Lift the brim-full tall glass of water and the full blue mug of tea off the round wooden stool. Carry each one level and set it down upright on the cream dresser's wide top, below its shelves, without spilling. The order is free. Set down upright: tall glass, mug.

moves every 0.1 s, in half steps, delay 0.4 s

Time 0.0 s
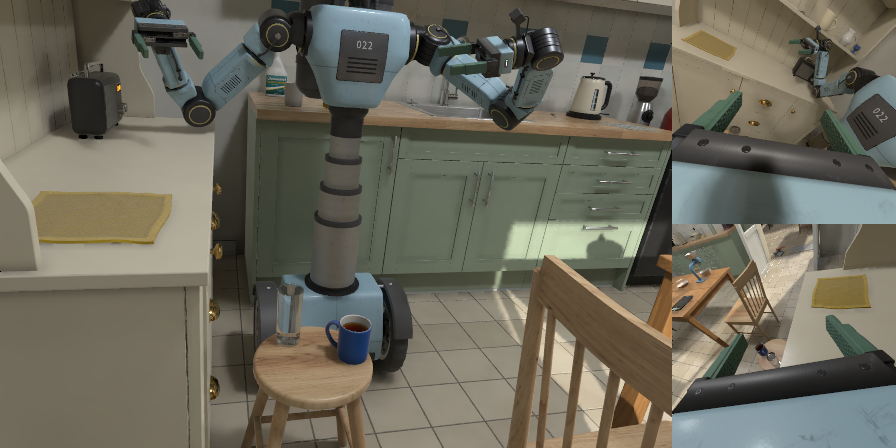C521 R407512527552539424417504445110e396550610 L557502525402520499493471595110e623529589

hold
E510497
E535490
E569481
E598473
E612469
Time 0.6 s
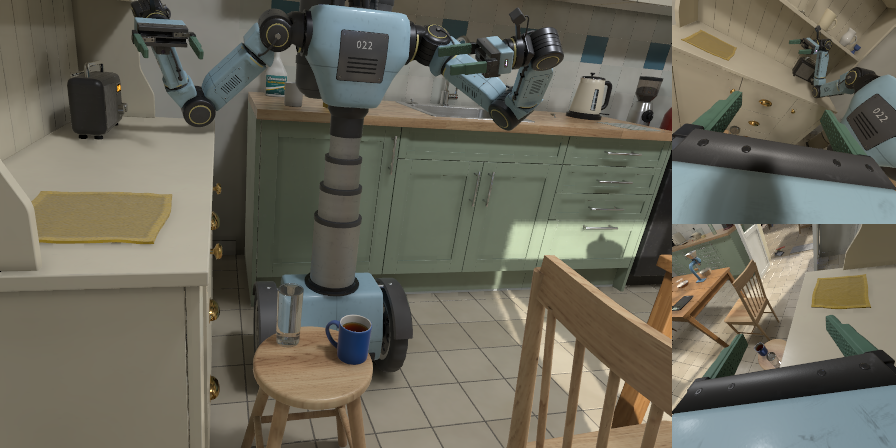C521 R407512527552539424417504445110e396550610 L557502525402520499493471595110e623529589

R500500500 E608470
E584477
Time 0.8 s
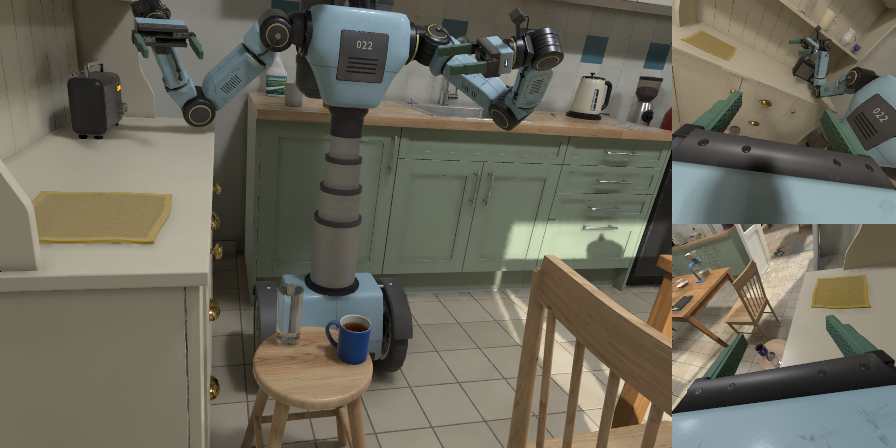C521 R407512527552539424417504445110e396550610 L557502525402520499493471595110e623529589

E550486
hold
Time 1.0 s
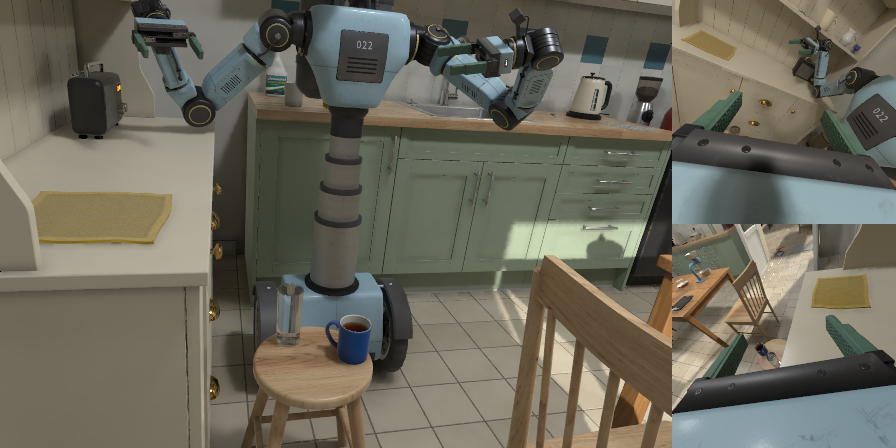C521 R407512527552539424417504445110e396550610 L557502525402520499493471595110e623529589

hold
hold
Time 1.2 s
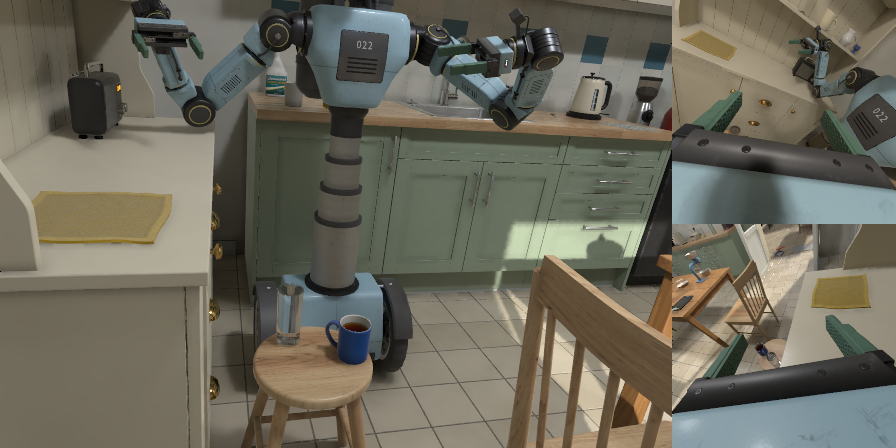C521 R407512527552539424417504445110e396550610 L557502525402520499493471595110e623529589

hold
hold
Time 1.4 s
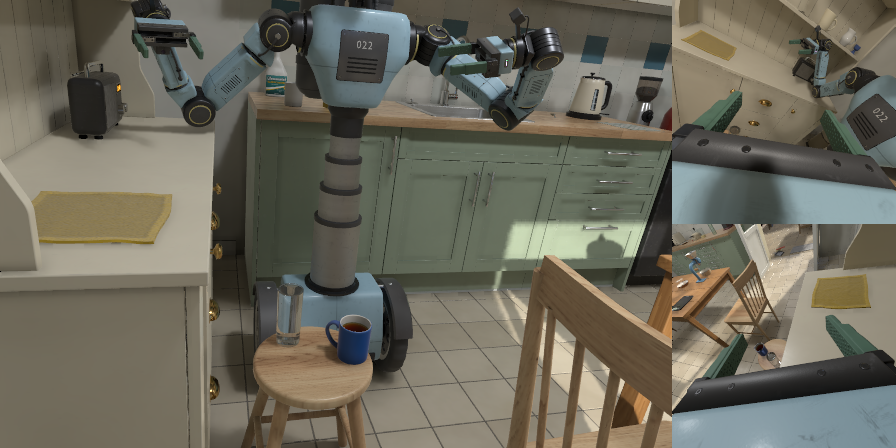C521 R407512527552539424417504445110e396550610 L557502525402520499493471595110e623529589

hold
R508500493
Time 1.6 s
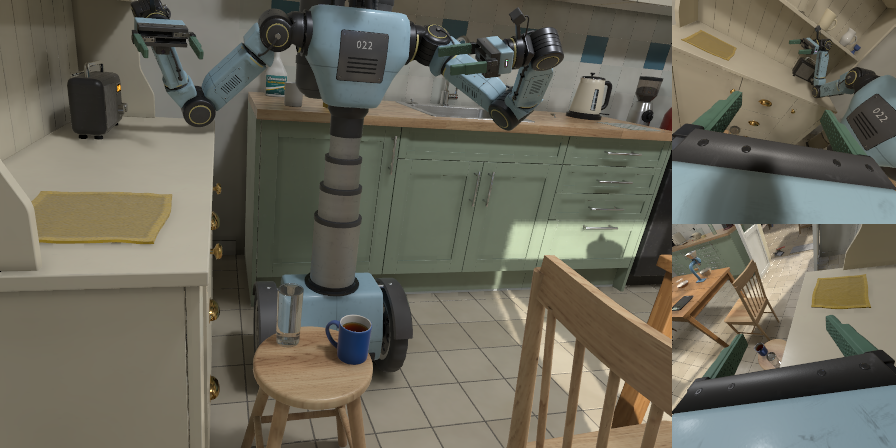C521 R407512527552539424417504445110e396550610 L557502525402520499493471595110e623529589

R522502484
R538502470
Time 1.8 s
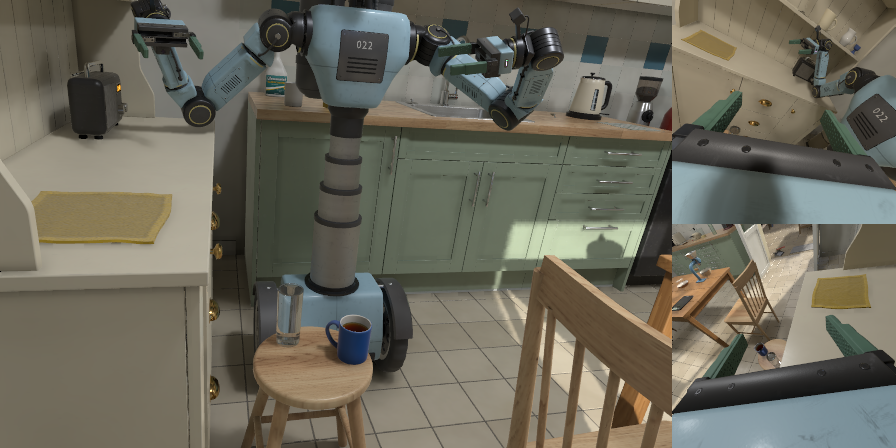C521 R407512527552539424417504445110e396550610 L557502525402520499493471595110e623529589

R555504458503500501500
R569508447505502503500
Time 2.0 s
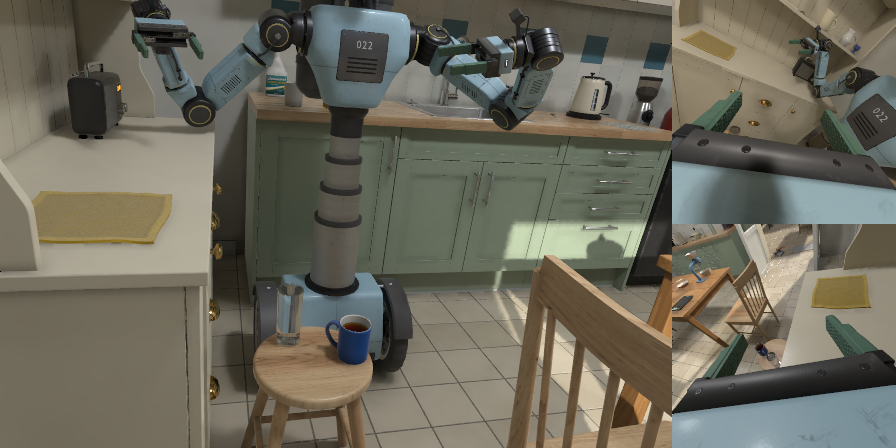C521 R408512526552539424417504445110e396550610 L557502525402520499493471595110e623529589

R579510441506502504500
R583514440508502506500
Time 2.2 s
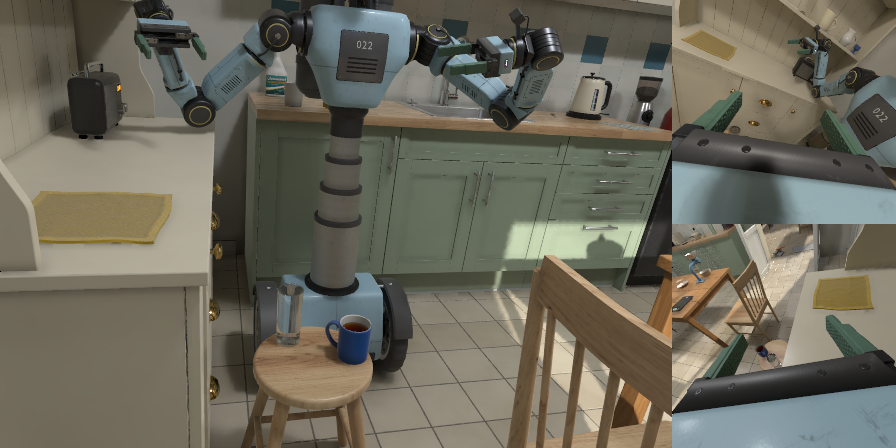C521 R412512524552539424417504445110e396550608 L557502525402520499493471595110e623529589

R584520442510502505500
R585524446510502505500
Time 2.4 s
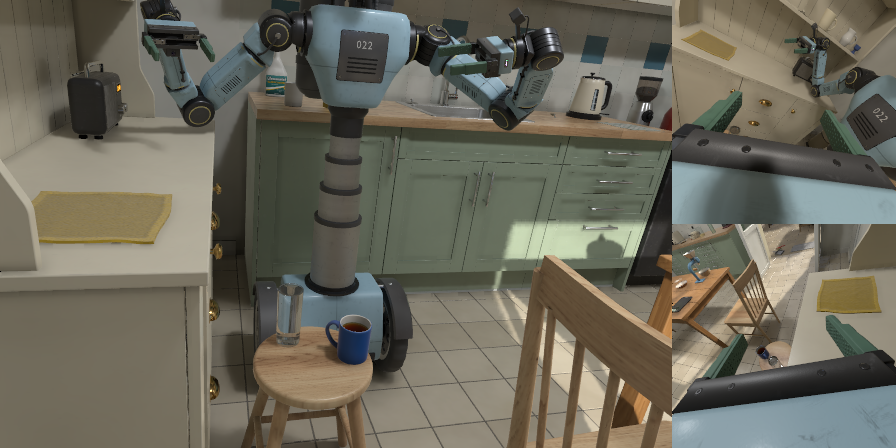C521 R422513516551542425416504445110e395549606 L557502525402520499493471595110e623529589

R584526448511504507500
R581530453511504507500e493466435
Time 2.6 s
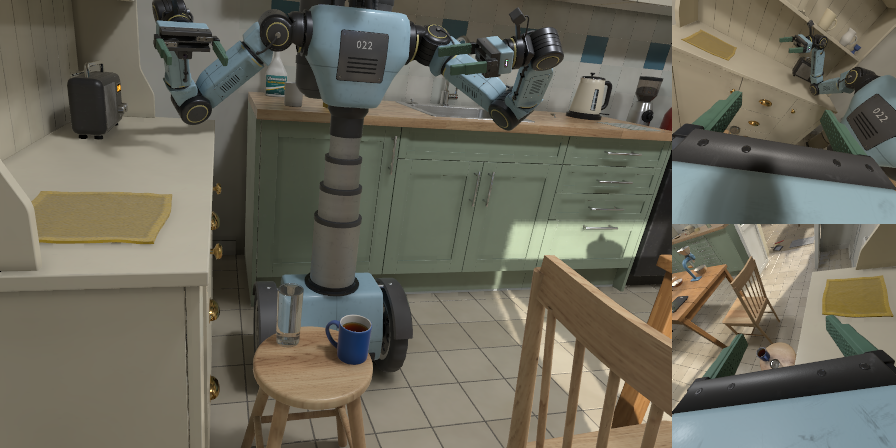C521 R431515509549546426416504446110e393546601 L557502525402520499493471595110e623529589

R579536458510502505500e505476435
R574540464510502505500e518486435
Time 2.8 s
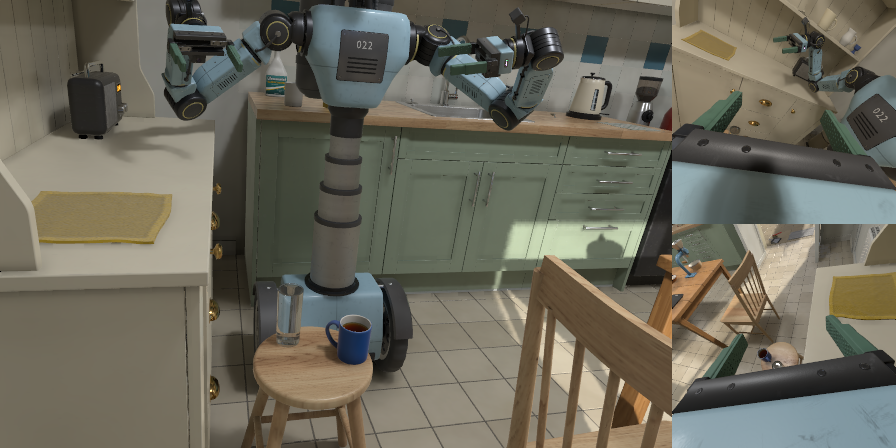C521 R440518503547550428415504447110e390542595 L557502525402520499493471595110e623529589

R573544467510502505500e533500434
R578552469511504507500e550516435
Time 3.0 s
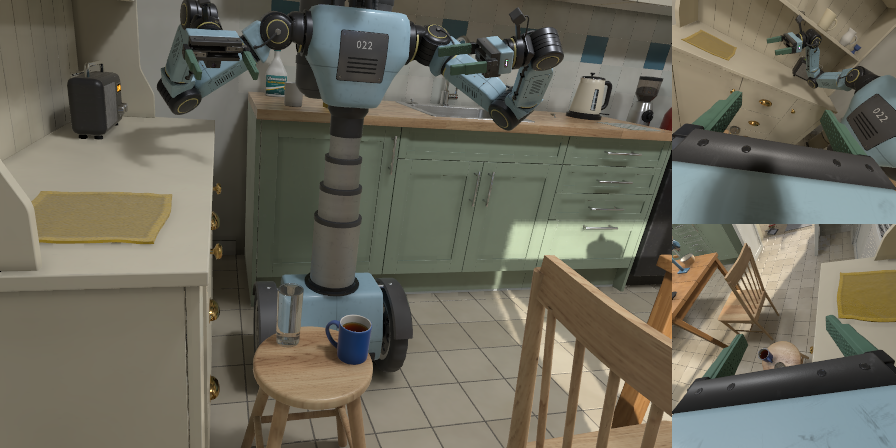C521 R447521500545554429414504448110e389538588 L557502525402520499493471595110e623529589

R581558472513504506500e562528441
R581564477513504506500e569534449
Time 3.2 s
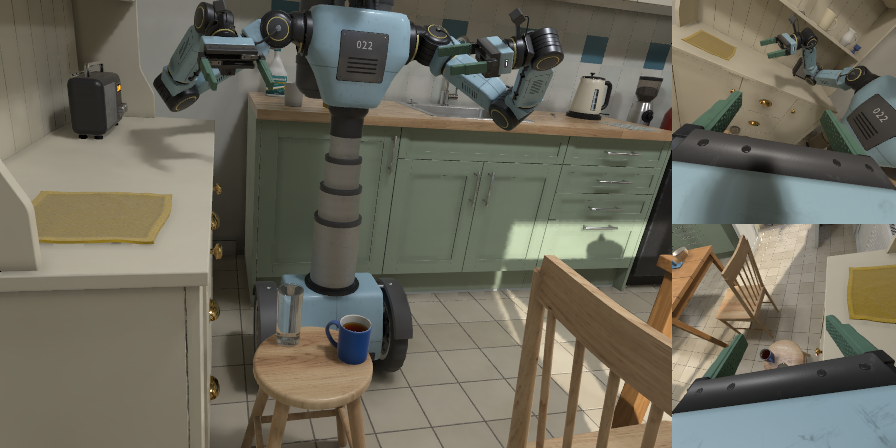C521 R457526495543558431414504450110e391536581 L557502525402520499493471595110e623529589

R576568483511502507500
R573572486511502507500
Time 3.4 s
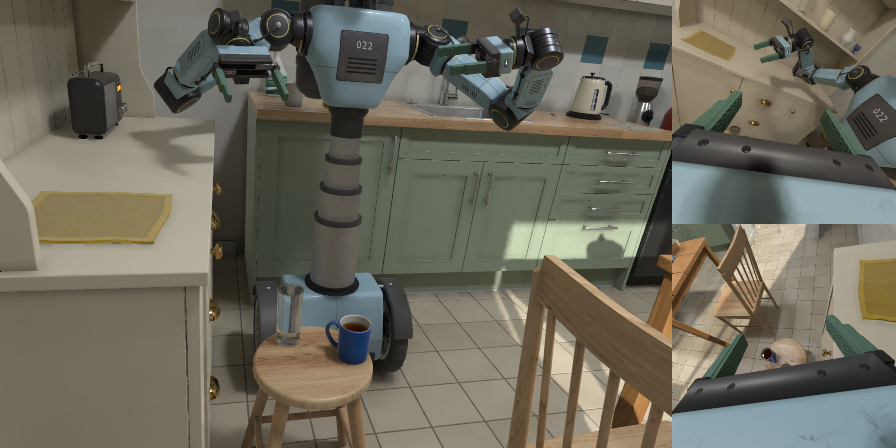C521 R464531492541561433413504451110e396537573 L557502525402520499493471595110e623529589

R573576490513504506500
R571578493513504506500
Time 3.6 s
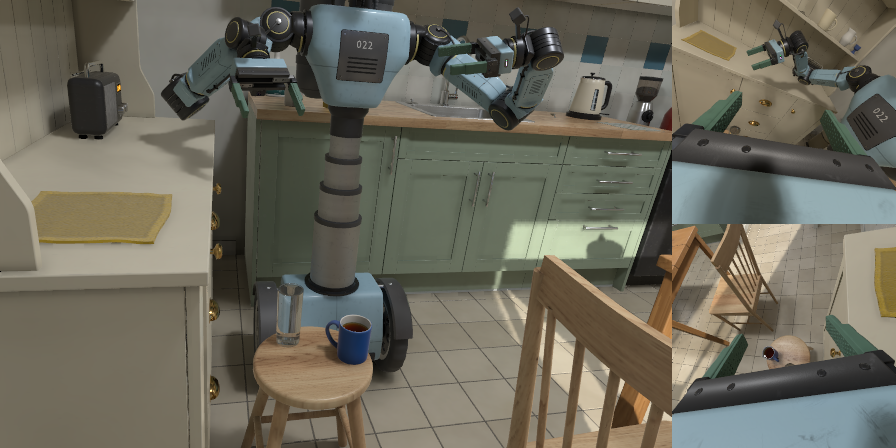C521 R475540489538567436412504452110e404541567 L557502525402520499493471595110e623529589

R566580497511504507500
R564584502511502507500
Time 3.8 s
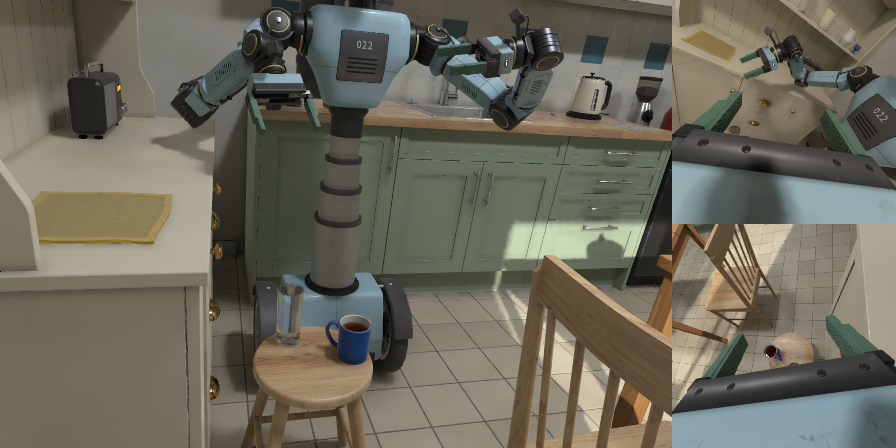C521 R483548487535570438412503453110e411545564 L557502525402520499493471595110e623529589

R562584502513502506500
R559586505513504506500
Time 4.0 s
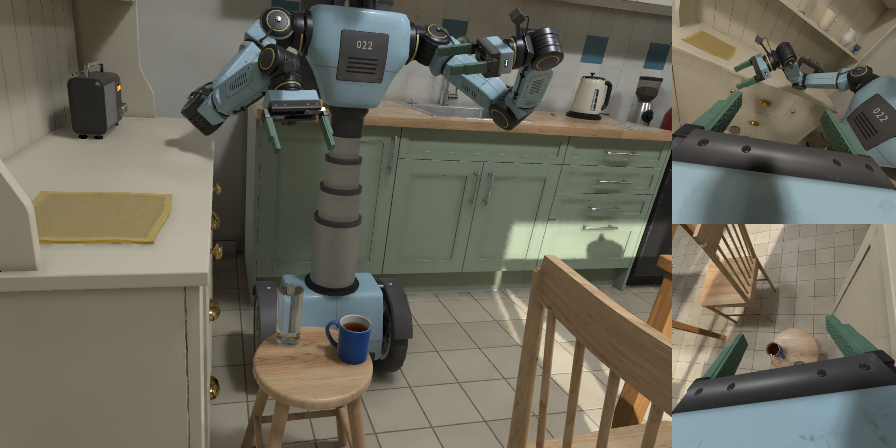C521 R491557487532574441411503455110e419548562 L557502525402520499493471595110e623529589

R558590508511504507500
R554592509511502507500e549514500
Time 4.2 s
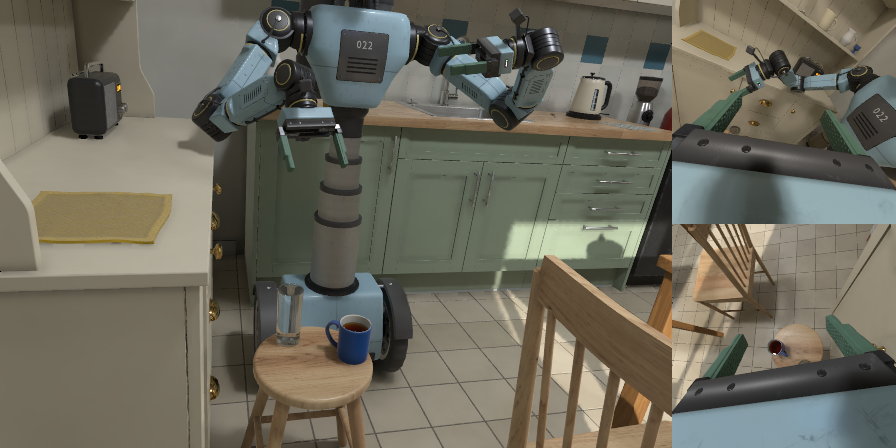C521 R498566487530578444410502456110e425551561 L557502525402520499493471595110e623529589

R553592512513502506500e535496486
R549594513513504506500e533490478
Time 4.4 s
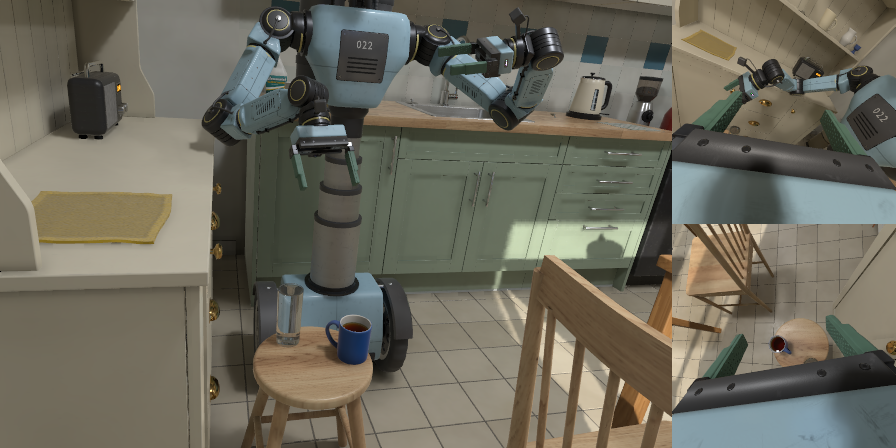C521 R503574487527580447410502457110e432553561 L557502525402520499493471595110e623529589

R545596514511504507500e535488478
R541596516510502505500e535488480
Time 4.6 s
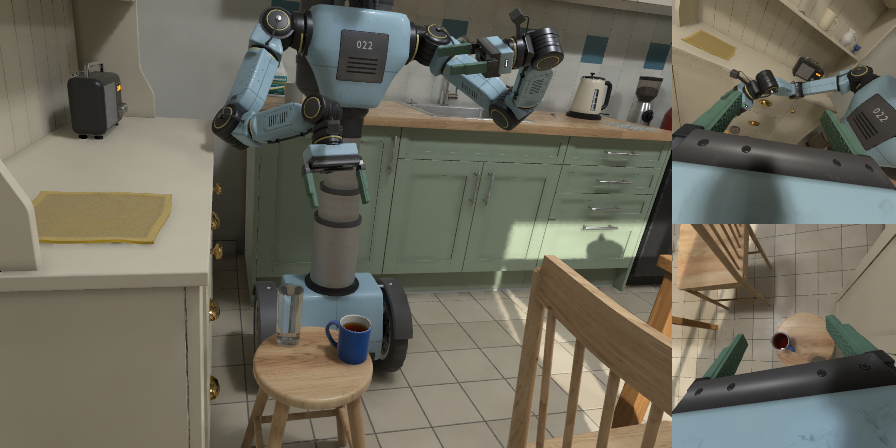C521 R509584488524583450409501458110e438555561 L557502525402520499493471595110e623529589

R536594513508500504500e539490485
R527588512505500503500e538496493
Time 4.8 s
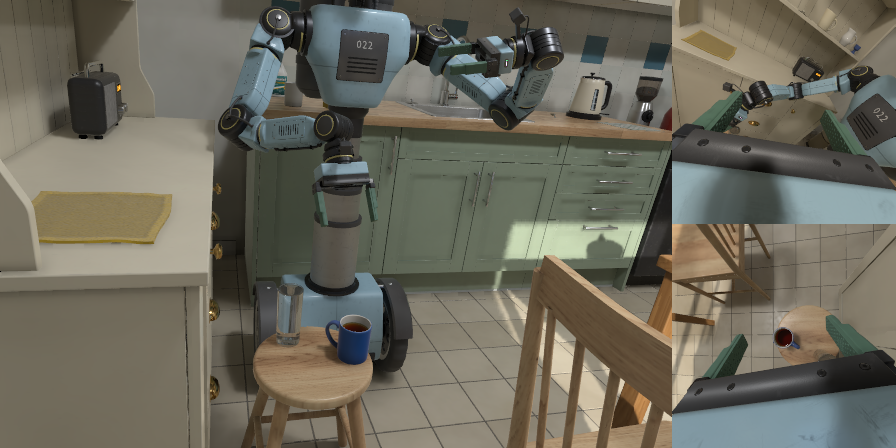C521 R515594490521586454409501459110e442554558 L557502525402520499493471595110e623529589

R520576508504502501500e533498497
R510554505e522498497
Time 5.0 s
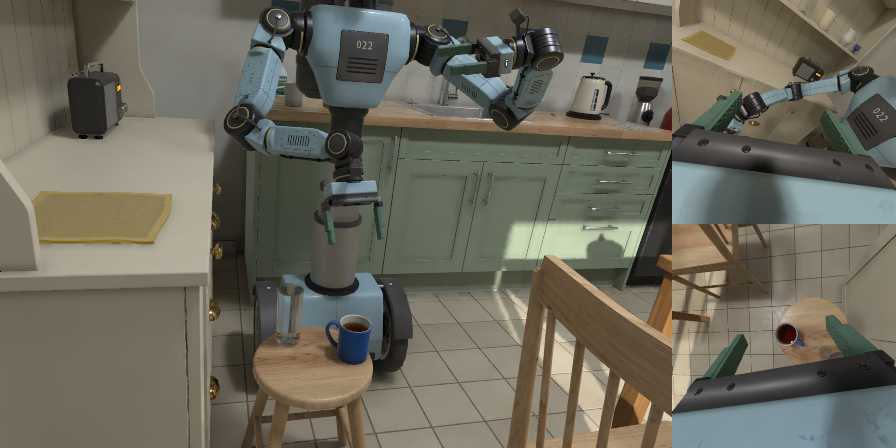C521 R519605491519588457408500460110e446552556 L557502525402520499493471595110e623529589

R503532503e511498496
R501514502
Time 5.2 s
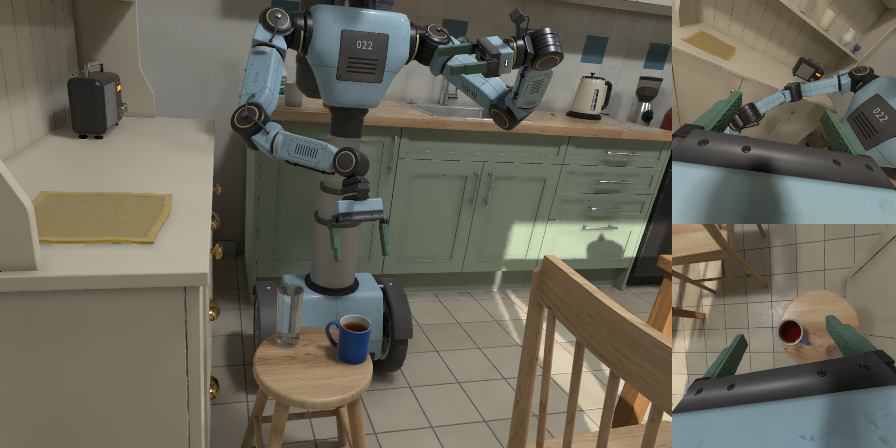C521 R522615492518589458408500460110e450552555 L557502525402520499493471595110e623529589

hold
R500500500
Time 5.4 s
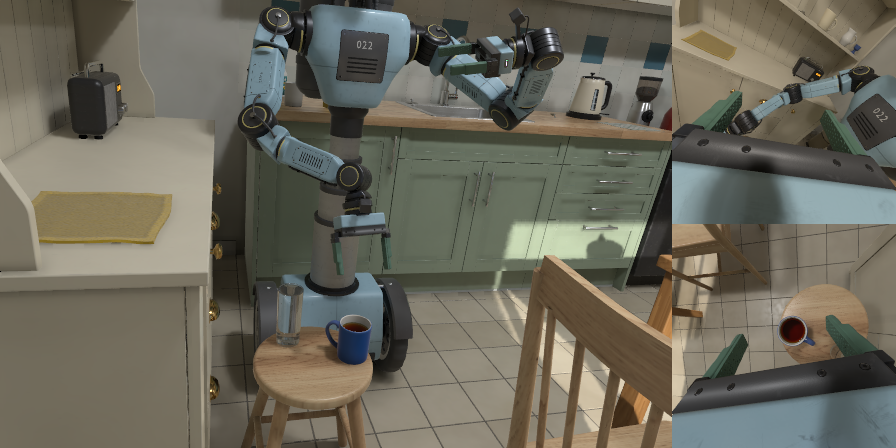C521 R523622493517590459408500461110e453552555 L557502525402520499493471595110e623529589

hold
hold
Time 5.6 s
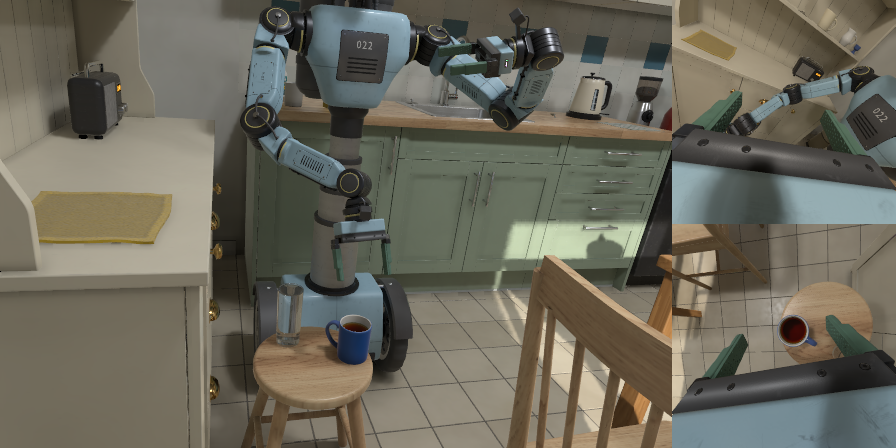C521 R523624493517590459408500461110e454552554 L557502525402520499493471595110e623529589

R500508500e500506500 L500508500e500508500
R500522500e500520500 L500522500e500522500
R500536500e500534500 L500538500e500536500
R500546500e503542501 L500548500e501544502
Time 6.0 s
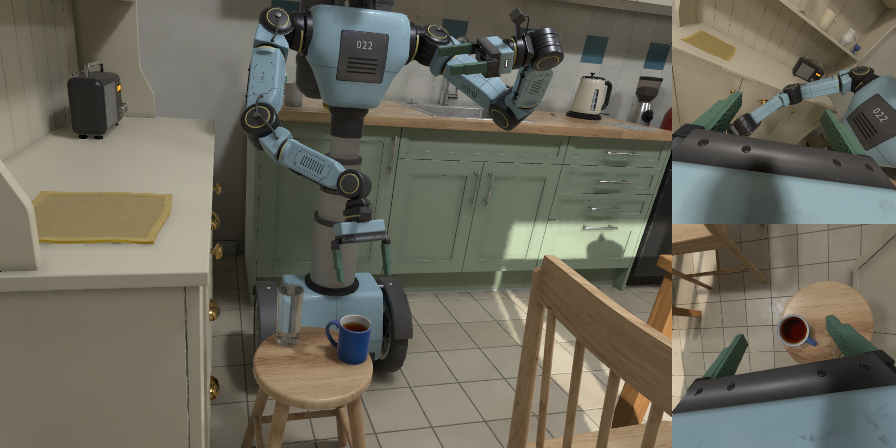C521 R523624493517590459408500461110e454552554 L557502525402520499493471595110e623529589

R500550500e505544503 L500550500e499546503
R500544500e503540501 L500542500e500542500
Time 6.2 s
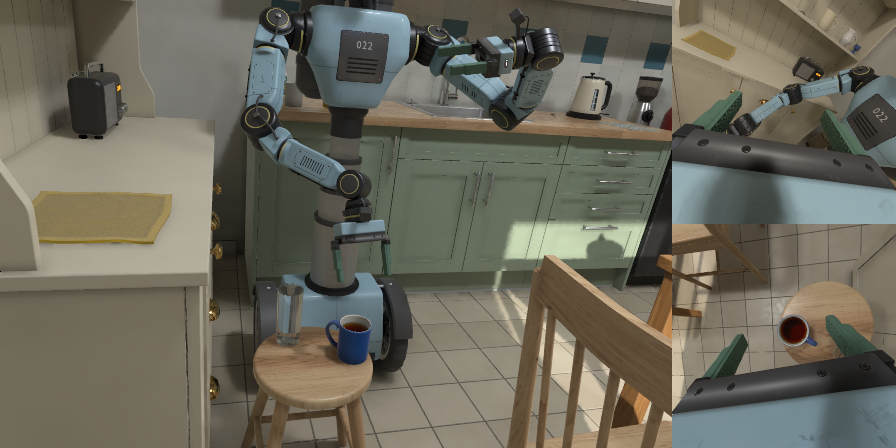C521 R523626493517590459408500461110e454554554 L557504525402520499493471595110e623531589

R502538499e500538500 L500536500e500538500
R500540500e500540500 L500540500e500538500
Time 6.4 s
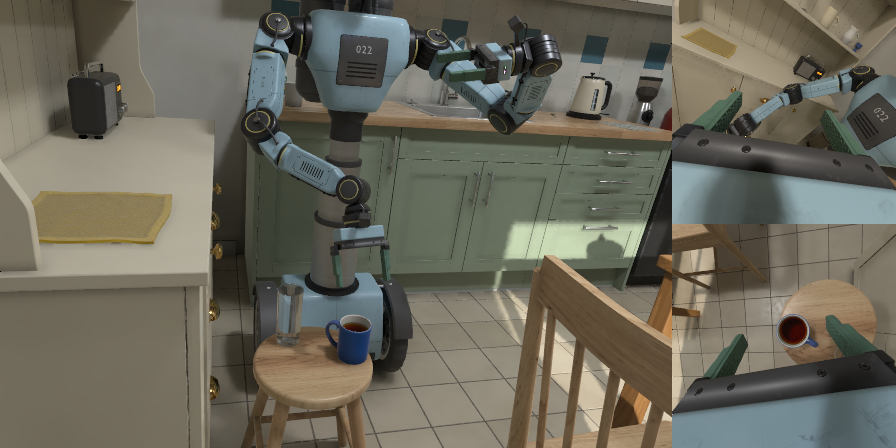C521 R523631493517590459408500461110e454558555 L557510525402520499493471595110e623536589

R500538500e500540500 L500540500e500538500
R500536500e497538499 L500538500e500538500
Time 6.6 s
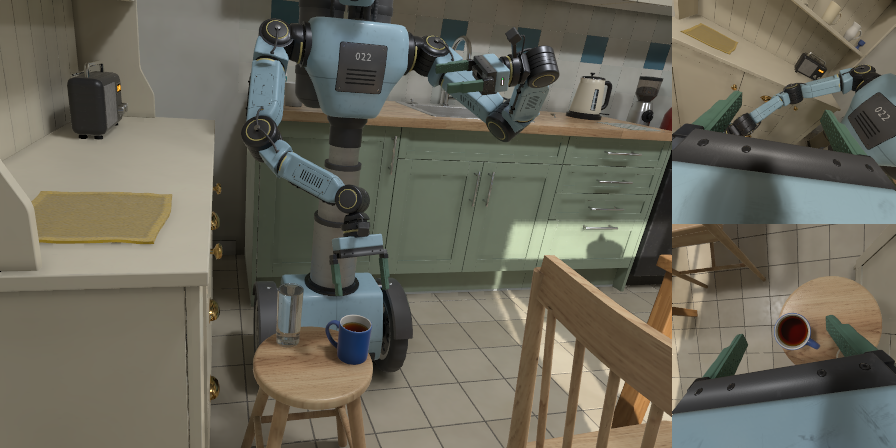C521 R523635493517590459408500461110e455563555 L557514525402520499493471595110e622541589

R500538500e499540498 L500538500e500538500
R500538500e497540499 L500536500e499538498
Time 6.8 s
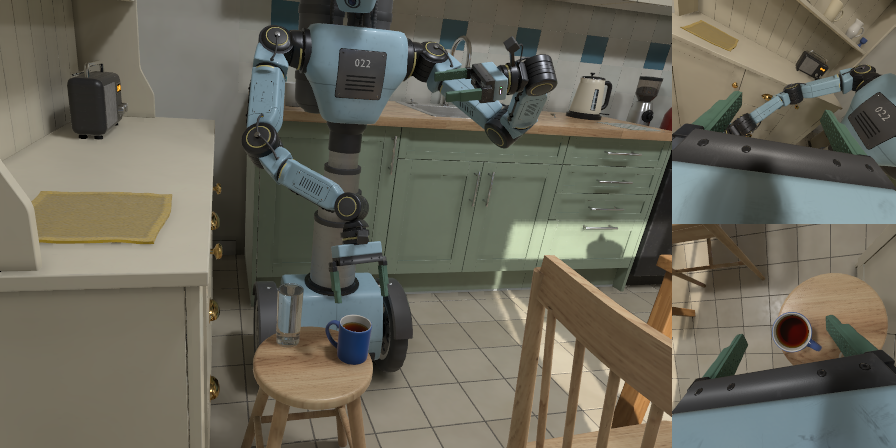C521 R523640493517590459408500461110e455567555 L557518525402520499493471595110e623545589

R500528500e495538497 L500528500e501534496
R500512500e495524497 Le501520496
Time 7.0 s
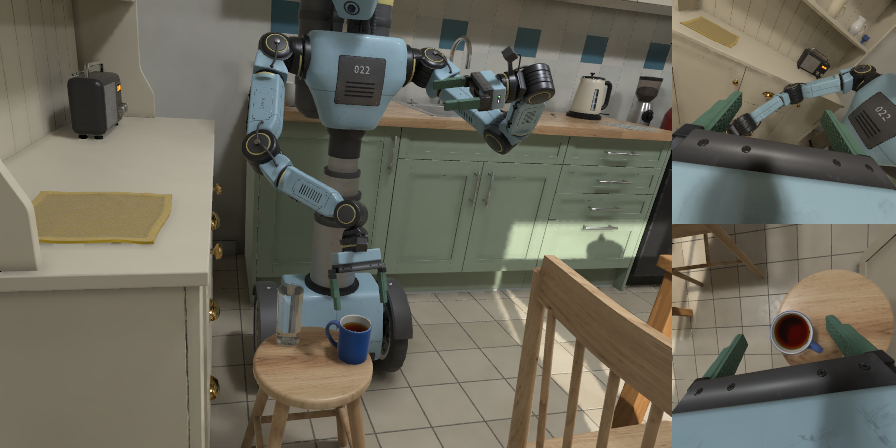C521 R523645493517590459408500461110e455572555 L557523525402520499493471595110e623550589

L500502500
hold
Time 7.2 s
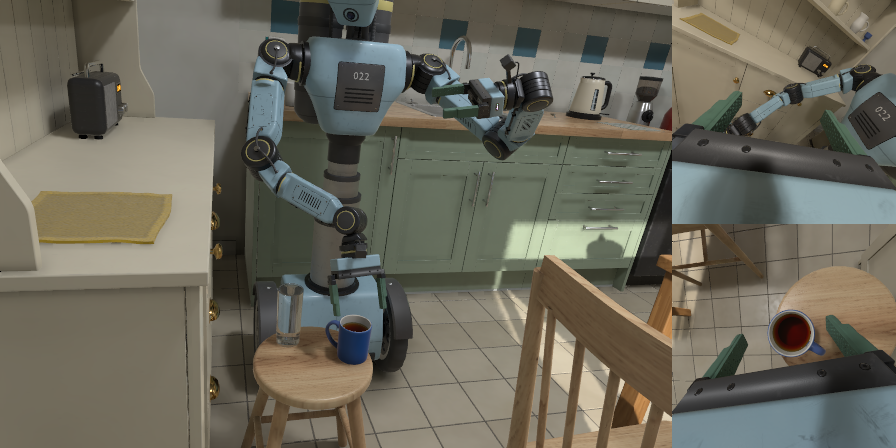C521 R523648493517590459408500461110e455576555 L557527525402520499493471595110e623554589

hold
hold
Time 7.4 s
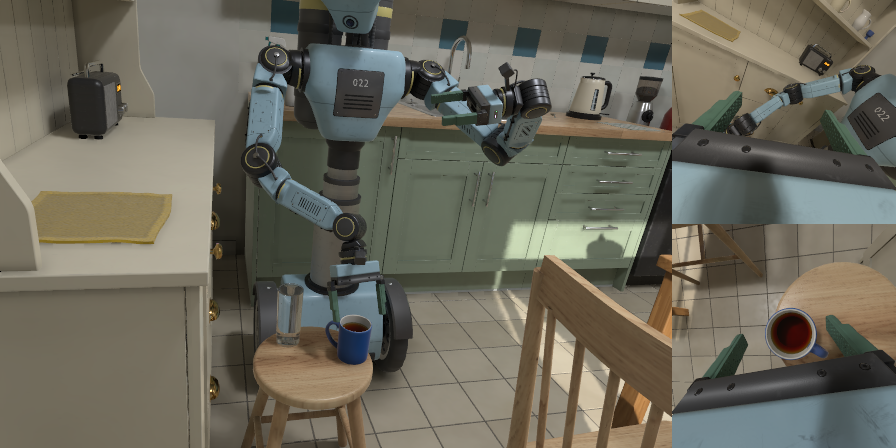C521 R523651493517590459408500461110e454579554 L557529525402520499493471595110e623557589

R497508499
R495516497
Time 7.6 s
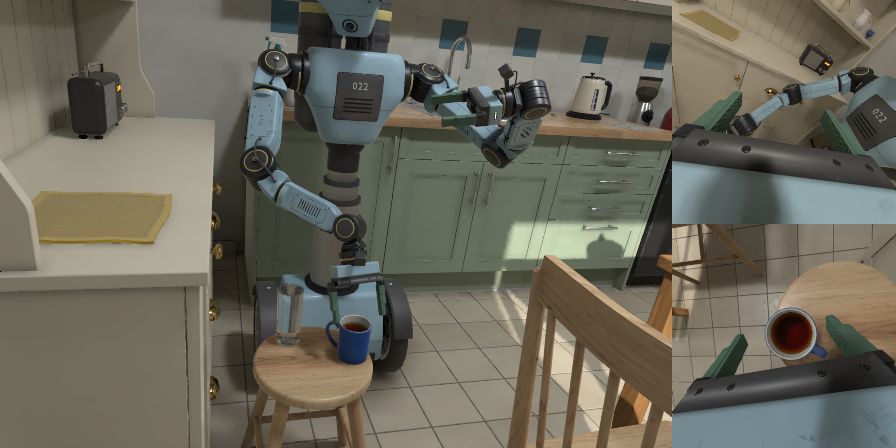C521 R523651493517590459408500461110e454579554 L557529525402520499493471595110e623556589

R494528496
R495538497
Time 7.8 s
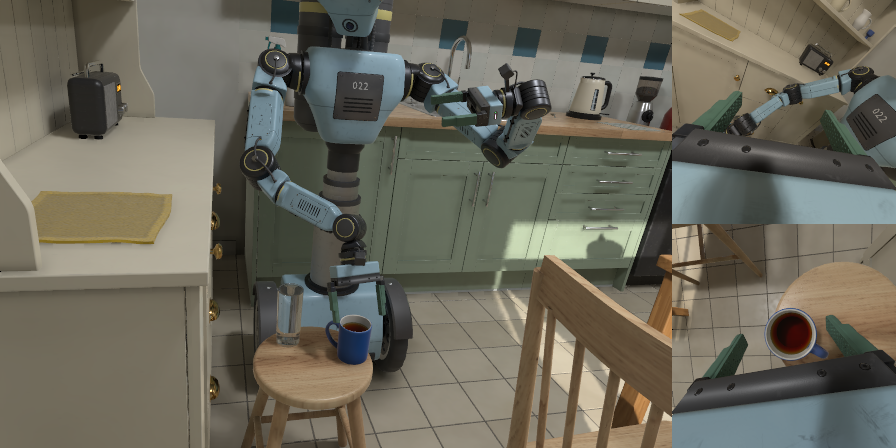C521 R523651493517590459408500461110e454579554 L557529525402520499493471595110e623556589

R497546499
R498550501e528500503
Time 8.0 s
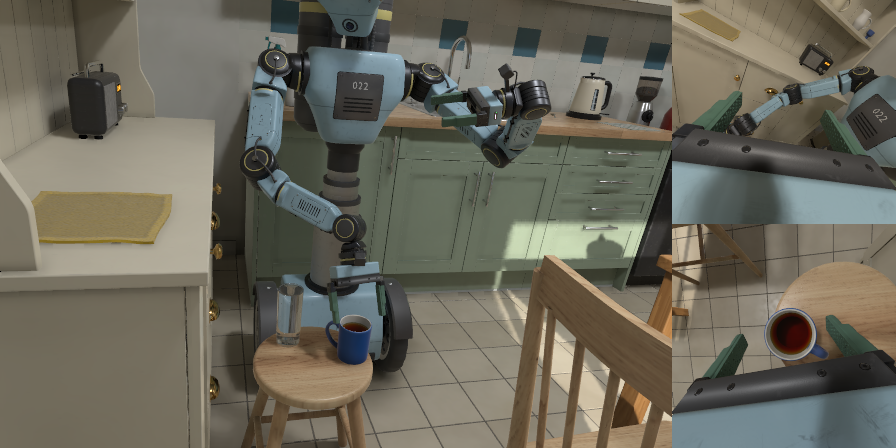C521 R523652493517590459408500461110e454579555 L557529525402520499493471595110e623556589

R501548502e532496500
R500540500e532498502
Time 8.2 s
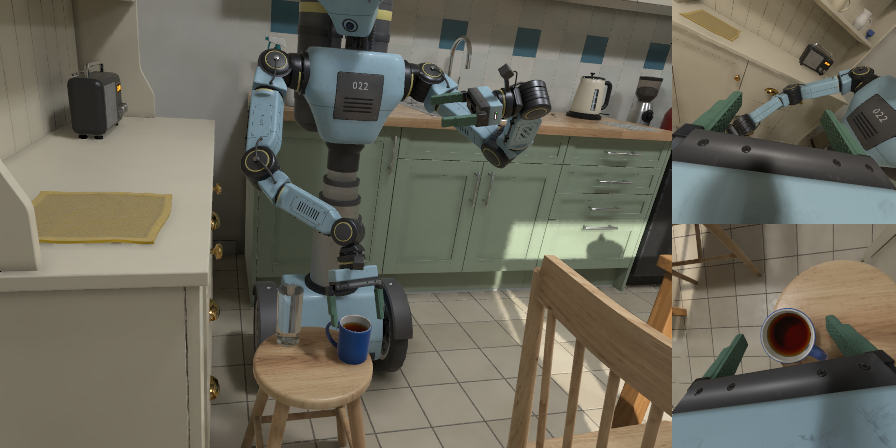C521 R522655492517590459408500461110e456580555 L557529525402520499493471595110e623557589

R500530500
R500518500
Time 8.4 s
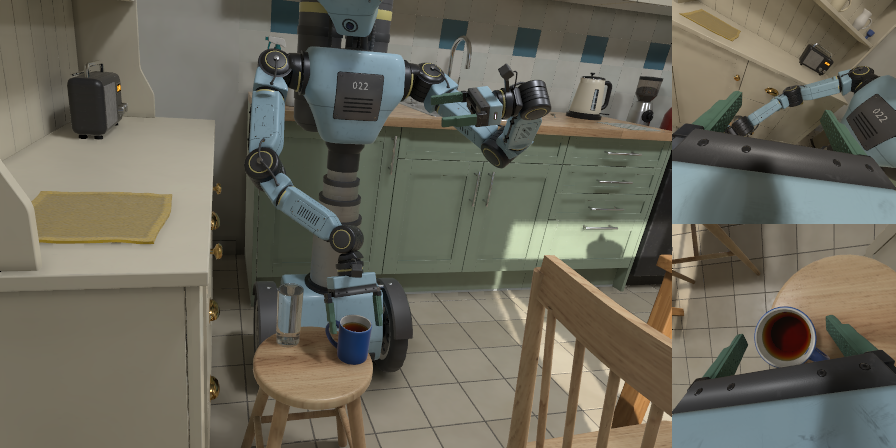C521 R522662492517590459408500461110e459580556 L557529525402520499493471595110e623556589

R500508500
R500502500
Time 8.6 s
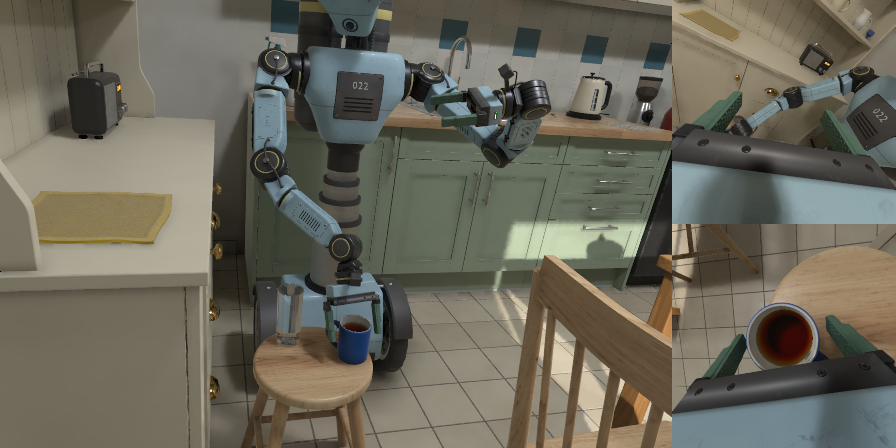C521 R522667492517590459408500461110e463580556 L557529525402520499493471595110e623556589

hold
R500500500500500500460
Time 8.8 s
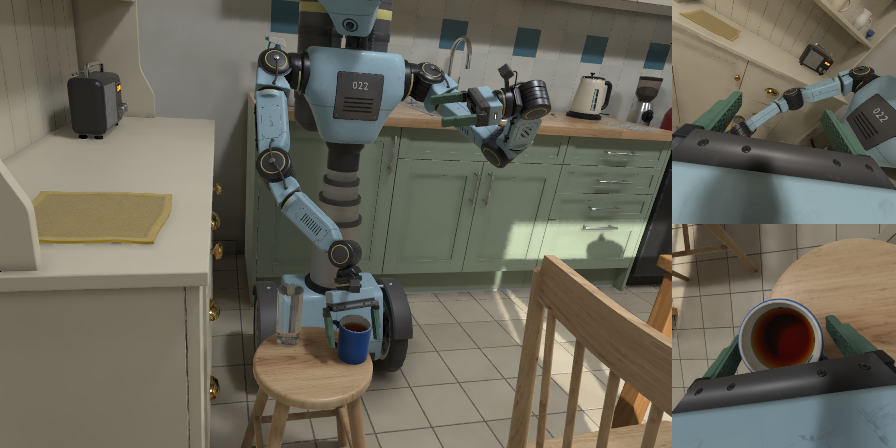C521 R522669492517589459408500461110e465580557 L557529525402520499493471595110e623556589

R500500500500500500460
R500500500500500500464
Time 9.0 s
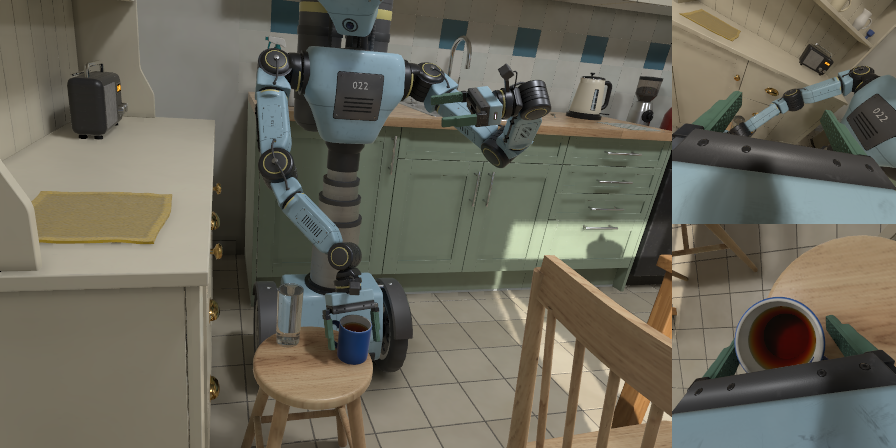C521 R522669492517589459408500461110e465580557 L557529525402520499493471595110e623556589

hold
hold
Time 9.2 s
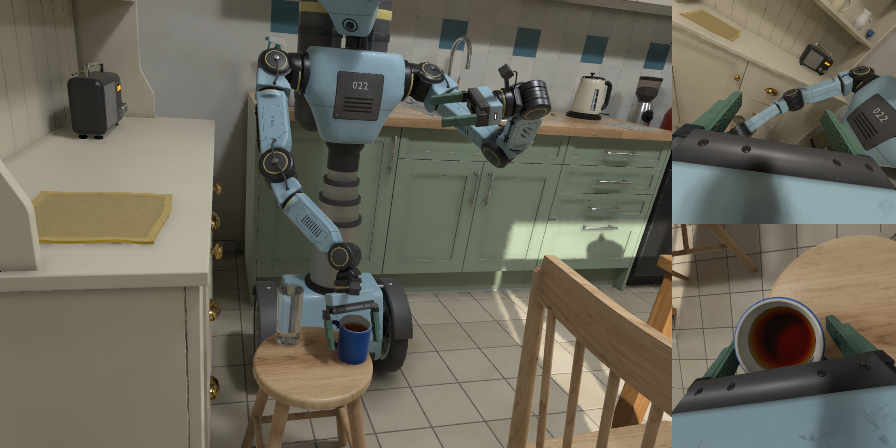C521 R522669492517589459408500461103e465580557 L557529525402520499493471595110e623556589

hold
hold
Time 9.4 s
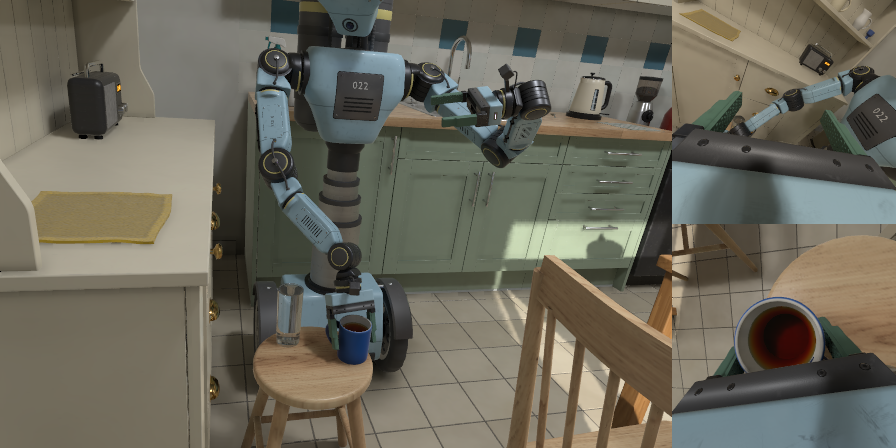C521 R522669492518589459408500461078e465580557 L557529525402520499493471595110e623556589

hold
R498498501 L500498500
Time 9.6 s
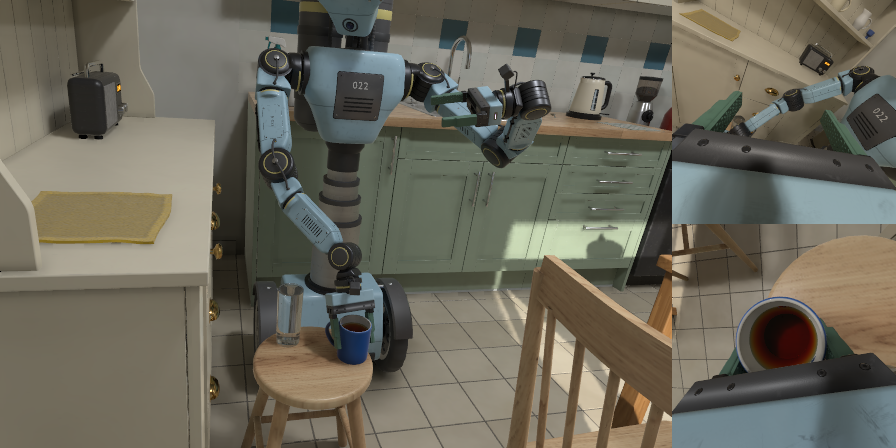C521 R522669492517589459408500461079e465580557 L557529525402520499493471595110e623556589

R498488501e500488500 L500488500e500488500
R502474499e504474499 L500474500e500474500
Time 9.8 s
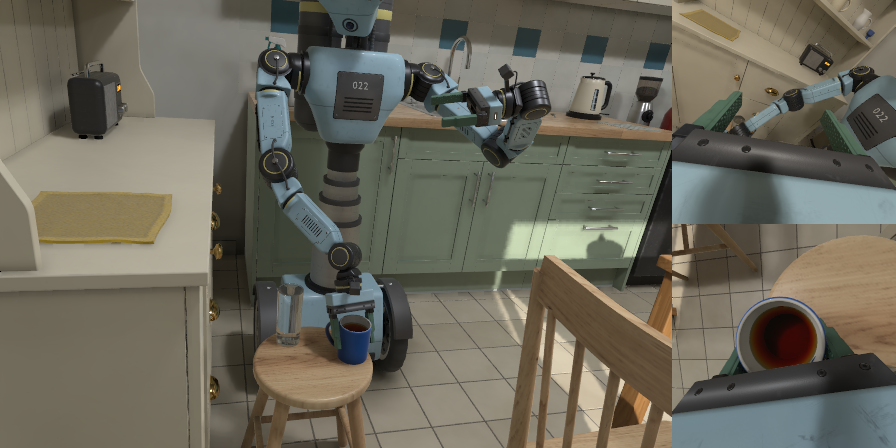C521 R522669492517589459408500461079e465580557 L557529525402520499493471595110e623556589

R506458498e502462499 L501464502e500464500
R503446501e490458497 L500456500e500458500
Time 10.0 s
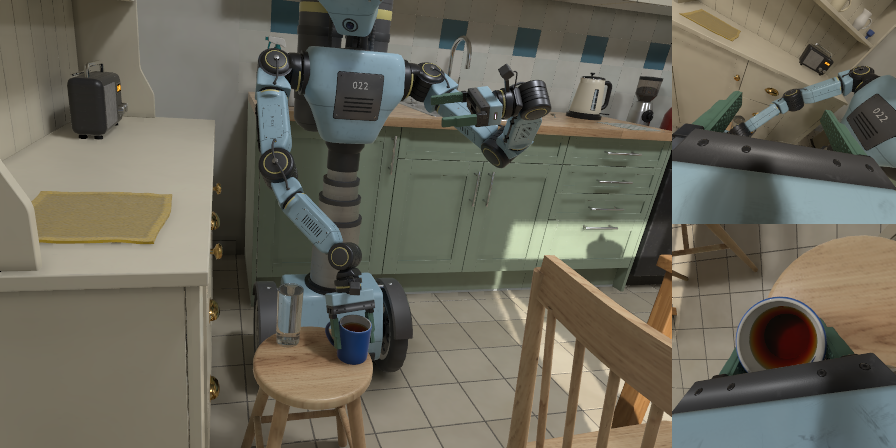C521 R521669492517590459408500461079e465580557 L557529525402520499493471595110e623556589

R500438500e484456495 L498446501e501450496
R500446500e490456497 L498450501e501454497
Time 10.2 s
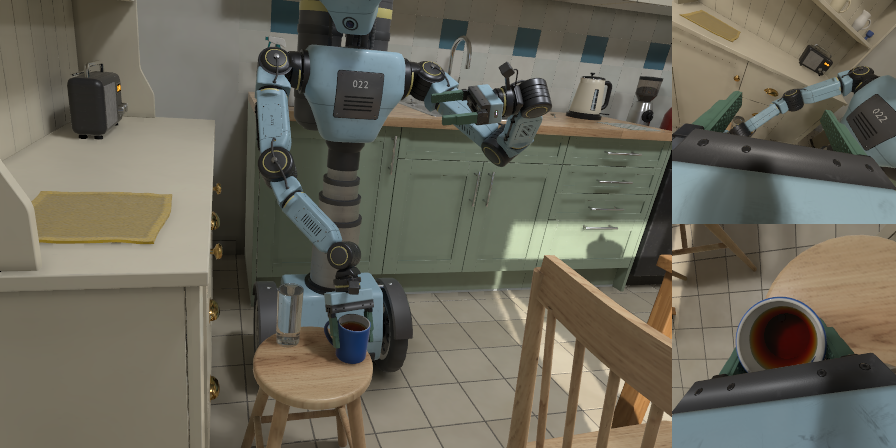C521 R522666492517590459408500461079e465577557 L557525525402520499493471595110e623554589

R500456500e500458500 L501458502e500458500
R500456500e500458500 L502458499e500458500
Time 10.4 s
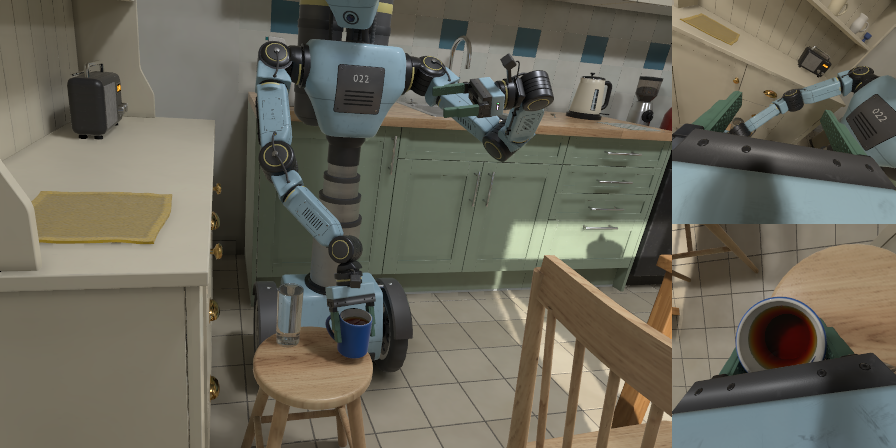C521 R522659492517590459408500461079e464572557 L557520525402520499493471595110e623549588

R500454500e499456498 L500456500e500458500
R500454500e497456499 L498456501e500456500
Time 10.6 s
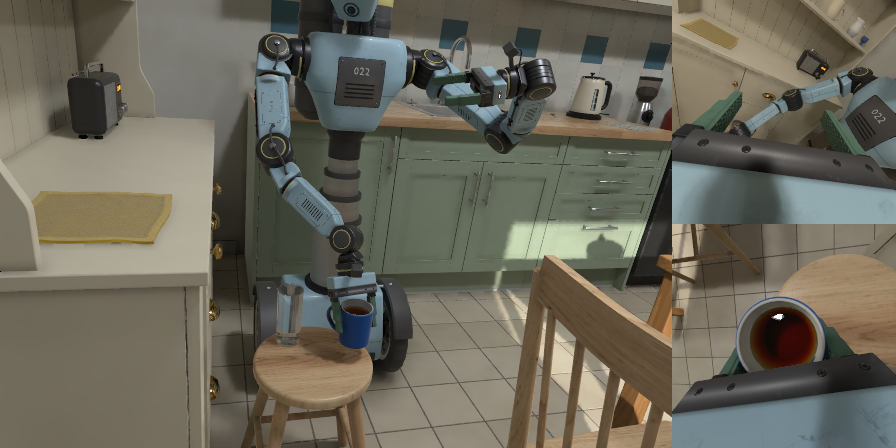C521 R522654492517590459408500461079e463568556 L557514525402520499493471595110e623543588

R500456500e500458500 L501458502e501458502
R500456500e500458500 L501460502e501458502
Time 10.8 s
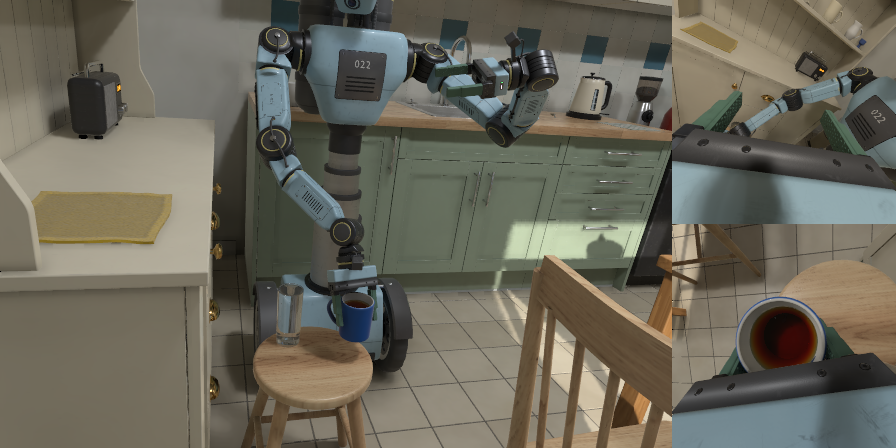C521 R522649492517590459408500461079e463563556 L557509525402520499493471595110e623539588

R501454502e497458499 L500458500e500458500
R501454502e497458499 L500456500e500458500
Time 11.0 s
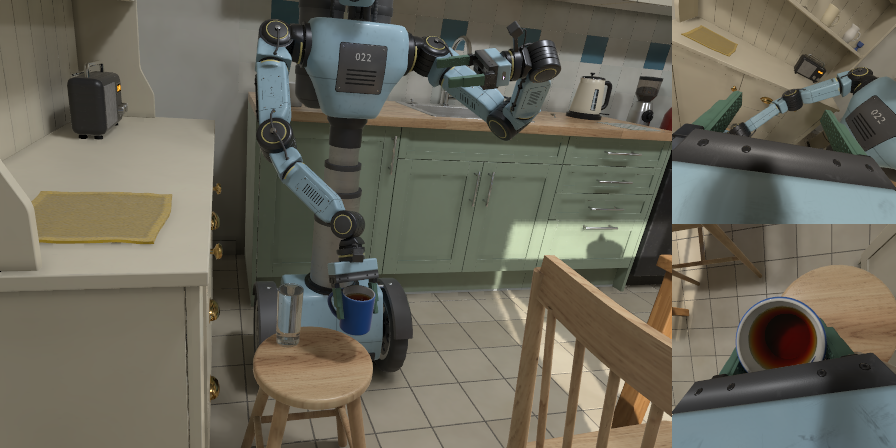C521 R522646492517590459408500461079e463558556 L557506525402520499493471595110e623534588

R500456500e500458500 L500458500e500458500
R500464500e507458502 L501468502e499462503
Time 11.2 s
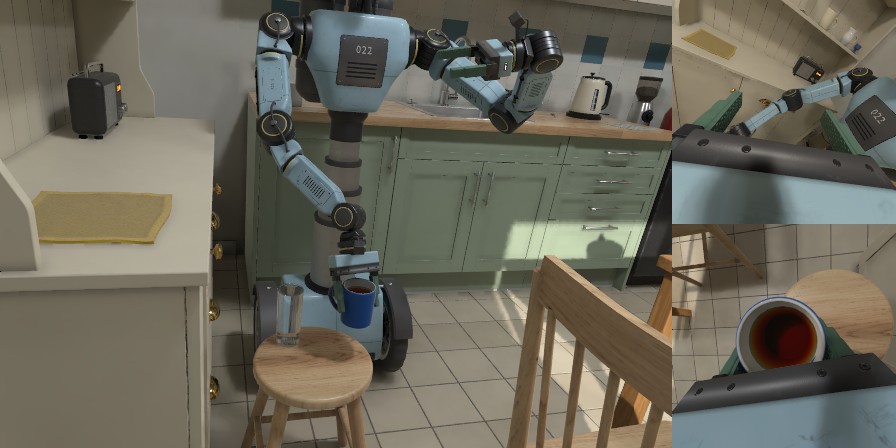C521 R522641492517590459408500461079e463553556 L557501525402520499493471595110e623529588

R500476500e511466502 L501480502e499474504
Le501488502
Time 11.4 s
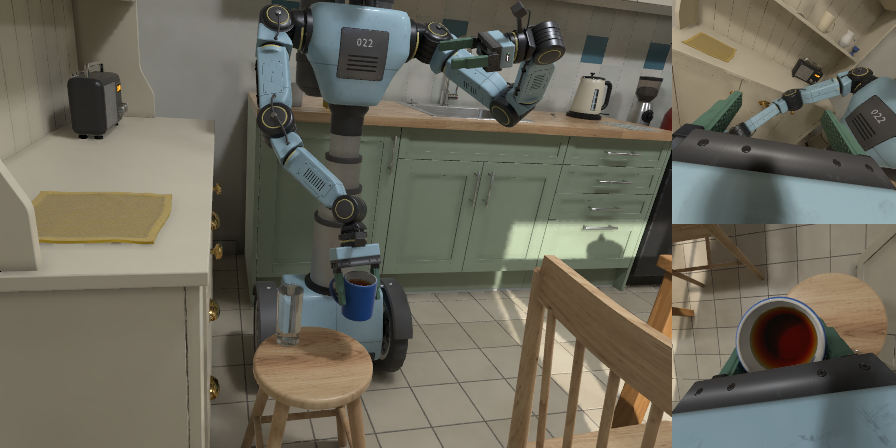C521 R522636492517590459408500461079e463548556 L557496525402520499493471595110e623524588

hold
hold
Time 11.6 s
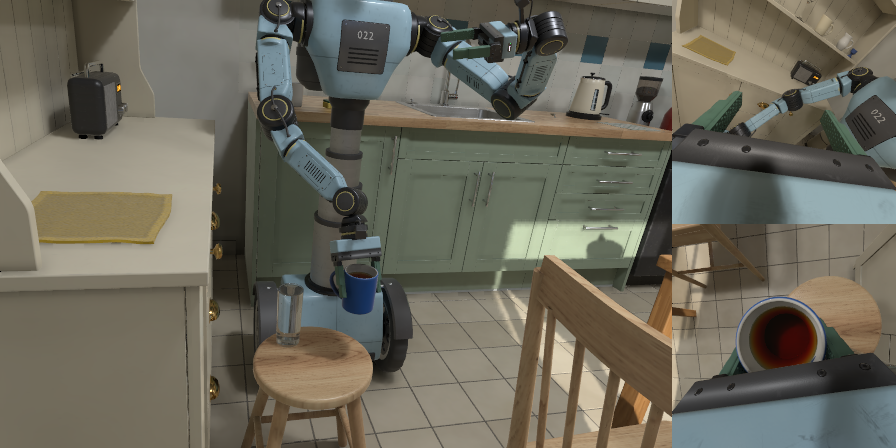C521 R522632492517589459408500461079e464544556 L557492525402520499493471595110e623520588

L500496500
hold
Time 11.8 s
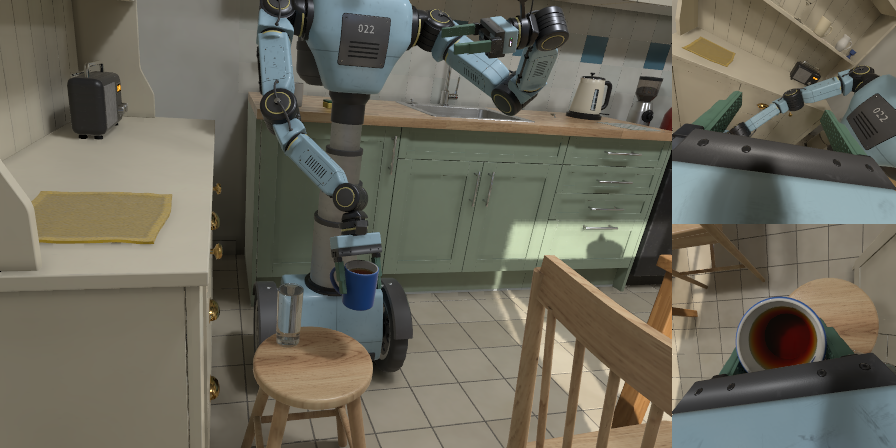C521 R522631492517589459408500461079e465542557 L557492525402520499493471596110e623518589

hold
hold
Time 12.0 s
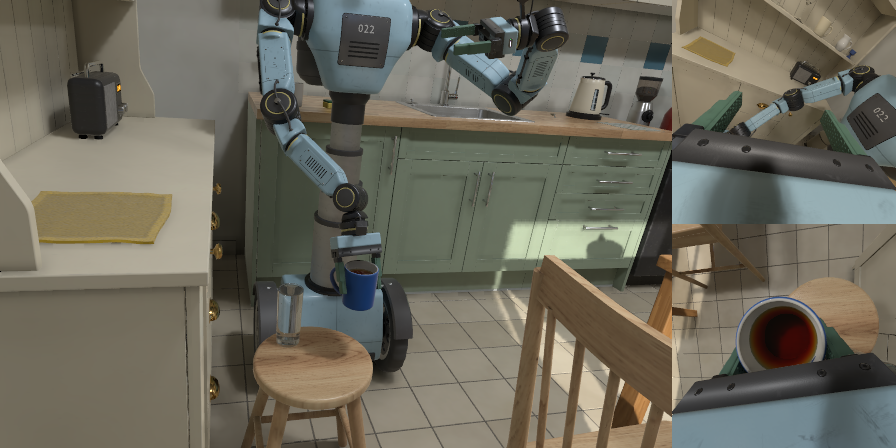C521 R522631492517590459408500461079e465542557 L557492525402520499493471595110e623519589

hold
hold
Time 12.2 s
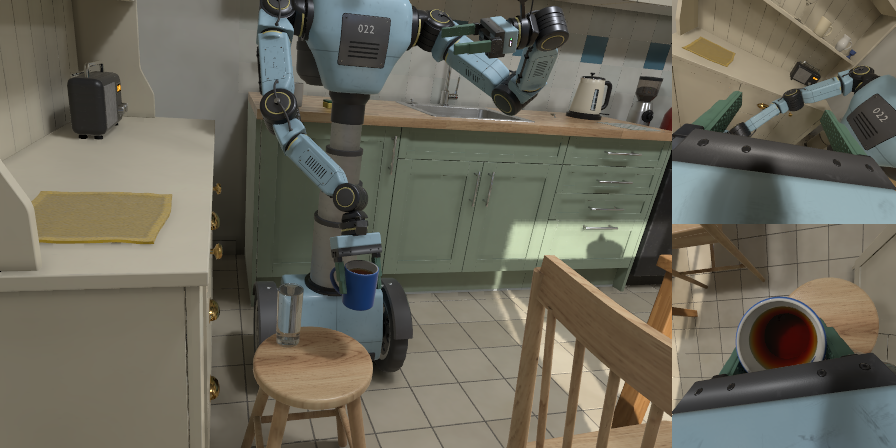C521 R522631492517590459408500461079e465542557 L557491525402520499493471595110e623519589

R500488500
R500478500
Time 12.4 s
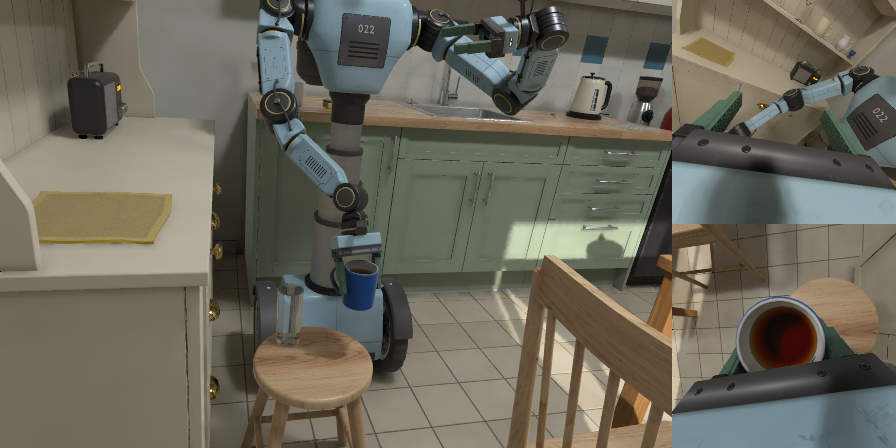C521 R522631492517590459408500461079e465542557 L557491525402520499493471595110e623519589

R500466500
R498454501
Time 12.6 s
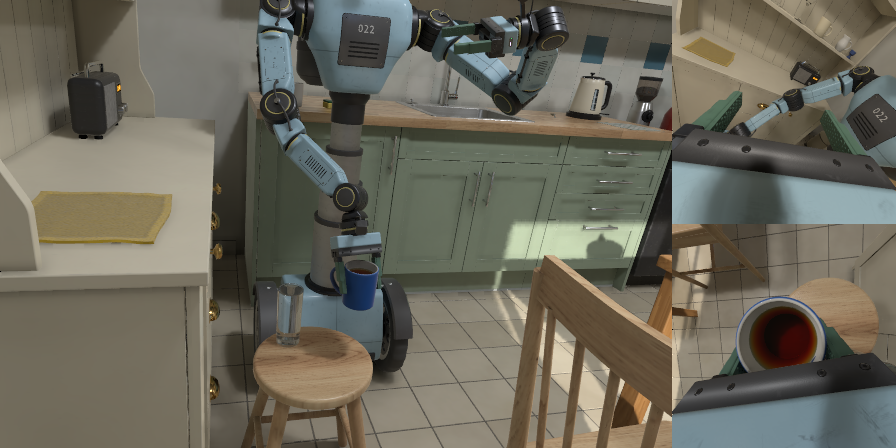C521 R522631492517590459408500461079e465542557 L557491525402520499493471595110e623519589

R498436501
R494424502
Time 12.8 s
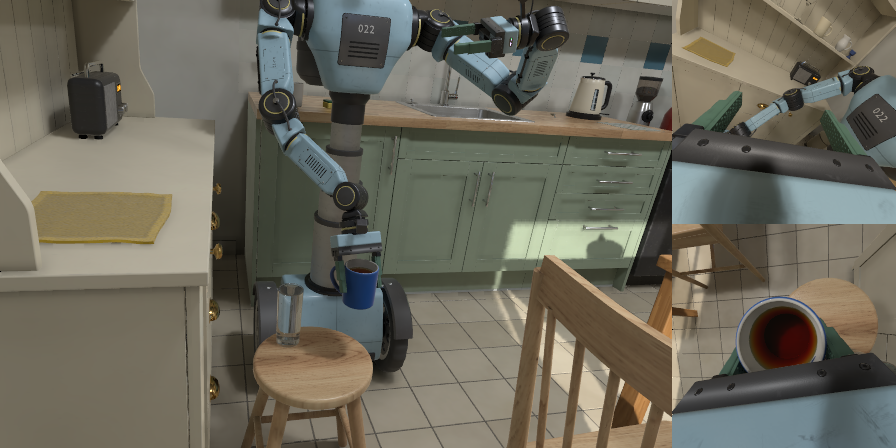C521 R522629492517590459408500461079e463542556 L557491525402520499493471595110e623519589

R491414505
R486408509
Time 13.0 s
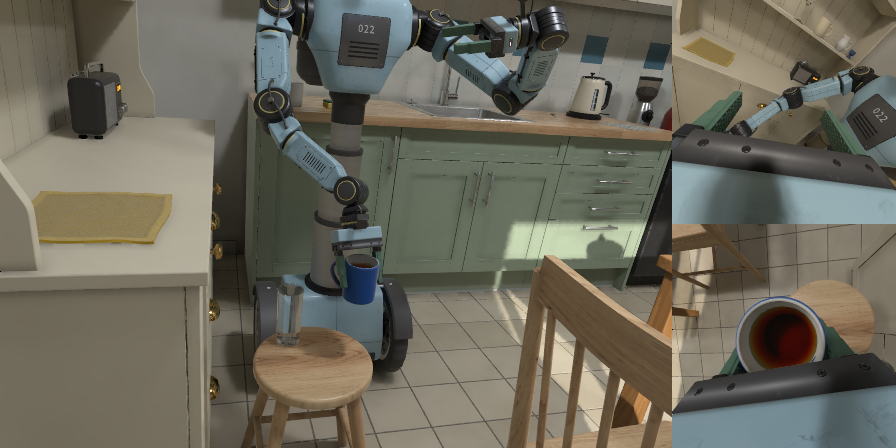C521 R522625492517590459408500461079e459541555 L557491525402520499493471595110e623519589

R479404511500504500500
R469404515500508500500
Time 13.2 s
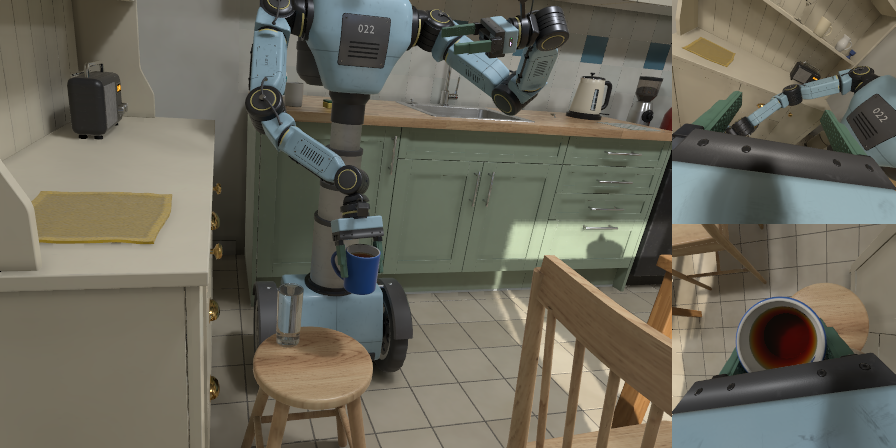C521 R521614493517590459408500461078e453540553 L557491525402520499493471595110e623519589

R462406517501512502500
R454410520500518500500
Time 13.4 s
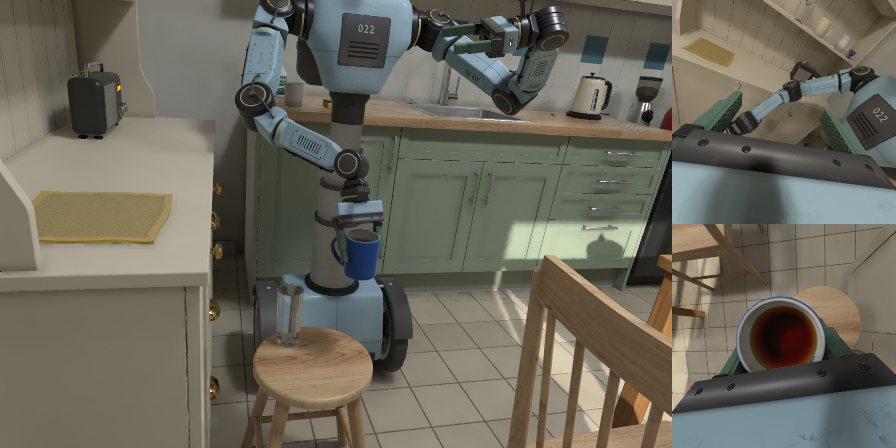C521 R519604494517589459408500461078e447538552 L557491525402520499493471595110e623519589

R446414521500522500500
R439418521500524500500
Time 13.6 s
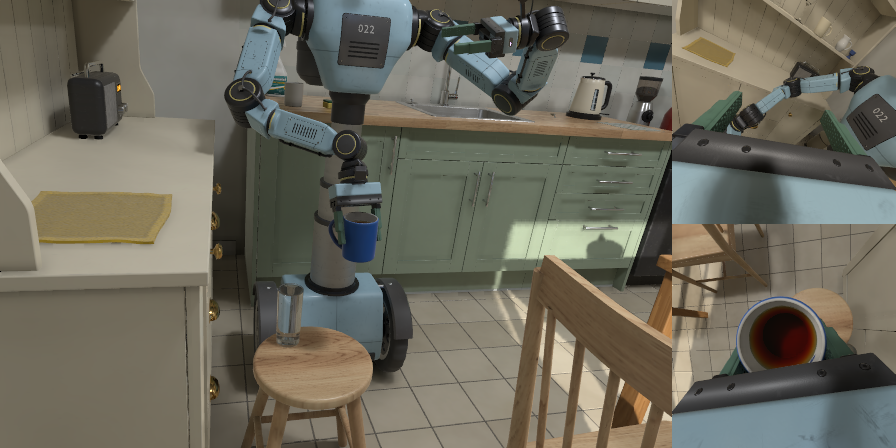C521 R516594496516590458406500465078e441536550 L557491525402520499493471595110e623519589

R436424522500526500500
R429430522500526500500e448474503
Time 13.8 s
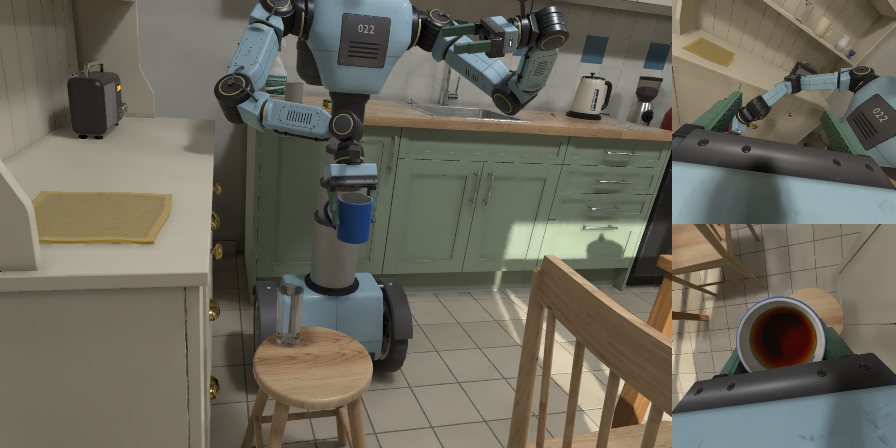C521 R512587497513590457405500470078e436534550 L557491525402520499493471595110e623519589

R423432522501526502500
R418436519501526502500
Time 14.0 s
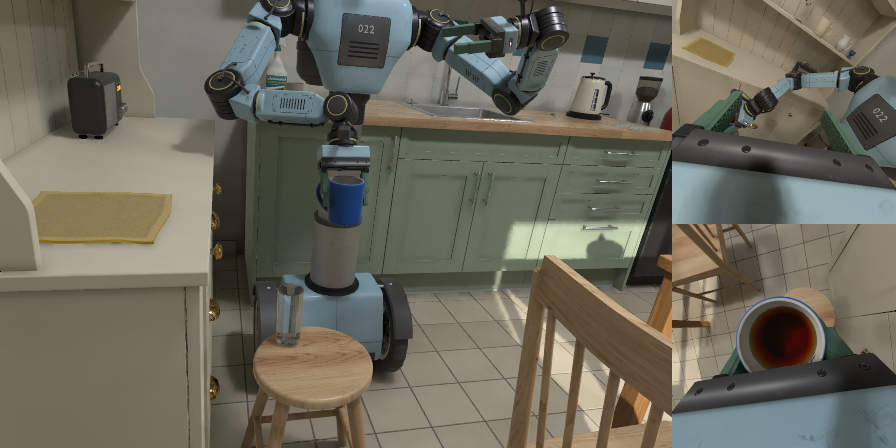C521 R504576500509589456402500481078e430532550 L557491525402520499493471595110e623519589

R415444518500526500500
R411448518500526500500
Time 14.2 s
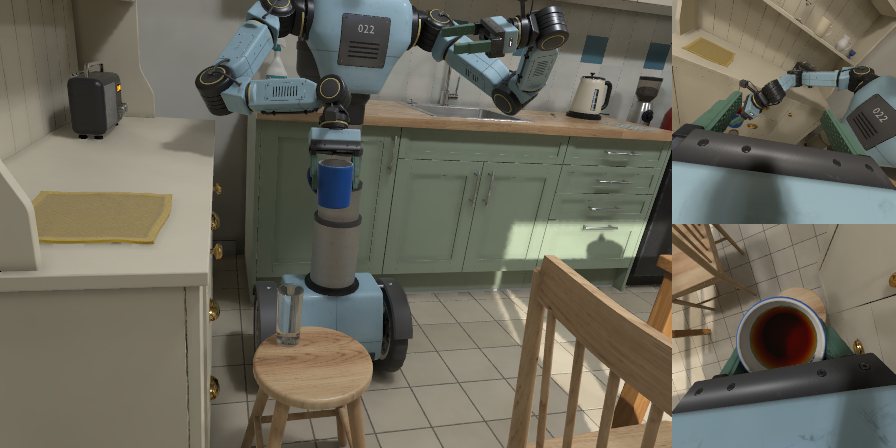C521 R496568503504589455400500491078e424529550 L557491525402520499493471595110e623518589

R408452516502524499500
R405458513502526499500
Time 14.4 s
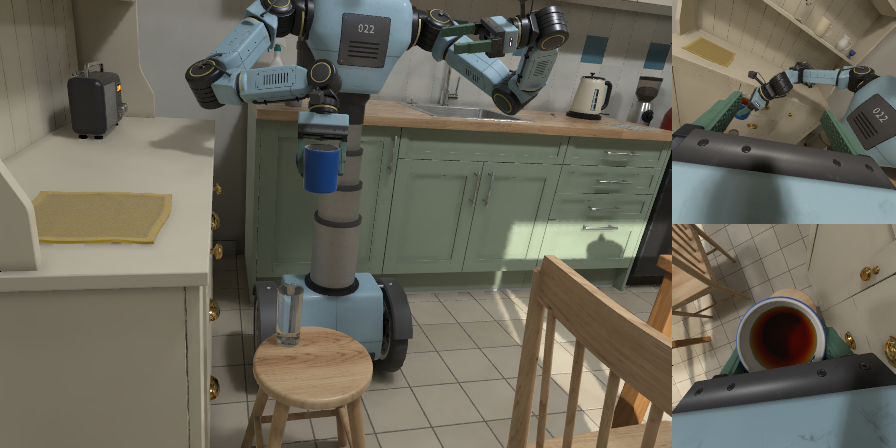C521 R489563504500589455400499498078e418526551 L557491525402520499493471595110e623518589

R402464510501526502500
R399466509501526502500
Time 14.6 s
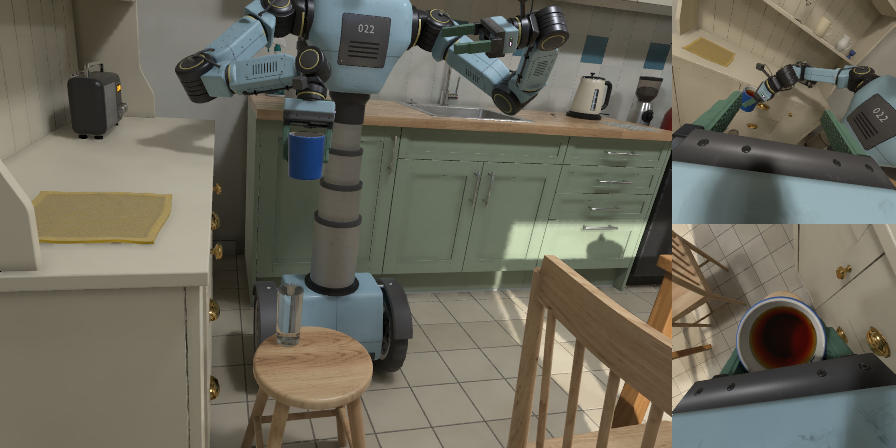C521 R479557506497589455400500508078e411523554 L557491525402520499493471595110e623518589

R399472507500526500500
R400478504500524500500
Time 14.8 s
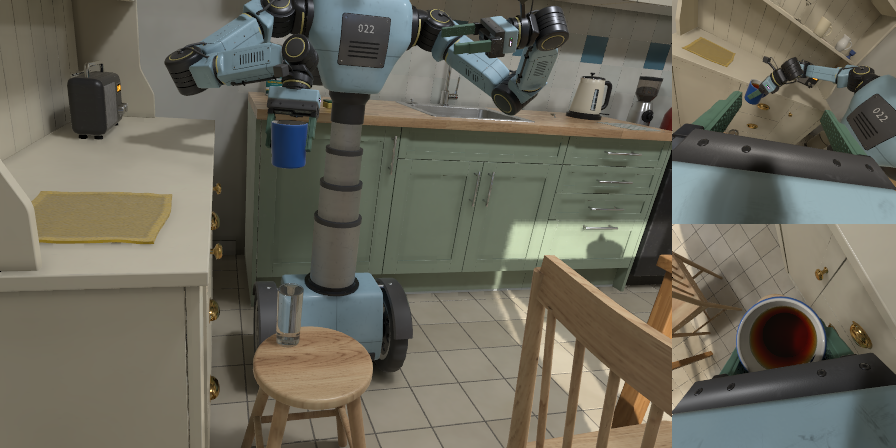C521 R466552508492590456402500519078e404519557 L557491525402520499493471595110e623518589

R399484502501524502500
R398490499501526502500
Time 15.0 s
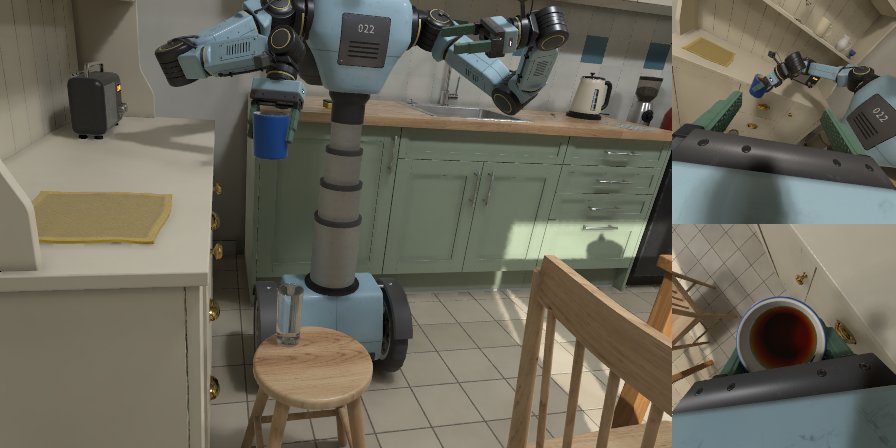C521 R458549509488590457404500526078e397515561 L557491525402520499493471595110e623518589

R399498494501524502500
R402504491501522502500
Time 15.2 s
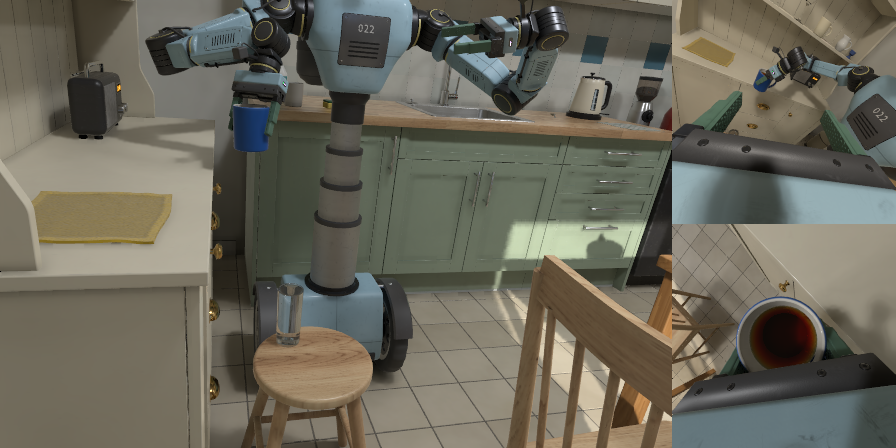C521 R444547510484590459407500537078e390509567 L557491525402520499493471595110e623518589

R408510491500518500500
R420518489498512501500
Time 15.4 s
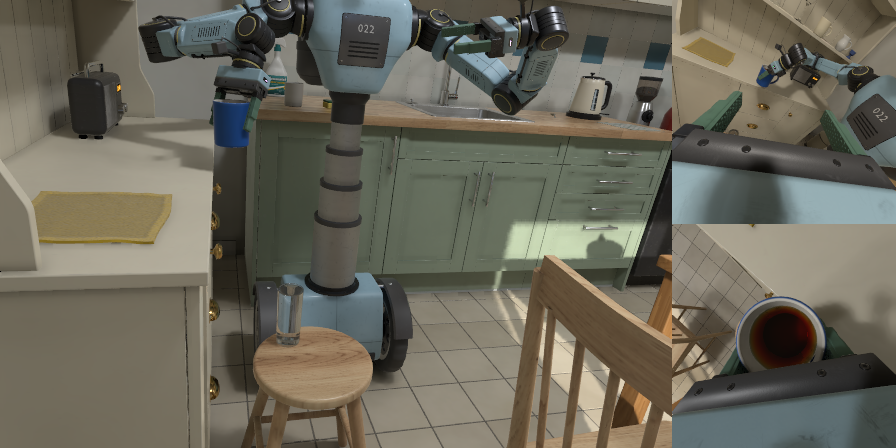C521 R433546509479590461411500547078e384502572 L557491525402520499493471595110e623518589

R435524488
R452528489500502500500
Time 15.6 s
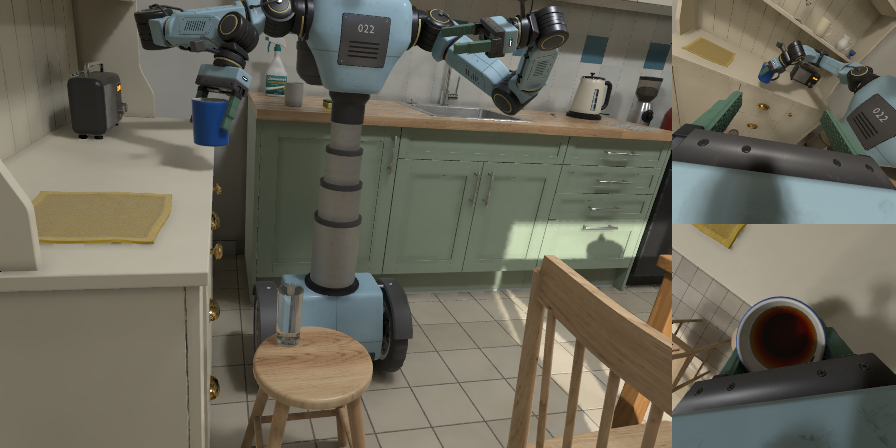C521 R424547508477590463415499552078e380496577 L557491525402520499493471595110e623518589

R468528492
R484528497
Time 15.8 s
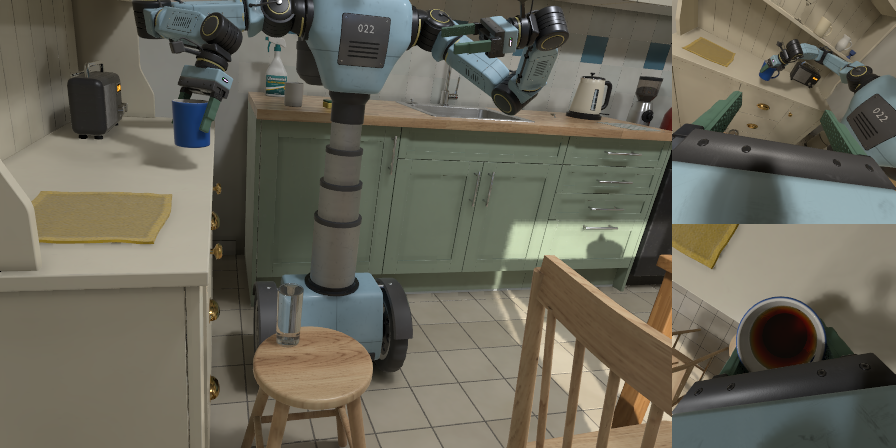C521 R415549507475590463417500556078e378490581 L557491525402520499493471595110e623518589

R494522500
R498514501
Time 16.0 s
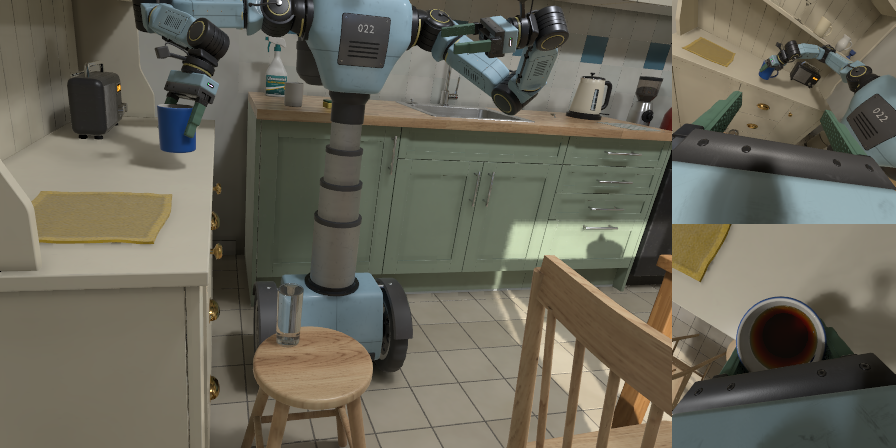C521 R408554506475590464418500557078e377488582 L557491525402520499493471595110e623518589

R500504500
hold
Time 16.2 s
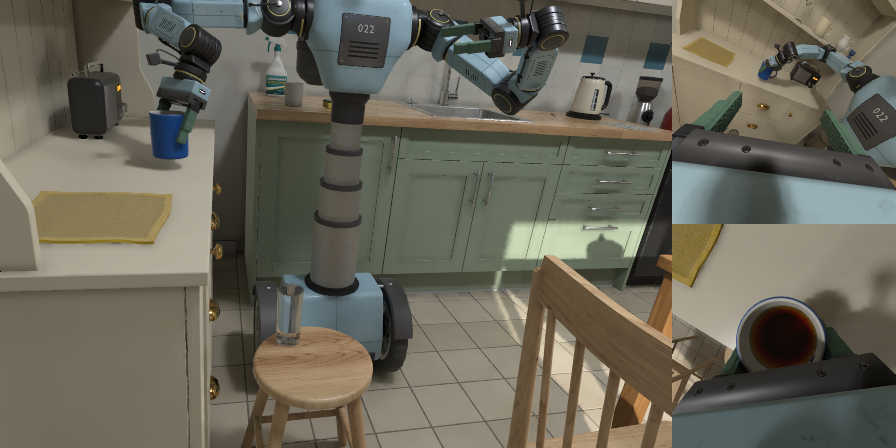C521 R407557505475590463418500557078e377488583 L557491525402520499493471595110e623518589

R503496501
hold
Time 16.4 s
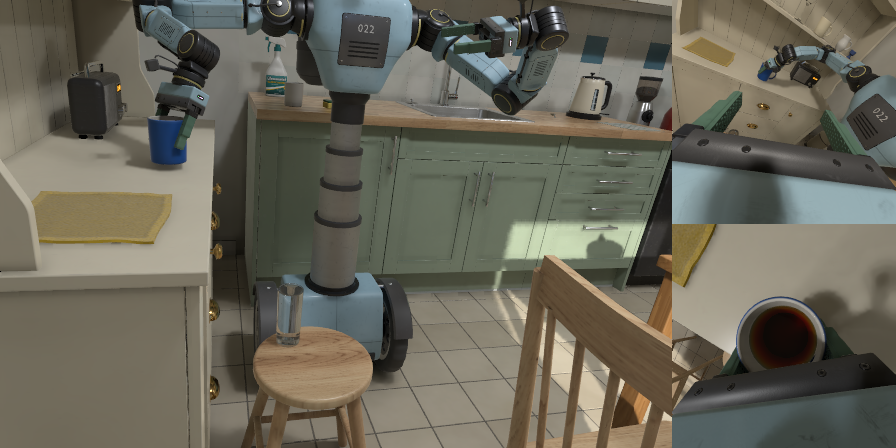C521 R407559505475590463418500557078e377489582 L557491525402520499493471595110e623518589

hold
hold
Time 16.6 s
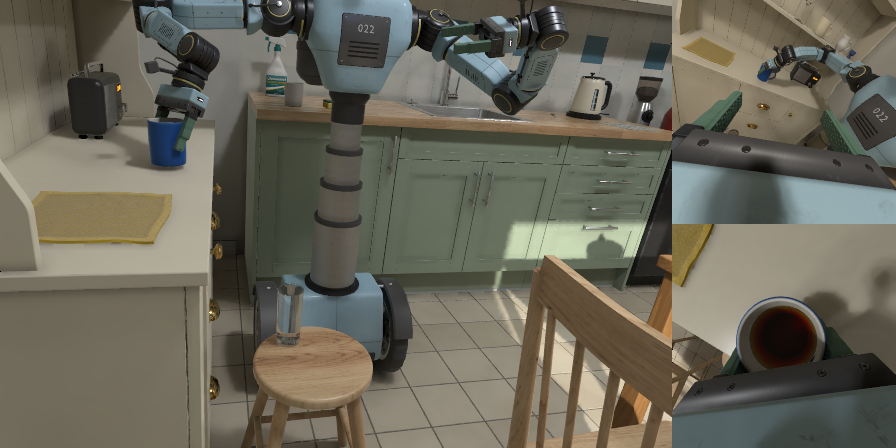C521 R407559505475590463418500557078e377489582 L557491525402520499493471595110e623518589

R500498500
R500500500
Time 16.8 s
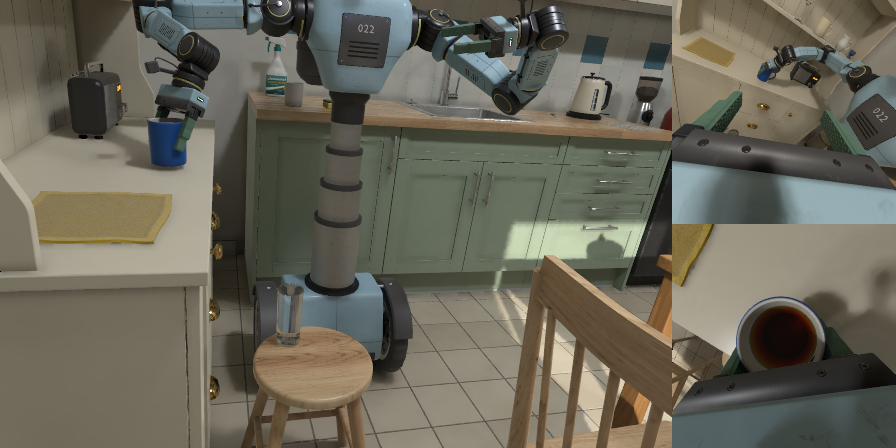C521 R407559505475590463418500557078e377489582 L557491525402520499493471595110e623518589

R501502502
R501502502
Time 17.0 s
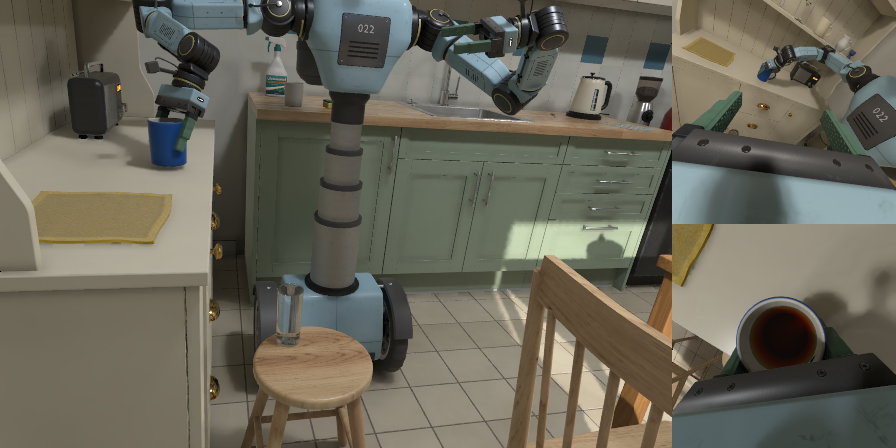C521 R407559505475590463418500557078e377489582 L557491525402520499493471595110e623518589

R501502502
R500502500
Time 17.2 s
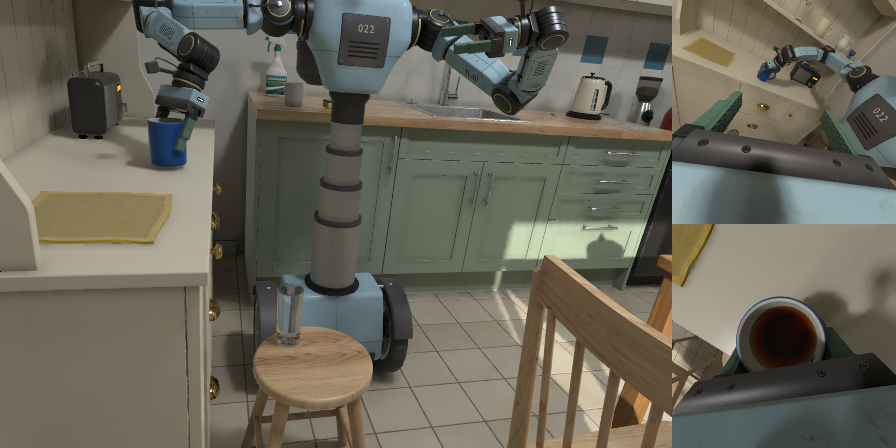C521 R407559505475590463418500557078e377489582 L557491525402520499493471595110e623518589

R502502499
R501502502
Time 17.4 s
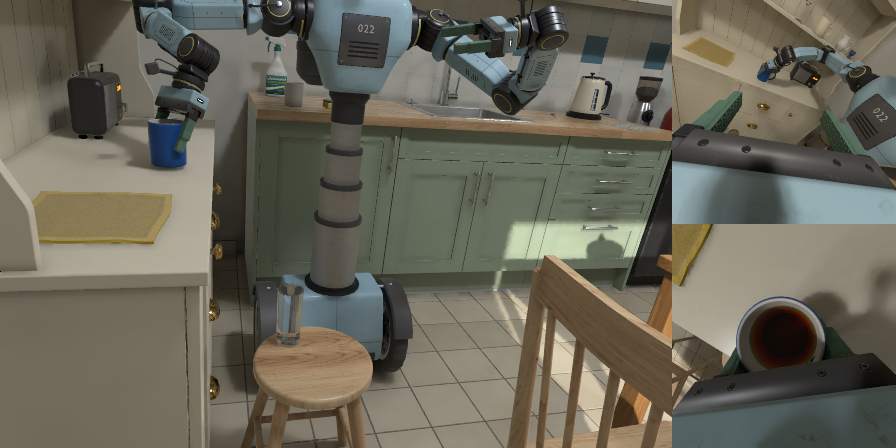C521 R407560505475590463418500557078e377489582 L557491525402520499493471595110e623518589

R501502502
R501506502
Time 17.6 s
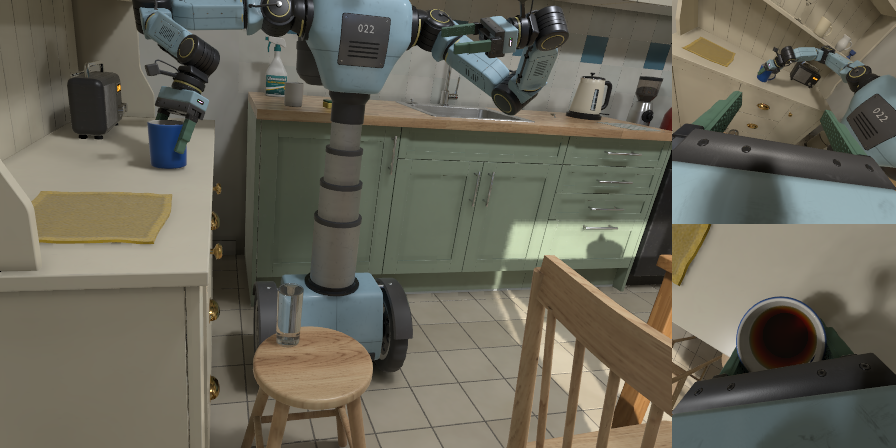C521 R407560505475590463418500557078e377490582 L557491525402520499493471595110e623518589

R501496502
hold
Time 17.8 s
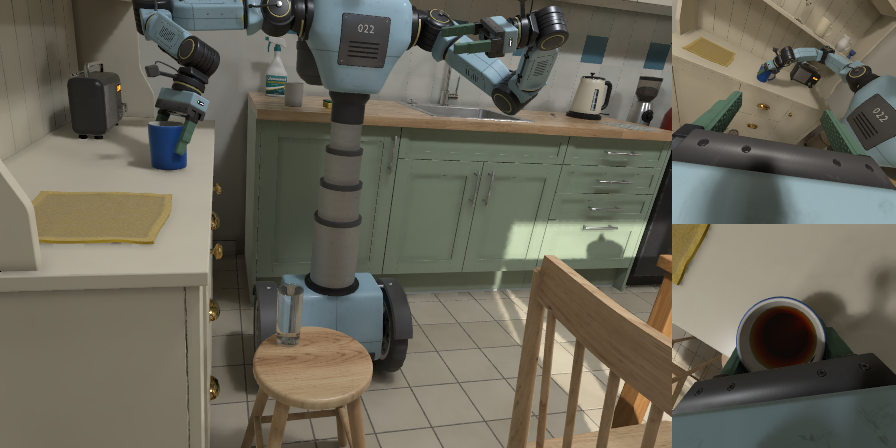C521 R407561505475589463418500557078e377490582 L557491525402520499493471595110e623518589

hold
R500496500
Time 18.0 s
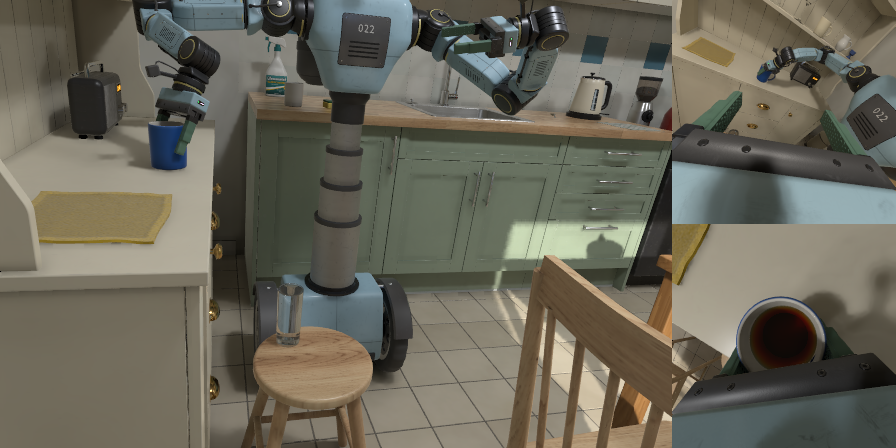C521 R407561505474589463418499557078e377490582 L557491525402520499493471595110e623518589

hold
hold
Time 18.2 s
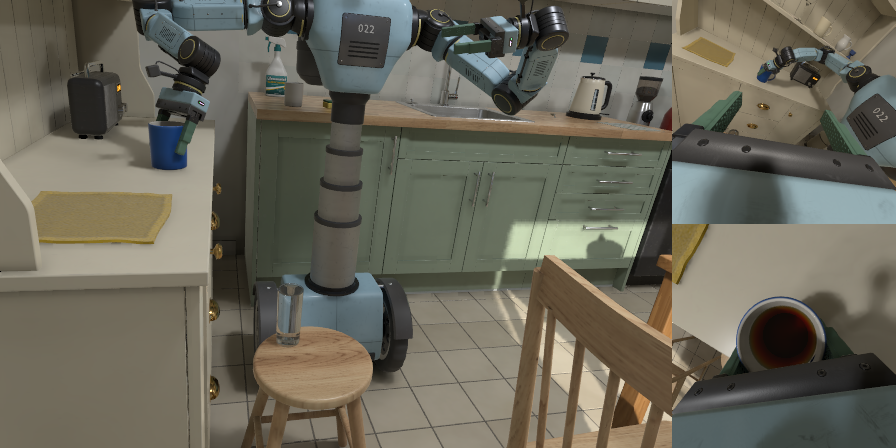C521 R407561505475590464418500557078e377490582 L557491525402520499493471595110e623518589

R500500500
R500502500
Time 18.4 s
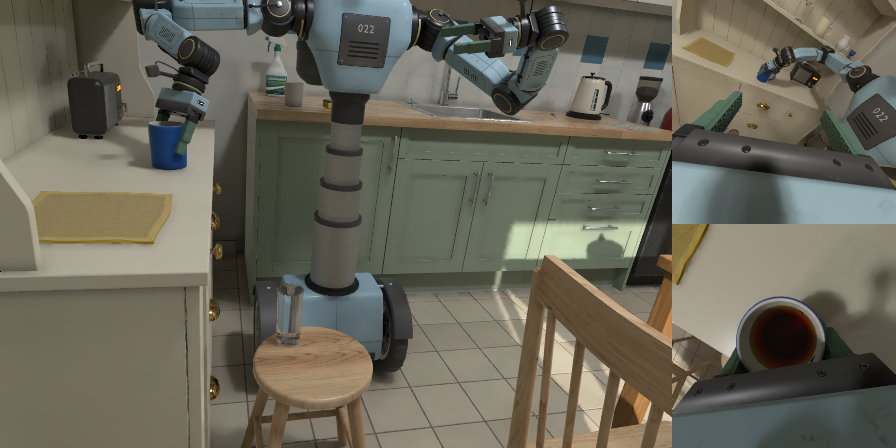C521 R407561505475590464418500557078e377490582 L557491525402520499493471595110e623518589

hold
hold
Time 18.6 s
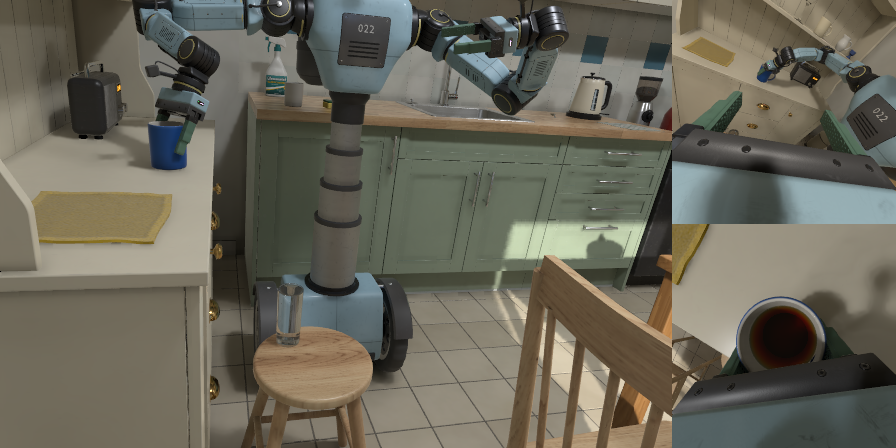C521 R407561505475590464418500557078e377490582 L557491525402520499493471595110e623518589

R500498500
hold
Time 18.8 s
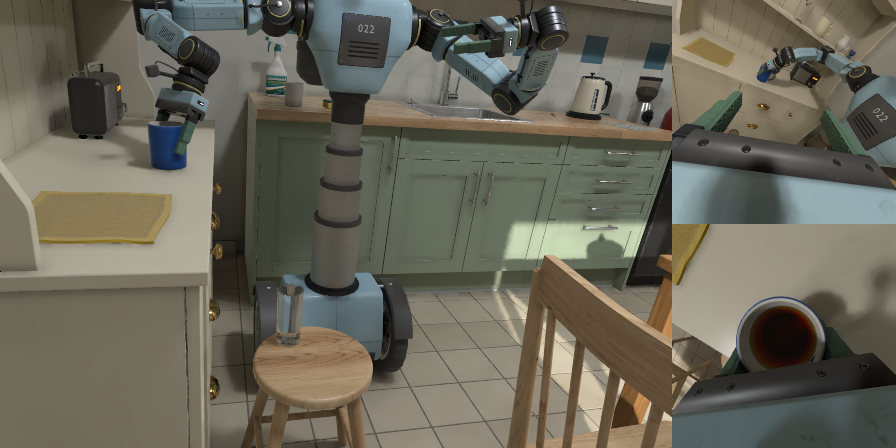C521 R407561505474589464418500557078e377490582 L557491525402520499493471595110e623518589

hold
hold
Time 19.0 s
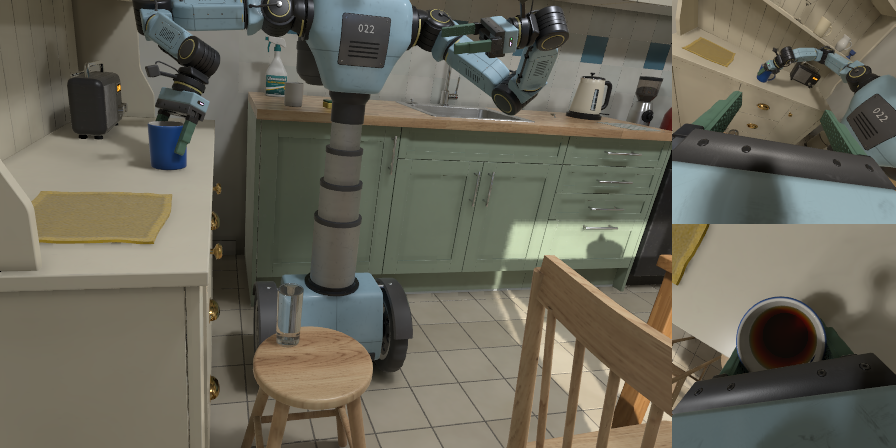C521 R407561505474590464418499557078e377490582 L557491525402520499493471595110e623518589

hold
hold
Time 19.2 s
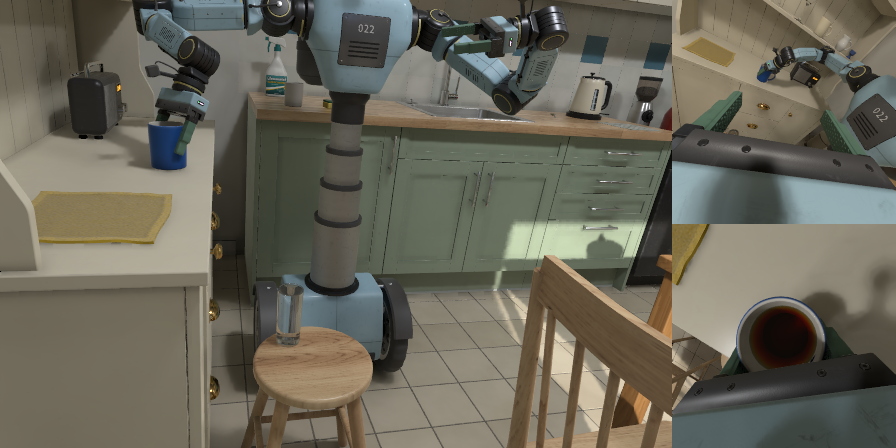C521 R407561505474590464418500557078e377490582 L557491525402520499493471595110e623518589

hold
hold
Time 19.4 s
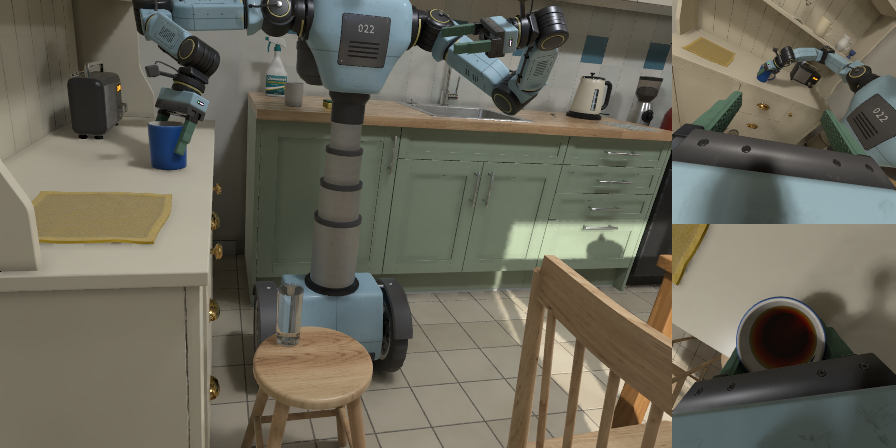C521 R407561505474590464418500557078e377490582 L557491525402520499493471595110e623518589

R500496500500500500508
hold
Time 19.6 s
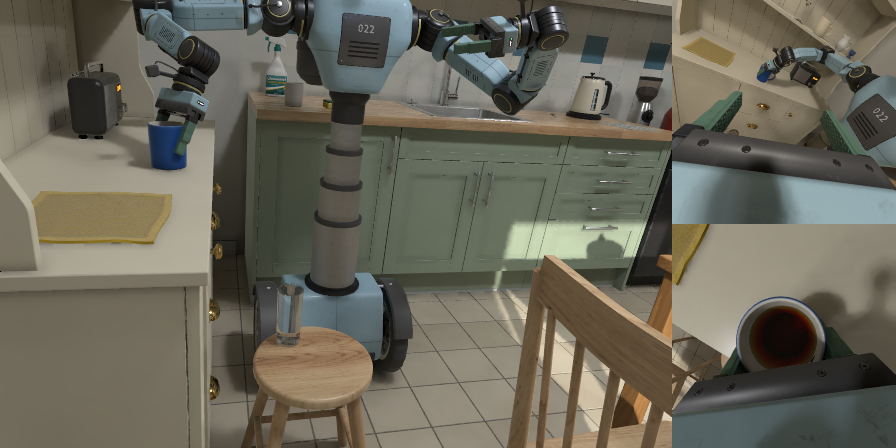C521 R407561505474590464418500557078e377490582 L557491525402520499493471595110e623518589

R500496500500500500532
R500500500
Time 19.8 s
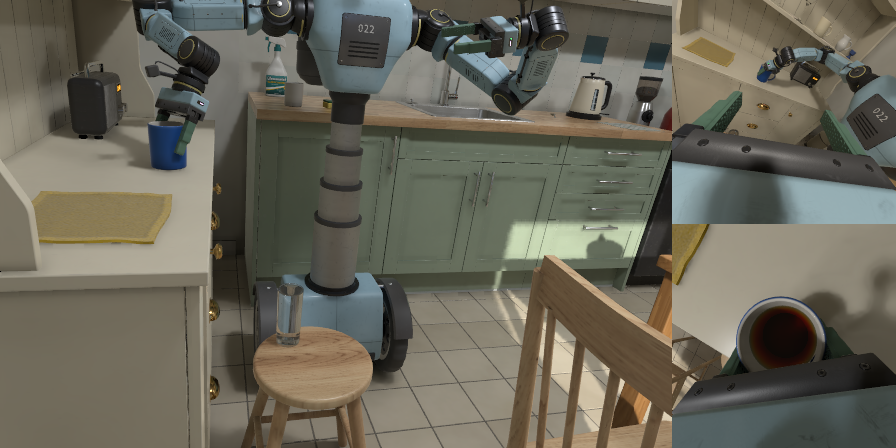C521 R407561505474590464418500557078e377490582 L557491525402520499493471595110e623518589

hold
hold
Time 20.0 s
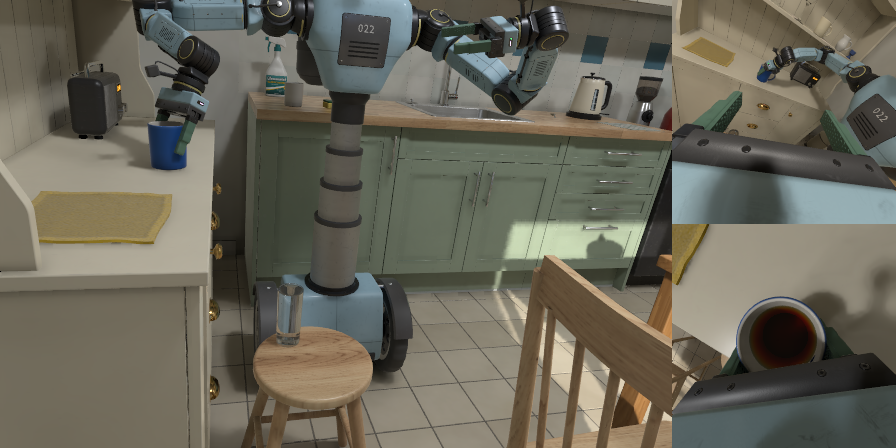C521 R407560505475590464418500557085e377490582 L557491525402520499493471595110e623518589

hold
hold
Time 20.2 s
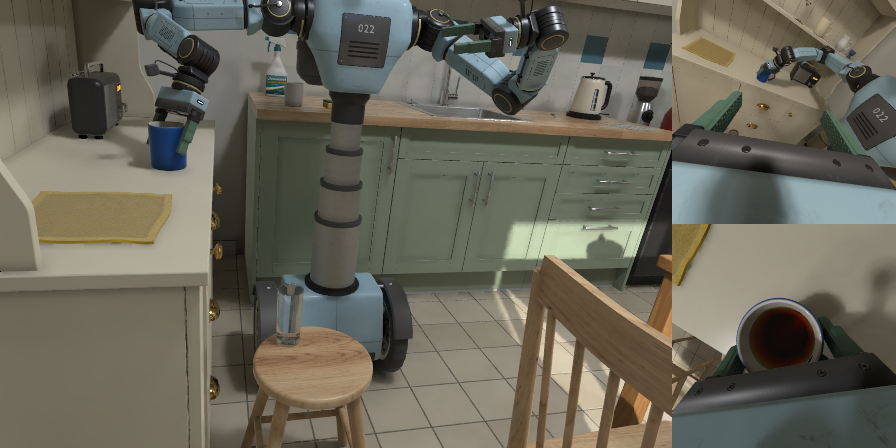C521 R407560505474590464418500557106e377490582 L557491525402520499493471595110e623518589

R503492503
R504480507
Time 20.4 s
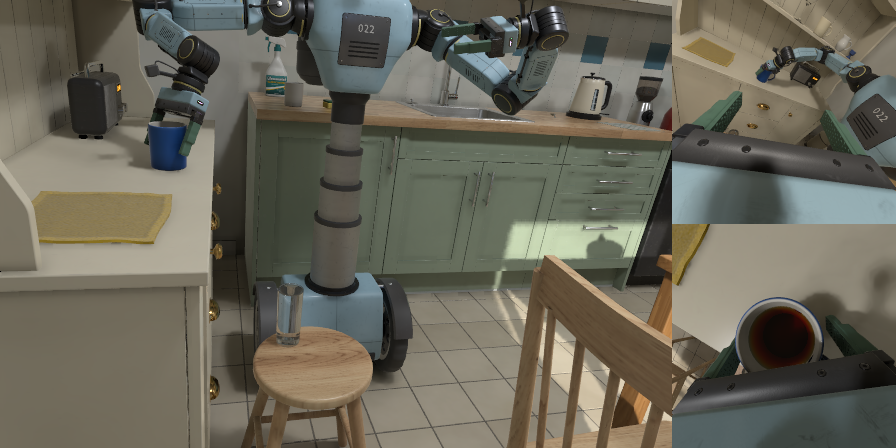C521 R407561505475590464418500557110e377490582 L557491525402520499493471595110e623518589

R506462511
R511448513
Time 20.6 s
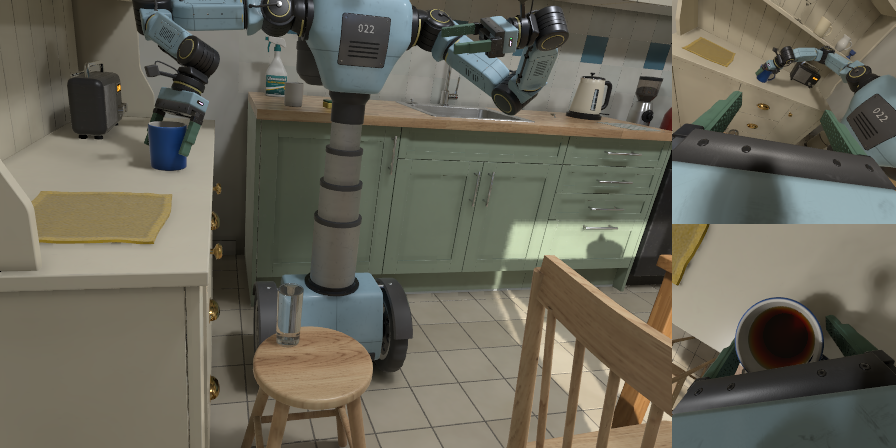C521 R407561505475590464418500557110e377490582 L557491525402520499493471595110e623518589

R521444518
R532452525500500500500
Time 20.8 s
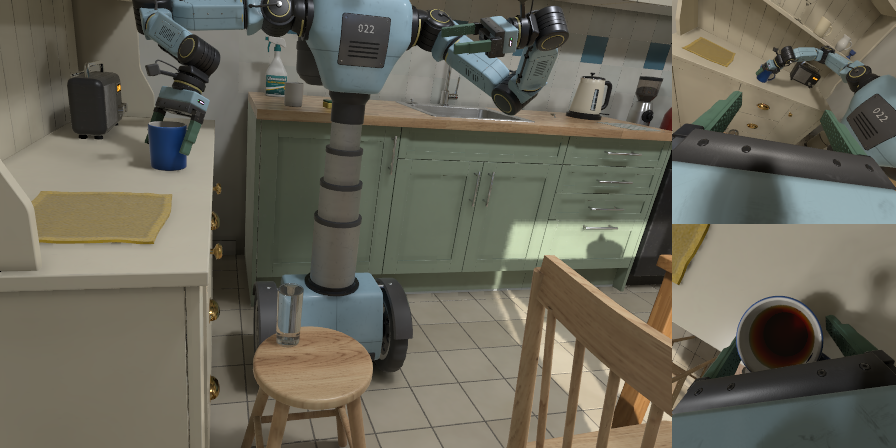C521 R407558506475590464418500557110e377489582 L557491525402520499493471595110e623518589

R555468530500498500500
R577490535500494500500
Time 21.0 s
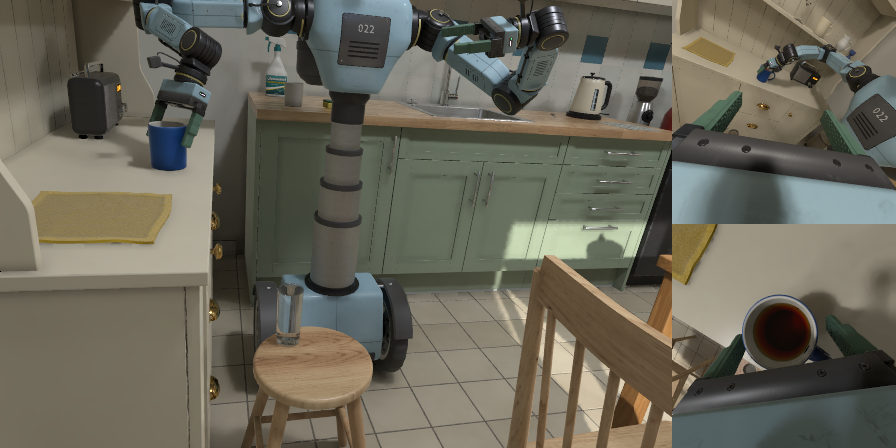C521 R409551508475590464418500557110e376486583 L557491525402520499493471595110e623518589

R591514531500488500500
R592534524502484499500
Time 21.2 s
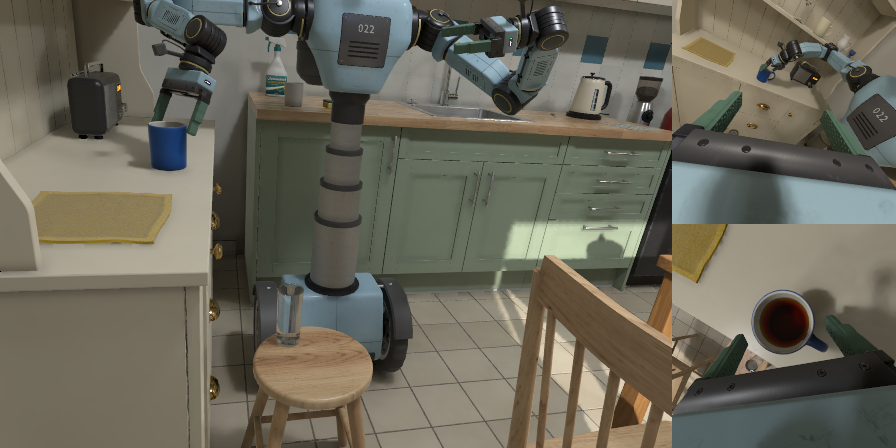C521 R413546511475589463418500557110e376484584 L557491525402520499493471595110e623518589

R590550516502482499500
R585562509502480499500
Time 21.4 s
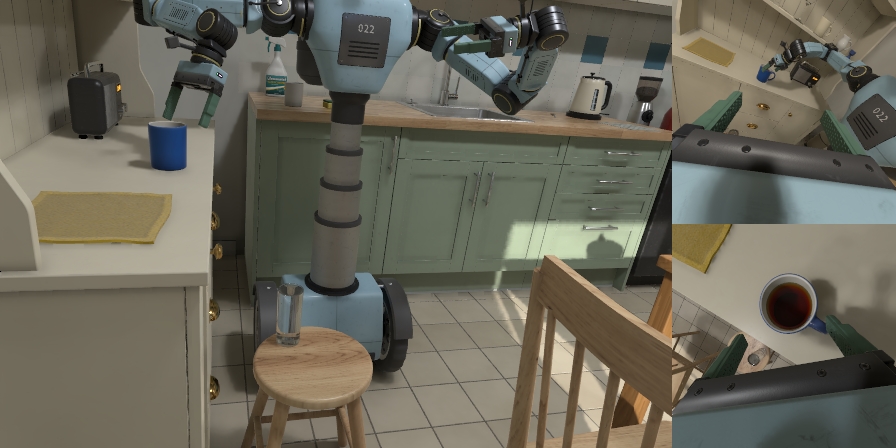C521 R420546514475590463417500555110e377488582 L557491525402520499493471595110e623518589

R581570502502478499500
R577574497502478499500
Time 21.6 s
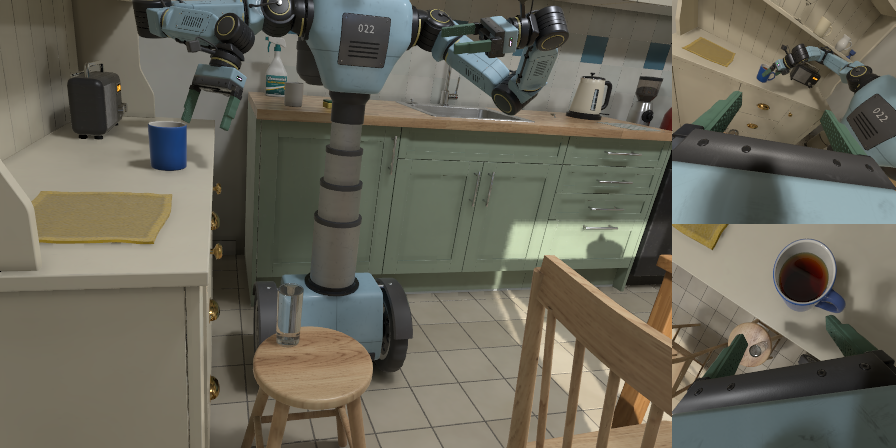C521 R433551517478590462412500548110e380497578 L557491525402520499493471595110e623518589

R571578493501478497500
R566580490501478497500
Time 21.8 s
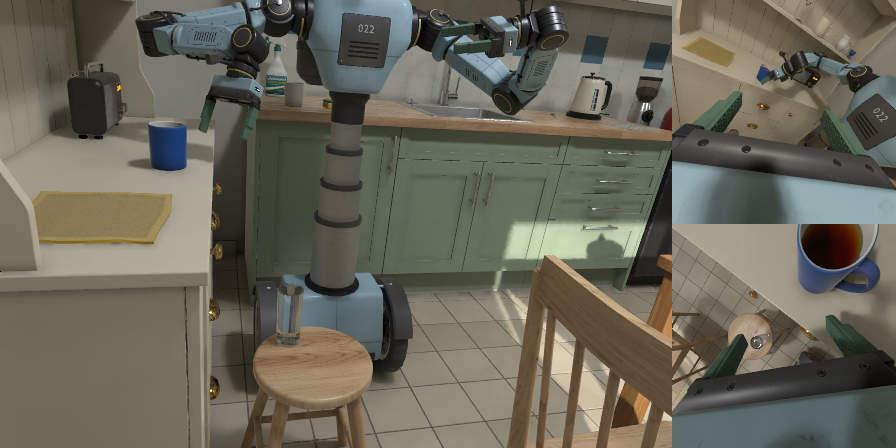C521 R440556517481590461410499543110e385507574 L557491525402520499493471595110e623518589

R563584487502478499500
R560586484502478499500
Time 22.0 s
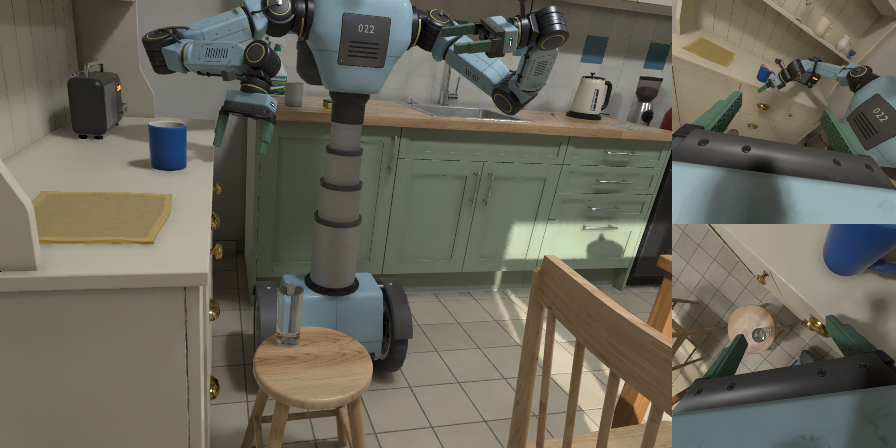C521 R449564517484590460406499535110e390516571 L557491525402520499493471595110e623518589

R556588483502478499500e541538490
R551590483501478497500
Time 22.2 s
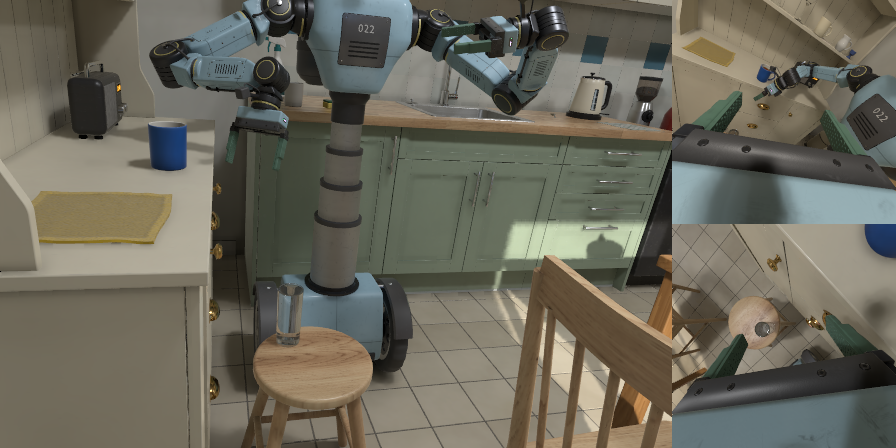C521 R456573516488591460404499527110e395523570 L557491525402520499493471595110e623518589

R546592480501478497500
R542594481502478499500
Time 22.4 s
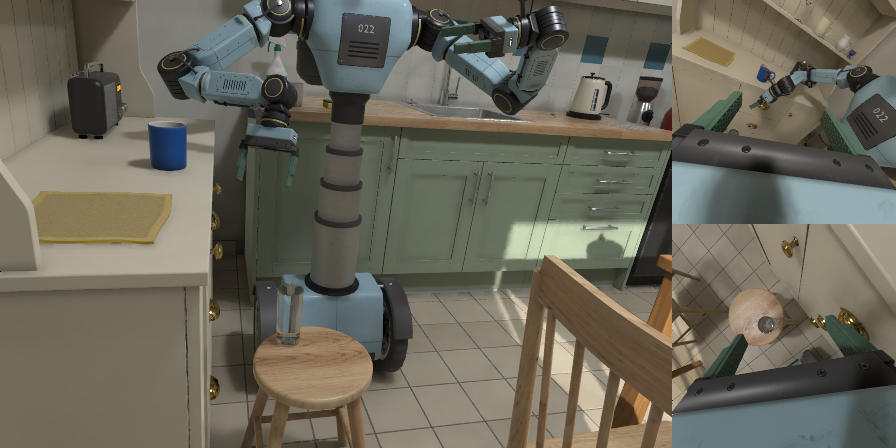C521 R463583514491591460402499519110e401528569 L557491525402520499493471595110e623518589

R538594481502480499500
R535596480501480497500
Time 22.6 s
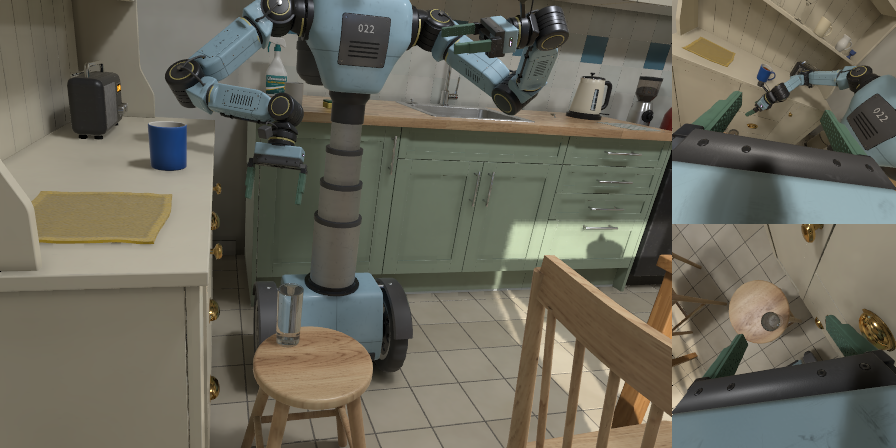C521 R470596512496592460400499508110e405532568 L557491525402520499493471595110e623518589

R530598482501480497500
R524598483502482499500
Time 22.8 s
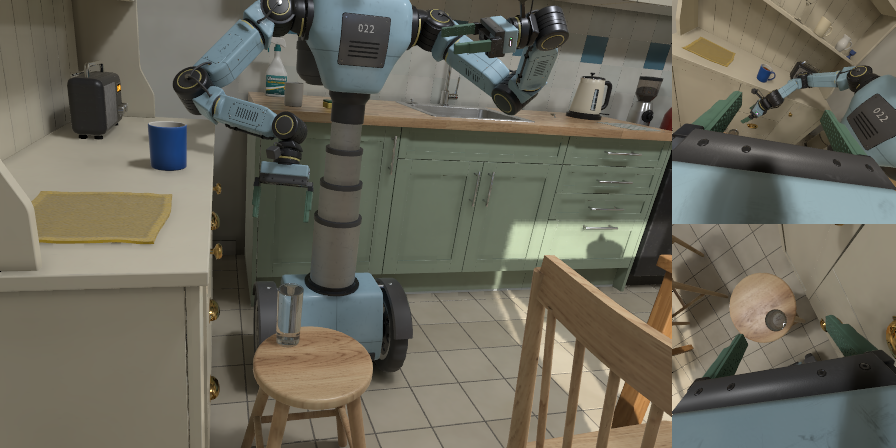C521 R475607510499592461400499500110e411536567 L557491525402520499493471595110e623518589

R516590486502486499500
R509574490499492498500
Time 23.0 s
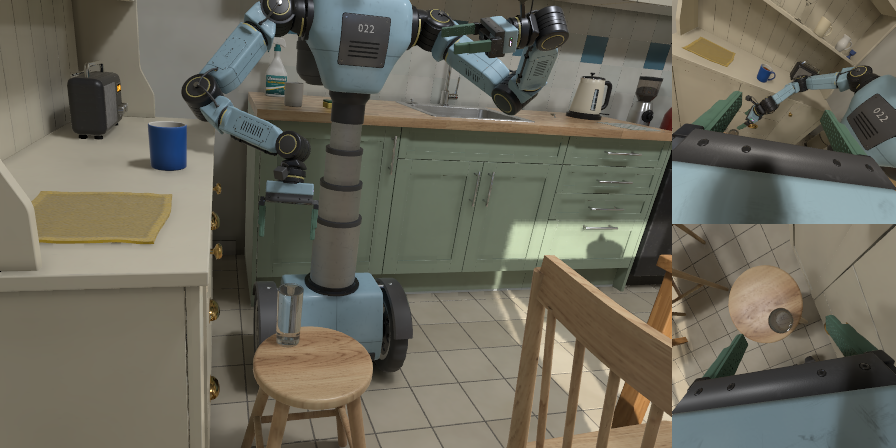C521 R478615508502592461400500494110e416540567 L557491525402520499493471595110e623518589

R503554497
R500532500500500500500
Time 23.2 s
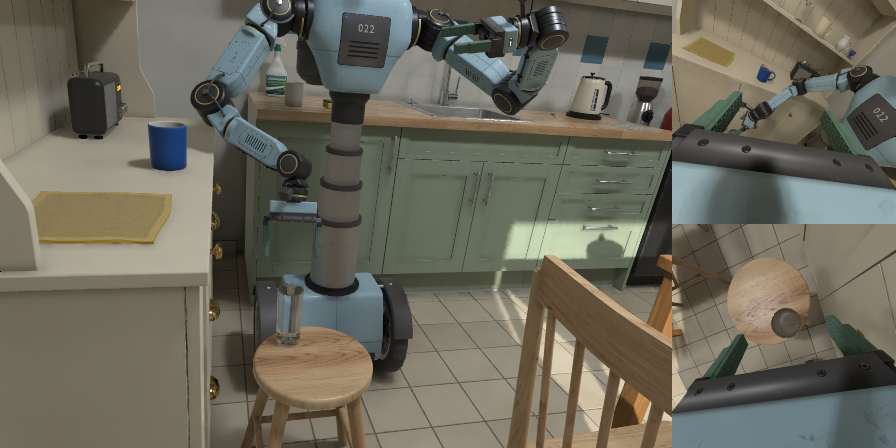C521 R481628506505593463401500485110e423543566 L557491525402520499493471595110e623518589

R500514500
hold
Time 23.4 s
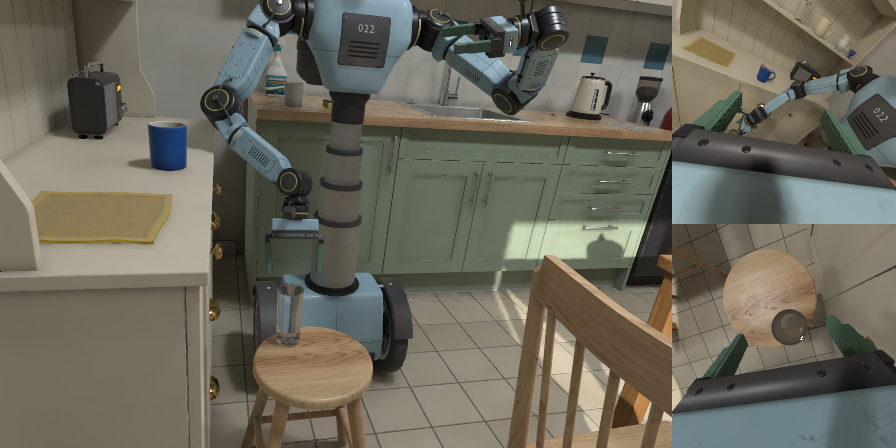C521 R482634505507593463401500483110e428545566 L557491525402520499493471595110e623518589

hold
hold
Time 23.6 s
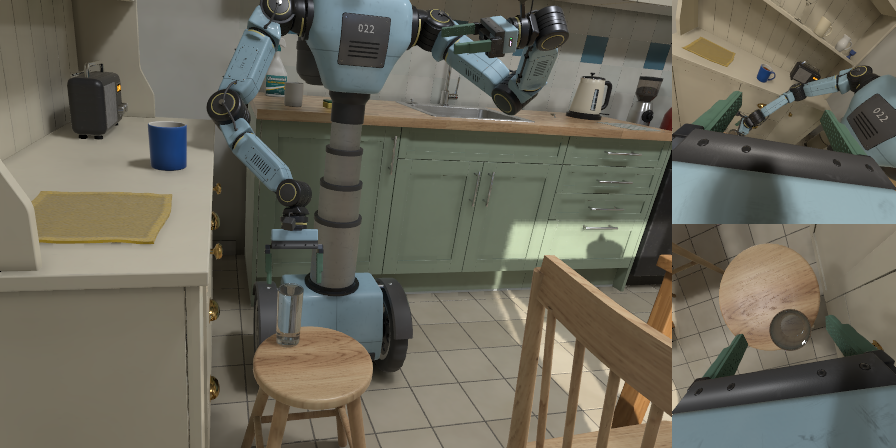C521 R482638505507593463402500483110e431547567 L557491525402520499493471595110e623518589

R494506496
R493512492
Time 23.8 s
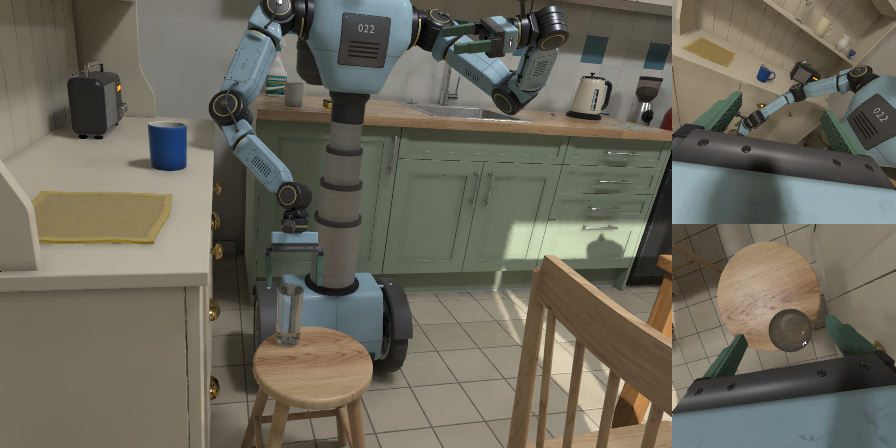C521 R482639505507593463402500483110e431547567 L557491525402520499493471595110e623518589

R496524493499498498500
R494536496497496499500
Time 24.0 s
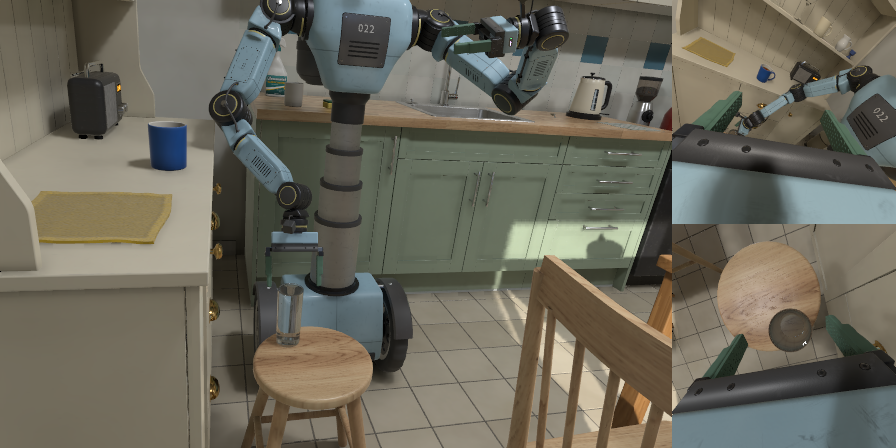C521 R482639505507593463401500483110e431547567 L557491525402520499493471595110e623518589

R495544497
R499548498498498501500
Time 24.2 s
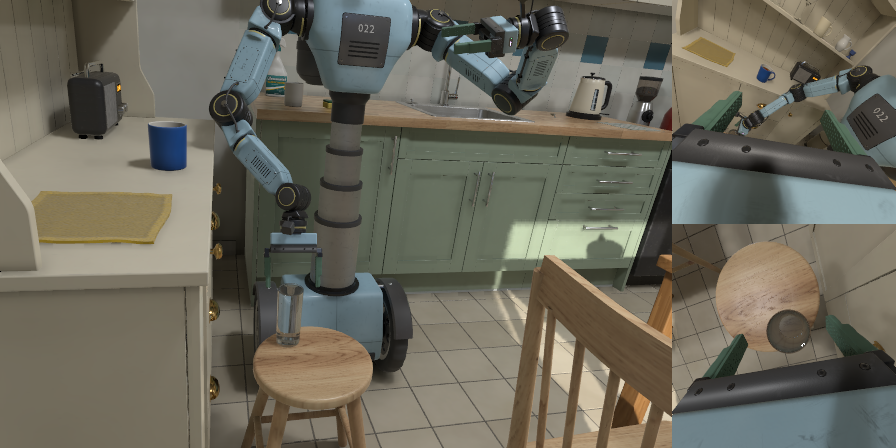C521 R481640504507593463402500483110e432547567 L557491525402520499493471595110e623518589

R501546497497498499500
R500542500
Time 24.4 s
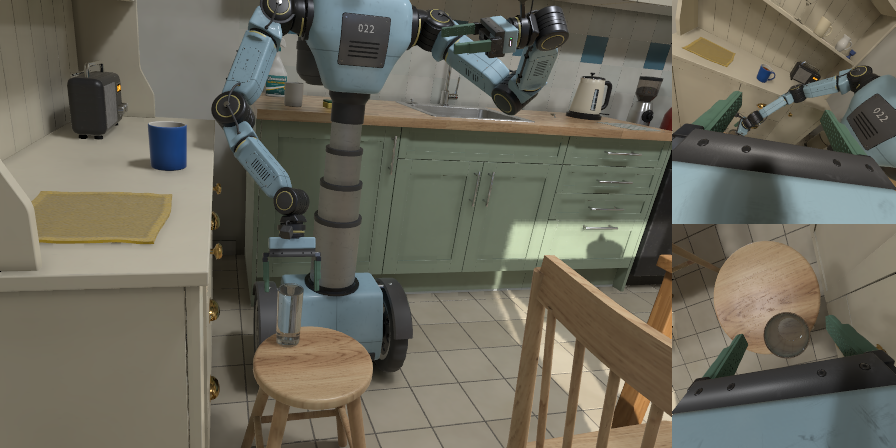C521 R480644504508592462402501481110e434548567 L557491525402520499493471595110e623518589

R500532500
R500518500
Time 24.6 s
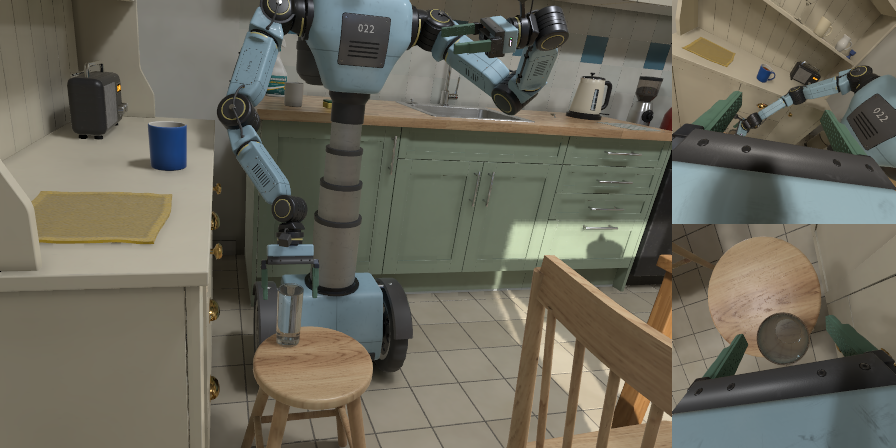C521 R480650503508592461402500480110e439549567 L557491525402520499493471595110e623518589

hold
R498502501
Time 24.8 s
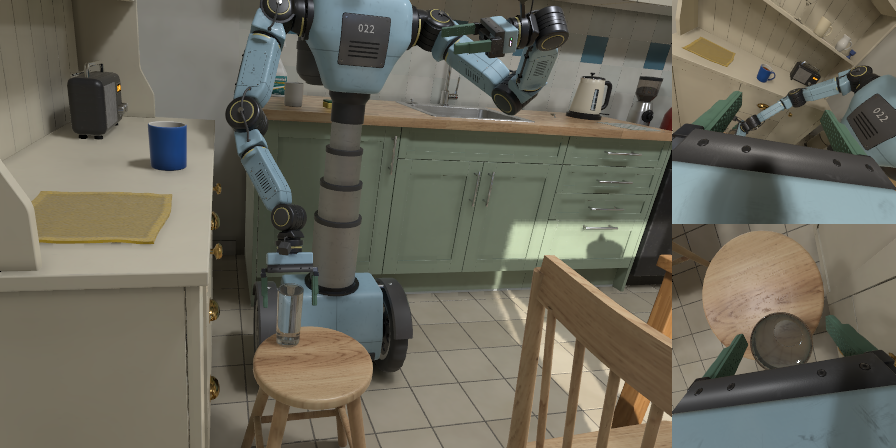C521 R480655503509592461402501480110e444550567 L557491525402520499493471595110e623518589

R500502500501500502460
R500500500501500502460
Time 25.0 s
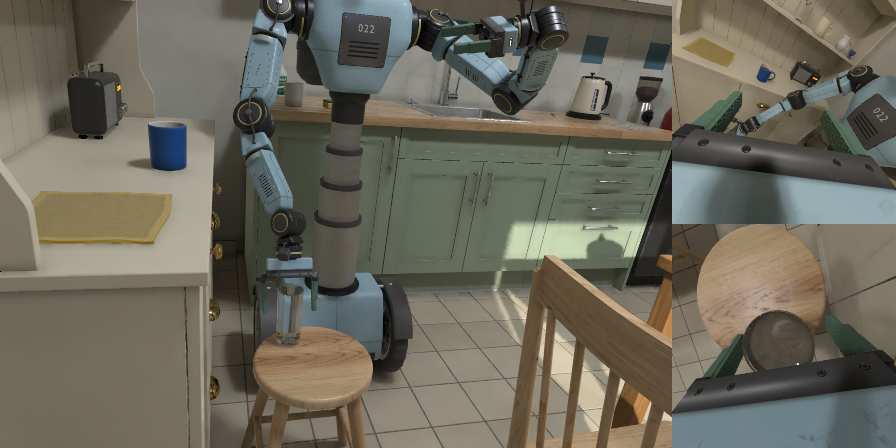C521 R480656503509592461402501480110e448550567 L557491525402520499493471595110e623518589

R502498499500500500460
R500500500500500500460
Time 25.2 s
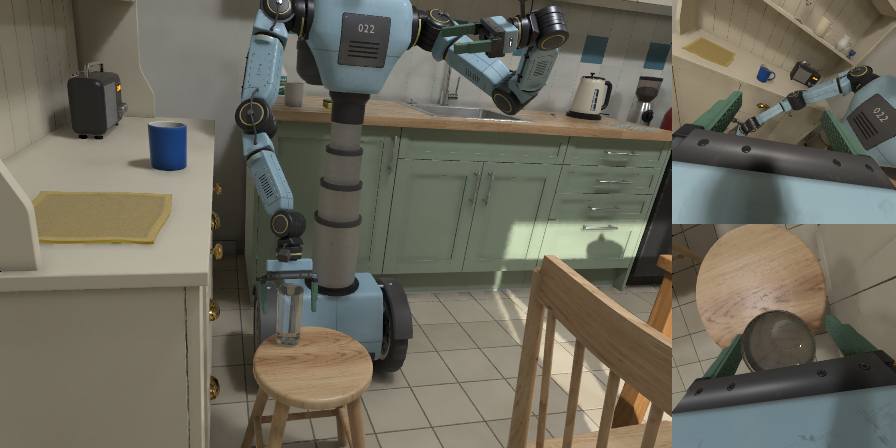C521 R480656503509592461402501480110e448550567 L557491525402520499493471595110e623518589

R500500500500500500470
hold
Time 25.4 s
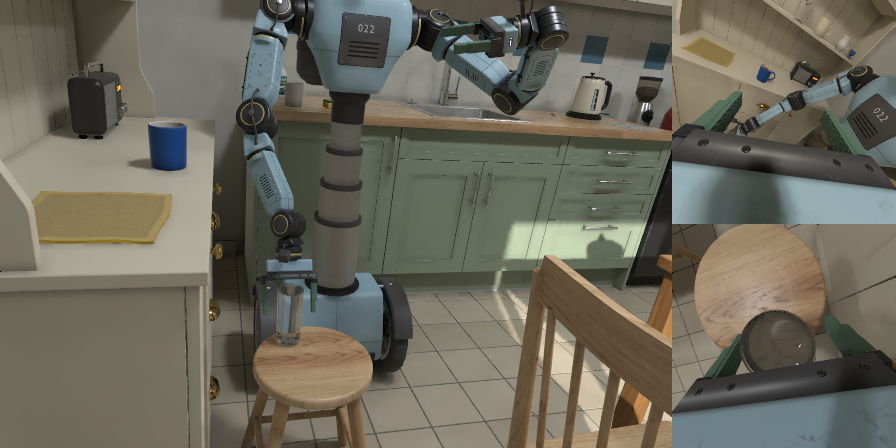C521 R480656503508592461402500480093e449550567 L557491525402520499493471595110e623518589

hold
hold
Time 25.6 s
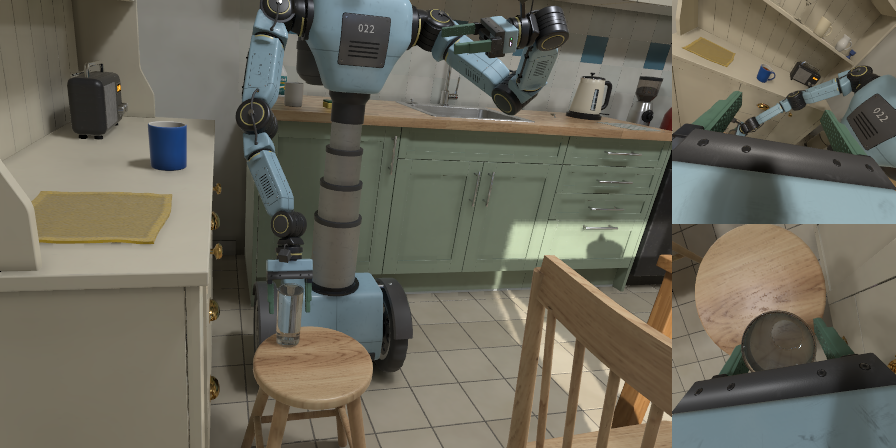C521 R480656503508592461402500480065e449550567 L557491525402520499493471595110e623518589

hold
hold
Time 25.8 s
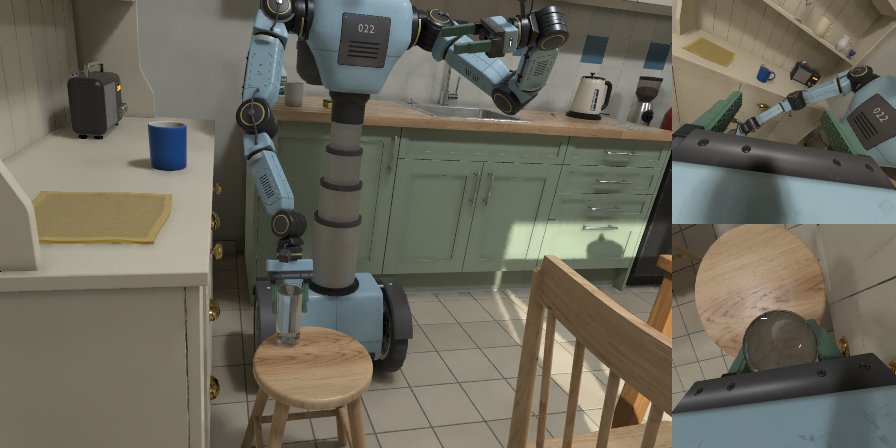C521 R480656503508592461402500480063e449550567 L557491525402520499493471595110e623518589

hold
hold
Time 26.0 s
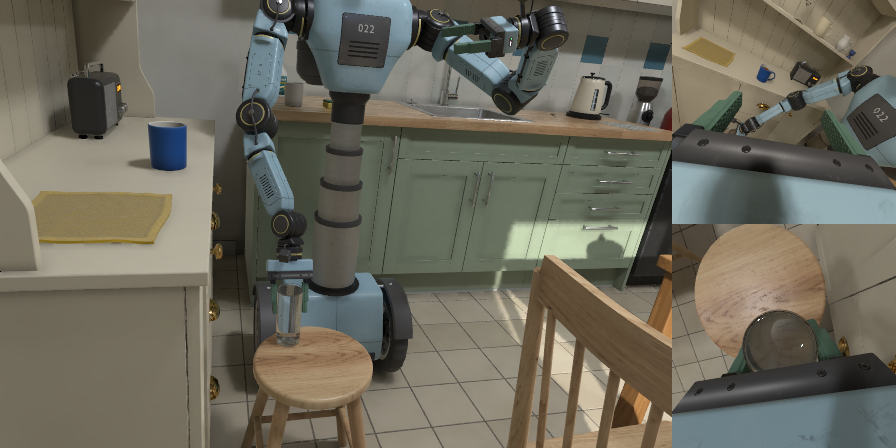C521 R480656503508592461402500480063e449550567 L557491525402520499493471595110e623518589

hold
hold
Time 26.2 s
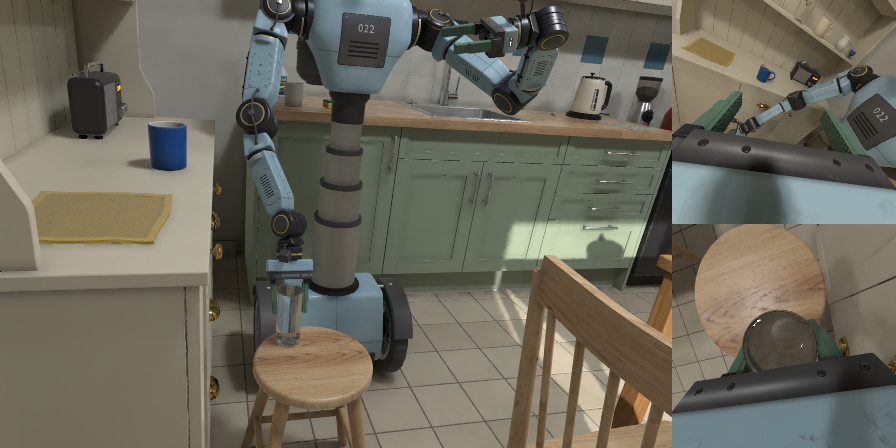C521 R480656503508592461402500480063e449550567 L557491525402520499493471595110e623518589

R500494500
R500484500
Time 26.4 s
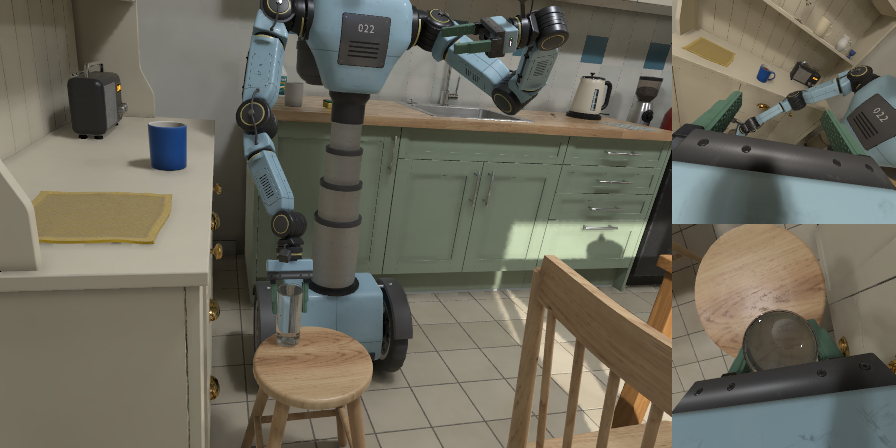C521 R480656503508592461402500480063e449550567 L557491525402520499493471595110e623518589

R501466497
R501454497
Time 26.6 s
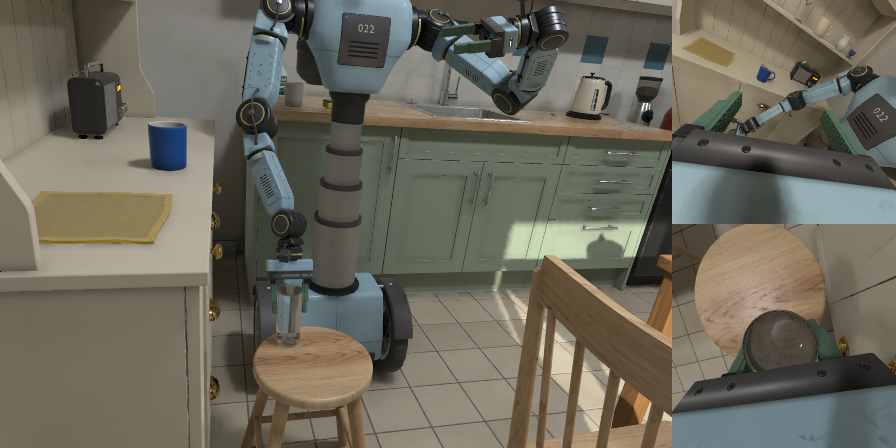C521 R480656503508592461402500480063e449550567 L557491525402520499493471595110e623518589

R499438498e434484493
R500430500
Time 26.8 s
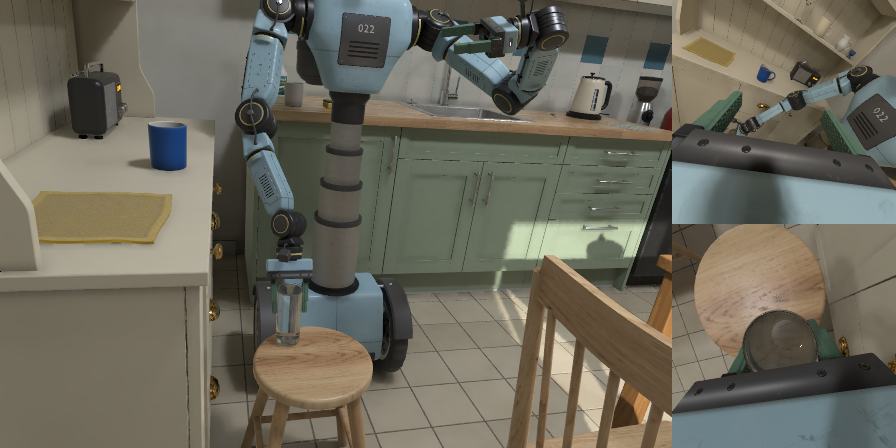C521 R480655503508592461402500480063e446550567 L557491525402520499493471595110e623518589

R499422498
R501414496
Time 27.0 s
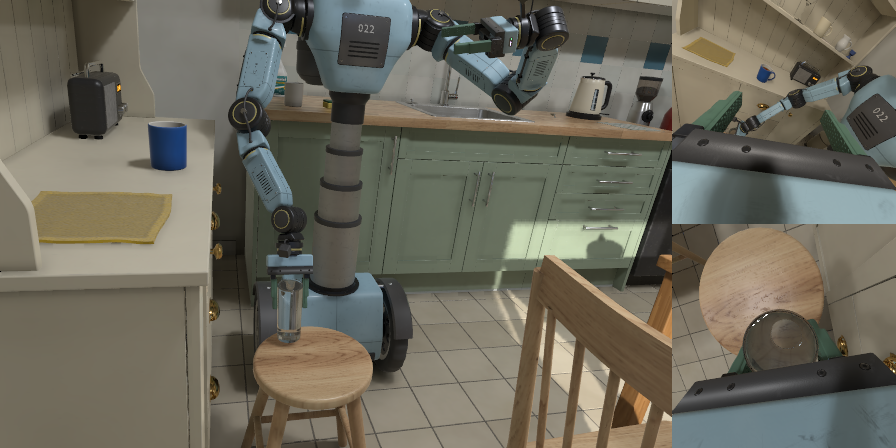C521 R480650503508592461402500480062e441549567 L557491525402520499493471595110e623518589

R500404494
R501398491499502498500
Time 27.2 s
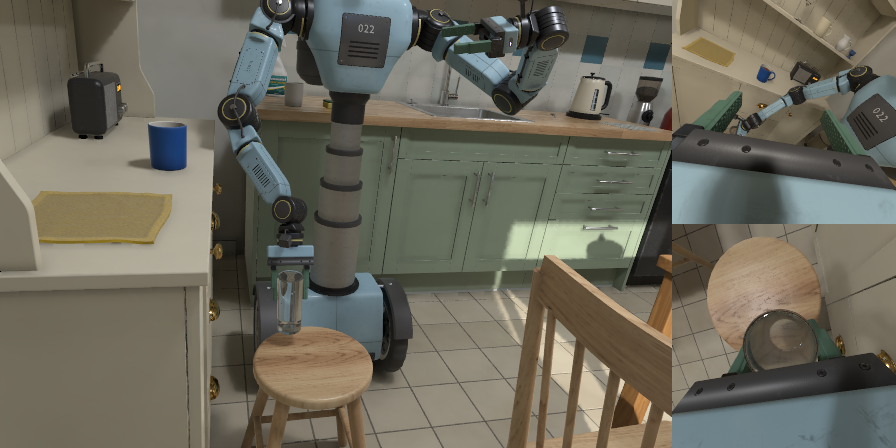C521 R480641503508592461402500480062e433547566 L557491525402520499493471595110e623518589

R498394488497504499500
R498394488498506501500
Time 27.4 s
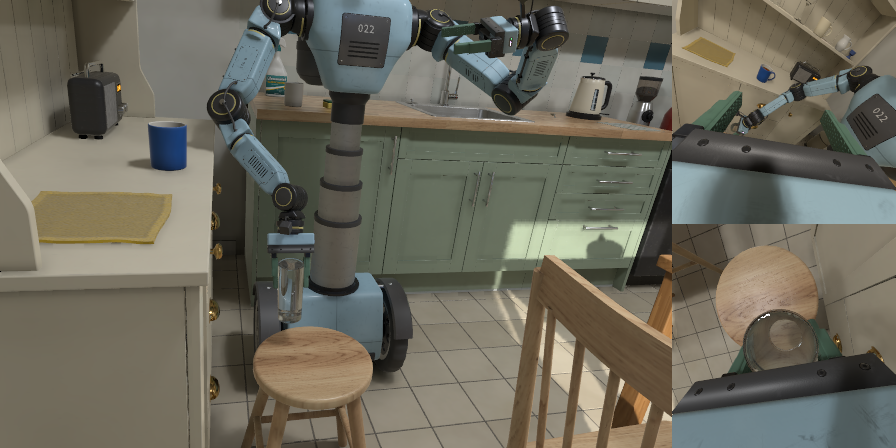C521 R480634503508592461402500480062e427545566 L557491525402520499493471595110e623518589

R497394486500510500500e473464477
R496392482499512498500
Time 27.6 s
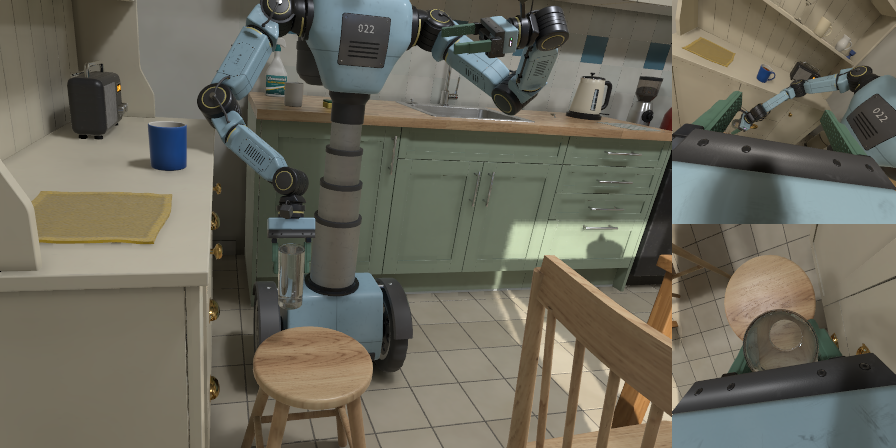C521 R480623502508592461402500481062e421541565 L557491525402520499493471595110e623518589

R491394480500510500500
R490396478500510500500
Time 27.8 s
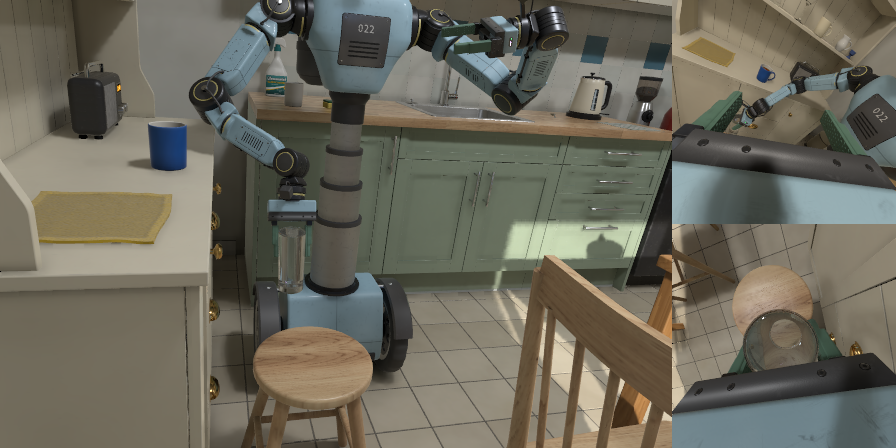C521 R480609501506592461401500484062e417538563 L557491525402520499493471595110e623518589

R488396477497512499500
R485396474497512499500
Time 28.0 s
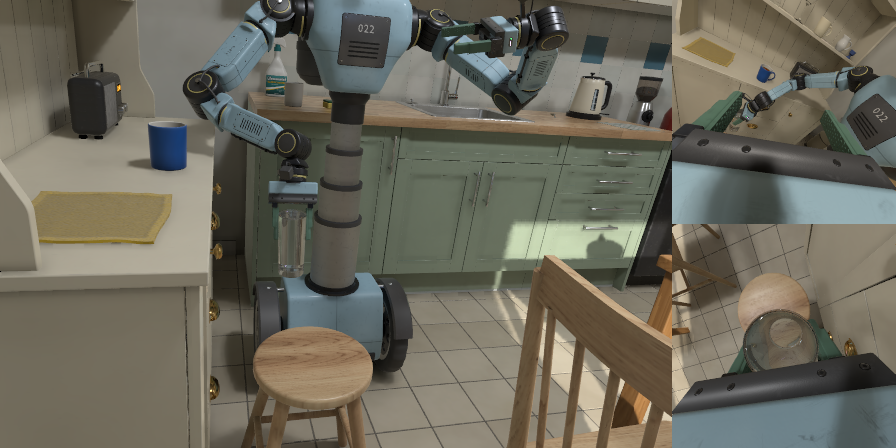C521 R479601500505592461401500488062e415534561 L557491525402520499493471595110e623518589

R480396471500512500500
R475398470500512500500
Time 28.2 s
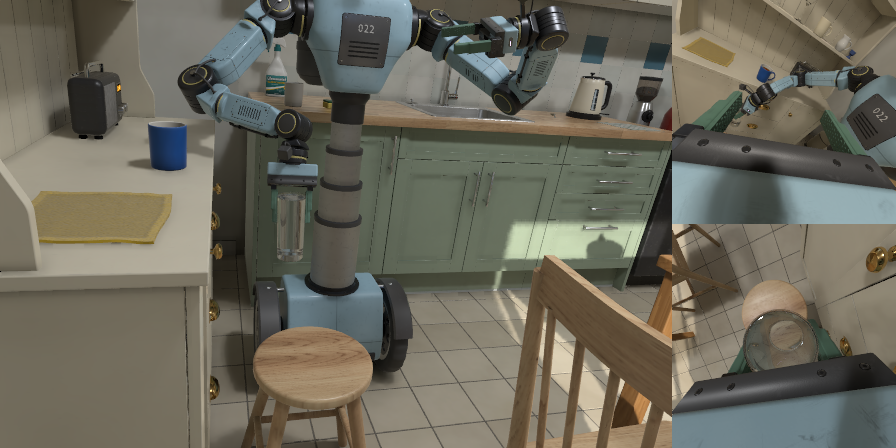C521 R478590498503592461400500491062e413530559 L557491525402520499493471595110e623518589

R471400470498510501500
R464404470498510501500
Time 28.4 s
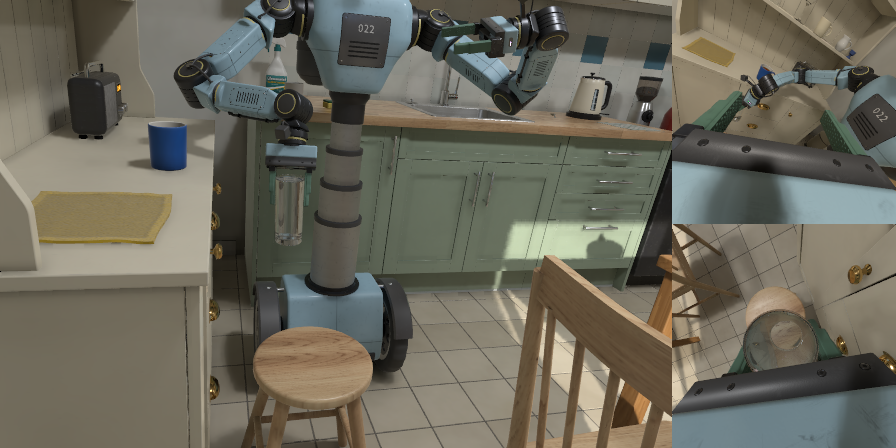C521 R476576494501592460400500497062e411527556 L557491525402520499493471595110e623518589

R458408470500512500500
R450412466500512500500
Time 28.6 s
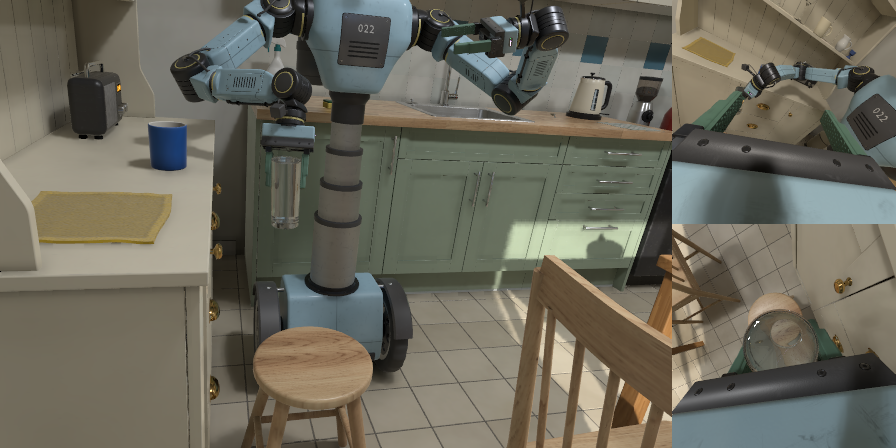C521 R473565491500592461400500502062e411523554 L557491525402520499493471595110e623518589

R442418465498512501500
R432428466498512501500
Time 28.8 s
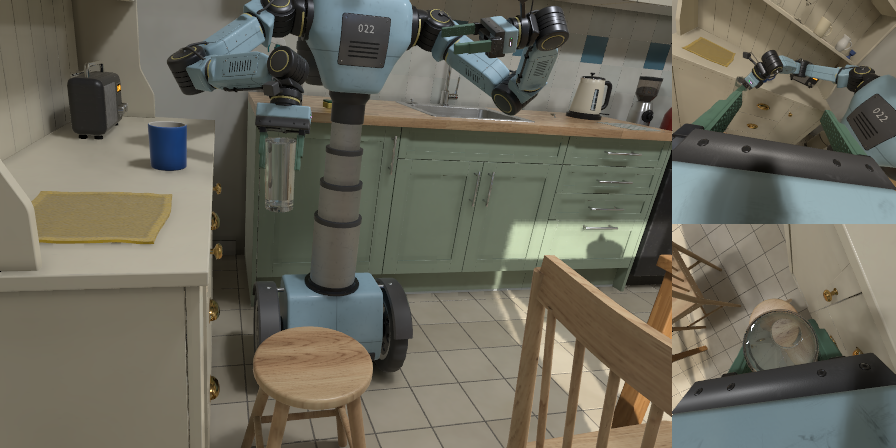C521 R469555488498592461400500505062e409518552 L557491525402520499493471595110e623518589

R421438468500510500500
R414452470500510500500
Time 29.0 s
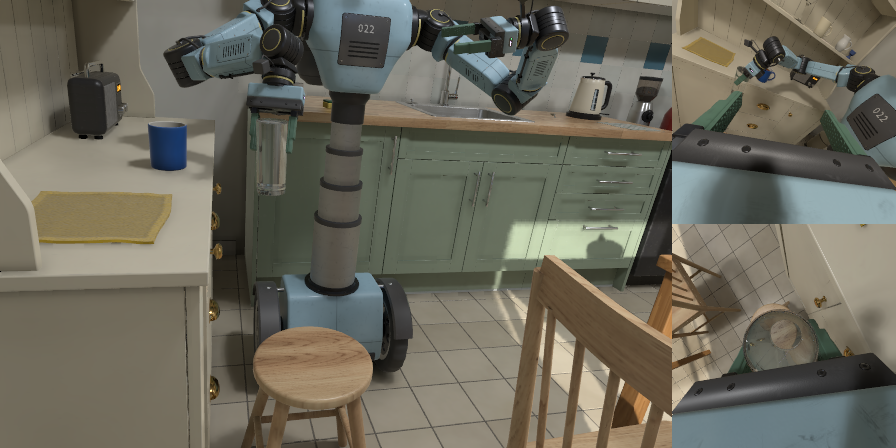C521 R463546484496592461401500510062e408514551 L557491525402520499493471595110e623518589

R406468473498512501500
R403484476498512501500
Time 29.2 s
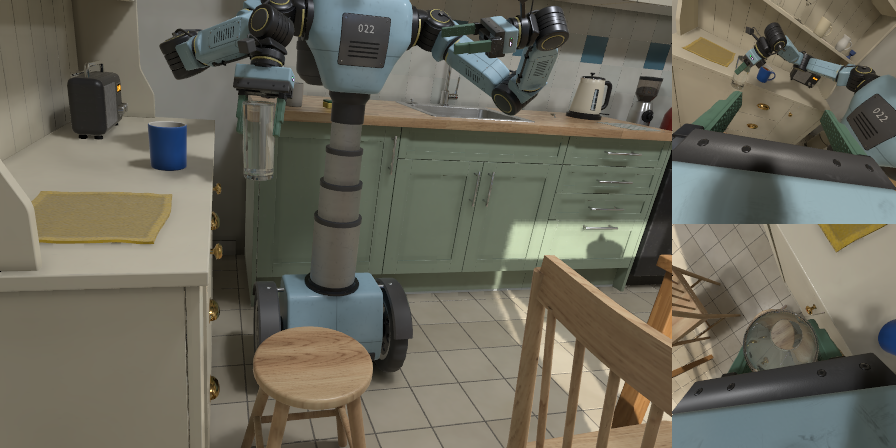C521 R455538480494592461401500514062e405510550 L557491525402520499493471595110e623518589

R405502482500508500500
R413516487500506500500
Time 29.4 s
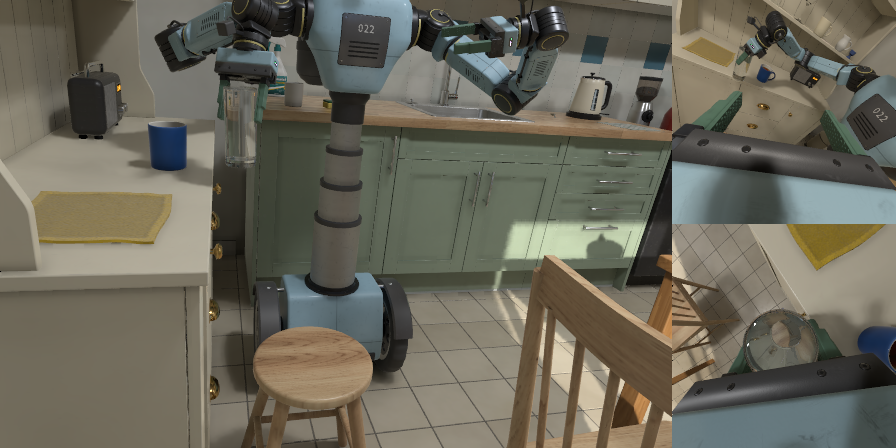C521 R447535478493592461401500517062e402506552 L557491525402520499493471595110e623518589

R430530492
R448536496
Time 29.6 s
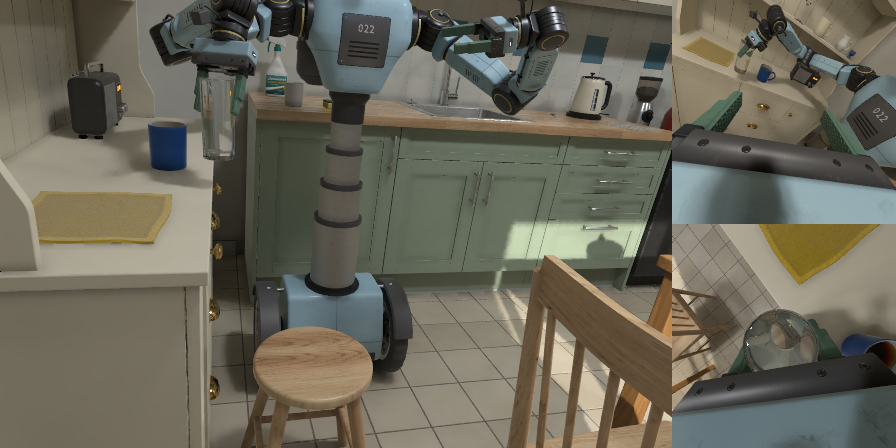C521 R434533475492592461403500522062e398504554 L557491525402520499493471595110e623518589

R466534499
R482530502
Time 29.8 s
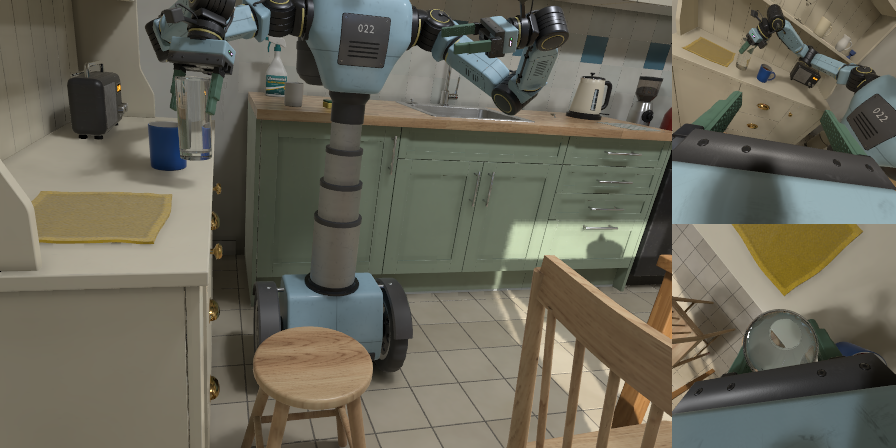C521 R424536473491592462403501524062e395503557 L557491525402520499493471595110e623518589

R492522503
R498514501
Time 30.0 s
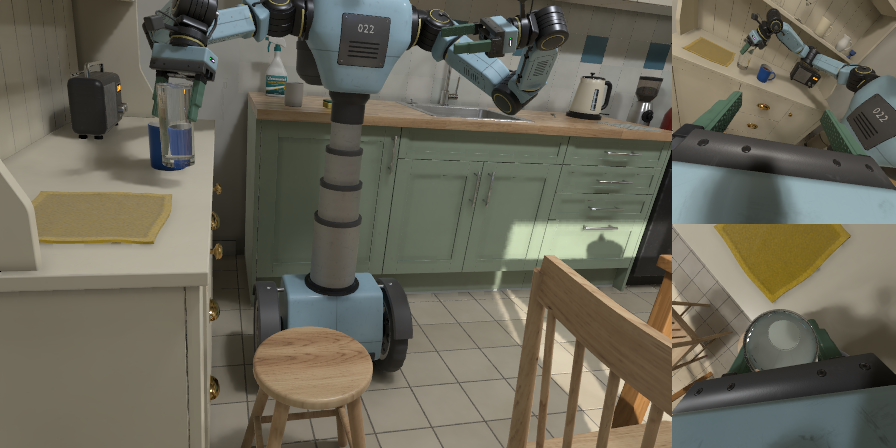C521 R420540473491592462403501524062e393503560 L557491525402520499493471595110e623518589

R500504500
hold
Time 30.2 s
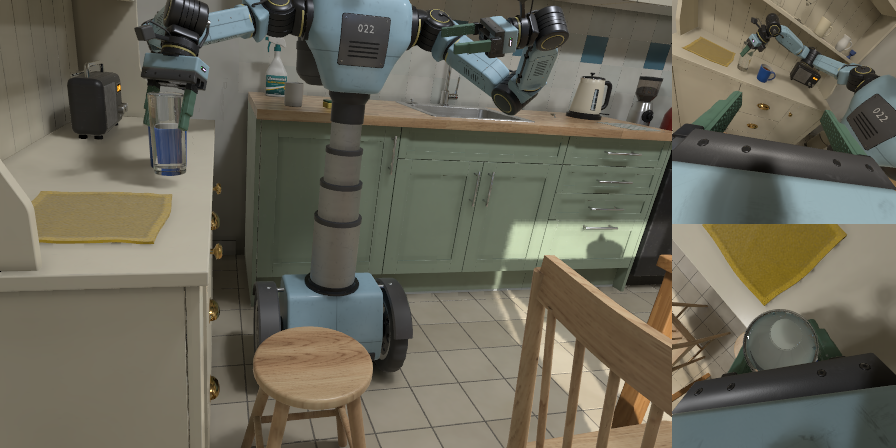C521 R418544473491592462403500524062e392504561 L557491525402520499493471595110e623518589

hold
hold
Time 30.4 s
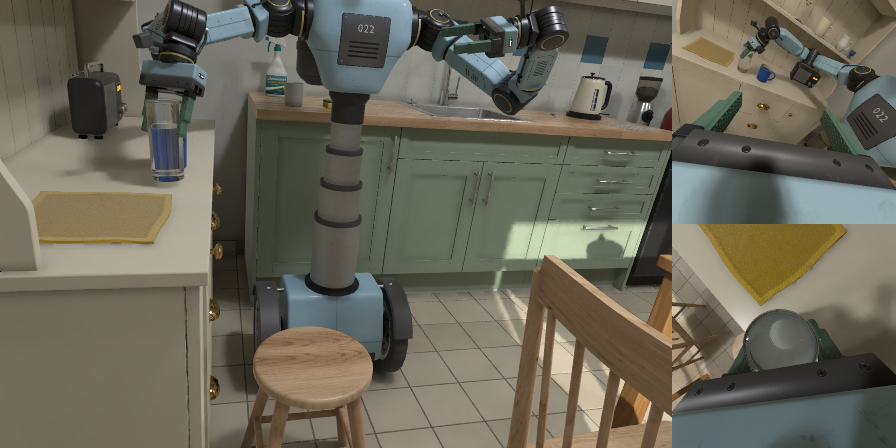C521 R417546473491592462403500524062e392504562 L557491525402520499493471595110e623518589

R501496502
hold
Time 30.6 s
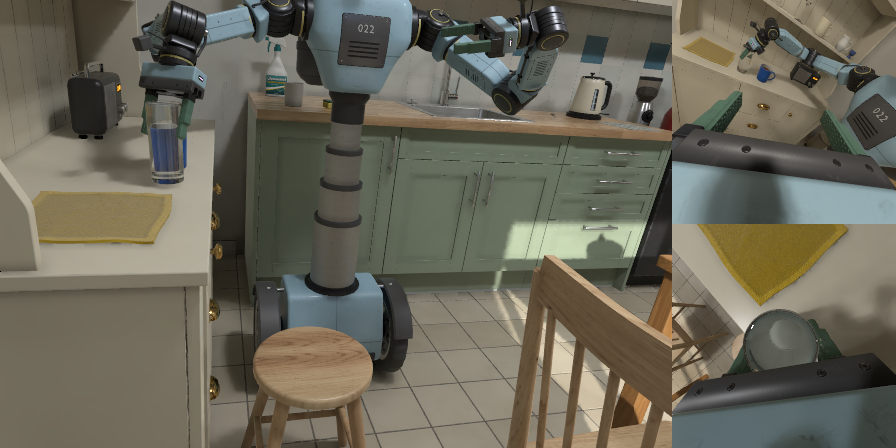C521 R417546473491592462403500524062e392505562 L557491525402520499493471595110e623518589

R501500502498500501500
R501502502
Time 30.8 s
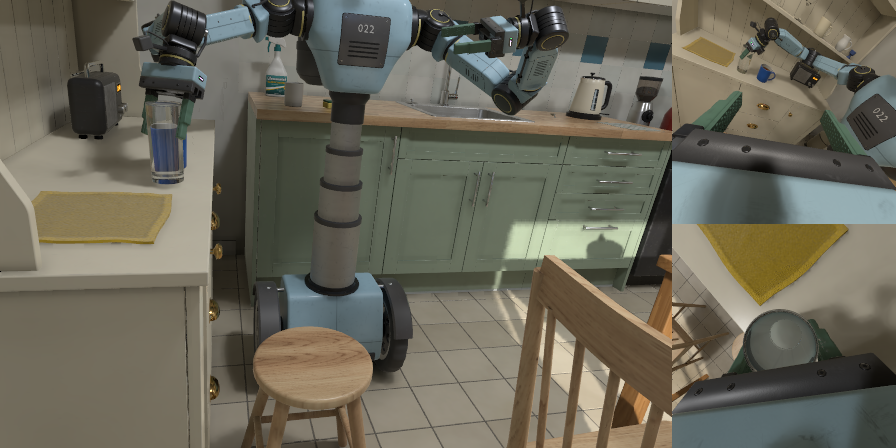C521 R418546473491592462403500524062e392505562 L557491525402520499493471595110e623518589

R501502502
R500500500
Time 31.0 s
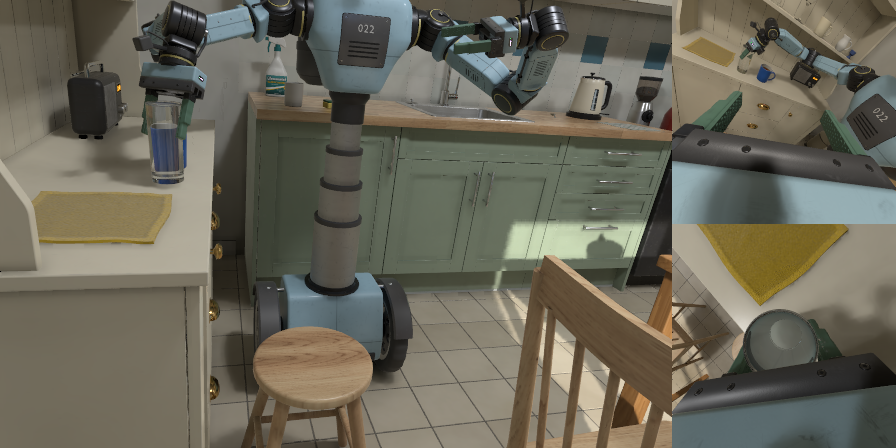C521 R418547473491592462403500524062e392505562 L557491525402520499493471595110e623518589

R500500500
R503502501
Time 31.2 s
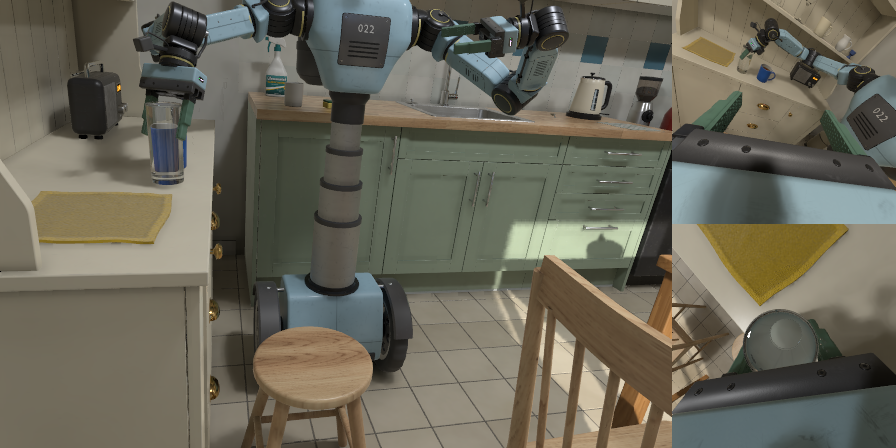C521 R417547473490592461403500524062e392505562 L557491525402520499493471595110e623518589

R503502501
R501502502
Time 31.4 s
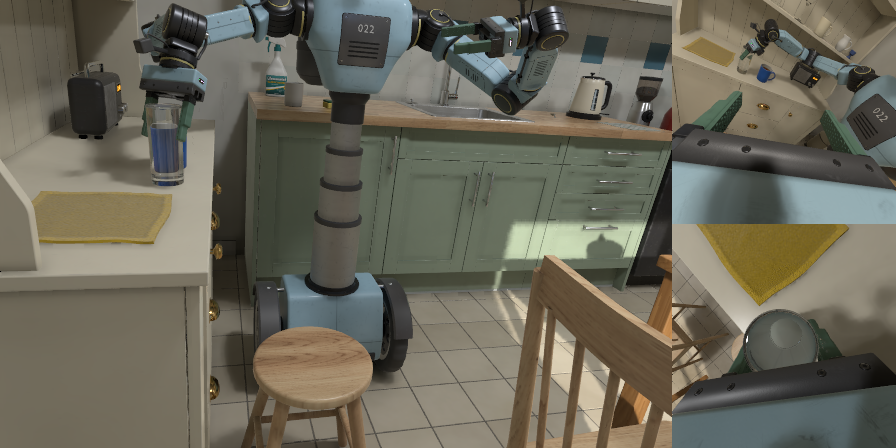C521 R417548473490592461403500524062e392505562 L557491525402520499493471595110e623518589

R501504502
R501496502
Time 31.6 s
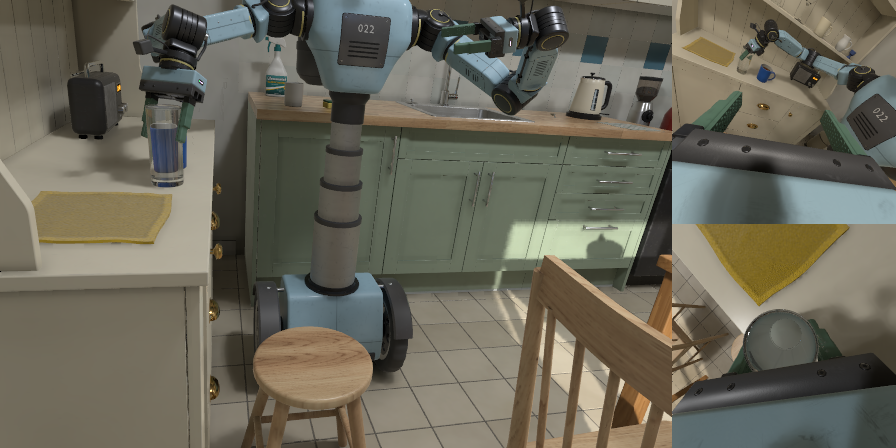C521 R417548473490592461403500524062e392505562 L557491525402520499493471595110e623518589

hold
hold
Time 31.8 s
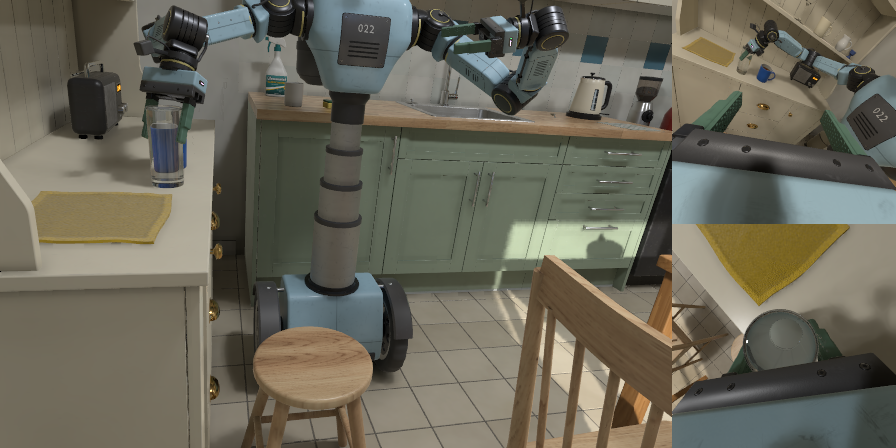C521 R418548473490591461403500524062e392505562 L557491525402520499493471595110e623518589

R500496500
hold
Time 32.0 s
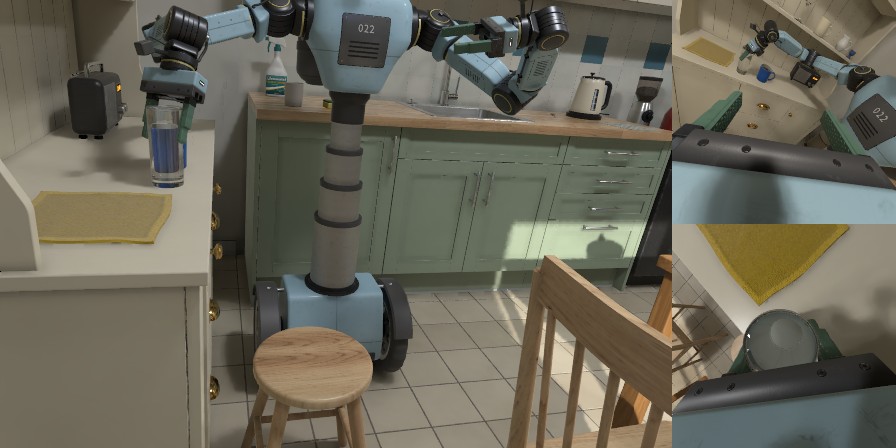C521 R418548473490592461403500524062e392505562 L557491525402520499493471595110e623518589

hold
R500500500
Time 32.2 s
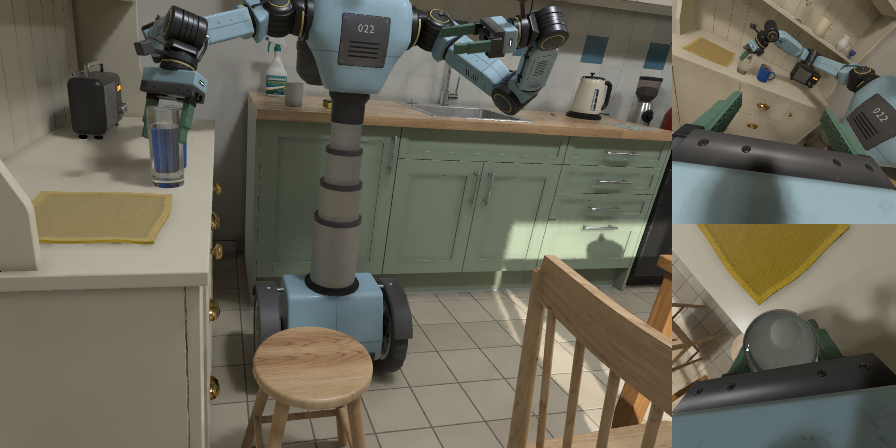C521 R418548473490592461403500524062e392505562 L557491525402520499493471595110e623518589

R500502500
hold
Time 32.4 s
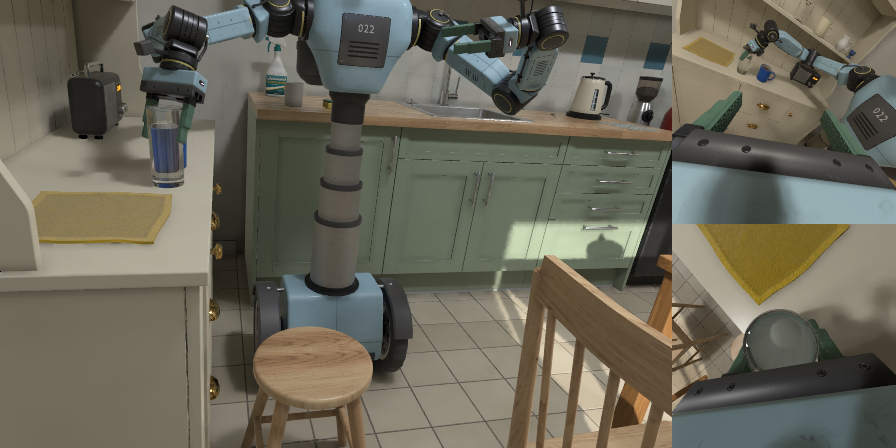C521 R418548473490592461403500524062e392505562 L557491525402520499493471595110e623518589

hold
hold
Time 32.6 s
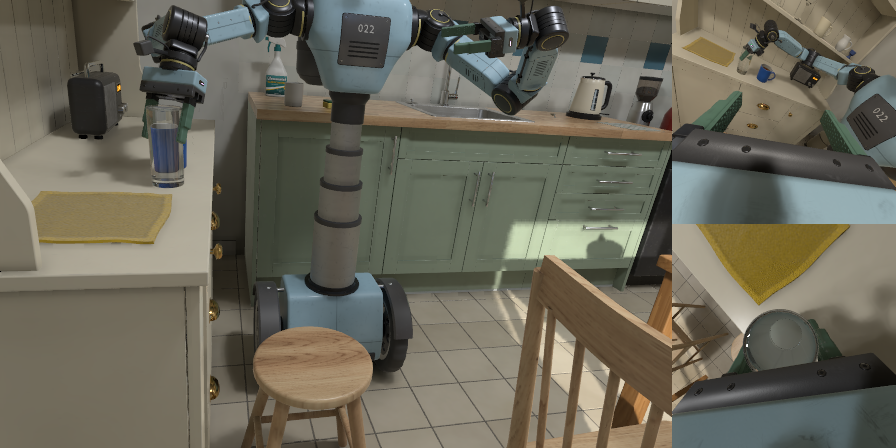C521 R418548473490592461403500524062e392505562 L557491525402520499493471595110e623518589

R502504499499500503500
hold
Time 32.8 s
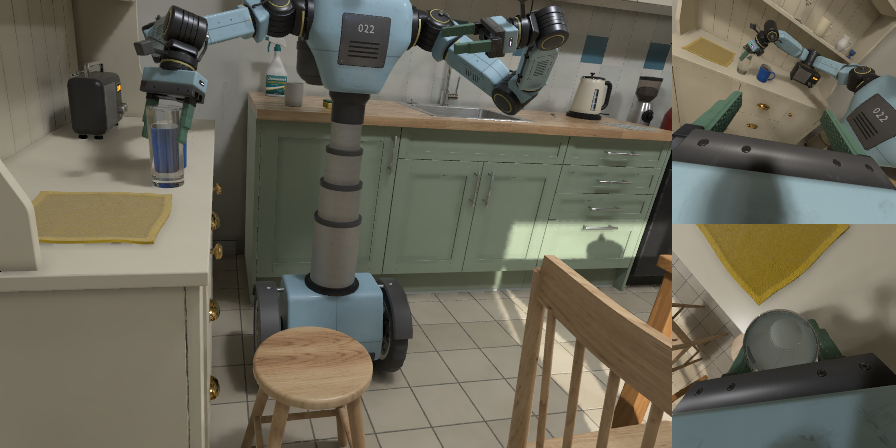C521 R418548473490592461403500524062e392505562 L557491525402520499493471595110e623518589

R500504500500500500500
hold
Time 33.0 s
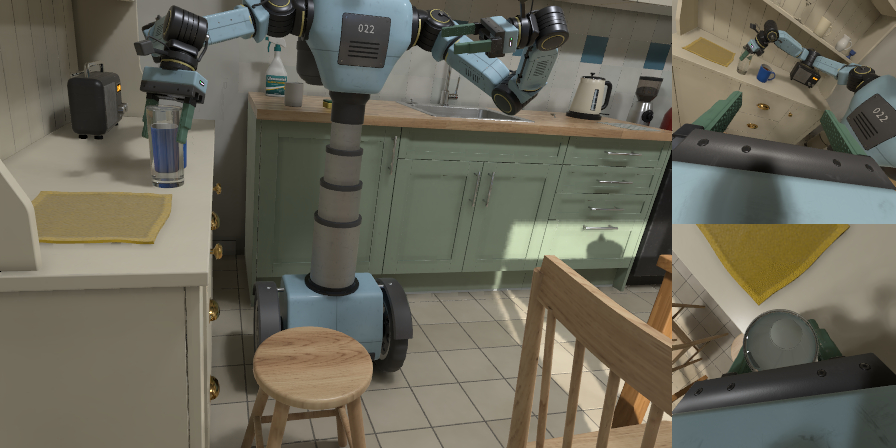C521 R418548473490592461403500524062e392505562 L557491525402520499493471595110e623518589

hold
hold
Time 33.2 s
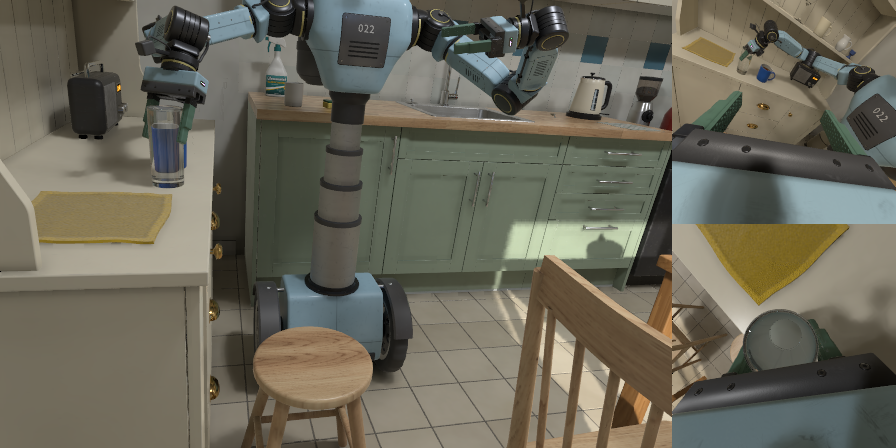C521 R418548473489591461403498524062e392505562 L557491525402520499493471595110e623518589

hold
hold
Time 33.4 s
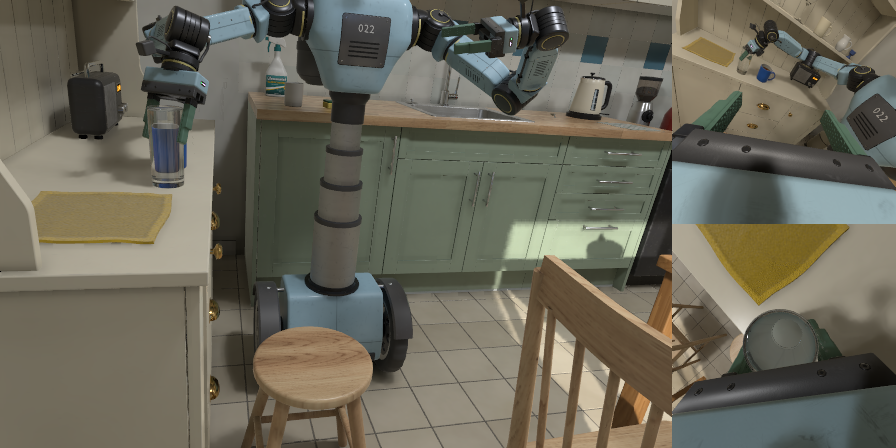C521 R418548473489592461403499524062e392505562 L557491525402520499493471595110e623518589

hold
R500504500500500500504
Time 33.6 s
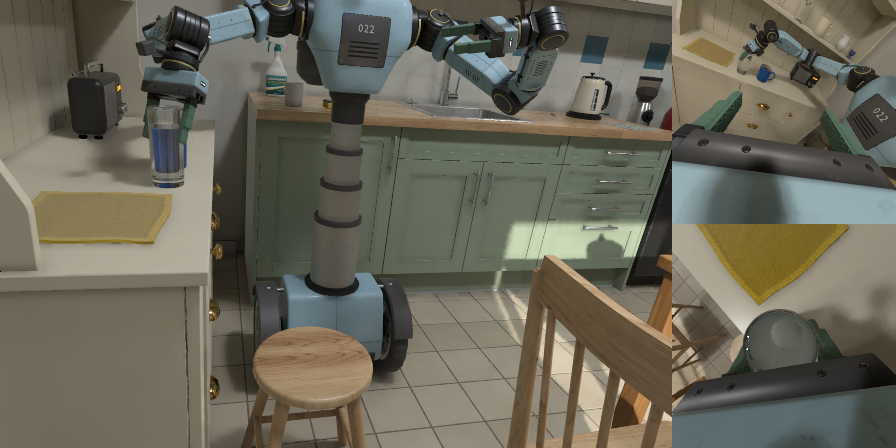C521 R418548473489591461403499524062e392505562 L557491525402520499493471595110e623518589

hold
R500504500500500500508
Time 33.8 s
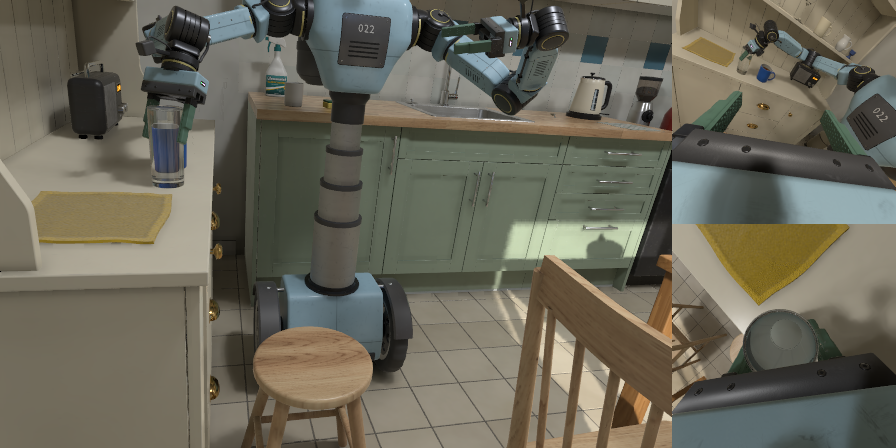C521 R418548473489591461403499524062e392505562 L557491525402520499493471595110e623518589

hold
R500506500500500500510
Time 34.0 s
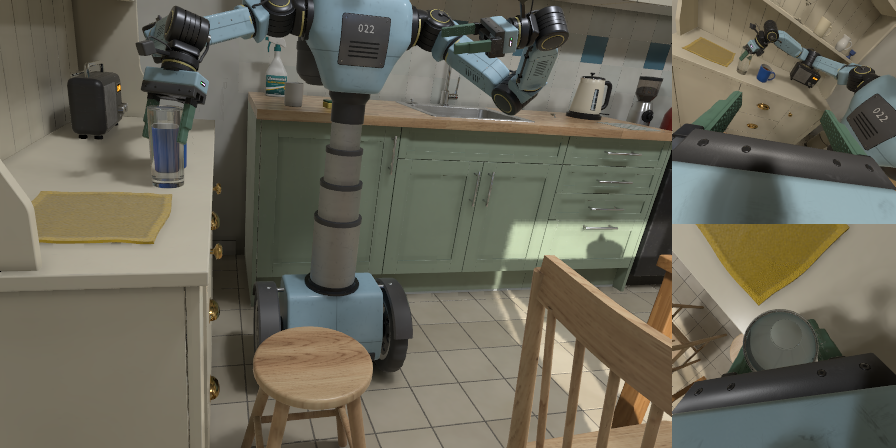C521 R418548473489592461403498524062e392505562 L557491525402520499493471595110e623518589

hold
hold
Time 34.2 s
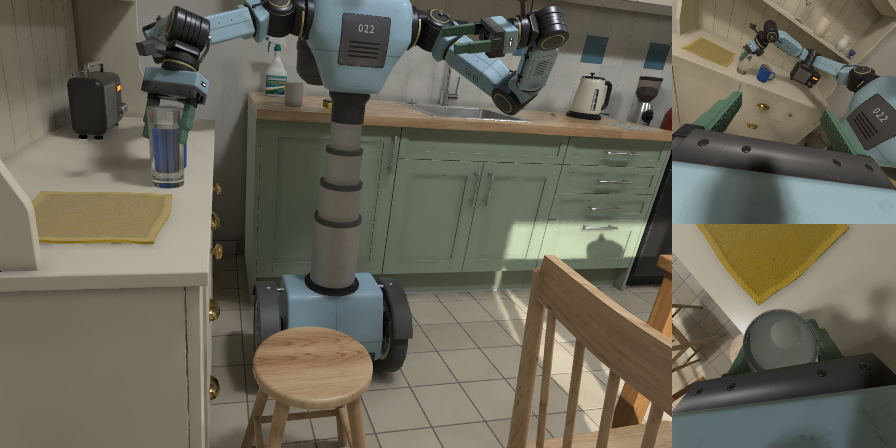C521 R418548473489591461403498525062e392505561 L557491525402520499493471595110e623518589

hold
hold
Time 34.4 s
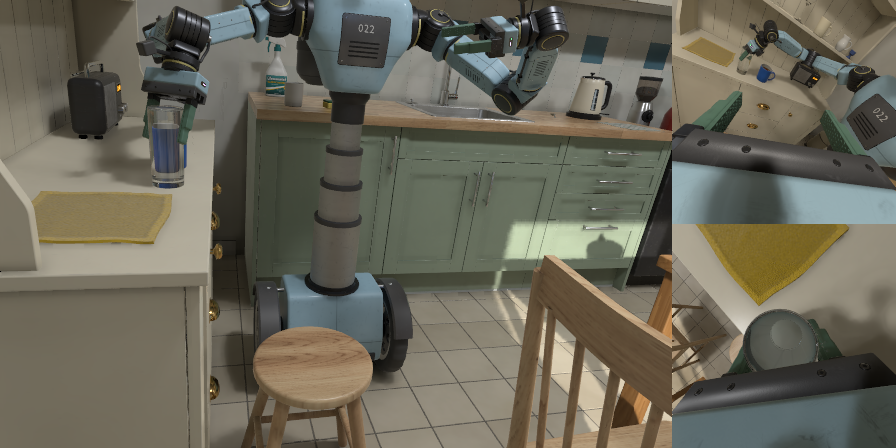C521 R418549473488591461403498524072e392506561 L557491525402520499493471595110e623518589

R500500500499500498492
hold
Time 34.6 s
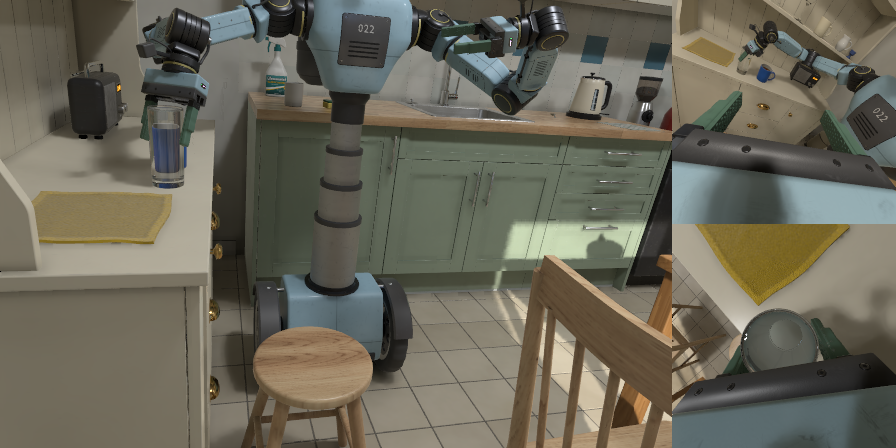C521 R418549473488591461403498524072e392506561 L557491525402520499493471595110e623518589

R500500500500500500500
R500500500500500500540
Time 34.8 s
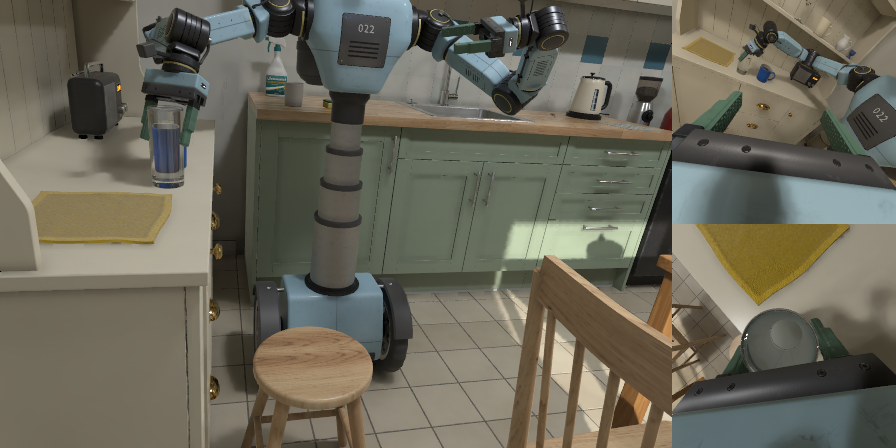C521 R418549473489591461403498525072e392506561 L557491525402520499493471595110e623518589

R500500500500500500540
R498500501500500500540
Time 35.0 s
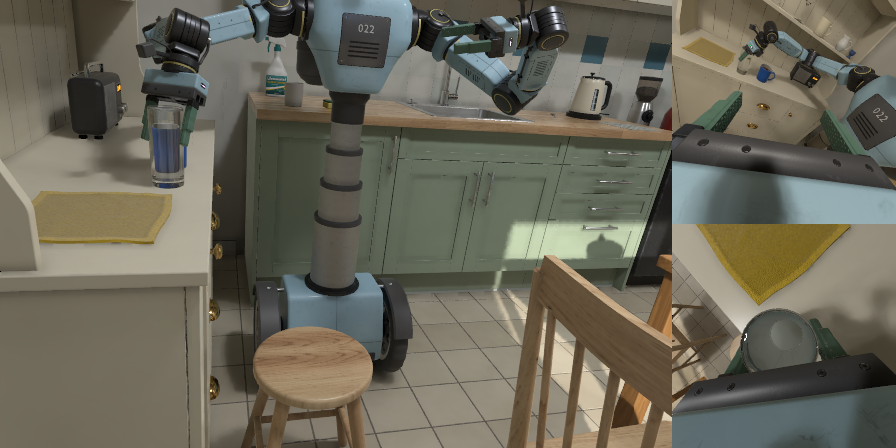C521 R418549473489591461403499525064e392506562 L557491525402520499493471595110e623518589

R500500500500500500530
hold
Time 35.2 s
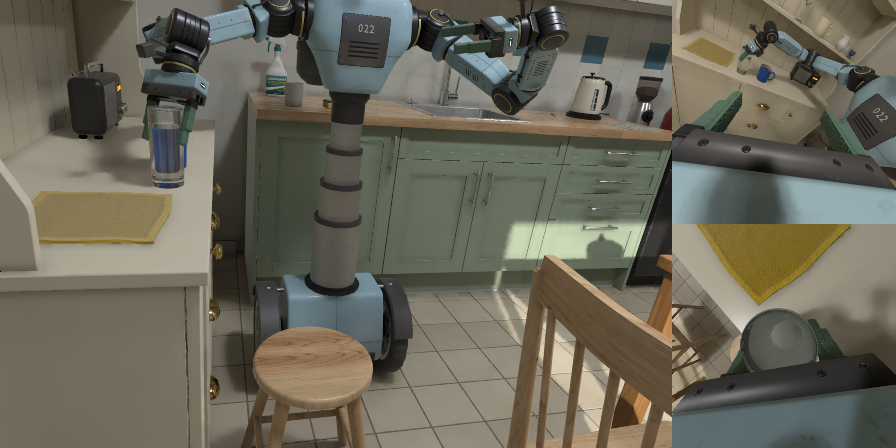C521 R418549473489591461403499525072e392506562 L557491525402520499493471595110e623518589

hold
hold
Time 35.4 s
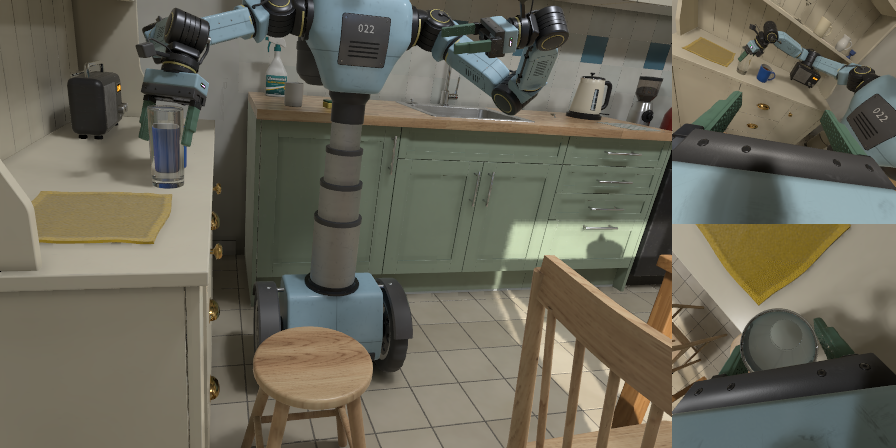C521 R418549473489591461403499525101e392506562 L557491525402520499493471595110e623518589

hold
R501490502
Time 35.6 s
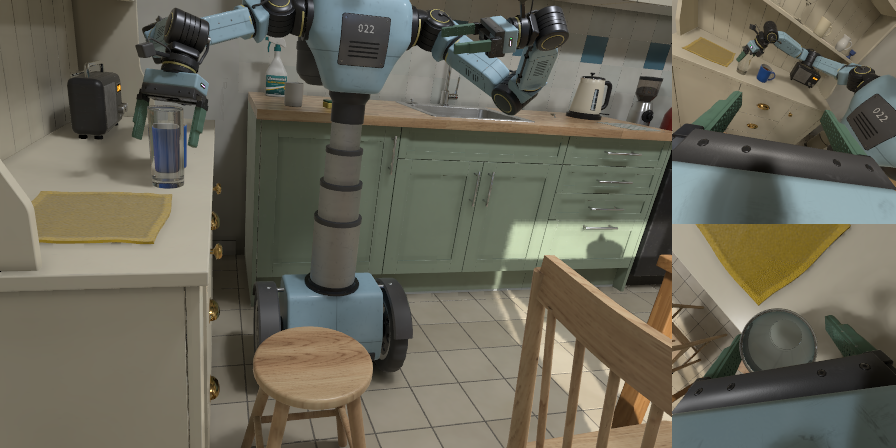C521 R418549473489591461403499525110e392506562 L557491525402520499493471595110e623518589

R500478506
R501460510
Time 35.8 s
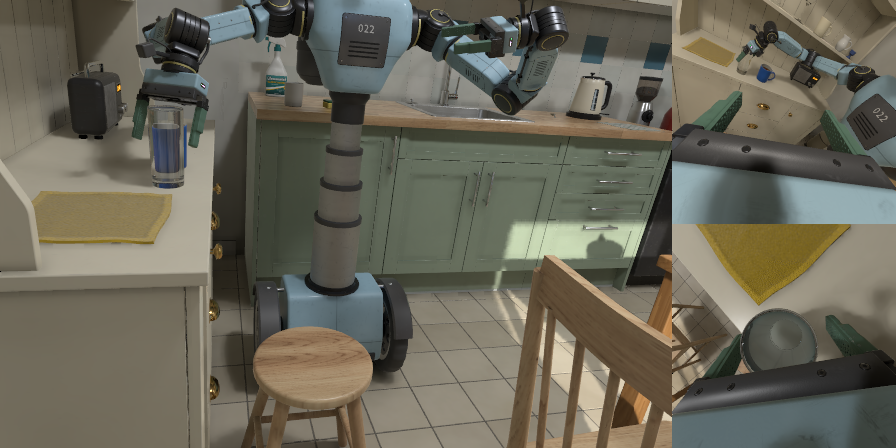C521 R418549473489591461403499525110e392506562 L557491525402520499493471595110e623518589

R503446514
R504430518
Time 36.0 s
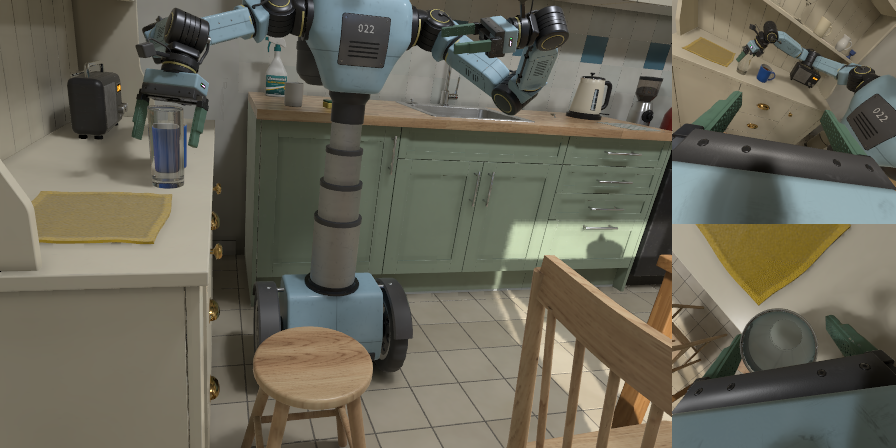C521 R418549473489591461403499524110e392505562 L557491525402520499493471595110e623518589

R505420520
R505422520
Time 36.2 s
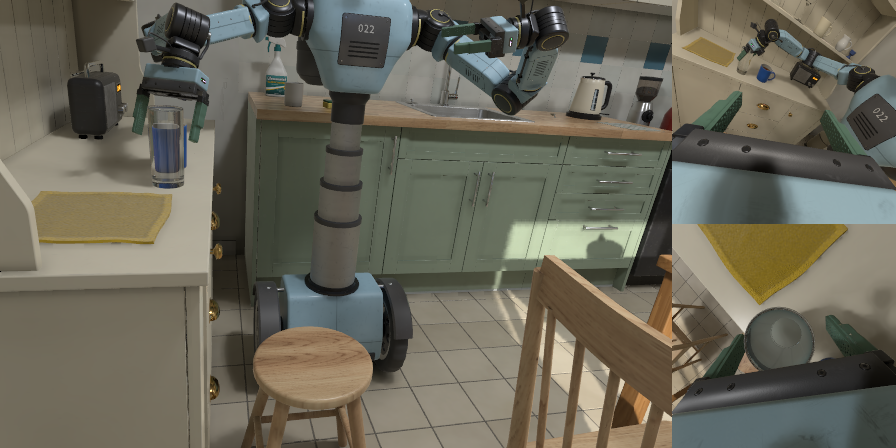C521 R418544474489591461403499525110e391504562 L557491525402520499493471595110e623518589

R503432516
R502450512
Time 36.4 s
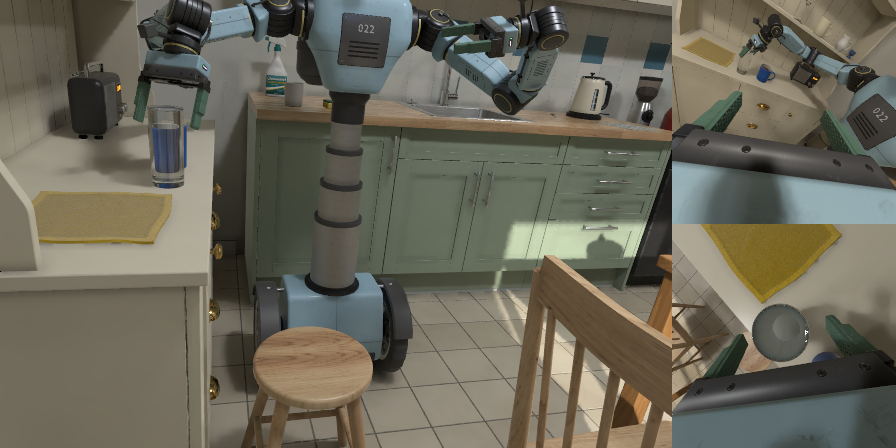C521 R419534476489591461403499525110e390501562 L557491525402520499493471595110e623518589

R501470508501500502500
R501486504
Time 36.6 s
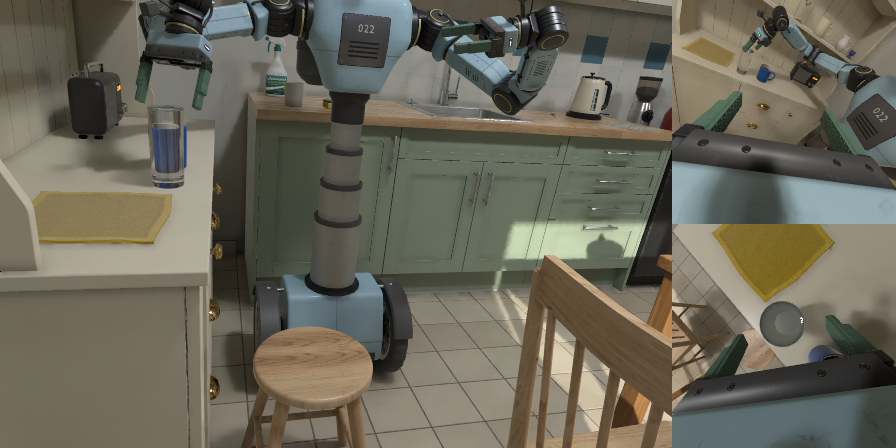C521 R419526478489591461403499525110e389499562 L557491525402520499493471595110e623518589

hold
hold
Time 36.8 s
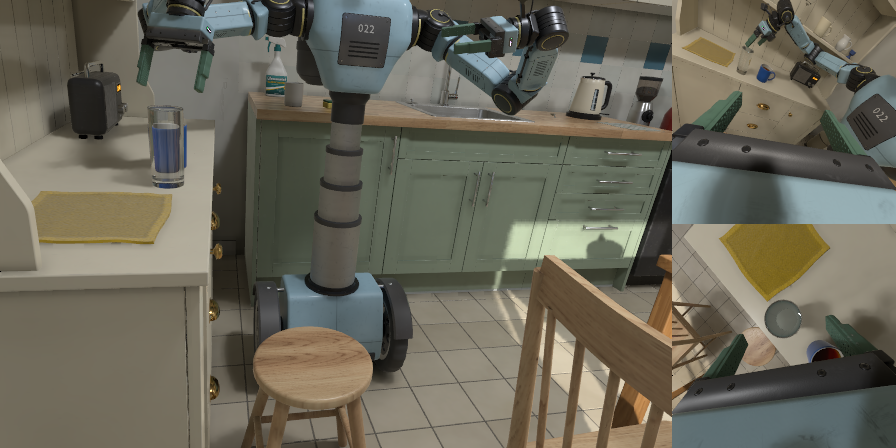C521 R419521480489591461403499525110e389497562 L557491525402520499493471595110e623518589

hold
hold
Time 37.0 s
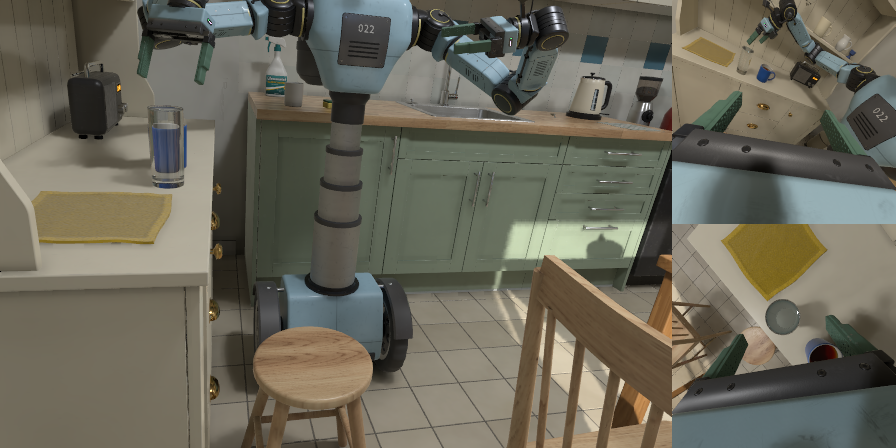C521 R419520480489591461403499525110e389496561 L557491525402520499493471595110e623518589

hold
hold
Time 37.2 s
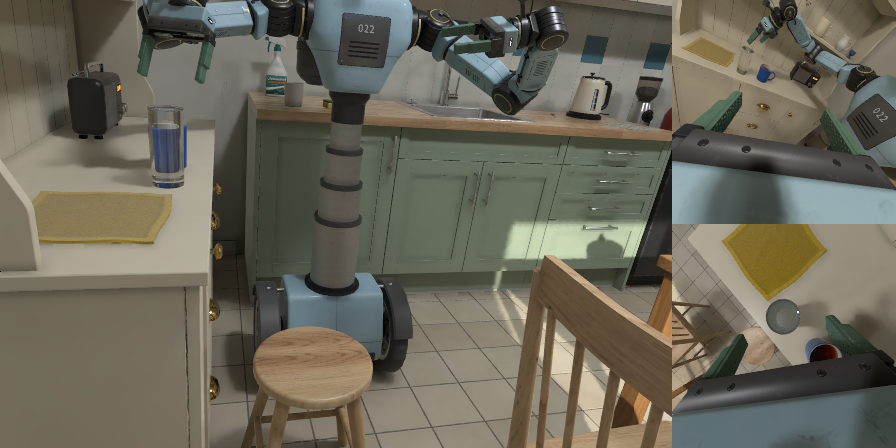C521 R420520480489591461403499525110e390497561 L557491525402520499493471595110e623518589

hold
hold
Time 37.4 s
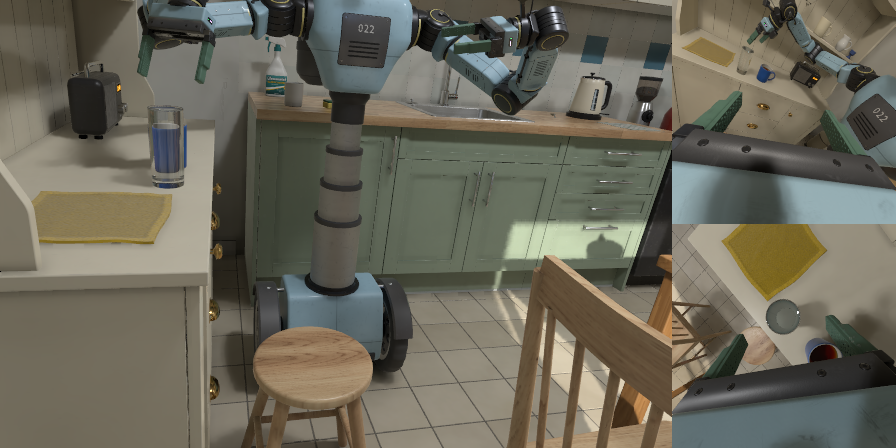C521 R420520480489591461403499525110e390497561 L557491525402520499493471595110e623518589

hold
hold
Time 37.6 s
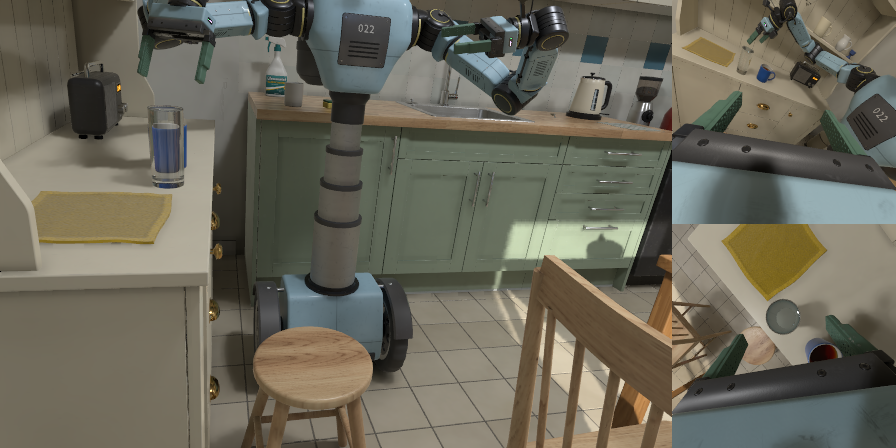C521 R420520480489591461403499525110e390497561 L557491525402520499493471595110e623518589

hold
hold
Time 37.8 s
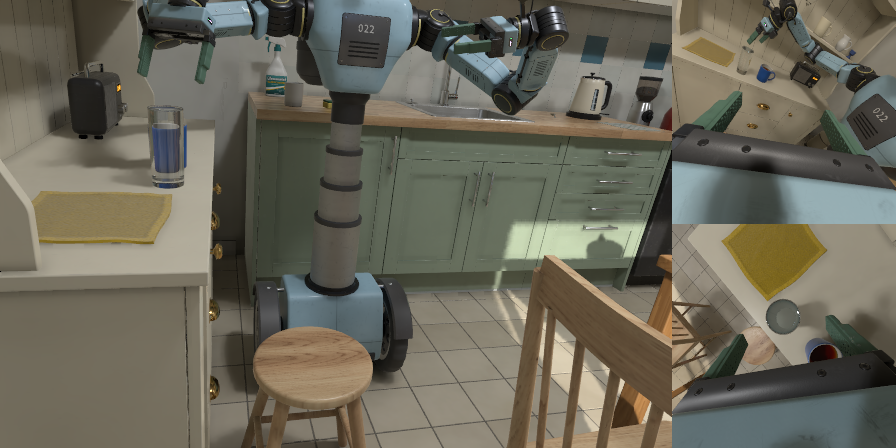C521 R420520480489591461403499525110e390497561 L557491525402520499493471595110e623518589

hold
hold
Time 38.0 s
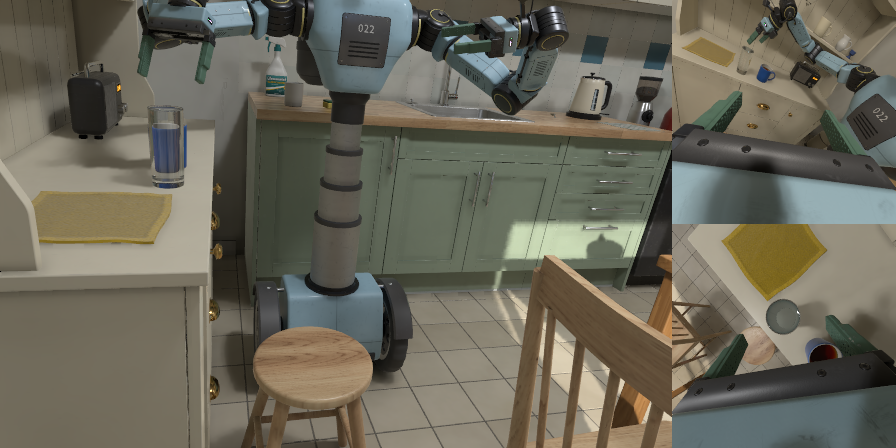C521 R420520480489591461403499525110e390497561 L557491525402520499493471595110e623518589

hold
hold
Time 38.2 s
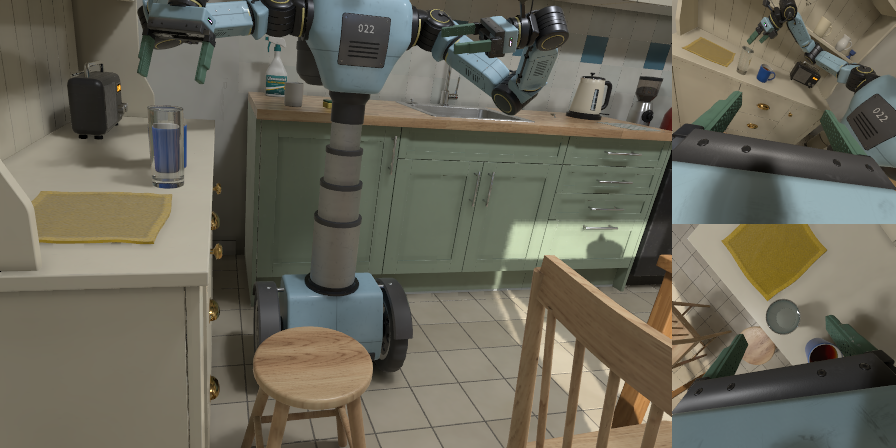C521 R420520480489591461403499525110e390497561 L557491525402520499493471595110e623518589

hold
hold
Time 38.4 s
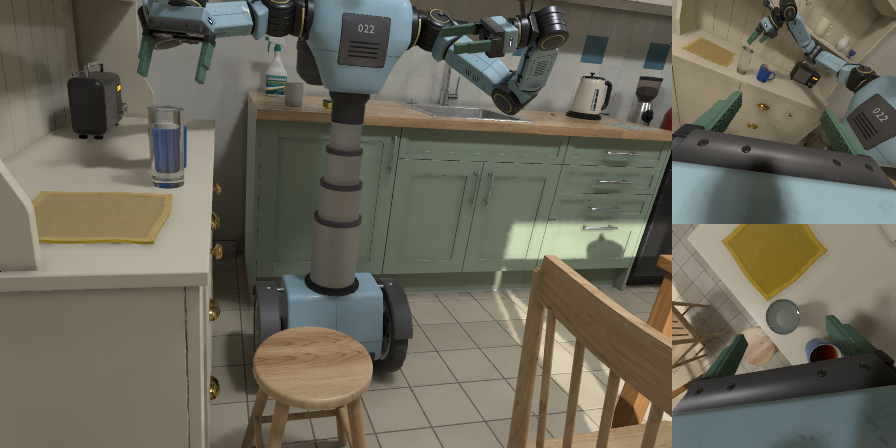C521 R420520480489591461403499525110e390497561 L557491525402520499493471595110e623518589

done
